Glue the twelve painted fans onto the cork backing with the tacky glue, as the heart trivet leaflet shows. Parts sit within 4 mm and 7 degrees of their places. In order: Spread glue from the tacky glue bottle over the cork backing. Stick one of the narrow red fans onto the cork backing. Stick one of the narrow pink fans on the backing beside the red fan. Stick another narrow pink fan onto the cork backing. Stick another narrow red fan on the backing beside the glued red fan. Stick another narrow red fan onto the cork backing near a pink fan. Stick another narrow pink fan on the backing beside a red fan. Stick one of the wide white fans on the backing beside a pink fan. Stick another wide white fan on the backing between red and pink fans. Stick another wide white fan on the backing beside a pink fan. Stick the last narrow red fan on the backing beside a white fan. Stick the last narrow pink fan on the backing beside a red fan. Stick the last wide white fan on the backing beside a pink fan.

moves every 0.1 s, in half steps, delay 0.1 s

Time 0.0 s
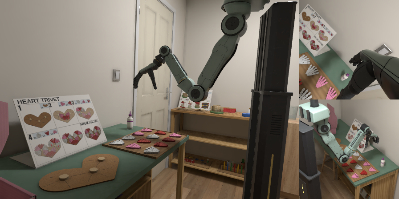C506 R493514578500600500403500524115t519487648i527625649m505626650r484626645e573520545

hold
B500500501
B500500505
B500500510
B500500516
B500500521
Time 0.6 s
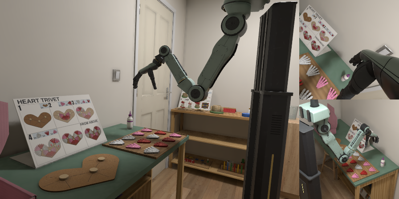C506 R492514576500600500402500522115t519487648i527625649m505626650r484626645e573520544

R499500497 B500500525
B500500530
B500500534
B500500538
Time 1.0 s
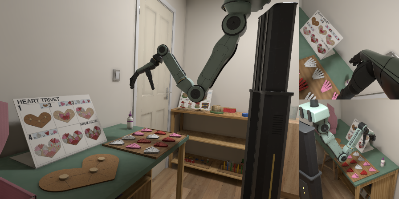C506 R488514565500600500401500515115t519487648i527625649m505626650r484626645e571520539

B500500542
B500500547
B500500550
B500500553
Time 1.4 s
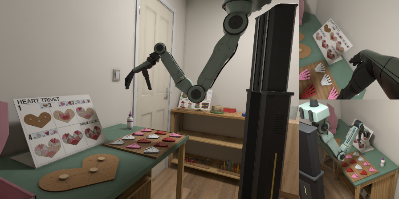C506 R483514546500600500400500502115t519487648i527625649m505626650r484626645e568520531

B500500556
B500500559
R499500497 B500500562
B500500564
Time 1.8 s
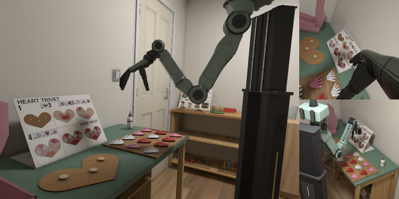C506 R480514520500600500401500484115t519487648i527625649m505626650r484626645e567520521

B500500565
B500500566
B500500568
B500500569
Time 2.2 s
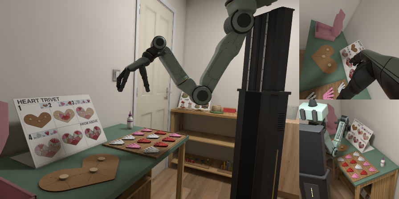C506 R483514490500600500406500465115t519487648i527625649m505626650r484626645e567520508

B500500569
B500500569
B500500569
B500500568
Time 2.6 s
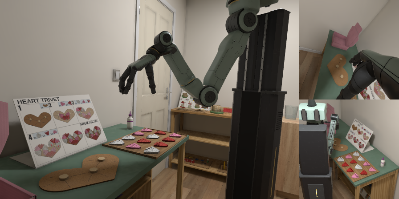C506 R492514459500600500416500445115t519487648i527625649m505626650r484626645e571520495

B500500566
B500500565
B500500563
B500500561
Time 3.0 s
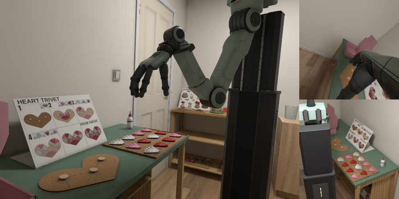C506 R507514432500600500429500429115t519487648i527625649m505626650r484626645e577520483

B500500559
B500500556
B500500552
B500500549
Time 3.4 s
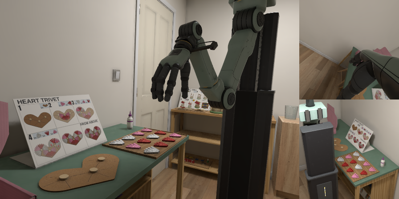C506 R525514411500600500444500417115t519487648i527625649m505626650r484626645e584520474

R499500502 B500500546
B500500542
B500500537
B500500533
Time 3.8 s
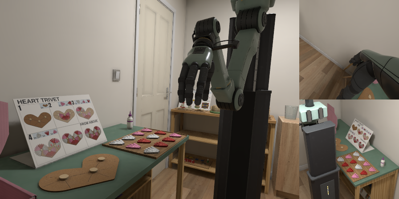C506 R541514397500600500456500410115t519487648i527625649m505626650r484626645e590520468

B500500529
R499498502 B500500524
B500500519
B500500514
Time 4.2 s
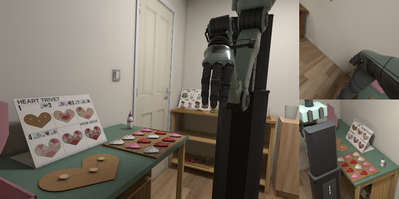C506 R552514389500600500465500406115t519487648i527625649m505626650r484626645e595520465

R497500501 B500500510
hold
R500500500 B503500501
B511500500
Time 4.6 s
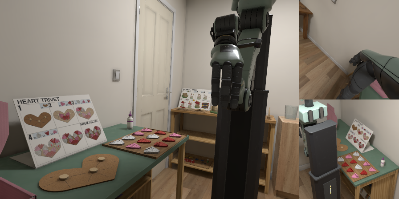C506 R556514387500600500468500405115t519487648i527625649m505626650r484626645e597520464

B521500499
B531500499
B539500499
B546500499
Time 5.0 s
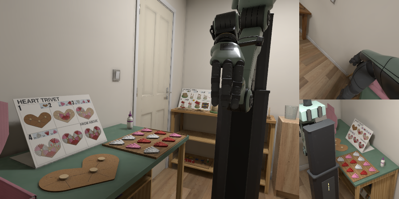C506 R554514380500600500468500405115t519487648i527625649m505626650r484626645e594520456

B551500499
B555500500
B558500500
B558500500
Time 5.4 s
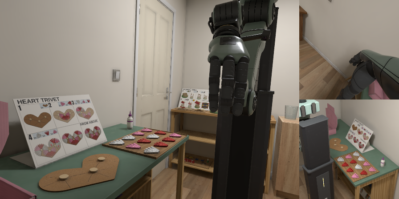C506 R546514358500600500467500405115t519487648i527625649m505626650r484626645e586520434

B556500499
B553500499
B548500500
B541500500
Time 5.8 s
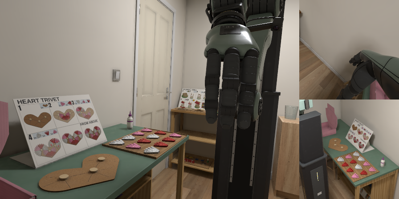C506 R538514334500600500467500405115t519487648i527625649m505626650r484626645e578520411

B533500500
B525500500
B515500500
B506500499
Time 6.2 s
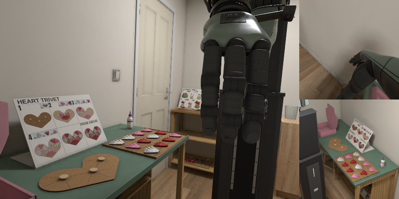C506 R532514319500600500467500405115t519487648i527625649m505626650r484626645e573520396

B501500496
B499500492
B499500486
B500500480
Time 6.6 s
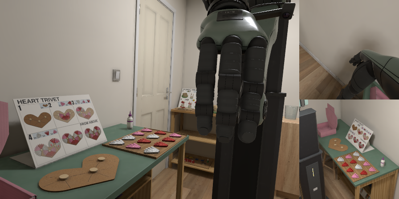C506 R531514319500600500466500406115t519487648i527625649m505626650r484626645e572520395

B500500475
R497500501 B500500470
B500500466
B500500461
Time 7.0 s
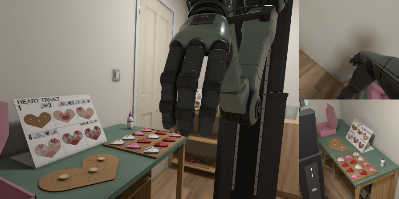C506 R521514325500600500459500409115t519487648i527625649m505626650r484626645e568520398

B500500456
B500500452
B500500449
R499500502 B500500445
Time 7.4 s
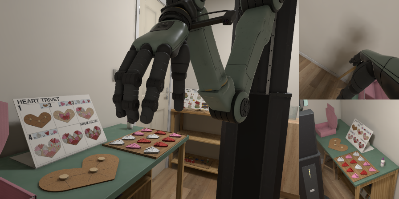C506 R505514338500600500447500415115t519487648i527625649m505626650r484626645e562520403

B500500442
B500500439
B500500437
B500500434
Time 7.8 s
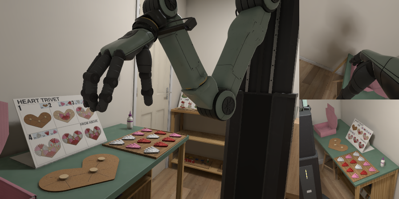C506 R487514357500600500433500426115t519487648i527625649m505626650r484626645e554520412

B500500433
B500500433
B500500432
B500500431
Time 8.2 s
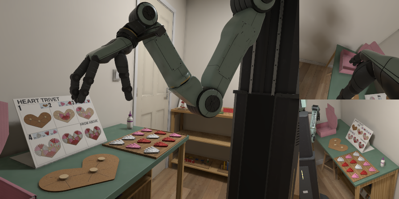C506 R471514384500600500419500441115t519487648i527625649m505626650r484626645e548520423

B500500432
B500500433
B500500434
B500500435
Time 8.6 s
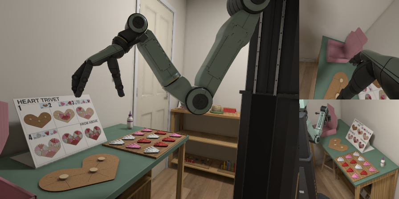C506 R460514414500600500409500460115t519487648i527625649m505626650r484626645e544520436

B500500437
B500500440
B500500443
B500500446
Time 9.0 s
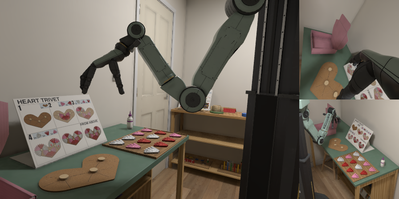C506 R456514443500600500402500478115t519487648i527625649m505626650r484626645e543520448

B500500449
B500500453
B500500458
R501500498 B500500463
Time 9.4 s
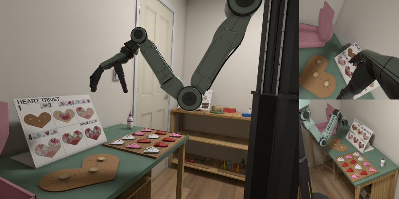C506 R458514467500600500400500494115t519487648i527625649m505626650r484626645e544520458

B500500467
B500500471
B500500477
B500500482
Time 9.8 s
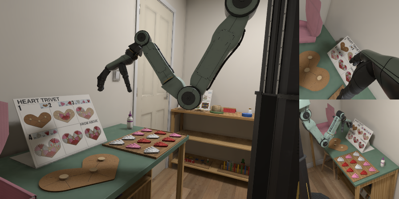C506 R461514482500600500400500505115t519487648i527625649m505626650r484626645e545520465

R499500497 B500500487
B500500493
hold
hold
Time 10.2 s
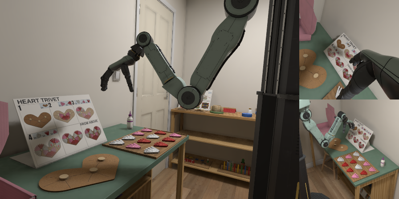C506 R462514488500600500400500509115t519487648i527625649m505626650r484626645e546520467

hold
R500508500e500508500
R500522500e500522500
R500536500e500536500
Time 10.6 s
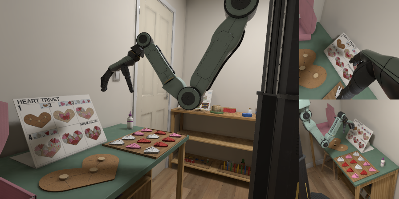C506 R462516488500600500400500509115t519487648i527625649m505626650r484626645e546520467

R500546500e504544498
R500552500e507544497
R500546500e504542498
R500538500e500540500
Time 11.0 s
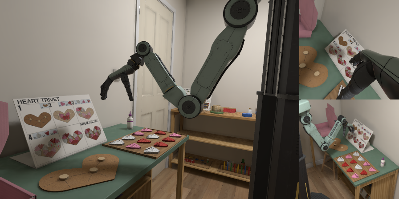C506 R462526488500600500400500509115t519487648i527625649m505626650r484626645e547529466

R500528500e493536503
Re491522504
R499502502
hold
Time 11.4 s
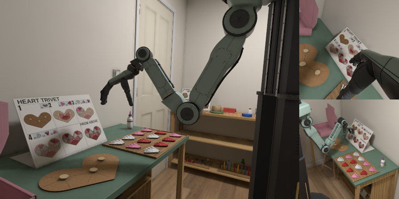C506 R462531488500600500400500509115t519487648i527625649m505626650r484626645e546537467

hold
hold
hold
Rr500499500
Ri501500500m501500500r500479501
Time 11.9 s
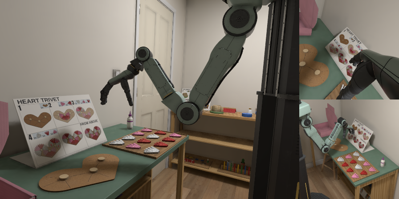C506 R462531488500600500400500509115t519487648i527625649m505626650r484626645e546537467

Ri503500500m502500500r500444487
Rm503500500r502427452
Rr503450440
Rr502480455
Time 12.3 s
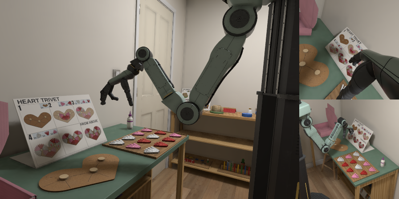C506 R462531488500600500400500509115t519487648i530625649m508626650r485555614e546537467

hold
Rr501499492
R502500501t500501500i500496501m500499500r500501495
R504504512497508501500t500504501i500493501m500495500
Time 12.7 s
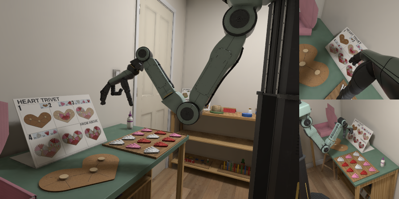C506 R462531488500600500400500509115t519487647i530625649m508626650r487547582e546537467

R507508526495516504500t500508501i500490501m500492500
R512516548490528508500t500510501i501490500m500490500
R516524569488538511500t500511500i501490499m500489500
R518528580486544515500t500510500i500490500m500489500
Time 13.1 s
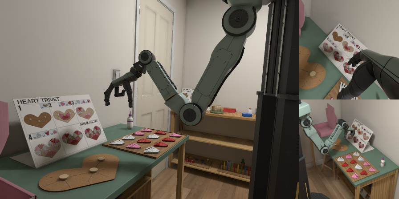C506 R464534496495600495403497526098t520497649i531612650m508616650r486548580e550538468

R521530584485548517500t500510500i500490500m500489500
R522532585487550518500t500505500i500495500m500495500
R521532587487550518500t500504500i500497500m500495500
R523532588488548519500t500504500i500499500m500496500
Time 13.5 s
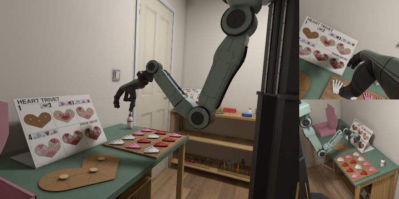C506 R468540514479597487420491559077t520507649i531602650m508605650r486548580e560541468

R524534590490548520500t500504500
R524536590489548521500t500508500i500495500m500497500r500500499
R523536592490548524500t499500500i500499500m500499500r501500500
R524538593491548525500t499500500i500501500
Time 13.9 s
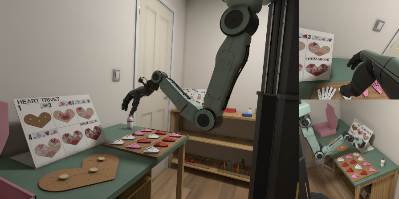C506 R472547535460591489448488585067t520513649i531599650m508600650r486548580e567543466

R526538594491548525500t500498500
R525538596492546528500
R526540599494546529500r499500500
R526542601495544530500
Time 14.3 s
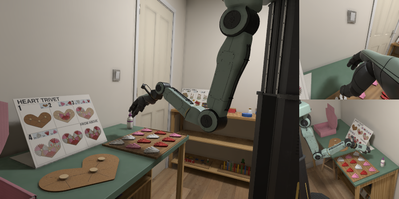C506 R477555557440580499484488598070t519512649i531601650m508600650r487548580e572544466

R525542603496542533500
R524544605498542534500
R525544603498540534500
R521538594497534531500
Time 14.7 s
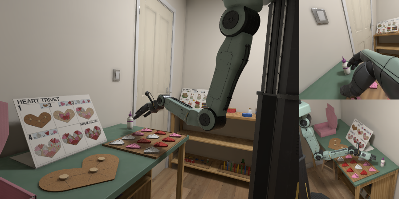C506 R482564580424563518517493598070t520512649i531601650m508600650r486548580e572543469

R518534580499528528500
R513524558500520519500
R508514533500512512500
R503506518500508507500
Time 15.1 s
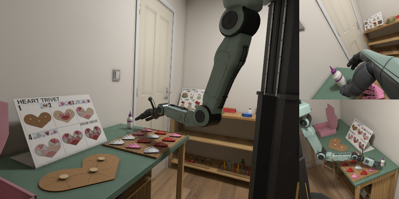C506 R485570597418549530535499594070t520512649i531601650m508600650r486548580e569541476

R502504508
hold
hold
hold
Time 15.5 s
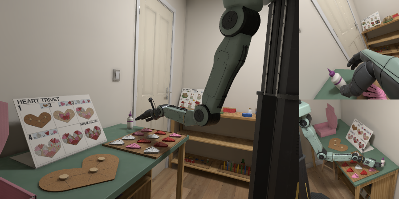C506 R486571598418547533537500593070t520512649i531601650m508600650r486548580e568541478

R491504504
R479512508
R464520515
R455526519
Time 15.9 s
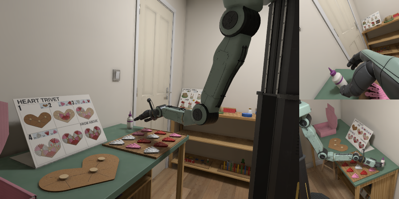C506 R482573600418547533537500593070t520512649i531601650m508600650r486548580e567540479

R454524521
R459522517
R464520513
R469516511
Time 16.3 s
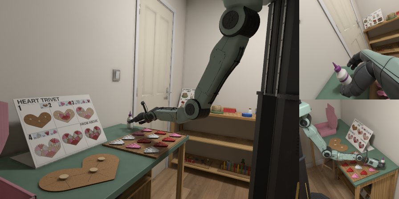C506 R472578604418547533537500593070t520512649i531601650m508600650r486548580e559535487

R479512508
R485508505
hold
hold
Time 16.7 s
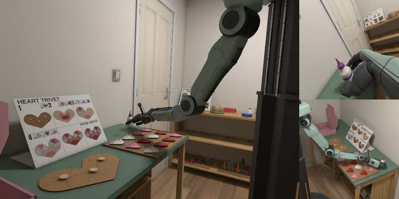C506 R468580606418547533537500593070t520512649i531601650m508600650r486548580e554532492

hold
R500500500
hold
Rt500502500i500498500m500498500
Rt500505500i500495500m500495500
Rt500508500i500492500m500492500
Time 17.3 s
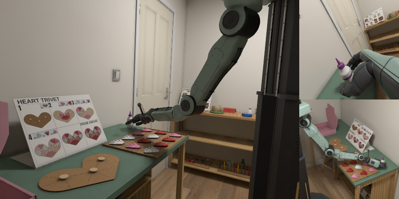C506 R468581606418547533537500593068t520513649i531600650m508599650r486548580e554531492

Rt500510500i500490500m500490500
Rt500511500i500489500m500489500
Rt500510500i500489500m500489500
Rt500510500i500489500m500489500
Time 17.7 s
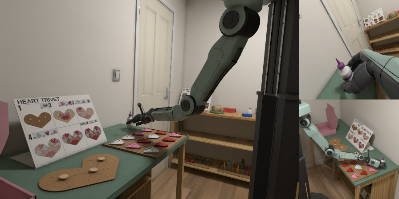C506 R468581606418547533537500593044t520524649i531587650m508587650r486548580e554531492

Rt500508500i500495500m500500499
Rt500504499i500498499m500498499
Rt501514496i499494498m500493497r500500497
Rt502522493i498488496m499488496r500500496
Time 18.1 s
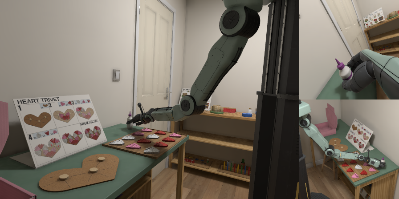C506 R468581606418547533537500593037t520527649i531583650m508584650r486548580e554531492

Rt502524493i498487497m499487496
R500498500t502525493i498487497m499486496r500500497
R500490500m500487496r500500497
R499478497i499487497r500500497
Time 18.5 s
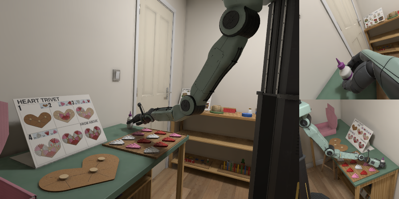C506 R468580606418547533537500593035t520528648i530582650m508583650r486548575e554531492

R499466487503496495500r500501497
R494458472506490490500r500501497
R488460452511482486500
R483466433516476479500r500501497
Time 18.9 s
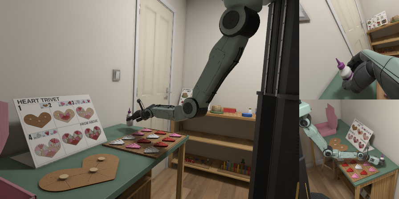C506 R467573601419551530532495595035t520528648i531582650m508583650r486549571e556534488

R480472419520472472500
R475474411523468472500
R475476404524464470500r500501498
R474476399526462469500
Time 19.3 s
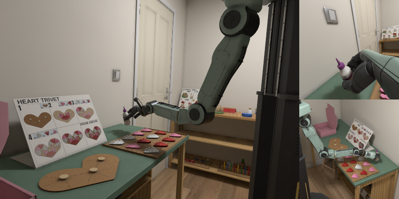C506 R463567582426564521507476597035t520528648i531582650m508583650r486550569e562539478

R473478396528462470500
R472480395530464471500
R472482395531464472500
R472486395531462472500
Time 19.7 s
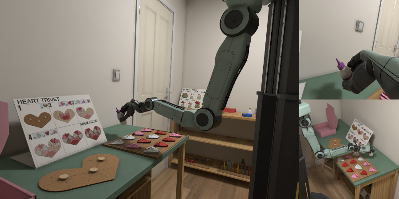C506 R457563559437576518474457587035t520528648i531582650m508582650r486551567e567543467

R472486395531462472500
R473488393533464474500
R473490393534464476500
R473492393535464477500
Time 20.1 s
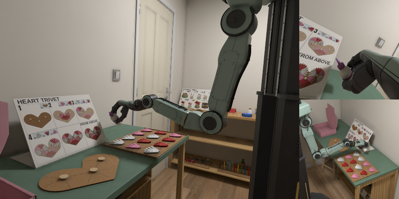C506 R452560536449583523442447562035t520528648i531582650m508582650r486551567e571545460

R474494391536464480500
R474496391536462480500
R474498391538462481500
R474500391537464483500
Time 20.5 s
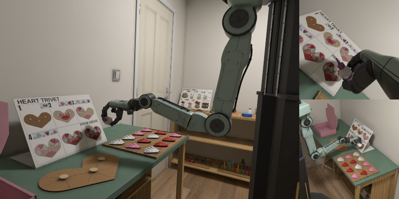C506 R446559512455582534421445527035t520528648i531582650m508582650r486551567e575545455

R474502391538464484500
R476504391540464485500
R476506391541464488500
R476508391540464489500
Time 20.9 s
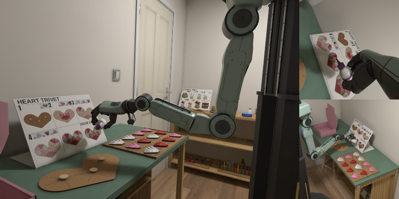C506 R441559488454575547412454488035t520528648i531582650m508582650r486551567e576546452

R476510391540466492500
R476512391540466492500
R478514392542464493500
R477514394543464496500
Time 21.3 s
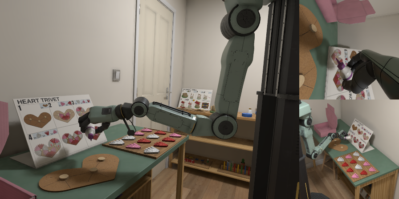C506 R435561465445562557417470453035t520528648i531582650m508582650r486551567e576546450

R477516394543464496500
R478518392542464498500
R478520392542466500500
R479522395543466503500
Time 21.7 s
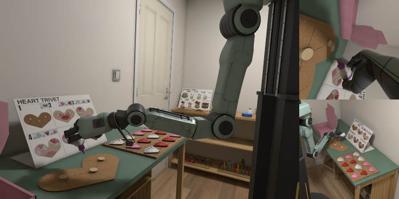C506 R430563441431543558433493426035t520528648i531582650m508582650r486551567e573545448

R479526395543464503500
R478526396542464505500
R480524407537468505500
R483522421531474503500
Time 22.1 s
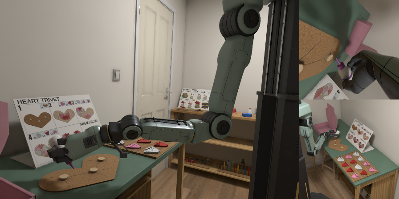C506 R425568418416522550453518413035t520528648i531582650m508583650r486551567e567544444

R487516445521482504500
R492510467512488503500
R497506482506492501500
R498502492
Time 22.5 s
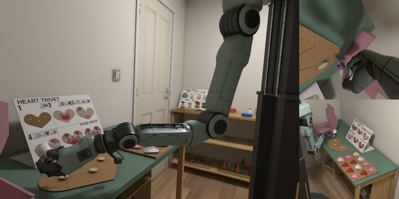C506 R422570407410513542463530412035t520528648i531582650m508583650r486551567e563543441

R499502497500498500500
hold
hold
hold
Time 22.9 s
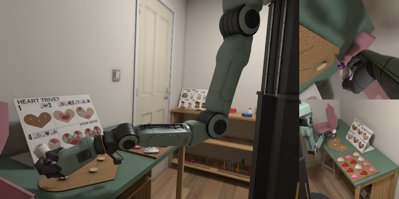C506 R422571406410513541464531412035t520528648i531582650m508583650r486551567e563543440

R499506502
R499516502
R497522501
R497522498
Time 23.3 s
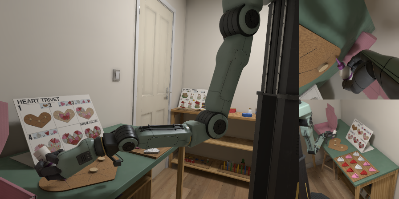C506 R422573406410513541464531412035t520528648i531582650m508583650r486551567e562543440

R487516494
R476510492
R464504497
R460502501
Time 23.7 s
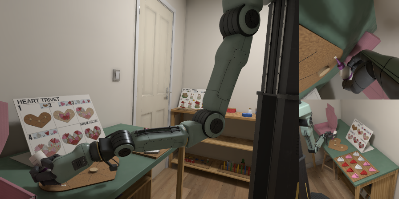C506 R418576405410513541464531412035t520528648i531582650m508583650r486551567e559542439

R460498508501502498500
R462500516501504498500
R466500524500504500500
R472498530500504500500
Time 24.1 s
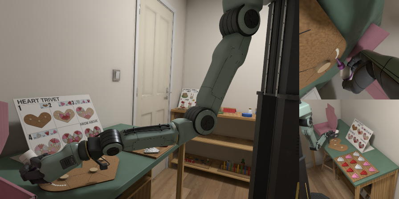C506 R408577408411513543463531413035t520528648i531582650m508583650r486551567e550539437

R479498537498504499500
R486500538498504499500
R495500542500504500500
R502498542502504501500
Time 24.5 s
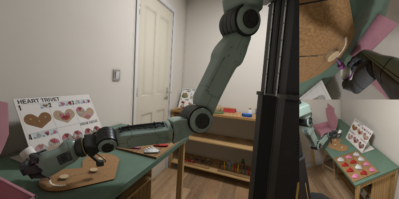C506 R404577416412514546460531414035t520528648i531582650m508583650r486551567e546538438

R511500540500504500500
R516500538500506500500
R525498535
R531498529
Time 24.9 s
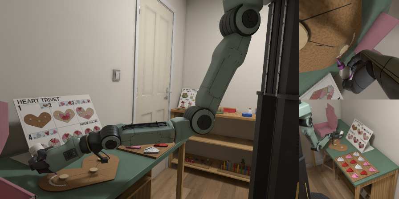C506 R407577425414514549457531415035t520528648i531582650m508583650r486551567e550539441

R536498522501502503500
R540500516
R542500505500502500500
R543500496500500500500
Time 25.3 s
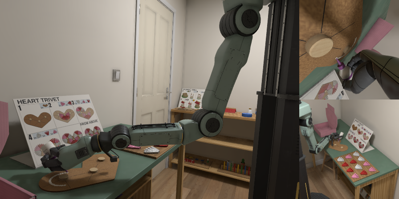C506 R416577429414513549456531416035t520528648i531582650m508583650r486551567e559542444

R541500488
R540498485500498500500
R540500485500498500500
R540500485502496501500
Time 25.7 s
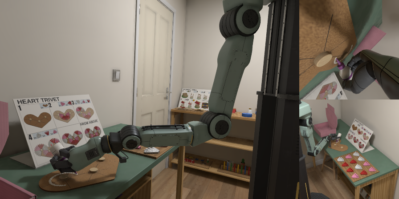C506 R425577426414514548457531415035t520528648i531582650m508583650r486551567e567544445

R537500483
R536500480500498500500
R539500482500496500500
R540500489
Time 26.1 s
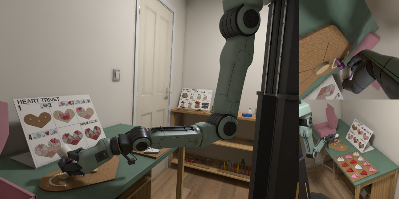C506 R433577422412513546459531414035t520528648i531582650m508583650r486551567e575545446

R542500498
R542500505
R538500514
R535500524500502500500
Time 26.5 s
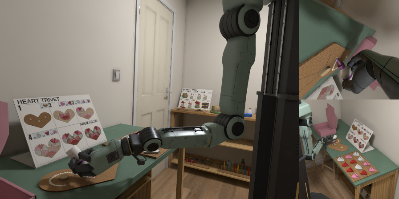C506 R443577422412513545460531414035t520528648i531582650m508583650r486551567e583546449

R529498532500504500500
R523498535500504500500
R514500537499506502500
R507500542501508503500
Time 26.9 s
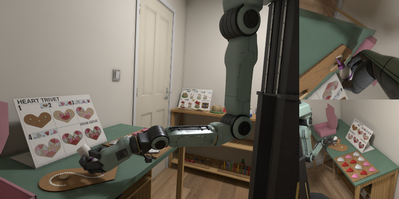C506 R449577429413514547458531415035t520528648i531582650m508583650r486551567e591546451

R500500542502506501500
R492498542500506500500
R484498540500508500500
R478500536
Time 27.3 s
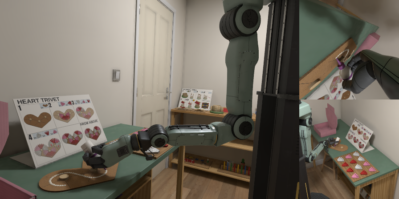C506 R448577439416513552454531417035t520528648i531582650m508583650r486551567e593546451

R470500529500506500500
R466498524
R471498517
R479500511500502500500
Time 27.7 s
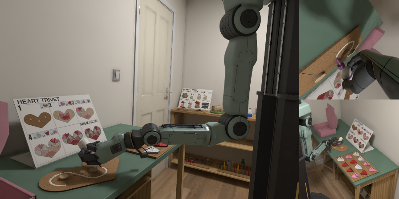C506 R442577445417513555451531418035t520528648i531582650m508583650r486551567e588546450

R488498504
hold
hold
hold
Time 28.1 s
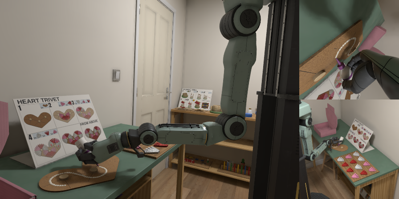C506 R439576446418513555450531419035t520528648i531582650m508583650r486551567e585546450

R494500506
R487500513500502500500
R478500519
R471500524500504500500
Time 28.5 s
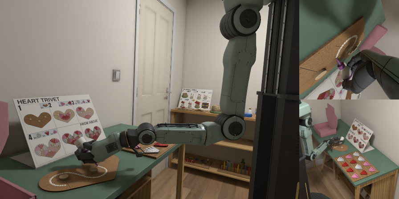C506 R438577448418513556450531419035t520528648i531582650m508583650r486551567e584546449

R467500526
R466498524500504500500
R473498528500504500500
R477500533500504500500
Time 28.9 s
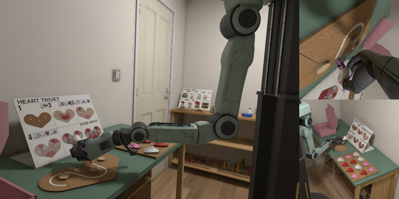C506 R430576454420513558447531421035t520528648i531582650m508583650r486551567e577546449

R485500535500504500500
R490498539500506500500
R499498539500506500500
R506500539500506500500
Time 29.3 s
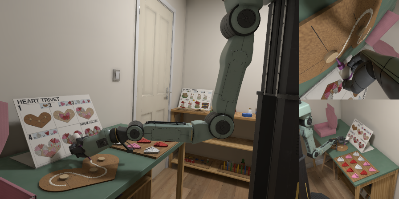C506 R427576462422513561444531423035t520528648i531582650m508583650r486551567e573545450

R514500537
R520498536500504500500
R525498532500506500500
R529500525500506500500
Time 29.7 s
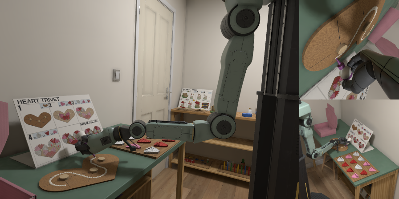C506 R431576470424513564442531425035t520528648i531582650m508583650r486551567e575546450

R535500520
R539500513502502501500
R540500504502502501500
R540498497
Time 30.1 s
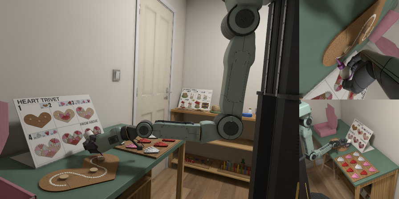C506 R439576474426513566440531426035t520528648i531582650m508583650r486551567e582546450

R538500488
R535500482500498500500
R530500474
R524500470500496500500
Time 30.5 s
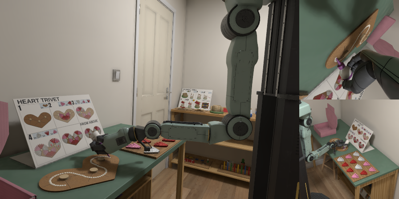C506 R447576471425513565441531426035t520528648i531582650m508583650r486551567e591546449

R517496468
R511490471500496500500
R506480480
R502474489500498500500
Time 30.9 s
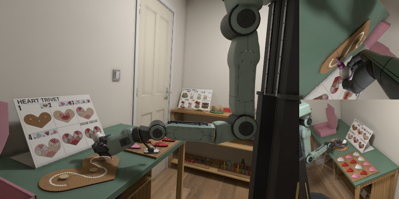C506 R451575464423513563443531424035t520528648i531582650m508583650r486551567e596546450

R500476496
R500484500
hold
R500496500
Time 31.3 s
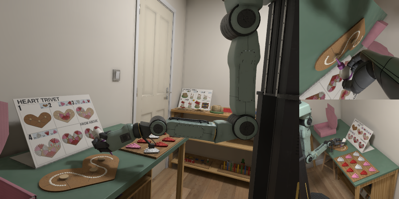C506 R451571463423513562443531424035t520528648i531582650m508583650r486551567e596545450

hold
hold
hold
R500494512493504500500
R502488527486510500500
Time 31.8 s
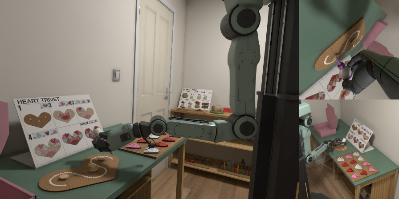C506 R451570463423513563443531424035t520528648i531582650m508583650r486551567e596545450

R503480544473518502500
R504476561463526503500
R505472574457530504500
R506474577457532504500
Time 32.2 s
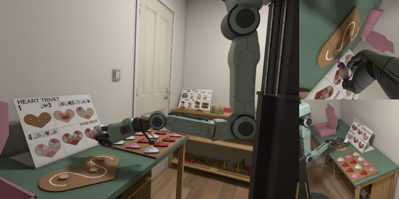C506 R452567473431526568433515427035t520528648i531582650m508583650r486551567e595546449

R505476579456532506500
R507478580455532507500
R507480580456532510500
R507482580458534511500
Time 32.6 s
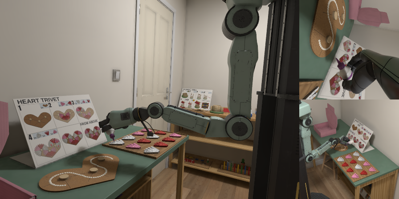C506 R454563490446548570418489444035t520528648i531582650m508583650r486551567e591546448

R506484581458534511500
R507486582459532512500
R508488581460532515500
R508490581459534517500
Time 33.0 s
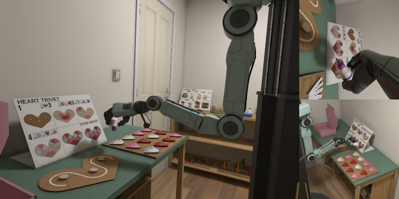C506 R456560508458566562409466474035t520528648i531582650m508583650r486551567e584546450

R508490581461534518500
R510492582461534518500
R510496582462534519500
R510498582464534520500
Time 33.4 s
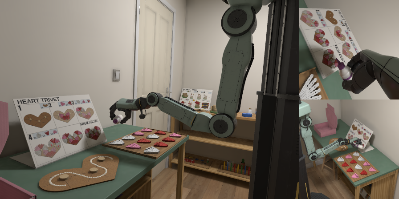C506 R458559526462579548413452511035t520528648i531582650m508583650r486551567e578546454

R510502582463534522500
R510502582464534524500
R511504580465534525500
R511506580468534525500
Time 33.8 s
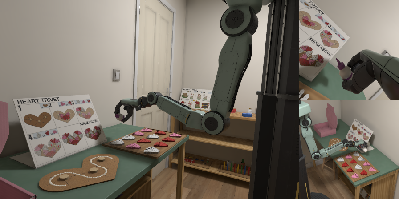C506 R460559544458584534430446547035t520528648i531582650m508583650r486551567e573545460

R511508580467534526500
R512510578469534528500t502524494i498486496r500501500
R512514578470534529500
R512514578469534530500
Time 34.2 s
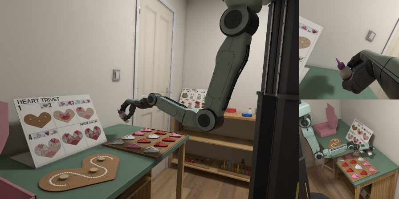C506 R462561562448582523457451576035t520528648i531582650m508582650r486551567e568543467

R512518578471534531500
R512518578474536531500
R512520576474536531500
R513522574473534532500
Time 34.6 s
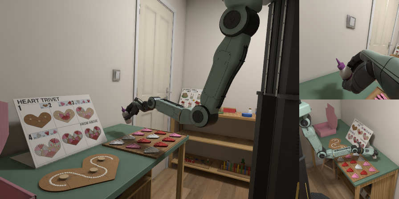C506 R465564579434573520490465593035t520528649i531581650m508582650r486552567e564541475

R510524570475534532500
R510526567478532531500
R508528562482530529500
R506528554484526525500
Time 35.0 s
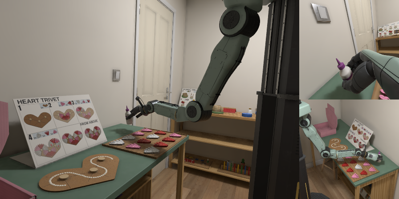C506 R467569596423559525520485597035t520528649i531581650m508582650r486552567e559537484

R504532538488520519500
R504536524493514512500
R501534510
R499526502
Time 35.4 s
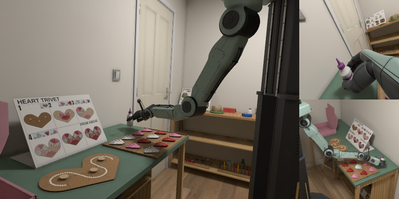C506 R468576606419549532536499593035t520528649i531581650m508582650r486552567e555532491

R499518497
R499510497
hold
hold
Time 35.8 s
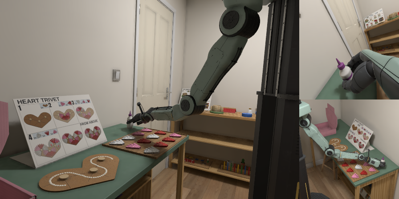C506 R468580606419549533537499593035t520528649i531581650m508582650r486552567e554531492

hold
Rt501513497i499493498m500494498
Rt499500500i500499500m500499500
Rt500499500i500501500m500501500
hold
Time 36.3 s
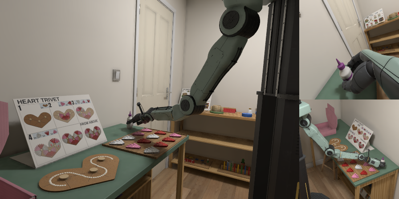C506 R468580606419549532537499593037t519526649i531582650m508583650r486552567e554531492

Rt501500500i500501500m500501500
Ri500501500m500501500
Rt500496500i500506500m500505500r500500501
Rt500492500i500510500m500509500r500498505
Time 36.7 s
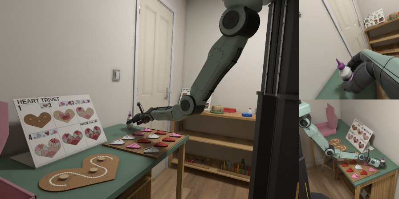C506 R468580606419549532537499593040t520525649i531584650m508584650r486552567e554531492

Rt500490500i500512500m500511500r500499506
Rt500493500m500508500r500499506
Rt500497500r500499506
Rr500498505
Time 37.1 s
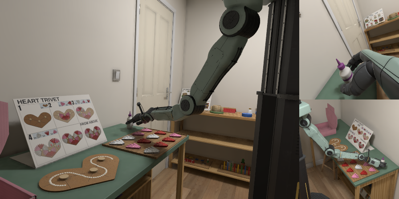C506 R468580606419549533537499593062t520515649i531596650m508596650r486550574e554531492

Rr500498505
hold
R504498498
R510494495
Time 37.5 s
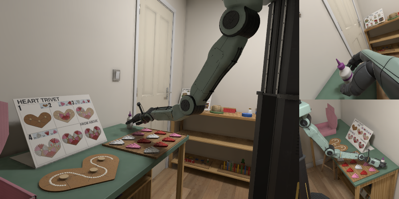C506 R468580606419549532537499593062t519515649i531596650m508597650r486548580e554531492

R521486492
R534480488
R541474483
R542474482
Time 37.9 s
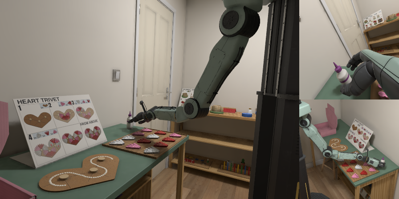C506 R474577604419549532537499593062t520515649i531597650m508597650r486548580e558535488

R535478486
R522486490
R513492494
hold
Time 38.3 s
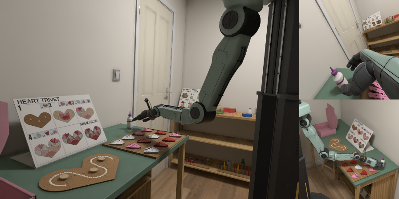C506 R481573601419549532537499593062t520515649i531597650m508597650r486548580e564538482

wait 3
Ri500502500m500499499
Rt500494501i498509502m499487494
Rt500484501i494519501m498469477
Rt500476499i493519500m499461456
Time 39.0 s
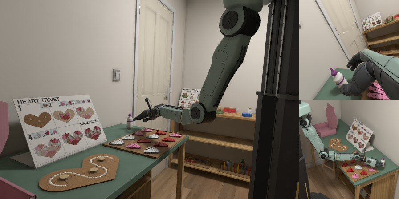C506 R481572601419549532537499593064t519514649i530600651m508593648r486548580e565539482

Rt500479498i493518497m500473451
Ri494510497m501488466
hold
Rm501499495
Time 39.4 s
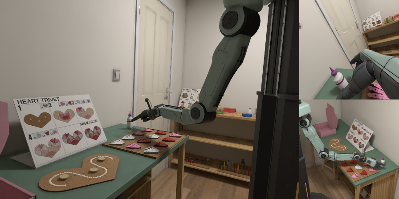C506 R481572601419549532537499593081t519488648i522624649m507554595r486548580e565539482

hold
hold
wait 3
R508500495496502495500t500507501i500492501
R518500490491504487500t500510501i500489502
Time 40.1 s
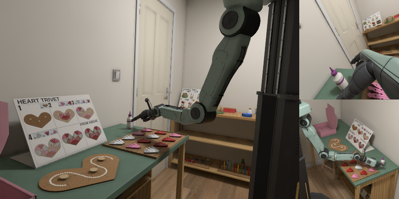C506 R481572601419549532537499593082t519487648i520625648m508553590r486548580e565539482

R528500482485506479500t500512501i500488501
R536500476479508470500t500511500i500490500
R542500474476512464500t500511500i500489500
R546500472474514462500t500511500i500490500
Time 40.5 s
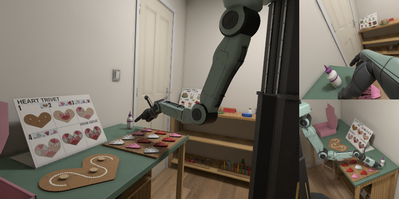C506 R487573597429564530542504591061t520501649i520610650m508553590r486548580e566540479

R547500470474516462500t500511500i500489500
R547502470473520460500t500511500i500489500
R548504469473522460500t500509500i500495500
R548504469472524461500t500503500i500496500
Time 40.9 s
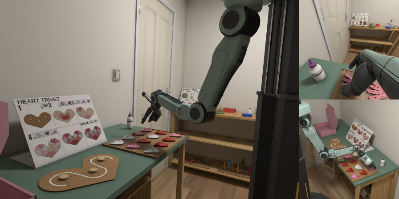C506 R499575590455586523555507583041t520514649i520596650m508553590r486548580e562538481

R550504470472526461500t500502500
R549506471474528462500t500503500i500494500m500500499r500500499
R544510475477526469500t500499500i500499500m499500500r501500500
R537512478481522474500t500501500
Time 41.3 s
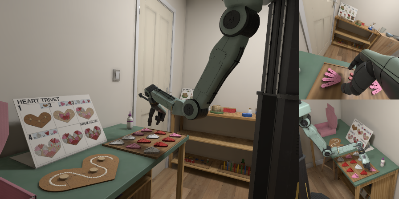C506 R512576582484598511572505569034t519519649i520592650m508553590r486548580e556534486

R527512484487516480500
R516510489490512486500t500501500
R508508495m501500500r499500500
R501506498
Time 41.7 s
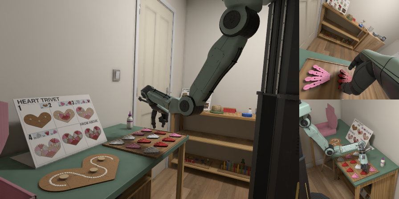C506 R519579578499600501581500558033t519520649i520592650m507552590r487548580e552531490

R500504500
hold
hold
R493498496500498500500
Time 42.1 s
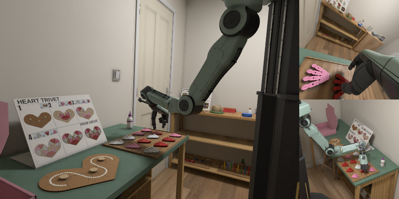C506 R519580578500600500581500558033t519520649i520592650m508553590r486548580e551531491

R486496492500496500500
R479494489500494500500
R475494487500492500500
R479496489500494500500
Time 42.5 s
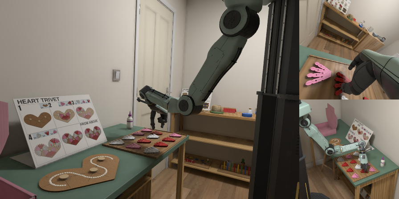C506 R516579577500600500580500560033t519520649i520592650m508553590r486548580e551531490

R483500489500494500500
R490504494
R495508497
hold
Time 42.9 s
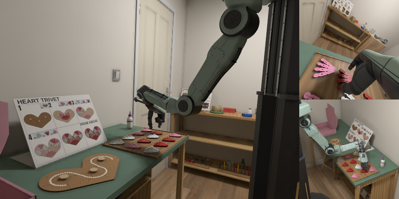C506 R512579574500600500577500564033t519520649i520592650m508553590r486548580e550531488

R498504499
hold
R500502500
hold
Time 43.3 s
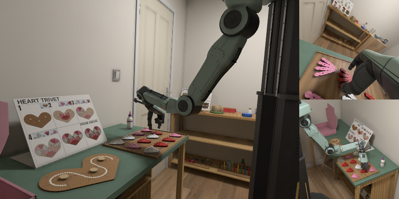C506 R512580574500600500577500564033t519520649i520592650m508553590r486548580e549531488

hold
hold
R500506500
R500514500
R500520500
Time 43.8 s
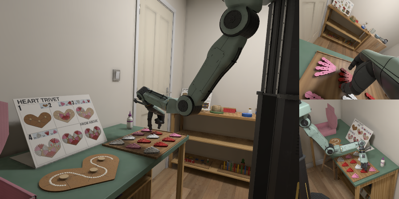C506 R512581574500600500577500564033t519520649i520592650m508553590r486548580e549531488

R500522500
R501520498
R500514500
hold
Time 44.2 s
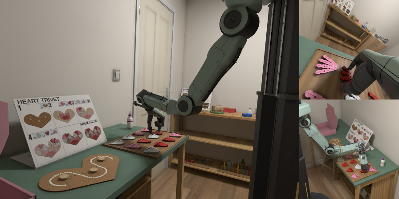C506 R512586574500600500577500564033t519520649i520592650m508553590r486548580e550532488

hold
hold
Rt500504500i500497500
Rt500505500i500495500
Rt500505500
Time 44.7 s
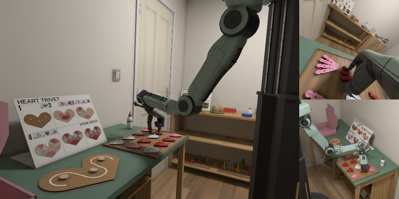C506 R512586574500600500577500564032t519521649i519591650m508553590r486548580e550532488

Rt500505500i500495500
Rt500500499i500499500
R501504498t501504499i501495499m500500499r500500499
Rt501509498i502490498m500499496r500500496
Rt501513498i502487498
R500498500m500500496r500500496
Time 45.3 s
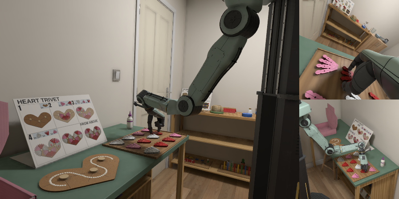C506 R512586574500600501577500564028t520524648i520589650m508552588r486548578e550532488

R500490500m500500496r500500497
R499476494500496500500m500500496r500500497
R495466485500488500500m500500496r500501497
R490466468500476500500m500500496r500501497
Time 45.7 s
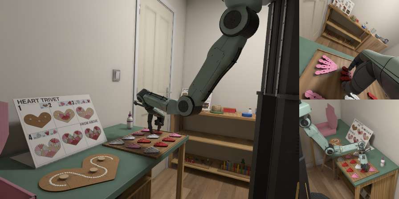C506 R512584574500600500576500565027t520524649i520589650m508552583r486548574e550532488

R484476450498464499500
R479486435498452499500m500500497r500501497
R476490426500444500500
R476492421500442500500m500501498r500501498
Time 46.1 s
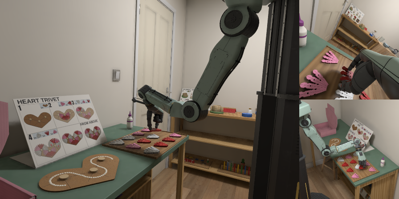C506 R509578564500600500556500583027t520524649i520589650m508552579r486549570e556538478

R476492421500442500500
R475492423499442502500m500502499r500502499
R473494422499442502500
R473496422499442502500
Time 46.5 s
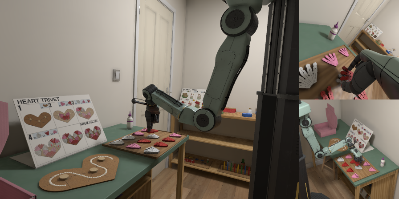C506 R503576546500600500515500599028t520524649i520589650m508553576r486551568e567543464

R475496423499442502500
R475496423499442502500
R474496420497440501500
R474496420497440501500
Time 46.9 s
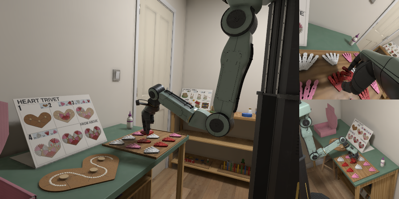C506 R497575529500600501470499595029t520524649i520589650m508554576r486552568e578546455

R475498423499442502500
R475498423499442502500
R473500422497442501500
R473500422497440501500
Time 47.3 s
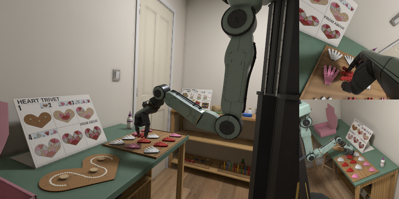C506 R492574511500600501431499572029t520524649i520589650m508554576r486552568e585546450

R473502422497440501500
R473502422497442501500
R475502423497442501500
R473502422497440501500
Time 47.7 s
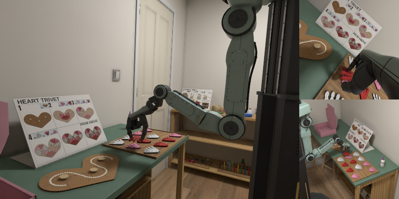C506 R486574494501600501406500535029t520524649i520589650m508554576r486552568e587546449

R473504422497442501500
R473504422497442501500
R473506422497440501500
R472506424497442501500
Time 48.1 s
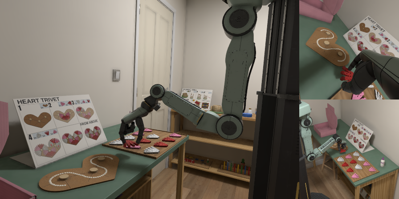C506 R480575476500600501400500490029t520524649i520589650m508554576r486552568e584546450

R475508423496442500500
R473506422496440500500
R473506422498442499500
R473508422498442499500
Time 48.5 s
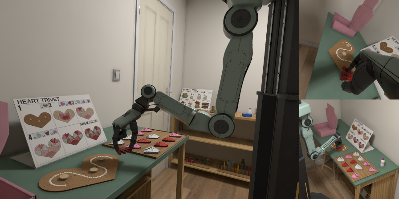C506 R475576459500600501415500447029t520524649i520589650m508554576r486552568e575546453

R473510422497442501500
R475510427497446501500
R478512437498452499500
R483512452498464499500
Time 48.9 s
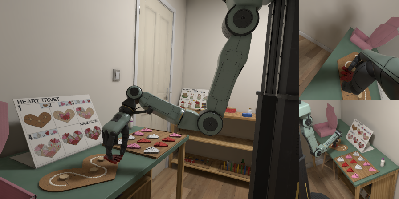C506 R469578442499600501446501416029t520524649i520589650m508554576r486552568e563543454

R489512469496476500500
R495510482498486499500
R497508493
hold
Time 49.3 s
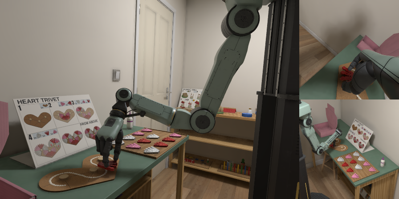C506 R467581434500600501464501407029t520524649i520589650m508554576r486552568e556542454

hold
R500500500
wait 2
R502502501
R502504501
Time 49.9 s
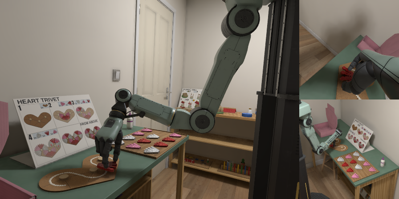C506 R466581434500600500464500407029t520524649i520589650m508554576r486552568e556542454

R500506500
R500508500500502500500
R502512501
R502514501
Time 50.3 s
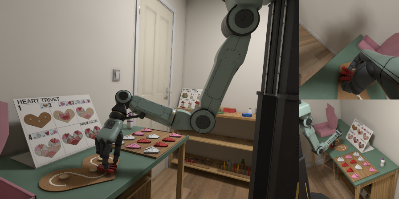C506 R466583434500600500464500407029t520524649i520589650m508554576r486552568e556542454

R500514500
R500512500
R501510498
R501506498
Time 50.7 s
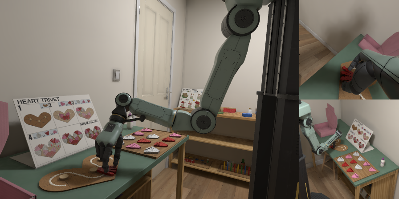C506 R466586434500600500463500407029t520524649i520589650m508554576r486552568e557542453

R500504500
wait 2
Rt501511498i501489498r500499501
Rt500506499i500494499m500499505r500498505
Rt500499500i499500500m500499510r500499507
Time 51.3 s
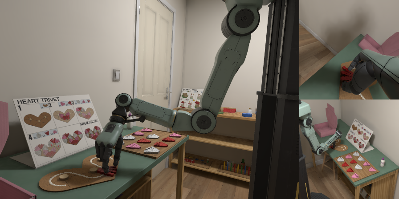C506 R466586434500600500464500407029t520524649i520589650m508554576r486551568e557542453

Rt500497500i500502500m499500509r500498509
Rt500497500m499500507r500498508
Ri500503500m500500503
R500498500t500498500m500500502
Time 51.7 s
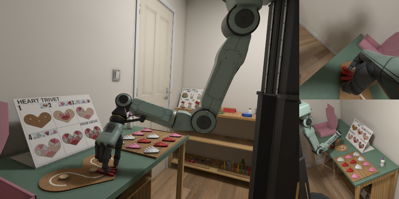C506 R466586434500600500464500407030t520522648i520589650m508553587r486548579e557542453

R500488500i499503500m500500502
R502476508500502500500
R505464522500504500500i500499500
R508462547500510500500t500501500i500499500
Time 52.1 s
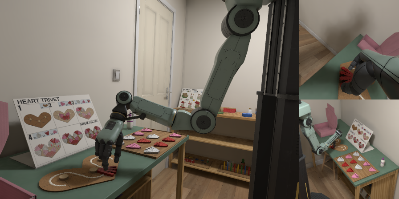C506 R467583436500600500463500407033t520521648i519592650m508553589r486548580e557542454

R511468573500516500500
R515476592500520500500
R518482603501524498500
R516486609501524498500
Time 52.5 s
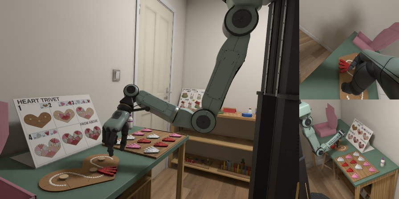C506 R470576453499600500451499413032t520521648i519592650m508553589r486548580e559542457

R516490609501524498500
R518496610501524498500
R518502610501524498500
R518506610503526499500
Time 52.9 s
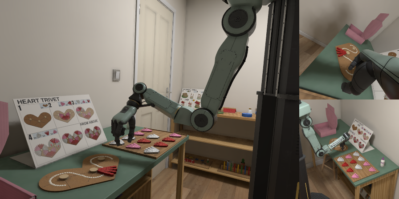C506 R474574477500600499435499424032t520522648i519592650m508553589r486548580e561542463

R518508610503526499500
R516514602501522498500
R511518587501518498500
R508518566503514499500
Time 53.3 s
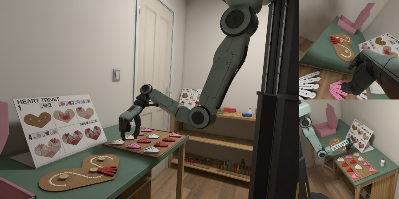C506 R478577500500600499423499437032t520522648i519592650m508553589r486548580e562541469

R507516542503510499500
R504512524503506499500
R501508510
hold
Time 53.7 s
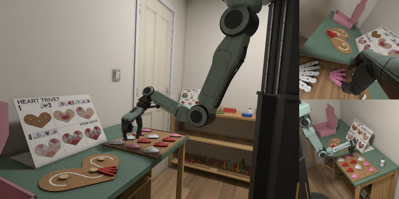C506 R479580509500600499419500442032t520522648i519592650m508553589r486548580e561540473

R500502500
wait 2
R501506498t500501500i500499500
R501512498t500504500i500495500
R501518498
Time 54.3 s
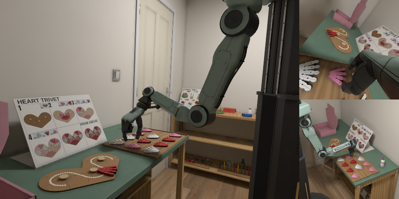C506 R479581509500600500419500442031t520522648i519592650m508553589r486548580e562541473

R500522500t500504500i500495500
R500522500t500503500i500496500
R500516500t500503500i500496500
R500508500t499500500i500499500
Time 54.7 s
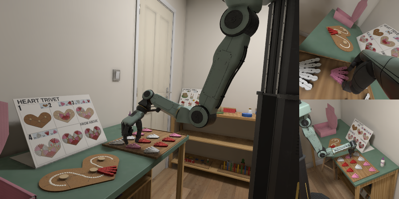C506 R479585509501600500419500442024t520526648i520586650m508553589r486548580e562541472

Rt500505499i500495499m500500499r500500498
Rt500510498i501490498m500500496r500500496
Rt501512498i502488498
Ri501491498m500500496r500500496
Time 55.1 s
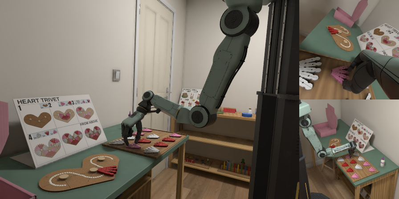C506 R479586509500600500419500442017t520530648i520581649m508553588r486548578e562541472

Ri501491498m500500496r500500497
Rm500500496r500500497
R500494500m500500496r500501497
R501484498m500500496r500501497
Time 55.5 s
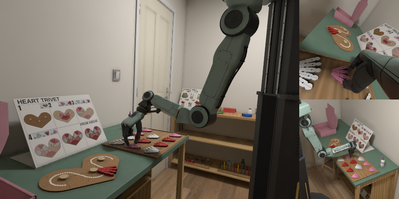C506 R479586509500600500419500442017t519531648i520581649m508553582r486548574e562541472

R498470492499506502500
R495464482500514500500m500500497r500501497
R487468464500526500500
R483476444500538500500m500501498r500501498
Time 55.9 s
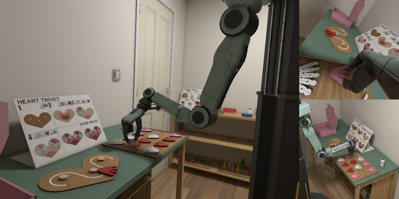C506 R479580507500600500415500447017t519531648i520580649m508553578r486550570e563541470

R480484433500546500500r500501498
R478488430500550500500
R478490430500552500500
R479492432501550503500
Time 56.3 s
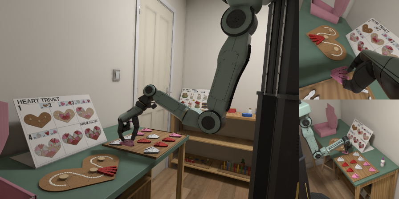C506 R474576493501600500402501478017t519531648i520580649m508554576r486551568e571545460

R480496433501546503500
R481498436499546502500
R480500438499546502500
R480502438500544500500
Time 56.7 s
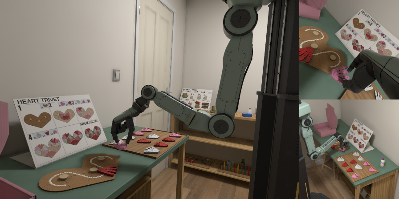C506 R470575478500600500401500515017t519531648i520580649m508554576r486551567e577546452

R480504438500544500500
R480506438499544502500
R481510436499546502500
R481512436498546499500
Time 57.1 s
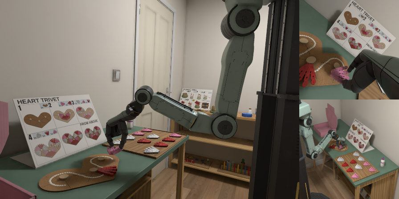C506 R465576465500600500412500548017t519531648i520580649m508554576r486551567e576546450

R481514441498540499500
R483516452500534500500
R491514466500524500500
R494512480500516500500
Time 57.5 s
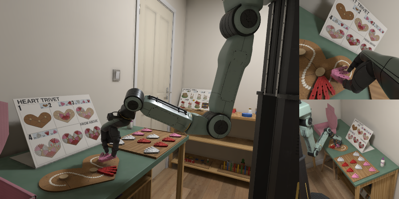C506 R461579452500600500432500573017t519531648i520580649m508554576r486551567e567544447

R496510491
R499506497
R500502500498500499500
R500502500
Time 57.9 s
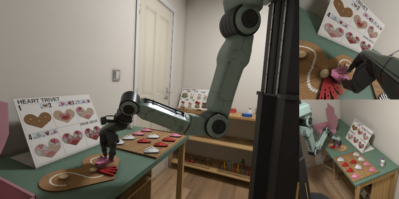C506 R460581449500600500438499578017t519531648i520580649m508554576r486551567e565544445

hold
hold
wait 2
R500502500500502500500
R502506501
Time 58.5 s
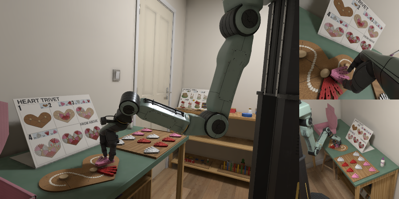C506 R460582449500600500438500578017t519531648i520580649m508554576r486551567e565544445

R502508501500502500500
R500512500
R500516500
R500516500
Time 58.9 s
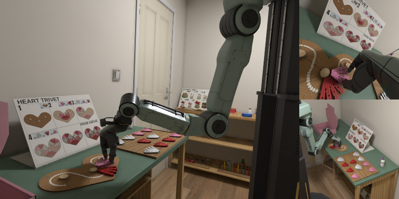C506 R461584449500600500439500579017t519531648i520580649m508554576r486551567e565544445

R500512500
R500508500
R500506500
hold
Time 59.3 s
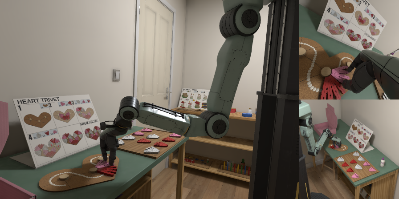C506 R461586449500600500439500579017t519530648i520580649m508554576r486551567e565544445

hold
Ri501492498m500500501r500500501
R500502500t501505499i501496499m500499505r500499505
Rt500501500i500501500m500498509r500499506
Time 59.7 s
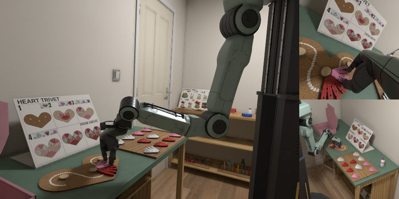C506 R461586449500600500439500579017t519531648i520580649m508554577r486551568e565544445

R500500500t500499501i499502501m500499507r501497509
R500492500i499503501m500500504r500498508
R502482504500502500500m500500503r500499506
R509470515500506500500m500500503
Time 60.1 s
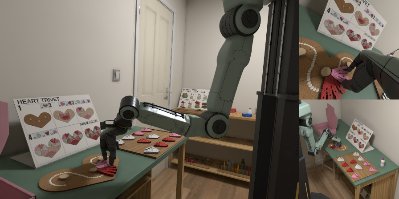C506 R461585449500600500439500579019t519530649i520583650m508552585r487548578e565544445

R521466530500512500500i500499500
R539472555500522500500m500500503
R552478575500528500500
R561484588501532498500m500501502
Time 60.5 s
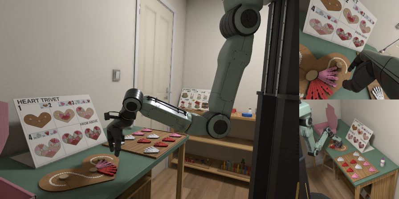C506 R467579458499600499450500586019t519529649i520583650m508552588r486548580e568544447

R565488593501536498500
R565490593501536498500
R565490593501536498500
R564490594503536499500
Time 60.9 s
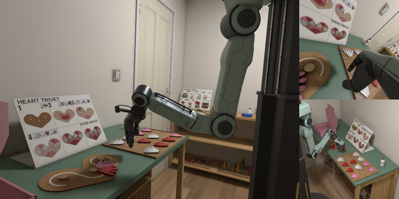C506 R481576478500600499474501597019t519529649i520583650m508553589r486548580e575546450

R565492595503536499500
R566494594501538498500
R565496593501538498500
R566498594502536497500
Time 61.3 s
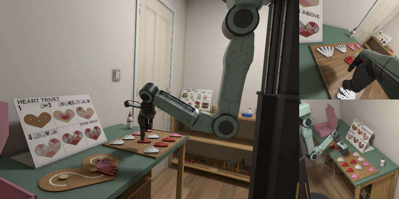C506 R496574499499600499502501600019t519529649i520583650m508553589r486548580e579546451

R565500595504536498500
R565500595503536499500
R566502594501536498500
R565504593502536497500
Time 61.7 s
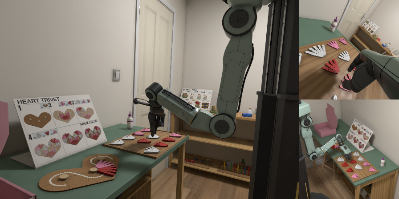C506 R511574520499600499529502596019t519529649i520583650m508553589r486548580e579546453

R564506594504538498500
R565508595503538499500
R565506595501536498500
R564508594502536497500
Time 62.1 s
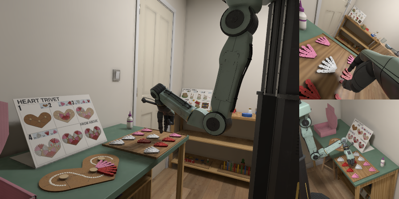C506 R526575541499600499555502584019t519529649i520583650m508553589r486548580e575545459

R563510591504534498500
R555514582503530499500
R546514566501526498500
R531514548502520497500
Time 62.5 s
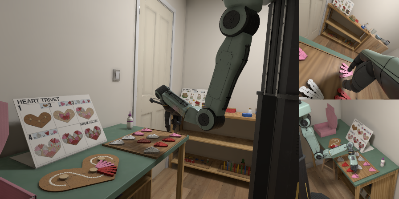C506 R539578560499600499574502568019t519529649i520583650m508553589r486548580e570543469

R520512529503512499500
R509510513
R502506504
R500502500501500498500
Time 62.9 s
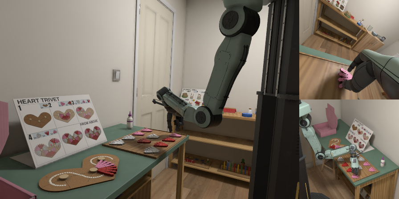C506 R543580565499600499579501562019t519529649i520583650m508553589r486548580e569542474

hold
hold
R499502502t500498500i500502500
R500504500t500494500i499505500
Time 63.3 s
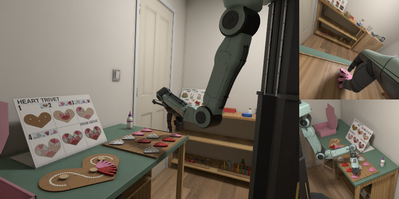C506 R543581565500600500579500562019t519529649i520583650m508553589r486548580e569542474

R500504500t500491500i499509500
R500506500
R500506500i500505500
R500508500
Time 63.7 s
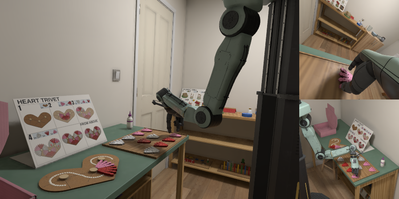C506 R543582565500600500579500562032t519521649i519592650m508553590r486548580e569542474

R500512500
R500516500
R500518500
R500516500
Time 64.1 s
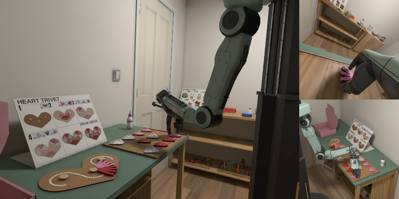C506 R542585565500600500579500562033t519520649i519593650m508553590r486548580e569542473

R501510498
hold
Rt500499499
hold
Rt500503500i500497500
Rt500505500i500494499
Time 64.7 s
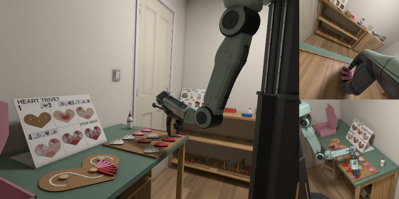C506 R543586565500600500579500562034t519520648i519593650m508553590r486548580e569542473

hold
Rt500504500i500494500
Rt500504500i500501500
Rt500502500i500498500
Rt501507499i501493499m500500497r500501497
R500504500t501511498i502488498m500499496r500500496
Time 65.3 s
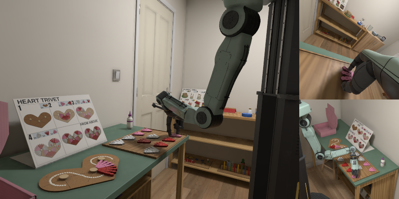C506 R542586565500600500579500562028t519524649i519589650m508553589r486548580e569542473

R500502500t501512498i502487498
R500494500m500500496r500500497
R497484498m500500496r500500497
R491470487500494500500m500500496r500500497
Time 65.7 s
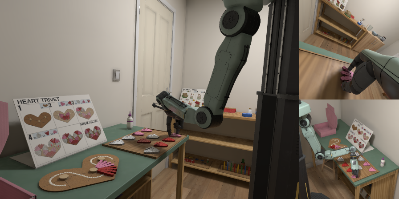C506 R543586565500600500579500562028t520524649i520589650m508552585r486548576e569542473

R480464471500488500500m500500496r500501497
R464470444500480500500m500500496r500501497
R449478423500470500500
R439486410500464500500m500501497r500501497
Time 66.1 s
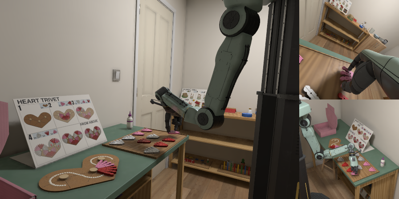C506 R538579559500600500572500569028t520524649i520589650m508552579r486549572e570543469

R434490402500460500500
R433492399497460501500
R433492399497462501500m500501499r500501498
R432494401497462501500
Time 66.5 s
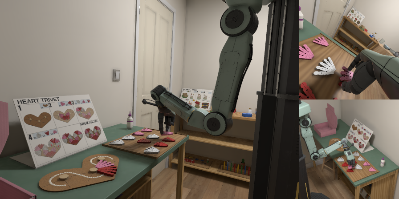C506 R523576537500600501550499587028t520524649i520589650m508553577r486550569e576545457

R431494400497462501500
R432494398497462501500
R432496398498464503500
R431498400496466502500
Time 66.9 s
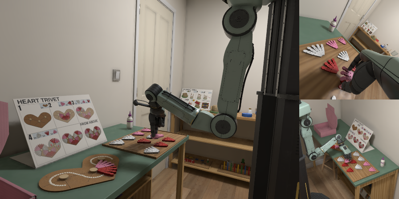C506 R508574515501600501523499597029t520524649i520589650m508554576r486551567e580546452

R431498400497466501500
R431498400497466501500
R432500398497468501500
R432502398497470501500
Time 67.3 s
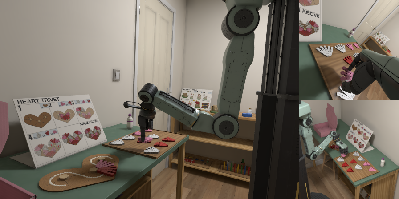C506 R493574493501600501497499600029t520524649i520589650m508554576r486551567e578546451

R431502400496470502500
R431504400496472502500
R431504400497474501500
R430506397497474501500
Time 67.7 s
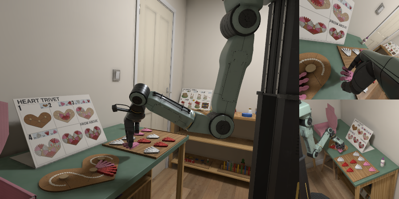C506 R478574470500600501475499597029t520524649i520589650m508554576r486551567e571545448

R430506397497474501500
R431508400497474501500
R431508400499476502500
R432510398499478502500
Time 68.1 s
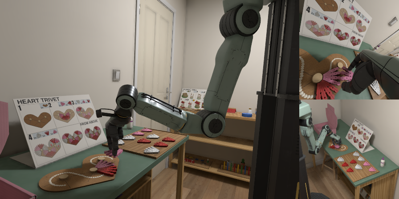C506 R463576448501600501456500590029t520524649i520589650m508554576r486551567e559543443

R432510401497478501500
R438512411497480501500
R448512425498484503500
R463512446498488503500
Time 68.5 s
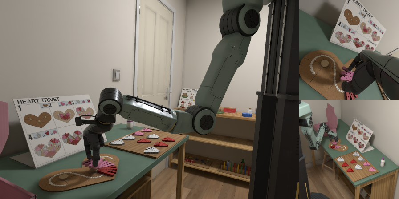C506 R448578427501600501442500582029t520524649i520589650m508554576r486551567e547538435

R478512467497492501500
R489510484497496501500
R496506495499498502500
hold
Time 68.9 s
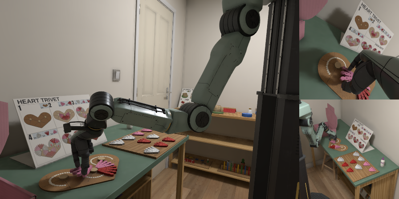C506 R443581418501600500437500578029t520524649i520589650m508554576r486551567e543535431

R500502500
hold
hold
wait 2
R500502500
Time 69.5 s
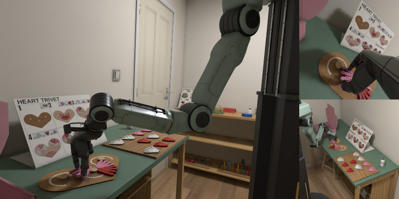C506 R442582418500600500437500578029t520524649i520589650m508554576r486551567e543535431

R500506500
R502508501
R503512499
R501516498
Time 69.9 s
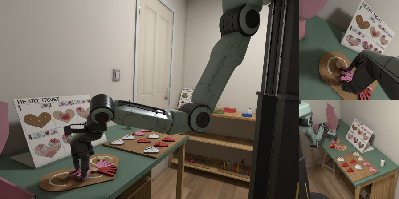C506 R443583418500600500437500578029t520524649i520589650m508554576r486551567e544535431

R500514500
R500512500
R500510500
R500506500
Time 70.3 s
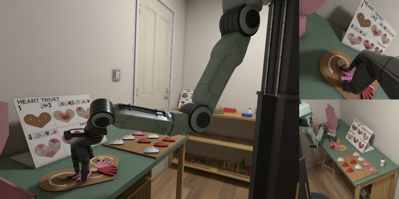C506 R443586418500600500437500578029t520524649i520589650m508554576r486551567e544535431

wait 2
Rt500511498i501489498m500500501r500500501
R500502500t500506499i500494499m500499506r500499505
Rt500499500i500501500m500498509r500499506
R500500500t500497500i500502500m500500508r500497509
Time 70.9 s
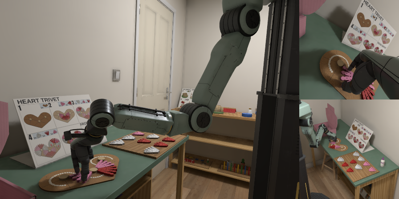C506 R443586418500600500437500578028t519524649i519589650m508554578r486551569e544535431

R502492501i500503500m500500507r500498508
R502480504t500497500m500500505r500499506
R510470518500504500500t500499500i500501500
R523466535500508500500
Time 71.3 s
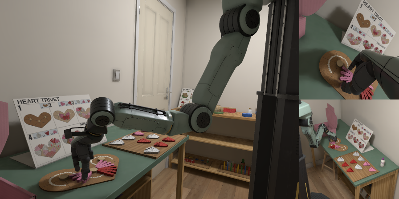C506 R443584418500600500437500578032t519521649i519591650m508553588r486548579e544536432

R542470562500512500500
R557478583500516500500
R562486593501518498500
R566490598501520498500
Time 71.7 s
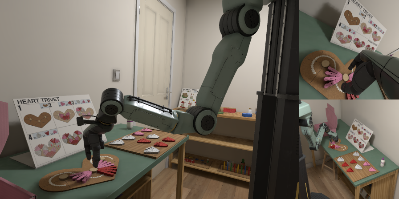C506 R451578431499600500444500583032t519521649i519592650m508552589r486548580e551539437

R567490601501522498500
R567490601501522498500
R567492601501522498500
R567494601501524498500
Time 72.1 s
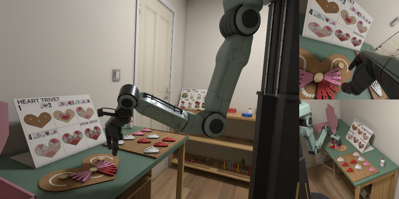C506 R466575453499600499458500591032t519521649i519592650m508552589r486548580e564544445

R568494602501526498500
R567496601503526499500
R567498601503528499500
R568500602501528498500
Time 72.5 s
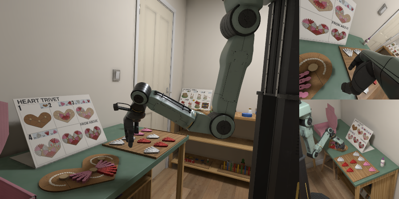C506 R481574475499600499475501597032t519521649i519592650m508552589r486548580e574545449

R568502602502530497500
R567502601504532498500
R568504599503532499500
R568506599503532499500
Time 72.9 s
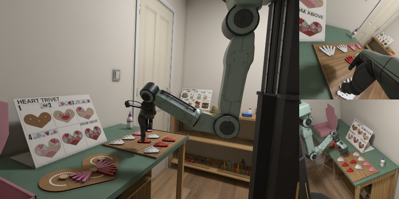C506 R496574498500600499498501600032t519521649i519592650m508552589r486548580e580546451

R568508602503534499500
R568508602502534497500
R567510601502536497500
R563512599503536499500
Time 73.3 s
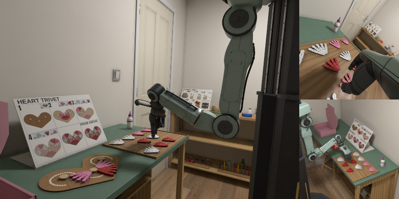C506 R512575520500600498523502597032t519521649i519592650m508552589r486548580e581546452

R558514588503532499500
R550514574504526498500
R535514553504520498500
R521512534503512499500
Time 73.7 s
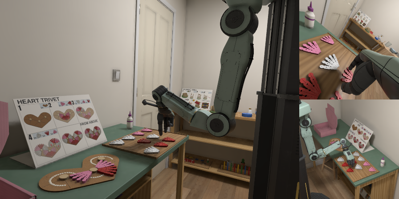C506 R525578539499600499545501589032t519521649i519592650m508552589r486548580e577546457

R510510518503506499500
hold
R500504500
hold
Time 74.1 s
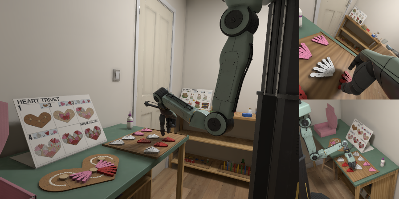C506 R528580544500600500551500586032t519521649i519592650m508552589r486548580e577545458

hold
hold
R500506500t500497500i500503500
R498514499
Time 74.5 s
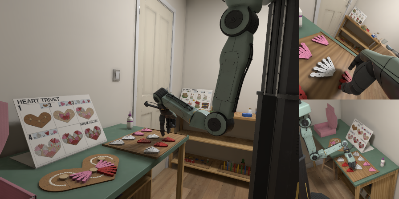C506 R528581544500600500551500586032t519521649i519592650m508552589r486548580e577545458

R498520499t500497500
R500524500
R500520500
R500512500
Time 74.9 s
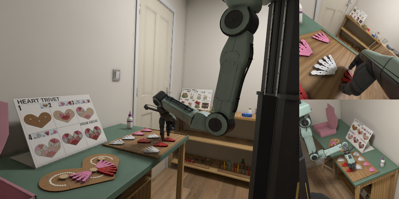C506 R528585543500600500551500586037t519518649i519594650m508553589r486548580e577545457

R500506500
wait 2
Rt500504500i500497500
Rt500506500i500495500
hold
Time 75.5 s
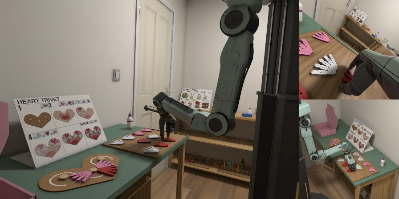C506 R527586544500600500550500586036t519518649i519594650m508553589r486548580e577545457

Rt500505500i500495500
Rt501500500i500499500
Rt501505499i501494499m500500499r500500499
Rt501510499i501490499m500500496r500500496
Rt501512498i502487498
R500498500m500500496r500500496
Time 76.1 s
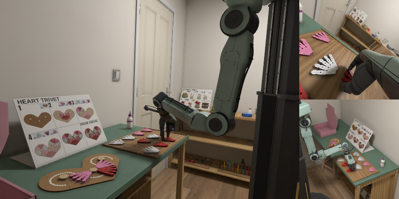C506 R527586544500600500550500586031t519522649i519591650m508553588r486548578e577545457

R500490500m500500496r500500497
R496476495500496500500m500500496r500500497
R488466485500490500500m500500496r500501497
R478466467500480500500
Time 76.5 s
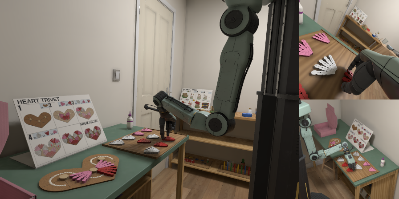C506 R527584543500600500549500587031t519522649i520591650m508553582r486549574e577546457

R463474446498466499500m500500496r500501497
R452482430498454499500
R444486420500446500500m500501497r500501497
R441490413499442502500
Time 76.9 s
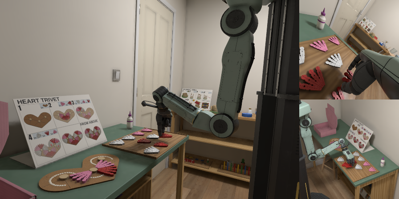C506 R519577532501600500527500596031t519522649i520591650m508553578r486550570e581546453

R440492411499442502500
R439492410499444502500m500501499r500501499
R440492408497444501500
R441494406496442502500
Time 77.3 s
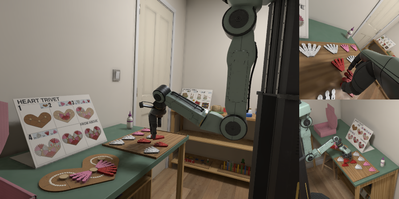C506 R506575512501600501483499599032t519522649i520591650m508554576r486551568e589546448

R440496403496442502500
R442496400499442502500
R445498399499442502500
R447500400496444502500
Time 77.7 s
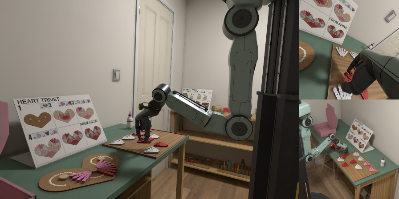C506 R493574491501600501442499582032t519522649i520591650m508555576r486551568e592546448

R448502399496444502500
R451504398497442501500
R452504399497442501500
R454504400497442501500
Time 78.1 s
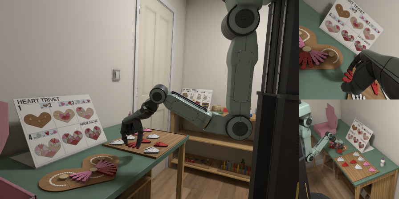C506 R481574468501600501413500549032t519522649i520591650m508555576r486551568e590546449

R456506401497442501500
R457508402496444502500
R460508402497444501500
R461508405497442501500
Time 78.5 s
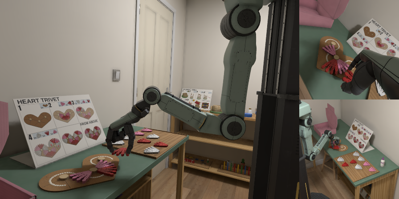C506 R472576446500600501400500508032t519522649i520591650m508555576r486551568e583546450

R462512406496442500500
R464514414497448501500
R469514426497456501500
R477514443497466501500
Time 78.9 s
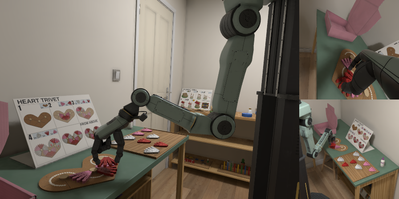C506 R463578426500600501406501465032t519522649i520591650m508555576r486551568e572545448

R485512464497476501500
R491510480497486501500
R497508493
R498504499
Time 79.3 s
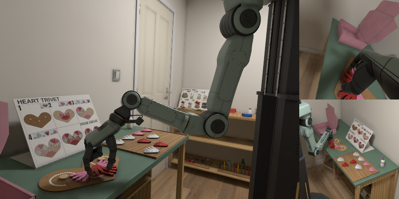C506 R460581417500600501415501448032t519522649i520591650m508555576r486551568e565544447

R500502500
hold
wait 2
R500502500
R501504498
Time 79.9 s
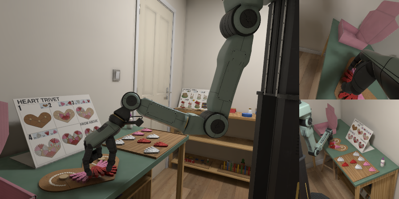C506 R460582416500600500415500447032t519522649i520591650m508555576r486551568e566544447

R503506499
R503508499500502500500
R503512499
R502516501
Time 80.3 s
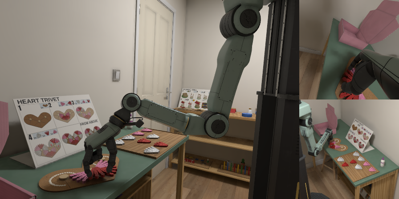C506 R460583416500600500415500448032t519522649i520591650m508555576r486551568e566544447

R500516500
R500512500
R500508500
R500506500
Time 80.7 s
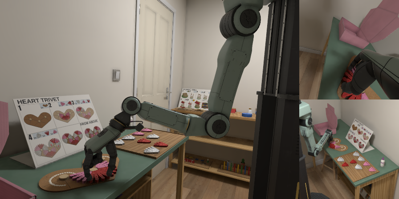C506 R460586416500600500414500448032t519522649i520591650m508555576r486551568e567544447

hold
hold
Rt501511498i501489498m500499501
R502502501t501506499i501494499m500499506r500498505
Rt501500500i500501500m500498509r500499506
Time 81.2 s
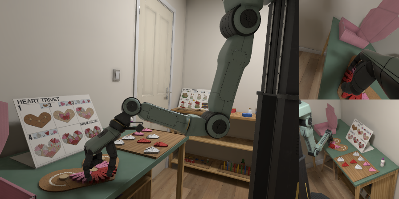C506 R460586416500600500414500448032t519521649i520591650m508554576r486551568e567544447

R500500500t500497500i500502500m500500507r500497509
R500492500m500500507r500498508
R501482503i499502500m500500506r500499506
R508470514
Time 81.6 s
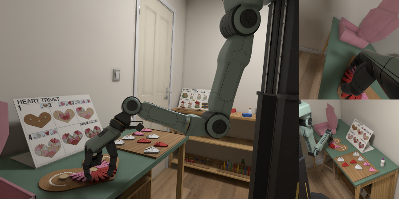C506 R460585416500600500414500448035t519519649i520593650m508553587r486548578e567544447

R518464532
R533468556
R543476579
R550482590
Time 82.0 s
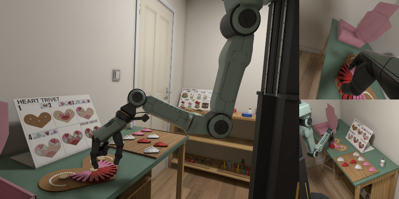C506 R466578426500600500414500448035t519519649i519594650m508553590r486548580e570545449

R554486595
R554488598
R554490598
R554494598
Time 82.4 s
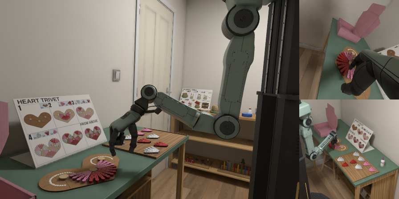C506 R477575447499600499414499448035t519519649i519594650m508553590r486548580e580546451

R553496600
R553498600
R553498600
R553502600
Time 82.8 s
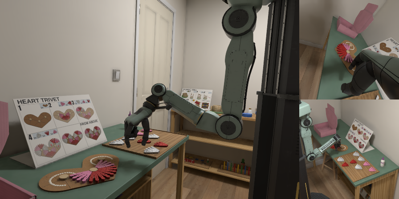C506 R490574469499600499414499448035t519519649i519594650m508553590r486548580e584546450

R553504600
R555506601
R555508601
R554512598
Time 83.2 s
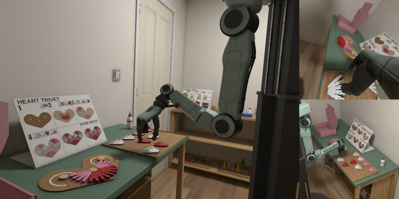C506 R502575491499600499414499448035t519519649i519594650m508553590r486548580e583546452

R551512596
R546514585
R538516571
R526516549
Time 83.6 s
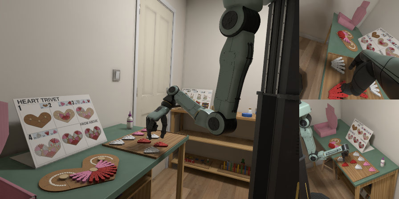C506 R513577510499600499414499448035t519519649i519594650m508553590r486548580e579545459

R516514531
R508510514
R502506504
R500504500
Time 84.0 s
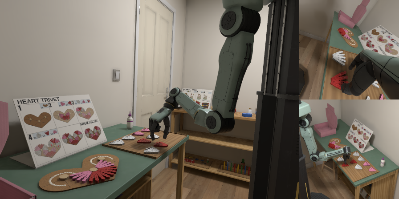C506 R516580516500600500414500448035t519519649i519594650m508553590r486548580e578545463

hold
hold
hold
R500506500t500501500i500499500
R500514500
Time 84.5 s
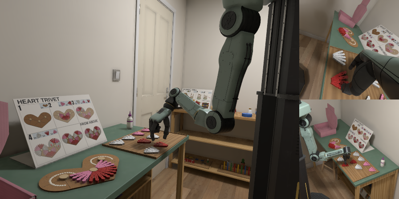C506 R516581516500600500414500448035t519519649i519594650m508553590r486548580e578545463

R500520500
R500524500
R500520500
R500512500
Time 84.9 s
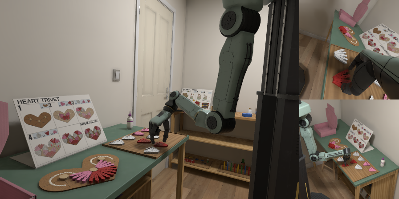C506 R516585516500600500414500448034t519519648i519593650m508553590r486548580e579545462

R500506500
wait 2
Rt500503500i500497500
Rt500504500i500495500
hold
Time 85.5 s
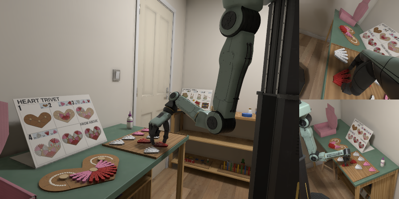C506 R516586516500600500414500448033t519520648i519592650m508553590r486548580e579545462

Rt500504500i500496500
Rt500504500i500495500
Rt500499500
Rt501504500i501496500m500500499r500500499
Rt501509499i501492499m500500496r500500496
Rt501513498i502489498
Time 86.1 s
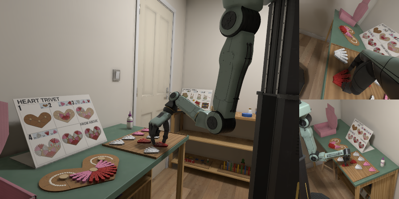C506 R516586516500600500414500448029t519522649i519588650m508553589r486548580e579545462

Rm500500496r500500496
R502498501500498500500m500500496r500500497
R501490498m500500496r500500497
R494476494500500500500m500500496r500501497
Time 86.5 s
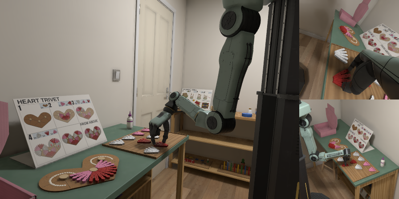C506 R516586516500600500415500448028t519523649i520588650m508553583r486548574e579545462

R482466484m500500496r500501497
R464464468500502500500
R440472448m500500497r500501497
R424482433500502500500
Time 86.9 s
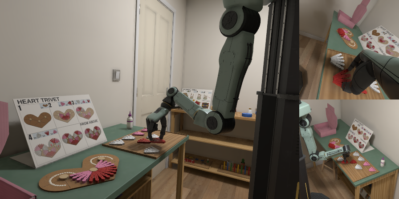C506 R510579511500600500414500449028t519523649i520588650m508553579r486550571e578545462

R415486425m500501497r500501497
R411488420499504502500
R409490419
R409490419498504503500
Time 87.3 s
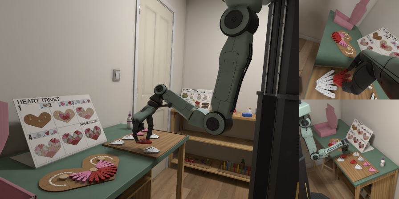C506 R491576494501600501413501450029t519523649i520588650m508554576r486551568e576545459

R409492419498504503500
R411494420
R411496420499504502500
R409498419
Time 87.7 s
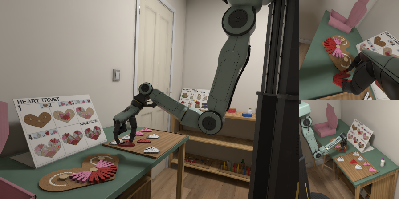C506 R471574476501600500412501452029t519523649i520588650m508554576r486551568e568544459

R409502419500504504500
R409504419
R409504419498502503500
R408506421499504502500
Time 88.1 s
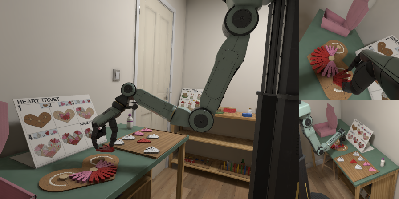C506 R451575458501600500411501455029t519523649i520588650m508554576r486551568e557542457

R410508422
R409508419500504504500
R409510419
R416514426499502502500
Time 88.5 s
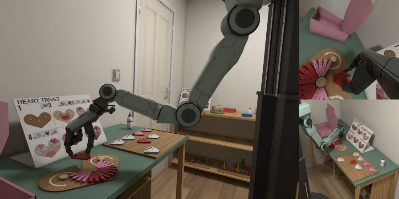C506 R430576440501600500410501457029t519523649i520588650m508554576r486551568e541536453

R426516437499504502500
R443516452
R462514467
R478512482
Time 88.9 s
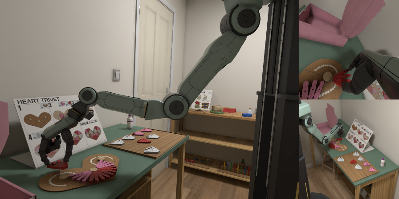C506 R415580427502600500409501459029t519523649i520588650m508554576r486551568e527528448

R493508493
R499504502
R501502503
hold
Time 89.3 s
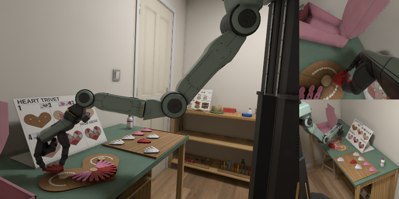C506 R413581426500600500409500459029t519523649i520588650m508554576r486551568e525526447

hold
hold
R500502500
R499504502500502500500
R499506502
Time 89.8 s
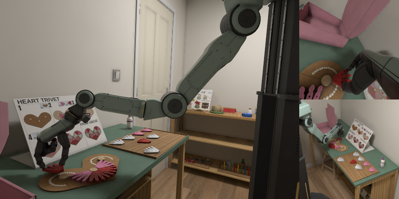C506 R413582426500600500409500459029t519523649i520588650m508554576r486551568e525526447

R499508502500502500500
R502512501500502500500
R502514501500502500500
R500516500
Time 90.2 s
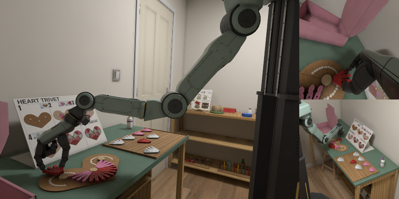C506 R413584426500600500408500460029t519523649i520588650m508554576r486551568e525526447

R500512500
R500508500
R500506500
hold
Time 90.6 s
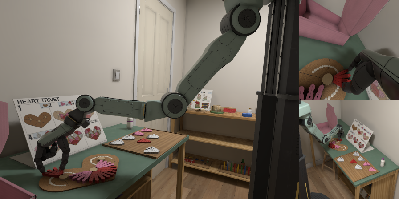C506 R413586426500600500408500461029t519523649i520588650m508554576r486551568e525526447

hold
Rt501511498i501490498m500500501r500501501
R502502501t501506499i501496499m500499506r500499505
Rt501500500i500502500m500498509r500497508
R500500500t500498500i499503500m500500508r500497509
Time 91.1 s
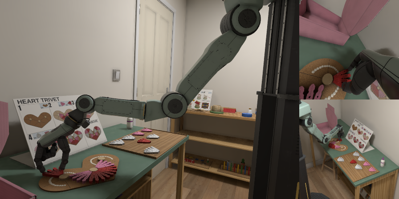C506 R413586426500600500408500461029t519523649i520588650m508553577r486551569e525526447

R500492500t500497500i499503500m499500508r500499507
R502482504i499503500
R508472517500506500500t500499500i500501500m500500504
R517466537500514500500
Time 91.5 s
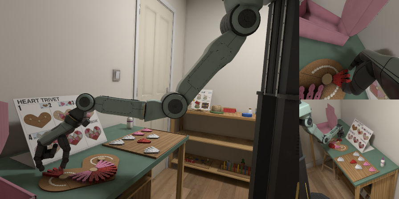C506 R414584427500600500408500461032t519521649i519591650m508552588r486548579e525527447

R532472562500522500500
R542480583500530500500
R549486599501536498500
R550490605501536498500
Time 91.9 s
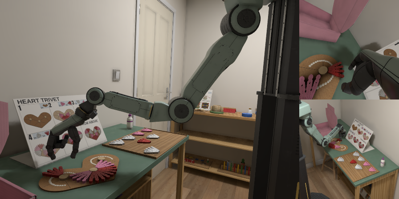C506 R420578440499600499403499476032t519521649i519592650m508553590r486548579e534532451

R550492605501536498500
R551492603501538498500
R552492606501538498500
R552492606501538498500
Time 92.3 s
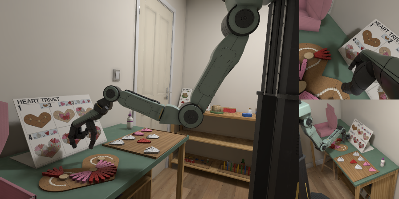C506 R432576463500600499400500505032t519521649i519592650m508553590r486548579e545538455

R552494606501538498500
R552496606501538498500
R550496605501538498500
R552496606501538498500
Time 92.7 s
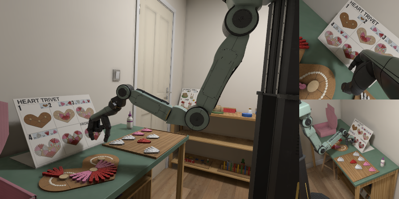C506 R443574486499600499406500534032t519521649i519592650m508553590r486548579e553541459

R551496607503538499500
R552498606503538499500
R552500606501538498500
R552500606502538497500
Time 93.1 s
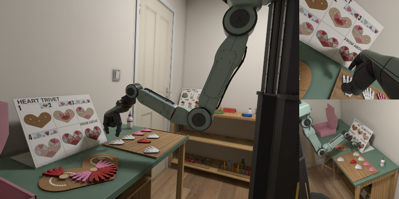C506 R455574509499600499419500559032t519521649i519592650m508553590r486548579e558541462

R551500607504538498500
R551502607503538499500
R552504606501538498500
R552504606501538498500
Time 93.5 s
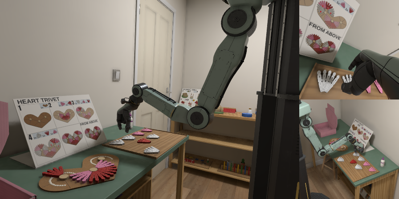C506 R467574533499600499440500580032t519521649i519592650m508553590r486548579e558541467

R549504606503538499500
R552506606503538499500
R552506606503538499500
R552506606501538498500
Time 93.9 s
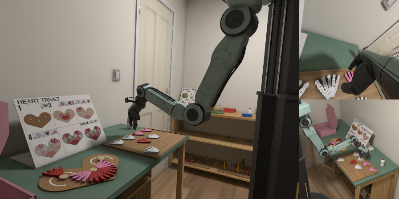C506 R478575556500600499465501594032t519521649i519592650m508553590r486548579e556539475

R551506607501538498500
R550508605503538499500
R544510591503532499500
R538512576503526499500
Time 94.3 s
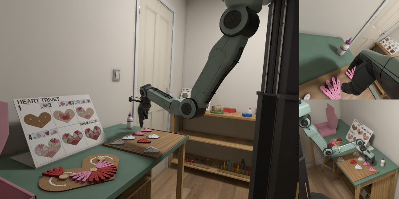C506 R490577579500600499494501600032t519521649i519592650m508553590r486548579e553533486

R527512555503520499500
R514512535503512499500
R507510516503506499500
hold
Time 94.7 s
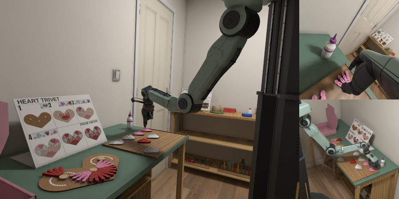C506 R496580592500600499509501600032t519521649i519592650m508553590r486548579e551529494

R500502500
hold
hold
hold
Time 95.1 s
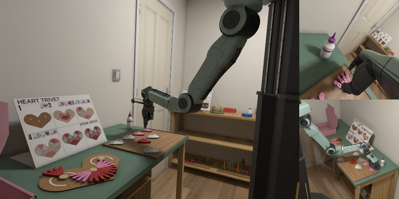C506 R496581592500600500510500600032t519521649i519592650m508553590r486548579e551529494

R500506500t500499500i500501500
R498514499
R498520499
R500522500
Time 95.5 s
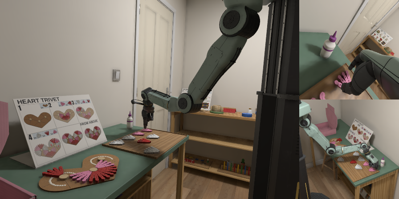C506 R496583592500600500510500600033t519520649i519592650m508553590r486548579e551529494

R500518500
R500514500
hold
hold
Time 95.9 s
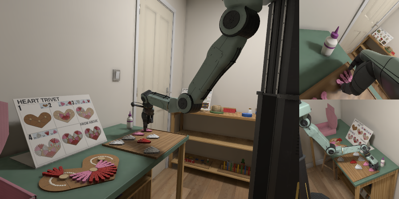C506 R496586593500600500510500600034t519520649i519592650m508553590r486548579e551529494

hold
Rt500502500i500499500
Rt500505500i500495500
hold
Rt500505500i500495500
Rt500504500i500495500
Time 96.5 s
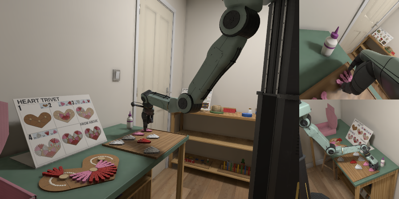C506 R496586592500600500510500600029t519523649i519590650m508553590r486548579e551529494

Rt501500500i500499500
Rt501505499i501495499m500500499r500500499
Rt501510498i501490498m500499496r500500497
Rt501513498i502487498r500500496
R500494500m500500496
R499484497m500500496r500500497
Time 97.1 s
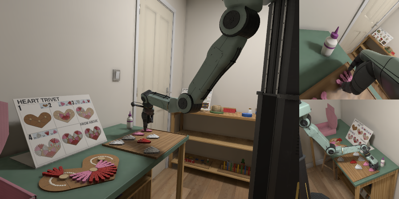C506 R496586592500600500510500600028t519523649i519589650m508552586r486548576e551529494

R494470487500498500500m500500496r500500497
R488464471498496499500m500500496r500500497
R474470444500492500500m500500496r500501497
R463480420500488500500
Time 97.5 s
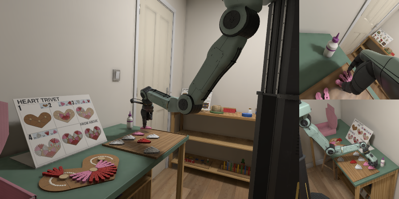C506 R494579588500600500508500600028t519523649i520588650m508552581r486548572e551530492

R455488403498486499500m500500497r500501497
R450490395498484499500
R450494391498484499500m500501498r500501497
R452494392498484499500
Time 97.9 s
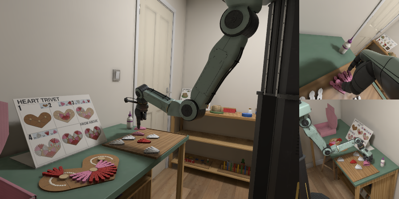C506 R484577566500600501496499600028t519523649i520588650m508552578r486550569e552535481

R449494393499484502500
R449494393497484501500m500501499r500502499
R450494391498484499500
R449494393498484499500
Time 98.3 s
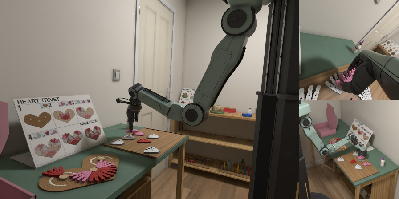C506 R473575542500600501484499599029t519523649i520588650m508554576r486552567e553539470

R449498393497484501500
R449498393497484501500
R450498391497484501500
R449498393497484501500
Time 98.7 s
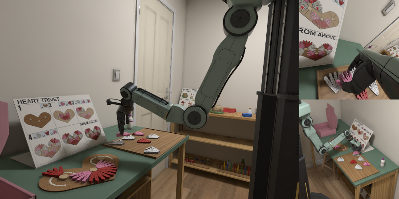C506 R461574518500600501473499596029t519523649i520588650m508554576r486552567e552540463

R449498393498484499500
R449500393498484499500
R449502393499484502500
R449502393499484502500
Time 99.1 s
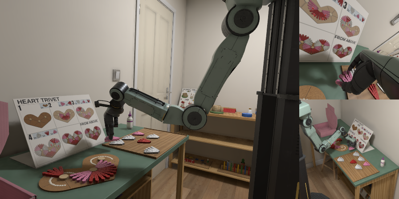C506 R450574494500600501461500592029t519523649i520588650m508554576r486552567e549539456

R449502393497484501500
R449502393497484501500
R451504394498484499500
R451504394500484500500
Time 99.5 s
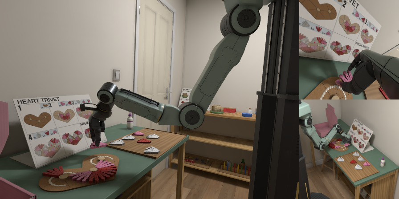C506 R439575470500600500450500587029t519523649i520588650m508554576r486552567e543537449

R451506394499484502500
R451506394497484501500
R451506394497484501500
R451506394499486502500
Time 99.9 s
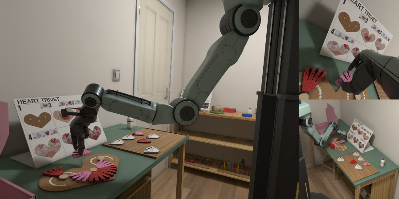C506 R428576446500600500440500580029t519523649i520588650m508554576r486552567e534532441

R450508395499486502500
R452508396499484502500
R459510408499486502500
R465512424497488501500
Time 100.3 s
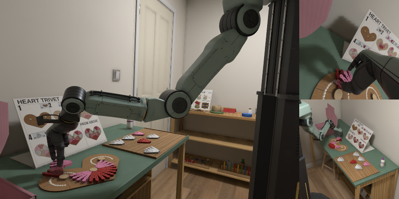C506 R417578422500600501431500573029t519523649i520588650m508554576r486552567e524523431

R475512446497492501500
R484512469499496502500
R492508486499496502500
R497506498
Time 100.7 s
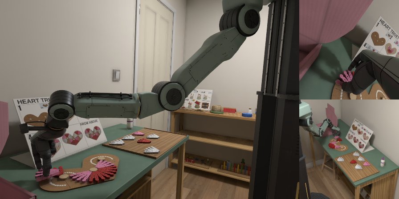C506 R412581412500600501428500569029t519523649i520588650m508554576r486552567e517515424

R499502502
hold
hold
R500502500
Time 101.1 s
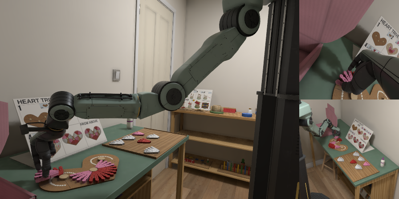C506 R412582412500600500427500568029t519523649i520588650m508554576r486552567e517515424

R500504500500502500500
R500506500
R500508500500502500500
R500512500
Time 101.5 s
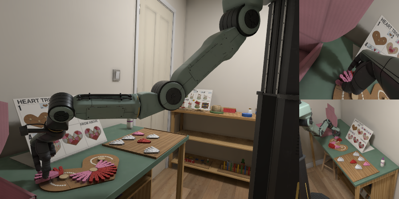C506 R412583412500600500428500569029t519523649i520588650m508554576r486552567e517515424

R500514500
R502516501
R500512500
R500508500
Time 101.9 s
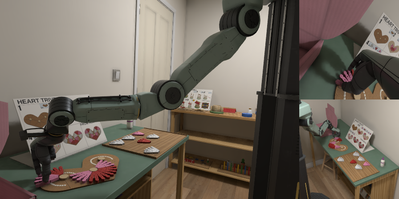C506 R412586412500600500428500570029t519523649i520588650m508554576r486552567e516514424

R500506500
hold
hold
R500504500t501512498i501489498m500500501r500499501
R500502500t501506499i500494499m500499506r500498505
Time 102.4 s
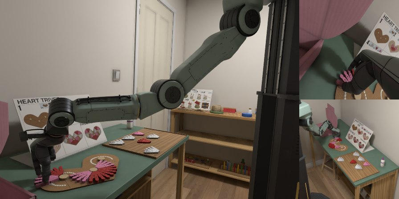C506 R412586412500600500428500570029t519523649i520588650m508554576r486552567e516514423

Rt501500500i500501500m500498509r500498507
R502500501t501498500i500503500m500500507r500496509
R502492501m500500507r500498508
R502482504i500503500m500500506
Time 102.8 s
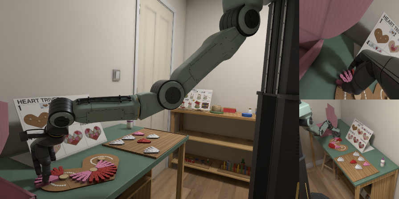C506 R412586412500600500428500570030t519522649i519590650m508553585r486548576e516514424

R507472519500504500500i500501500
R516466538500506500500
R529470563500510500500i500499500
R538480585500514500500
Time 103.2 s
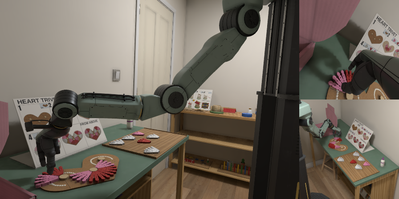C506 R414580418499600500431500572031t519521649i519592650m508552590r486548579e519518426

R546486600501516498500
R547488605501516498500
R547490605501516498500
R549490606501516498500
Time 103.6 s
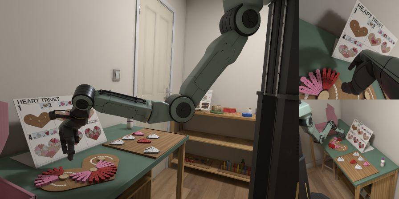C506 R424576440499600500440500580031t519521649i520591650m508552590r486548579e529528436

R549492606501516498500
R549494606501518498500
R548494608501518498500
R546496607501516498500
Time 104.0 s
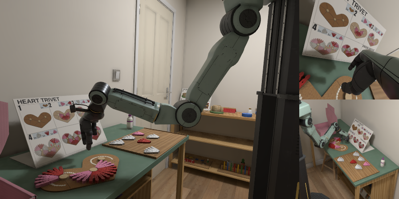C506 R436574463500600499450500587031t519521649i520591650m508552590r486548579e538534445

R547498605501516498500
R547500605501518498500
R549502606503518499500
R547502605502516501500
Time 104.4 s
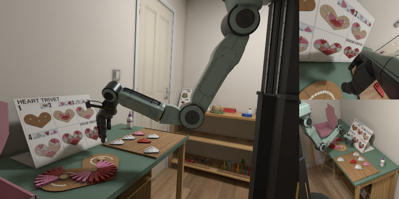C506 R446574487500600499462501593031t519521649i520591650m508552590r486548579e544537453

R548504604500516500500
R547504605501518498500
R549506606503518499500
R547508605503516499500
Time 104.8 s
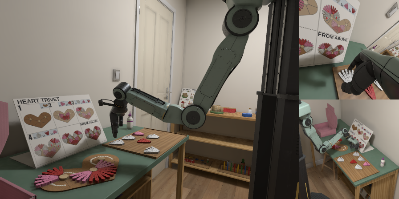C506 R457575511500600499474501597031t519521649i520591650m508552590r486548579e549539459

R548510604503516499500
R548510601503516499500
R541512589502514501500
R533514575500512500500
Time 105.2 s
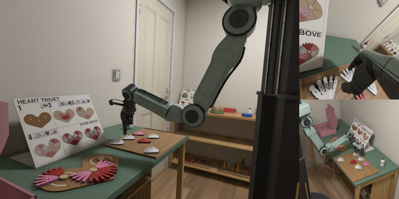C506 R468577534500600499486501599031t519521649i520591650m508552590r486548579e551539466

R524516553501510498500
R513512532503506499500
R505508515
R501504503
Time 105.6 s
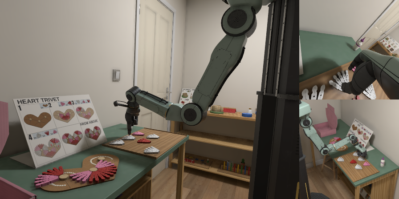C506 R473580544500600499492501600031t519521649i520591650m508552590r486548579e552538470

hold
R501502498
R500502500
hold
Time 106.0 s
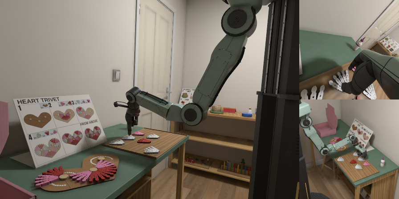C506 R473581544500600500492500600031t519521649i520591650m508552590r486548579e552538470

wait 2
R500502500t500496500i500504500
R500504500t500493500i500507500
R500506500t500493500i500507500
R500510500t500495500
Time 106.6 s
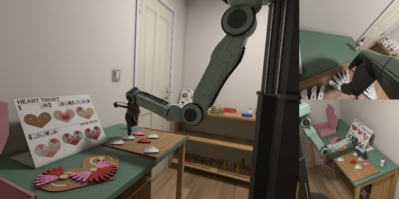C506 R473581544500600500492500600038t519517649i519596650m508552590r486548579e552538470

R500514500i500502500
R500518500
R501518498
R501516498
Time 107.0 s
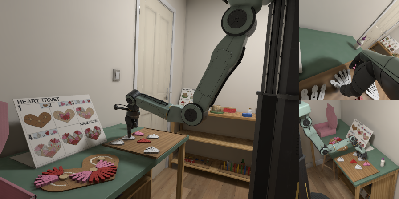C506 R473585544500600500492500600043t519513649i519599650m508552590r486548579e552538470

R500508500
hold
R500502500
hold
Rt500502500i500498500
Rt500506500i500495500
hold
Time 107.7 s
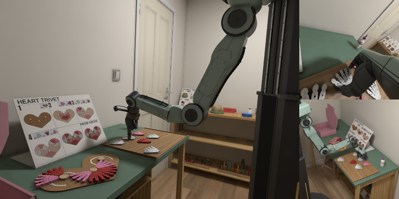C506 R473586544500600500492500600043t519513649i519599650m508552590r486548579e553539470

Ri500495500
Rt500504500i500495500
Ri501497500m500500499
Rt501508499i501492499m500500497r500501498
Rt501513499i501487499m500499496r500500496
R500502500i501487499m500500496
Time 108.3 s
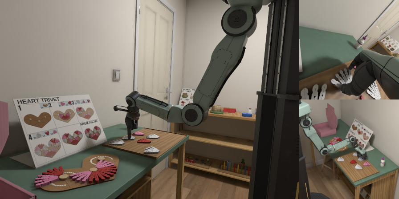C506 R473586544500600500492500600037t519518649i519595650m508552589r486548579e553539470

R500494500m500500496r500500497
R499484497t501513498m500500496r500500497
R495470485500494500500m500500496r500500497
R490464468500486500500m500500496r500501497
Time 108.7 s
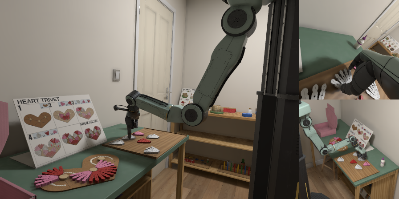C506 R473585544500600500492500600036t519518649i519594650m508552583r486549574e552539470

R481468441500476500500m500500496r500501497
R472478414500464500500
R465484398500458500500m500501497r500501497
R463488389498454499500
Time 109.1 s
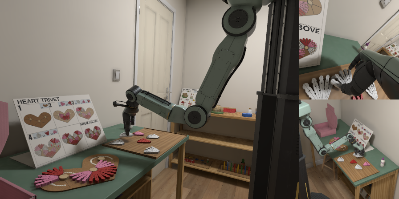C506 R468578531500600501474499596036t519518649i519594650m508552579r486549571e555540465

R462490387498452499500
R462492387497452501500m500501499r500502498
R462492387497452501500
R461494386497454501500
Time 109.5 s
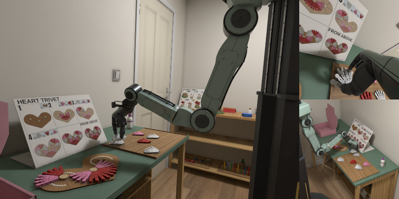C506 R460575506500600501441500581037t519518649i519594650m508553576r486551568e560542458

R461496386497454501500
R461496386499452502500
R462498387497452501500
R462500387497452501500
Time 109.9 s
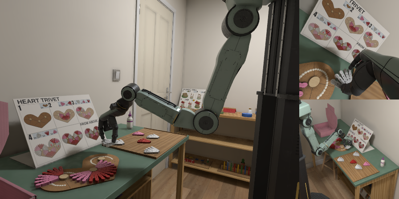C506 R451574481500600501416500555037t519518649i519594650m508554576r486552567e560543454

R461502386497452501500
R461502386497452501500
R460504387497452501500
R461506386497452501500
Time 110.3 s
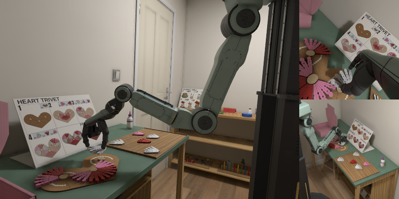C506 R443574455500600501402500521037t519518649i519594650m508554576r486552567e556542451

R461508386497452501500
R461508386497454501500
R462510387497454501500
R463512389497454501500
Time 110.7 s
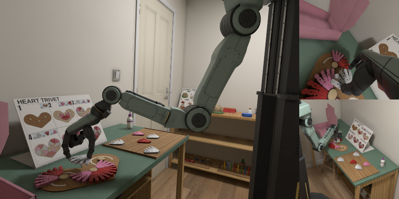C506 R434576430501600501401501485037t519518649i519594650m508554576r486552567e546538446

R466514401497458501500
R471514418497466501500
R480514442498476503500
R487512464498484503500
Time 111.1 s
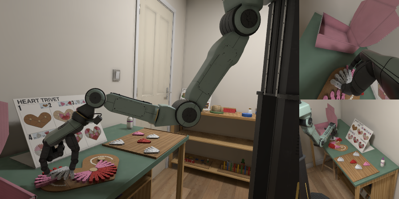C506 R427579408501600501411501455037t519518649i519594650m508554576r486552567e535532441

R495510482497492501500
R496506495
hold
hold
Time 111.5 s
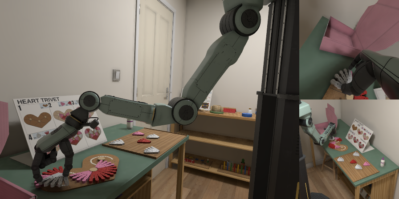C506 R425582403500600500415500448037t519518649i519594650m508554576r486552567e533531439

hold
R503502499
R503504499
R501506498
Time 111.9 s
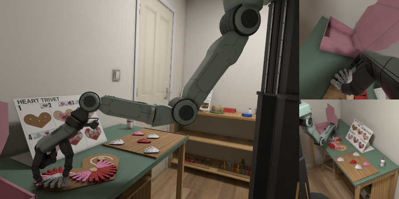C506 R425582403500600500415500448037t519518649i519594650m508554576r486552567e533531439

R501508498
R500512500
R500516500
R500514500
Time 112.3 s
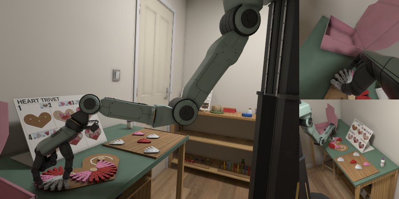C506 R426584403500600500415500448037t519518649i519594650m508554576r486552567e533531439

R500512500
R500508500
R500506500
hold
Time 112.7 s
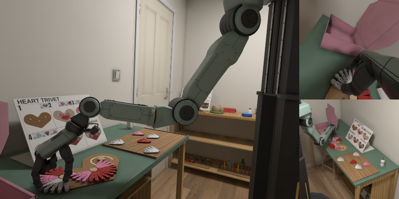C506 R425586403500600500415500448037t519518649i519594650m508554576r486552567e533531439

hold
R500504500t501511499i501489499m500500501r500499501
R502502501t501506499i501495499m500499506r500498505
Rt501499500i501501500m500498509r500498507
R500500500t500497500i500503500m500500507r500496509
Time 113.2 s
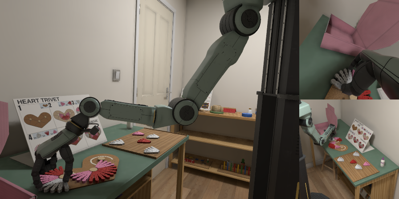C506 R426586403500600500415500448037t519518648i519595650m508553580r486550570e533531439

R500492500t500496500i500503500m500500507r500498508
R501482503i500503500m500500506
R504470519500498500500
R511466540500494500500t501500500
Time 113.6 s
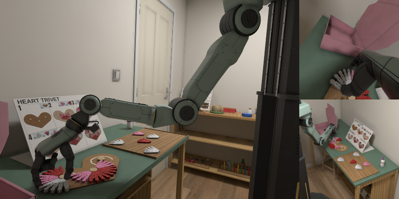C506 R426584404500600500415500448042t519514648i519598650m508552589r486548579e533531440

R517470567500492500500
R523476592501490498500
R526482606499488497500
R529486612498486499500t499500500
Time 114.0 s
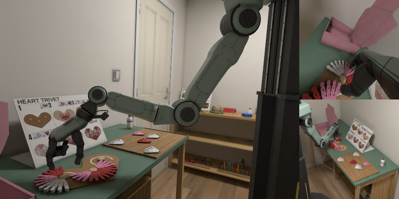C506 R430577420499600500418500442042t520514648i520598650m508552590r486548579e536533446

R528488614500486500500
R528490614501488498500
R528494614502488497500
R528494614501488498500
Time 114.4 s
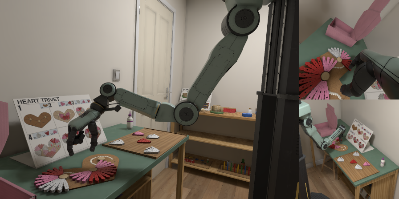C506 R436575445499600500424499434042t519514648i520598650m508552590r486548579e540535455

R529496615501486498500
R529498615501486498500
R528500614499488497500
R528504614499488497500
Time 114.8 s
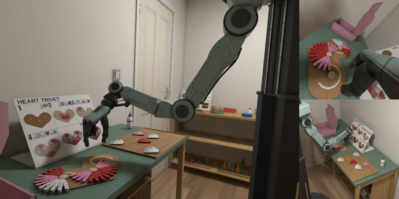C506 R443574471499600500432499427042t519514648i520598650m508552590r486548579e540534466

R528506614501486498500
R528508614503488499500
R529510612501488498500
R528512610501488498500
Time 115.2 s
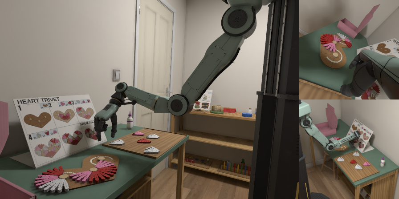C506 R449576496500600499439499421042t519514648i520598650m508552590r486548579e537530478

R522512596503490499500
R519514578501490498500
R514514556
R508512536502496501500
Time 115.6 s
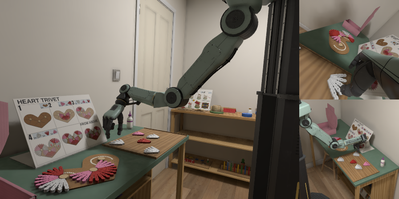C506 R454578516500600499446499416042t519514648i520598650m508552590r486548579e534522490

R504510517
R501506503
hold
R500502500
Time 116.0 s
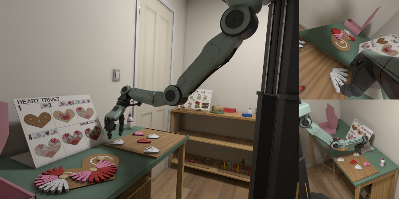C506 R455580519500600500447499415042t519514648i520598650m508552590r486548579e533520493

hold
R500500500
hold
hold
R501504498t500498500i500502500
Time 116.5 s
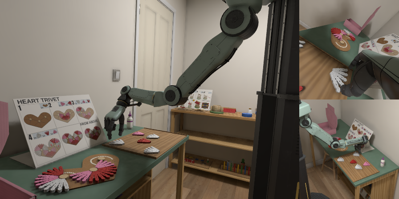C506 R455581519500600500447500415042t519514648i520598650m508552590r486548579e533520493

R500508500t500495500i500505500
R500516500t500494500i500506500
R500520500
R500522500
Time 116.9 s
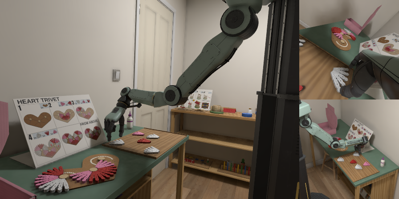C506 R455583519500600500447500415049t519510648i520603650m508552590r486548579e533520493

R500518500
R500510500
hold
hold
Rt500503500i500499500
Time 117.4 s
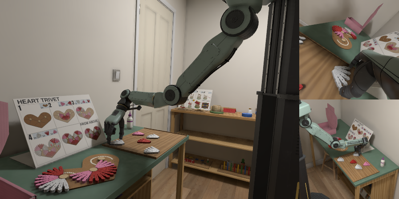C506 R455586519500600500447500415051t519509648i520604650m508552590r486548579e533520493

Rt500507500i500496500
hold
Ri500496500
Rt501500500i500495500
hold
Rt500503500i500498500m500500499
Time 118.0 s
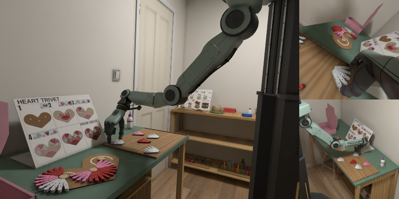C506 R455586519500600500447500415045t519513648i519600650m508552590r486548579e533520493

Rt501509500i501494500m500500497r500500498
Rt501514499i501489499m500499496r500500496
Rt501515499i501488499m500500496
Rm500500496r500500496
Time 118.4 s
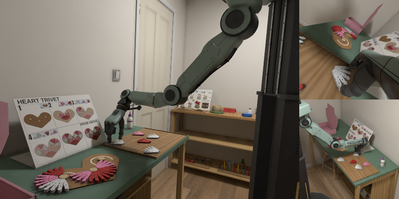C506 R455586519499600500447500415043t519513649i519599650m508552587r486548576e533520493

R501494498m500500496r500500497
R499484497m500500496r500501497
R496470488500506500500m500500496r500501497
R492462471500512500500
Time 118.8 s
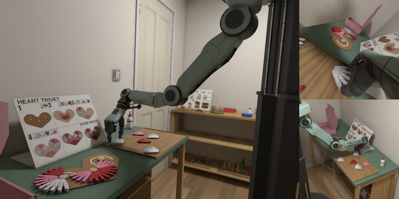C506 R455584519500600500446500416043t519513649i519599650m508552582r486549572e533520493

R486466444500522500500m500500496r500501497
R478474422500532500500
R472480405498540499500
R470484394498546499500m500501498r500501498
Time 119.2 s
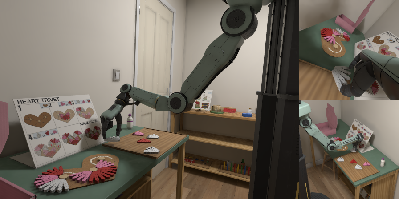C506 R451577505500600500430500428043t519513649i519599650m508552577r486550569e538528484

R470488389500546500500
R470492389500546500500
R470496389499546502500
R470500389499546502500
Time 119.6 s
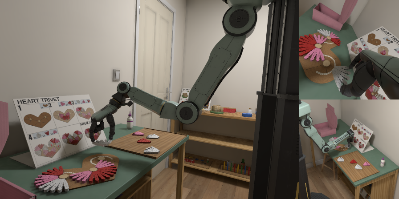C506 R444574481501600500409501458043t519513649i519599650m508553576r486551568e545536468

R469506391499546502500
R470508394501546503500
R472512395502544501500
R471514399500542500500
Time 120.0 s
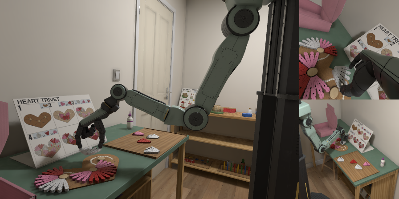C506 R438575457500600500400500492043t519513649i519599650m508553576r486551567e550539455

R475518411499536502500
R480520426501530503500
R487518449500522500500
R490514468500514500500
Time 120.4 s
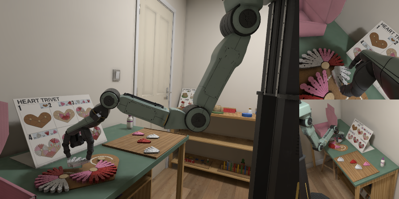C506 R432580438500600500402500519043t519513649i519599650m508553576r486551567e547539446

R496510483499506502500
R499508494
hold
hold
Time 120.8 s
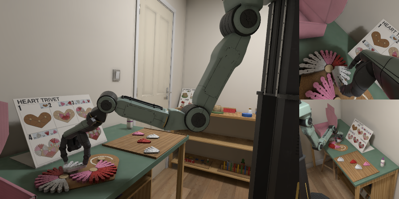C506 R431582435500600500403500523043t519513649i519599650m508553576r486551567e546538444

hold
hold
R502502501
hold
R502504501500502500500
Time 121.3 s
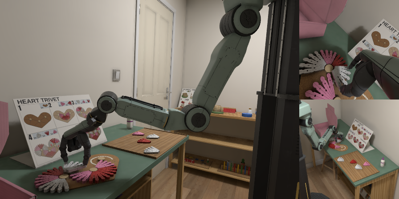C506 R432582435500600500403500523043t519513649i519599650m508553576r486551567e546538444

R502508501
R502512501
R502514501
R502516501
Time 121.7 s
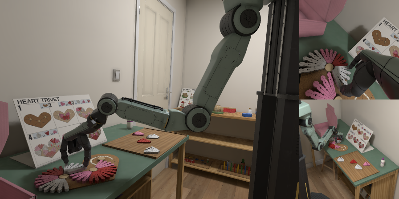C506 R432584435500600500403500524043t519513649i519599650m508553576r486551567e547538444

R500514500
R499508502
R500504500
R500504500
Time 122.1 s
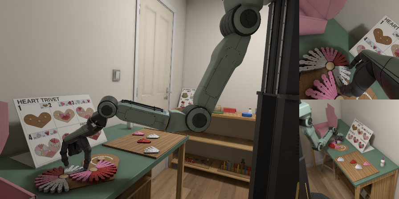C506 R432586436500600500403500524043t519513649i519599650m508553576r486551567e547538445

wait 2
Rt501513499i501489499m500500501r500500501
Rt501506500i501495500m500499506r500499505
R500502500t501499500i501502500m500499507r500497508
R500500500t501496500i500504500m500498510r500497509
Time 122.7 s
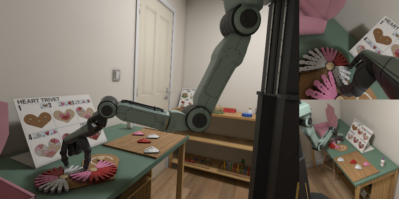C506 R432586436500600500403500524043t519513649i519599650m508552579r486550571e547539444

R500492500t501495500i500505500m500500508r500499507
R503482502i500505500m500501506
R514470511500494500500t500498500i500501500r500501502
R531464522500490500500
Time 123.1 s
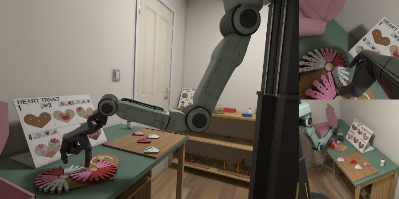C506 R432584436500600500403500523050t520509649i520604650m508552589r486548579e547539445

R552466537500482500500t500501500
R570472554498476499500
R583480564498472499500
R588484567501470498500
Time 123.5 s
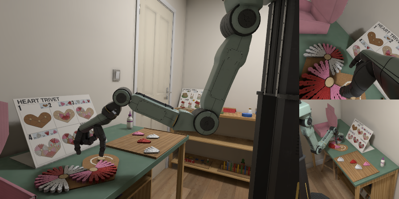C506 R445576446499600500400499508050t520509649i520603650m508553589r486549580e557542449

R591488569501470498500
R591492569499468497500
R591496569499468497500
R591500569499470497500
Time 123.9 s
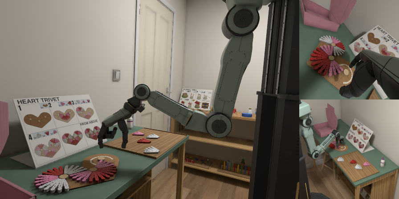C506 R466574461499600500401499484049t520509649i520603650m508553589r486549580e573545452

R591504569501470498500
R590506568501468498500
R590510568499468497500
R588514567500470496500
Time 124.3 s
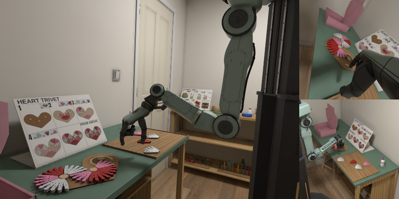C506 R486574476498600500408498461049t520509649i520603650m508553589r486549580e582546451

R579518559500474496500
R564520549499478497500
R546518536502484497500
R528516523502490497500
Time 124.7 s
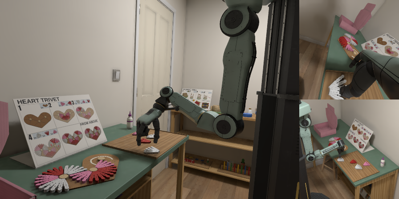C506 R502578488499600499417498444049t520509649i520603650m508553589r486549580e584546451

R512512510
R504508505
hold
R500502500
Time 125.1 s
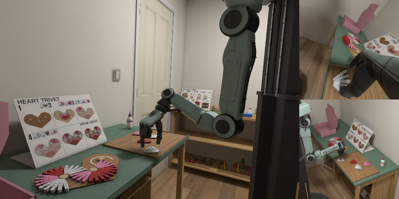C506 R505580490500600500419500442049t520509649i520603650m508553589r486549580e584546452

hold
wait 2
R500506500t500504500i500496500
R500514500t500503500i500497500
R501520498t500507500i500493500m500500498r500500498
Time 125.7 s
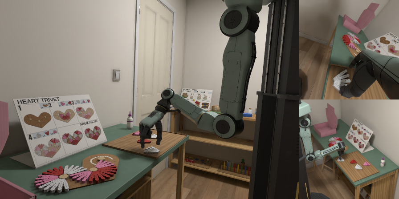C506 R505582490500600500419500442047t520511649i520601650m508553589r486549580e584546452

R501522498t500501500i500499500m499500500r500499500
R500520500r500500501
R500514500r500500501
R500506500m500500501
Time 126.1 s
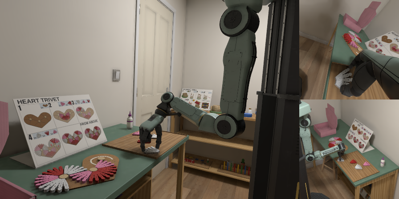C506 R505586490500600500419500442043t520514649i520599650m507553589r486548580e584546451

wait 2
Rt500504500i500496500
Rt500505500i500495500
Ri500495500
Rt500505500i500495500
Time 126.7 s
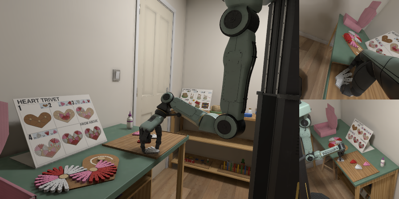C506 R505586490500600500419500442039t520516649i519596650m508553590r486548580e585546451

Rt499500500i500499500
Rt500505500i500496500m500500499r500500499
Rt501510499i501491499m500500496r500500496
Rt501514499i501487499
R500498500m500500496r500500496
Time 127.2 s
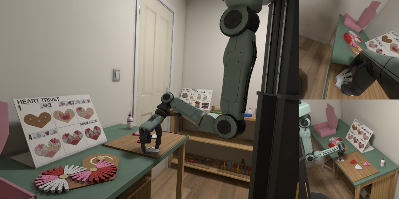C506 R505586490500600500419500442038t519516649i519594650m508553588r486549578e585546451

R500490500m500500496r500500497
R494478499500496500500r500500497
R484468495500494500500i502487498m501500496r500501497
R462468488500488500500
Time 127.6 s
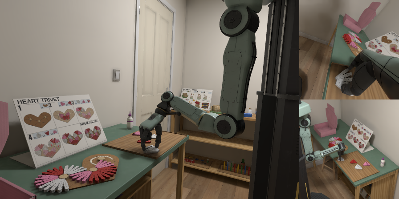C506 R504584489500600500419500441037t519517649i519594650m508553583r486549574e584546451

R439478481498476499500m500500496r500501497
R417486474498468499500
R405492467500464500500m500500497r500501497
R400494461499462502500
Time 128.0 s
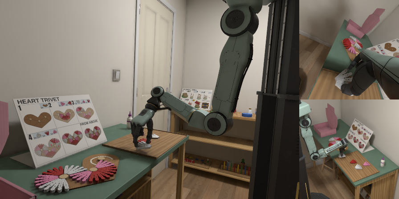C506 R492579485501600500430501428037t518517649i520594650m508553579r486550570e573545459

R401494454499460502500m500501498r500501498
R405496448499458502500
R408498443499456502500
R415498440499454502500
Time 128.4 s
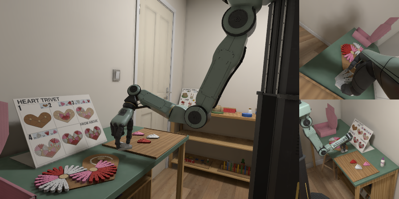C506 R470578475501600500456501410038t518517649i520594650m508554576r486551568e552539467

R423500435499450502500
R432502431499448502500
R443502433499450502500
R453504440499454502500
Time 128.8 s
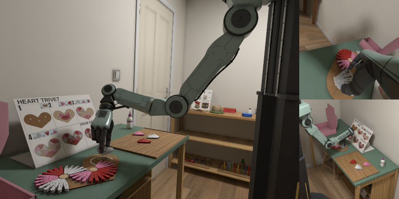C506 R452578461501600500493500400038t518517649i520594650m508554576r486551567e530528467

R464508449499460502500
R475512461499470502500
R485512474499480502500
R492508486501488503500
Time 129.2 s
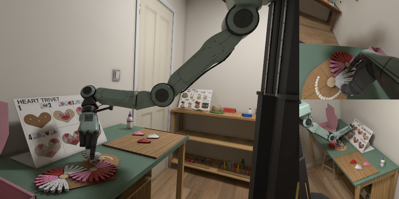C506 R443580449501600500524500403038t518517649i520594650m508554576r486551567e515517463

R499506494
R500504500
hold
R500500500
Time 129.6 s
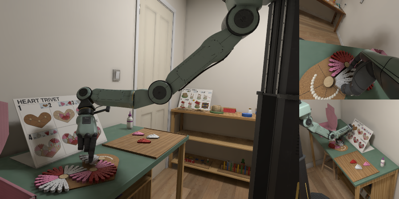C506 R443582447500600500529500404038t518517649i520594650m508554576r486551567e513515462

hold
hold
hold
hold
R500502500499504497500
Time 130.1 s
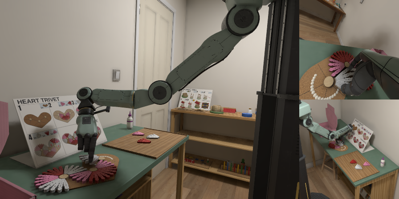C506 R443582447500600500529500404038t518517649i520594650m508554576r486551567e513515462

R500506500499506497500
R500508500501506498500
R501512498
R501514498
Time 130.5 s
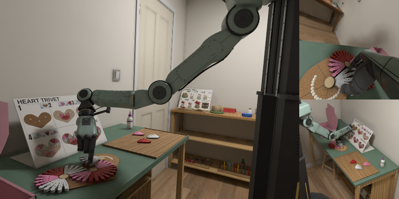C506 R443583447502600501525500403038t518517649i520594650m508554576r486551567e513515462

R500514500
R500512500
R500510500
R500506500
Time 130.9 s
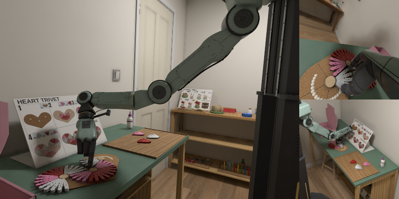C506 R443586447502600501525500403038t518517649i520594650m508554576r486551567e513515462

hold
hold
Rt502512499i501489499m500500501r500500501
R500502500t501506499i500495499m500499506r500499505
Rt501500500i500501500m500498509r500499506
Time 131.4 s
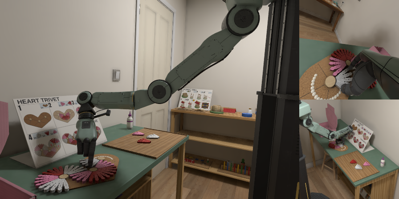C506 R443586447502600500525500403038t519517649i520594650m508554577r486551568e512514462

Rt501498500i500504500m500500507r500497509
R502492501m500500507r500498508
R502482504501502498500t501497500i499504500m500500505
R503472521500510500500t500499500i499501500m500500504
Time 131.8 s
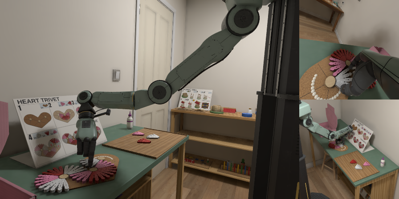C506 R443585447502600501525500403040t519515649i520597650m508552587r486548579e513515462

R506466544500518500500
R514472575500530500500
R520482600500538500500
R527490611500542500500
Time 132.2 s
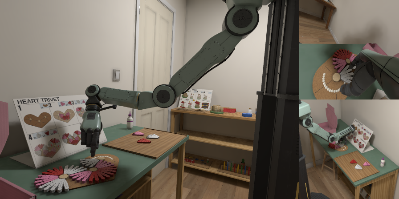C506 R445579460502600501507501400042t519515649i519598650m508553589r486548580e518519466

R532492615500544500500
R540494613502544501500
R550496609502542501500
R557498604500540500500
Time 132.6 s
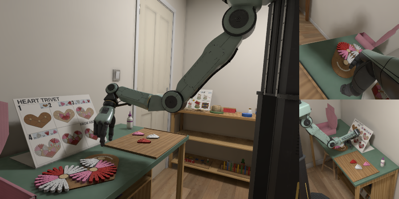C506 R453577485501600500474500404042t519515649i519598650m508553589r486548580e530526476

R564498601500540500500
R573500595503538499500
R579502589503538499500
R583504585501540498500
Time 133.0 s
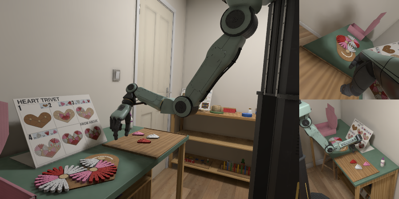C506 R468576507500600500446500416042t519515649i519598650m508553589r486548580e544532482

R587504580500538500500
R580508569500534500500
R569512555501530498500
R551514539501522498500
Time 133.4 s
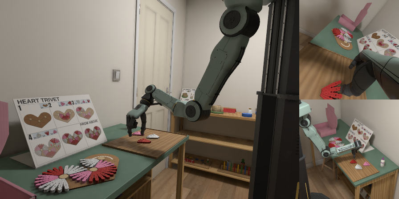C506 R486578524499600499424499435042t519515649i519598650m508553589r486548580e558537483

R532512525501512498500
R515510510501506498500
R503506502
R500504500
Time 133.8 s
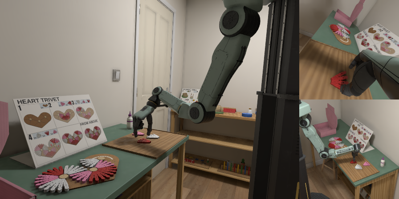C506 R493580529500600499418499442042t519515649i519598650m508553589r486548580e563538482

hold
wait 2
R500506500t500504500i500496500
R500514500t500502500i501498500
R500520500t500507500i501494500m500500498r500501498
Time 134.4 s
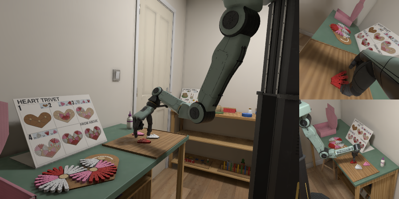C506 R493581529500600500418500442041t519515649i519597650m508553589r486548580e563538481

R500522500t500502500i500498500m500499500r500501500
R500520500t500503500i500497500m500499500
R500514500t500499500i499500500m500500501r500500501
R500506500
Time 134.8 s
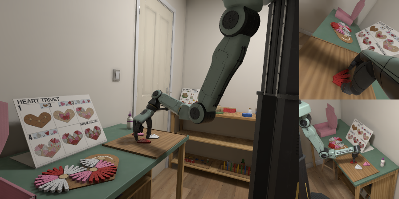C506 R493586529500600499418500442034t519520649i520593650m508552589r486549579e564539481

hold
hold
Rt500503500i500496500
Rt500505500i501495500
Ri501495500
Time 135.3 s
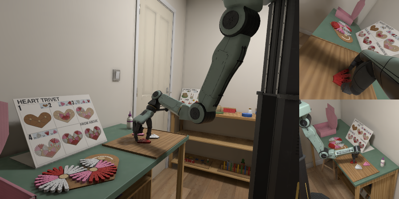C506 R493586529500600500418500442033t520520649i519591650m508552589r486549580e564539481

Rt500505500i501495500
Rt500505500i500495500
Rt500503499i500497499
Rt501508499i501492499m500500498r500500498
Rt501513498i502487498m500500496r500500496
R501498498t501513498
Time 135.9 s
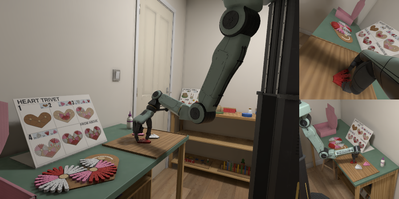C506 R493586529500600500418500442028t519523649i520588650m508552588r486549578e564539481

R501490498m500500496r500500497
R496478495m500500496r500500497
R487466487m500500496r500500497
R472462469501498498500m500500496r500501497
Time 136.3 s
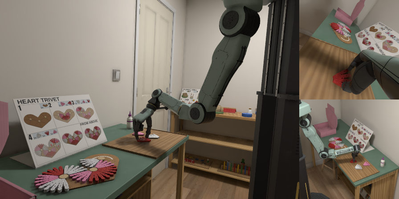C506 R492583528500600500418500442028t519524649i520588650m508552583r486549574e564539481

R454468450m500500496r500501497
R438476433500498500500
R430482423m500501497r500501497
R429488418499498502500
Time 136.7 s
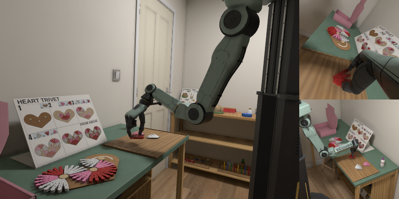C506 R481576516501600501419501441028t519524649i520588650m508553578r486550571e560539478

R427490417499496502500
R426494418m500501499r500501498
R424498417499498502500
R425502416499498502500
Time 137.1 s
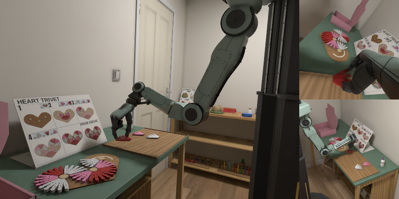C506 R464574497501600500420501439028t519524649i520588650m508554576r486551568e554538473

R425504416499498502500
R426510418499498502500
R425514420499498502500
R432516424499498502500
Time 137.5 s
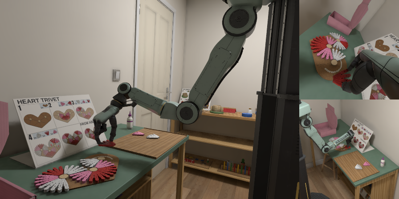C506 R448576479501600500422501438029t519524649i520588650m508554576r486552567e546536468

R443518436501498503500
R457518452
R470516469
R485514483
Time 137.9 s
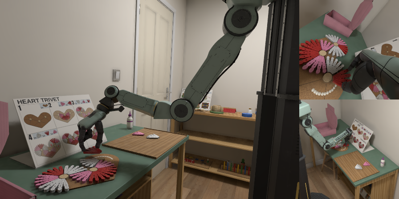C506 R436580465501600501422501437029t519524649i520588650m508554576r486552567e538533464

R494508494499498502500
R500504500
R501502503499500502500
hold
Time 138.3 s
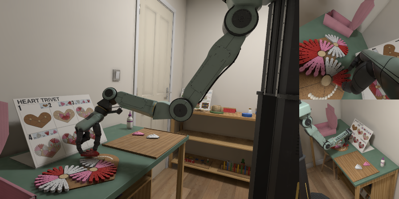C506 R435582464501600500423500436029t519524649i520588650m508554576r486552567e537533464

hold
hold
R500502500
R500502500500502500500
R500504500
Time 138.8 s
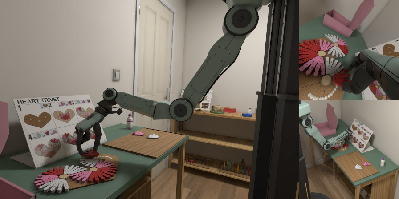C506 R435582464500600500423500437029t519524649i520588650m508554576r486552567e537533464

R499508502500502500500
R501514503
R502516501
R500514500
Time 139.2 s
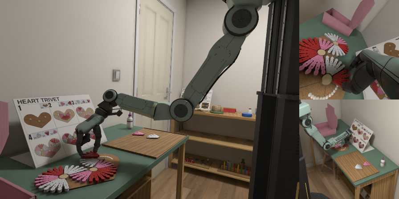C506 R435584465500600500422500438029t519524649i520588650m508554576r486552567e537533464

R500512500
R500508500
R500506500
hold
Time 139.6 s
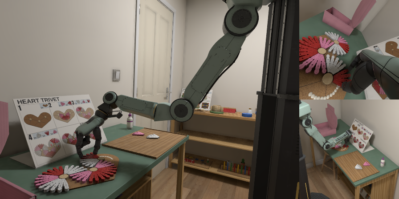C506 R435586465500600500422500438029t519523649i520588650m508554576r486552567e537533464

hold
R500504500t501512498i501488498m500499501r500500501
R501502498t501506499i500494499m500498505r500498505
Rt500500499i499501500m500501508r500497508
R500500500t501498500i500503500m500499511r500499506
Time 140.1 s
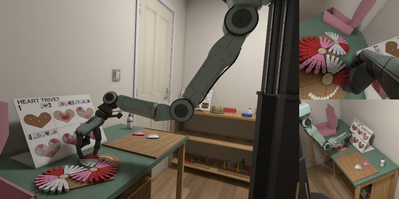C506 R435586465500600500422500438028t519523649i520588650m508553579r486550570e538533464

R500492500t501497500i500504500m500500509r500499507
R502482504m500499505r500499506
R509470520t500499500
R518464539
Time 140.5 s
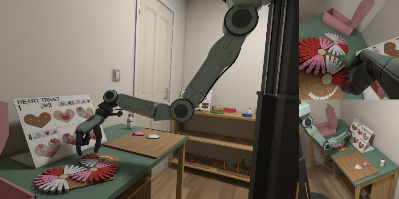C506 R435584465500600500422500438032t520521649i520592650m508553589r486548579e538533464

R531468567500502500500i500499500
R541476589
R547482602499502497500
R551484607499502497500
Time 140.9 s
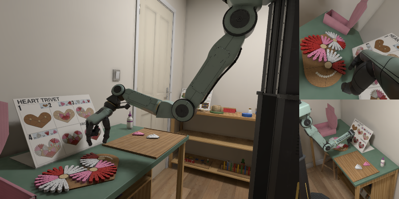C506 R443577482499600500421500439032t520521649i520591650m508552589r486548580e541534469

R551486610501502498500
R551490610501502498500
R550494609
R550496612501502498500
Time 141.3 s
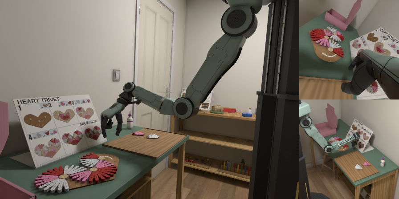C506 R454574506500600500420500440032t520521649i520591650m508552589r486548580e544533478

R550498609501504498500
R551500607
R551502610
R551506610501502498500
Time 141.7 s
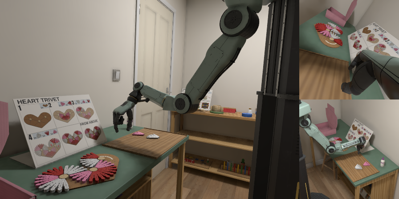C506 R466574530500600499419500441032t520521649i520591650m508552589r486548580e546529490

R550510609
R547512605502502501500
R543514593502504501500
R537514577
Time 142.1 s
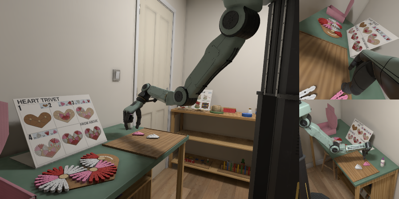C506 R477577554499600499418499443032t520521649i520591650m508552589r486548580e547522504

R527514555
R515514536
R508510517
R501504506
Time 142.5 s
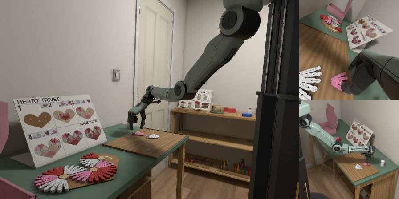C506 R482580565500600499418499443032t520521649i520591650m508552589r486548580e548514513

R501504498
R499502497
hold
hold
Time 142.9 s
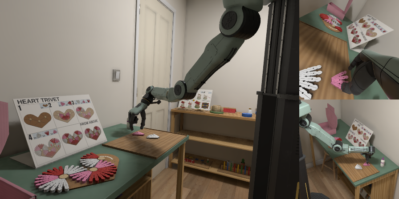C506 R482580565500600500418500443032t520521649i520591650m508552589r486548580e548514514

R500500500
hold
R500500500t500499500i500502500
R500506500
R500514500
R500520500t500499500
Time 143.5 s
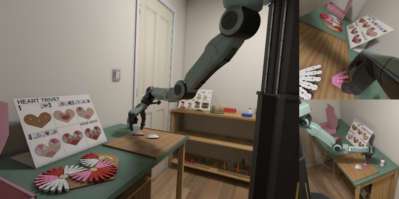C506 R482582566500600500418500443033t520520649i520593650m508552589r486548580e548514514

R500522500
R500518500
R500512500
R500506500
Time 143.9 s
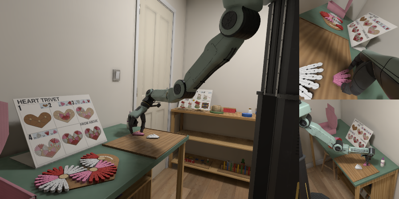C506 R482586566500600500418500443034t519520649i520593650m508552589r486548580e547513515

hold
hold
Rt500503500i500496500
Rt500505500i500495500
Ri500495500
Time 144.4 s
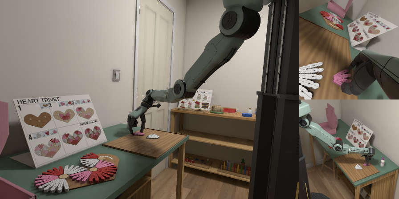C506 R482586566500600500418500443033t520520649i520592650m508552589r486548580e547513515

Rt500504500i500494500
Rt500504500
Rt500503499i500496499r500500499
Rt500507499i501492499m500500497r500501497
Rt501512498i502488498m500500496r500500496
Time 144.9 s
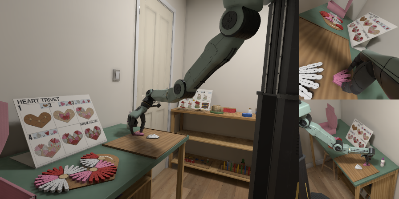C506 R482586566500600500418500443028t519523649i519588650m508552589r486548580e547513515

R501498498i502487498r500500496
R501488498t501513498m500500496r500500497
R497476493500502500500m500500496r500500497
R489466479500506500500m500500496r500500497
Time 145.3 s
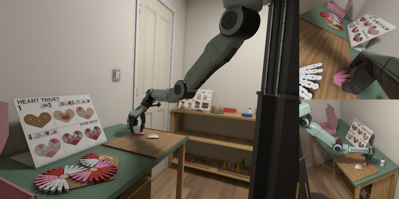C506 R482584565500600500418500443028t519523649i520587650m508553584r486549575e548514514

R483466459501512498500m500500496r500501497
R478472441500518500500m500500496r500501497
R475480430498522499500
R470486420498524499500m500501497r500501497
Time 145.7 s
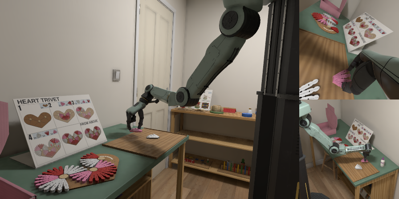C506 R478577555500600500412500453028t519523649i520587650m508553579r486549571e550522505

R464488411500528500500
R459490399500530500500
R458492391499532502500m500501499r500502499
R457494388499534502500
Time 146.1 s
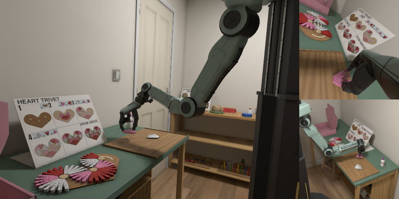C506 R470575535501600500404501473029t519523649i520587650m508554576r486550568e553533487

R457498388500534500500
R457502388500534500500
R455506387499534502500
R455510387499534502500
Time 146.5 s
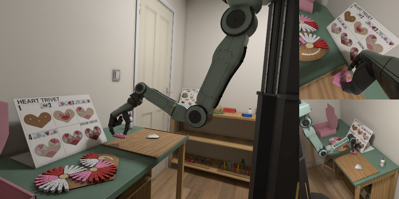C506 R460574509501600500400501500029t519523649i520587650m508554576r486552568e558540470

R456514390499534502500
R459516396499532502500
R466518408500528500500
R472518428500522500500
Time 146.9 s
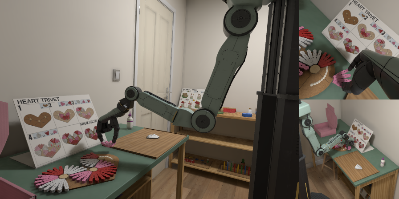C506 R450578486501600500403501526029t519523649i520587650m508554576r486552568e560542459

R480518450499516502500
R489514472499508502500
R496510491
R498504499
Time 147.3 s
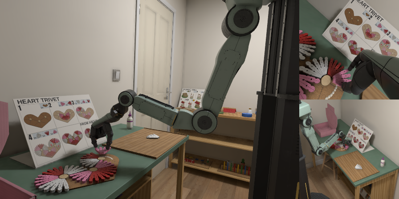C506 R447581476501600500406500535029t519523649i520587650m508554576r486552568e559542455

R500502500
hold
hold
hold
hold
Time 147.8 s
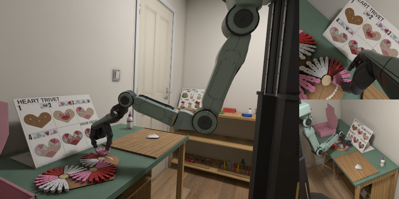C506 R446582476500600500406500535029t519523649i520587650m508554576r486552568e559542455

R501502503500502500500
R501506503
R500508500500502500500
R500512500
R500516500
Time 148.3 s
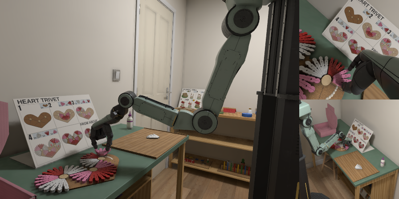C506 R446583476500600500407500536029t519523649i520587650m508554576r486552568e559543455

R502516501
R500512500
R501508498
R501506498
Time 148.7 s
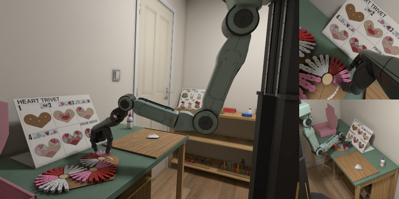C506 R446586476500600500407500537029t519523649i520587650m508554576r486552568e560543454

hold
hold
Rt501511498i501489498m500499501r500499500
R500502500t501506499i500495499m500499506r500498505
Rt501500500i500502500m500500507r500499507
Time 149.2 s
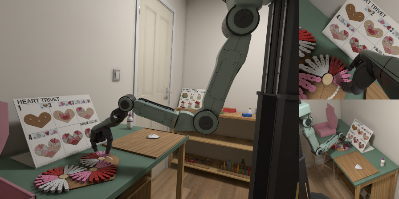C506 R446586476500600500407500537029t519523649i520587650m508554576r486552568e560543454

R500500500t501498500i500504500m500498510r500498510
R502492501i500505500m500499509r500498508
R503482502
R514470516500496500500i500501500
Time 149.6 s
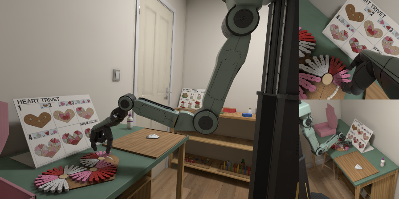C506 R447585476500600500407500537031t520521649i520592650m508552588r486549579e560543454

R526462533500488500500
R545466556500480500500i500499500
R559474575500474500500
R568480587498470499500
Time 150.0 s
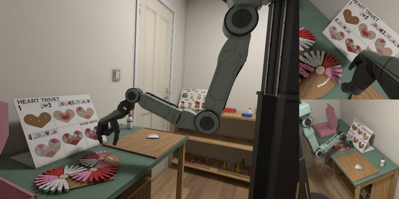C506 R454578486500600500403500526032t520521649i520592650m508552590r486548580e563543456

R572484592498470499500
R572488592501470498500
R572492592501468498500
R574494593499468497500
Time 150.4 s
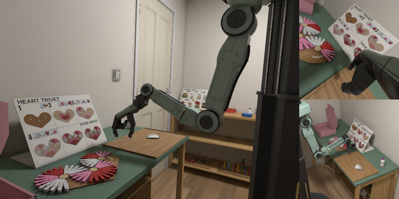C506 R470574506500600500400500502032t520521649i520591650m508552590r486548580e567544462

R575498594499468497500
R573502595501468498500
R574506593499468497500
R574510593499468497500
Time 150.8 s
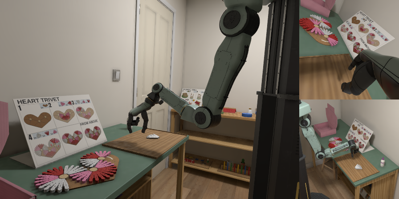C506 R487574526499600500403499477032t520521649i520591650m508552590r486548580e567542472

R572512592499470497500
R564516583499472497500
R552518568501476498500
R537516547501484498500
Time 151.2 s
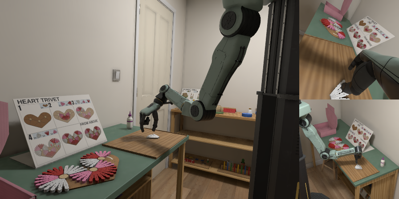C506 R502577545499600499411499455032t520521649i520591650m508552590r486548580e566537487

R524514529501490498500
R512510515
R504506505
hold
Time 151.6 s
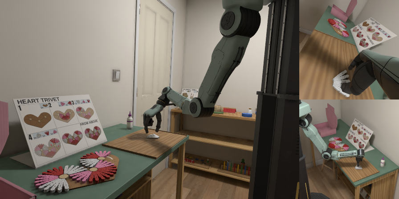C506 R507580551500600500414499450032t520521649i520591650m508552590r486548580e566534493

R498502499
hold
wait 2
R500502500t500497500i500503500
R500504500t500493500i500507500
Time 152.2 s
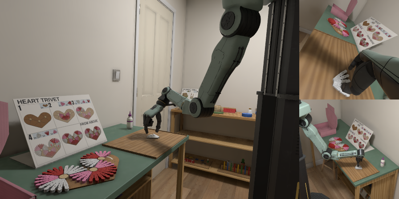C506 R507581551500600500414500450032t520521649i520591650m508552590r486548580e566534493

R501506498t500493500i500507500
R501510498
R500516500
R500520500
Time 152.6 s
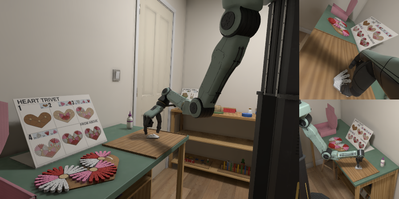C506 R507582551500600500414500450042t519514649i520598650m508552590r486548580e566534493

R500518500
R500514500
R500508500
hold
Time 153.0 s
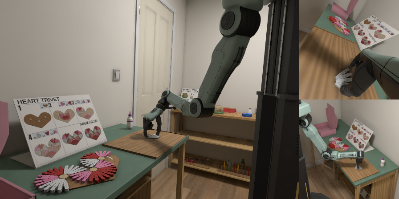C506 R507586551500600500414500450043t519514649i520599650m508552590r486548580e566534493

hold
Rt500504500i500498500
Rt500507500i500495500
hold
Rt500501500i500495500
Ri500499500
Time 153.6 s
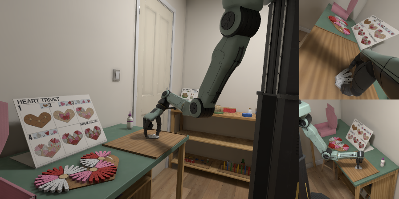C506 R507586551500600500414500450038t519517649i519596650m508552590r486548580e566534493

Rt501505500i501495500m500500499r500500499
Rt501511499i501490499m500500496r500500496
Rt501515498i501487498
R501502498m500500496r500500496
R501494498m500500496r500500497
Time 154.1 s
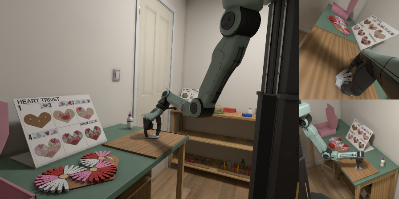C506 R507586551500600500414500450038t519517649i519594650m508552586r486548576e566534493

R499484497m500500496r500500497
R494470491500506500500m500500496r500501497
R487464480500516500500m500500496r500501497
R478468460500530500500
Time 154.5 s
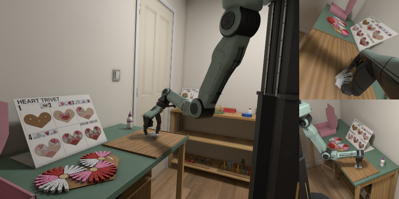C506 R506581550500600500412500453037t519517648i519595650m508553581r486549572e566535492

R467476439500542500500m500500497r500501497
R461482426500550500500
R459486422500554500500m500501497r500501497
R458488424500556500500
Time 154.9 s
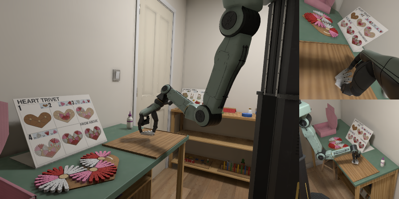C506 R498576536501600500401501485037t519517648i519595650m508553577r486550569e570541477

R458492424499554502500
R460494428499552502500
R463496432500550500500
R463496434502546501500
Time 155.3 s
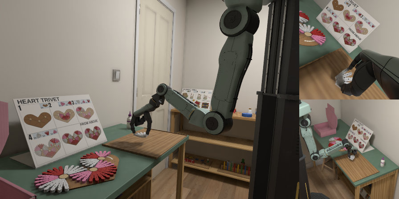C506 R489574520501600500404501527038t519517648i519595650m508554576r486551568e576545460

R466498438501544503500
R466500438499546502500
R465502436499546502500
R465504436500544500500
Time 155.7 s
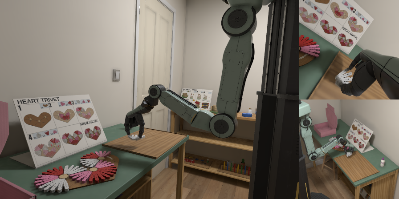C506 R481574506500600500419500559038t519517648i519595650m508554576r486551568e579546453

R466506438500544500500
R462506436500546500500
R462508433500548500500
R461510431499552502500
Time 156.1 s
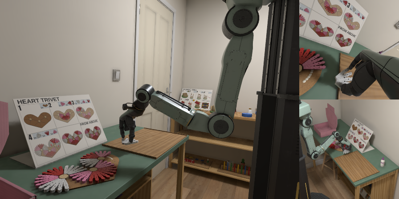C506 R473575491500600500445500584038t519517648i519595650m508554576r486551568e575546452

R459512427497554501500
R461514431498550499500
R466516438498544499500
R474516455498534499500
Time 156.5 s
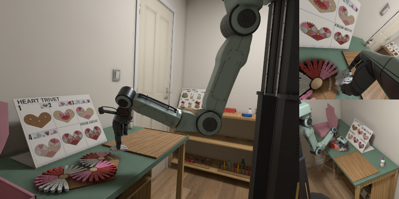C506 R465578475500600501482499598038t519517648i519595650m508554576r486551568e560543449

R483514471498522499500
R491510485498510499500
R496506495
R500504500
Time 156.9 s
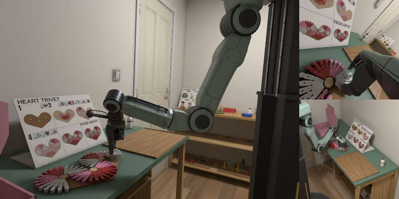C506 R461581470500600500496500600038t519517648i519595650m508554576r486551568e551540447

R502502501500500500500
hold
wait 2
R500502500
R501504498500502500500
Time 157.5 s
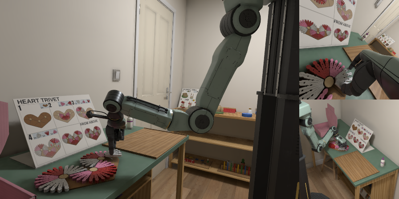C506 R461582470500600500496500600038t519517648i519595650m508554576r486551568e551540447

R503506499
R503506499500502500500
R503512499
R500516500
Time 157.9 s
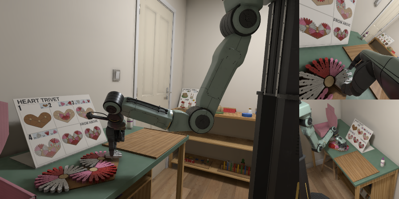C506 R462583470500600500498500600038t519517648i519595650m508554576r486551568e551540447

R500514500
R500512500
R500510500
R500506500
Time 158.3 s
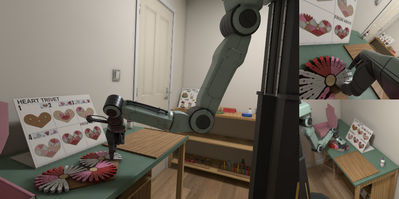C506 R462586470500600500498500600038t519517648i519595650m508554576r486551568e552540447

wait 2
Rt502512499i502488499m500500501r500501501
R500502500t501506500i501494500m500499506r500499505
Rt501500500i501500500m500498509r500497508
R500500500t500498500i500503500m500500508r500497509
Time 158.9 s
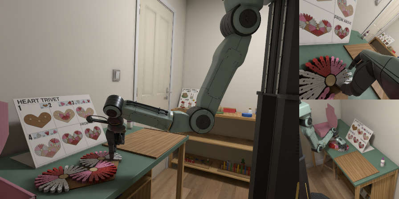C506 R462586470500600500498500600038t519517649i519595650m508553578r486551569e552540447

R500494500t501497500m500501508r500500507
R502482501i500503500m500500506r500500504
R507466507500498500500i500501500
R515454517500492500500r500500501
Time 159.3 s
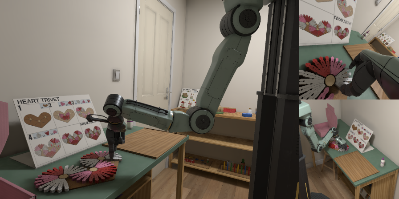C506 R462585470500600500498500600041t519515649i519597650m508553589r486549579e552540447

R526446533500486500500
R540442546500480500500
R549444554500476500500
R553446562500474500500
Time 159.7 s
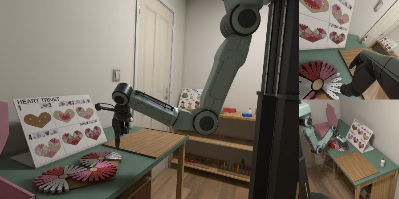C506 R468573476500600500487500599042t520514649i519598650m508552590r486548580e558542449

R557450567501472498500
R557454567501470498500
R553460562500472500500
R547468553502478501500
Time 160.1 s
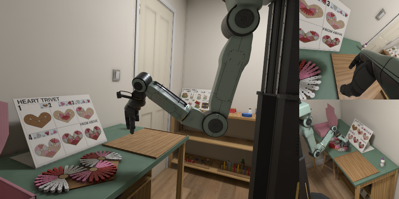C506 R480561490500600499466501594042t520514649i519598650m508552590r486548580e569545452

R533478537502484501500
R519488522501490498500
R509494513501496498500
hold
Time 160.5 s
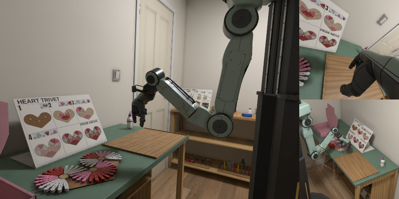C506 R488556499500600500453500588042t520514649i519598650m508552590r486548580e575545453

R502500501
hold
hold
hold
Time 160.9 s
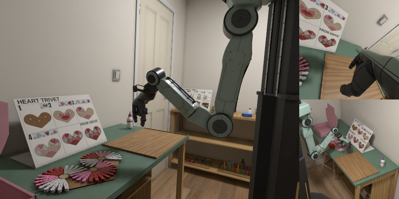C506 R489556500500600500453500588042t520514649i519598650m508552590r486548580e575546453

R498500499500498500500
hold
hold
hold
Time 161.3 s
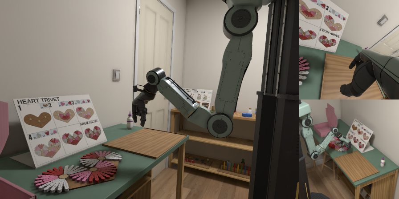C506 R488556500500600500452500588042t520514649i519598650m508552590r486548580e575546453

hold
hold
hold
hold
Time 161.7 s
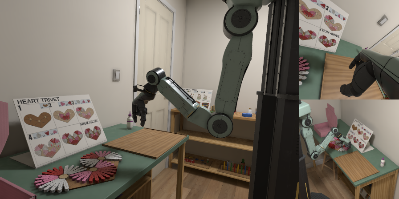C506 R488556500500600500452500588042t520514649i519598650m508552590r486548580e575546453

hold
hold
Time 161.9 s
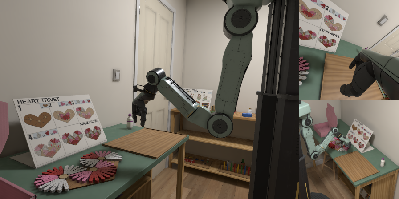C506 R488556500500600500452500588042t520514649i519598650m508552590r486548580e575546453

hold
hold
hold
hold
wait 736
done
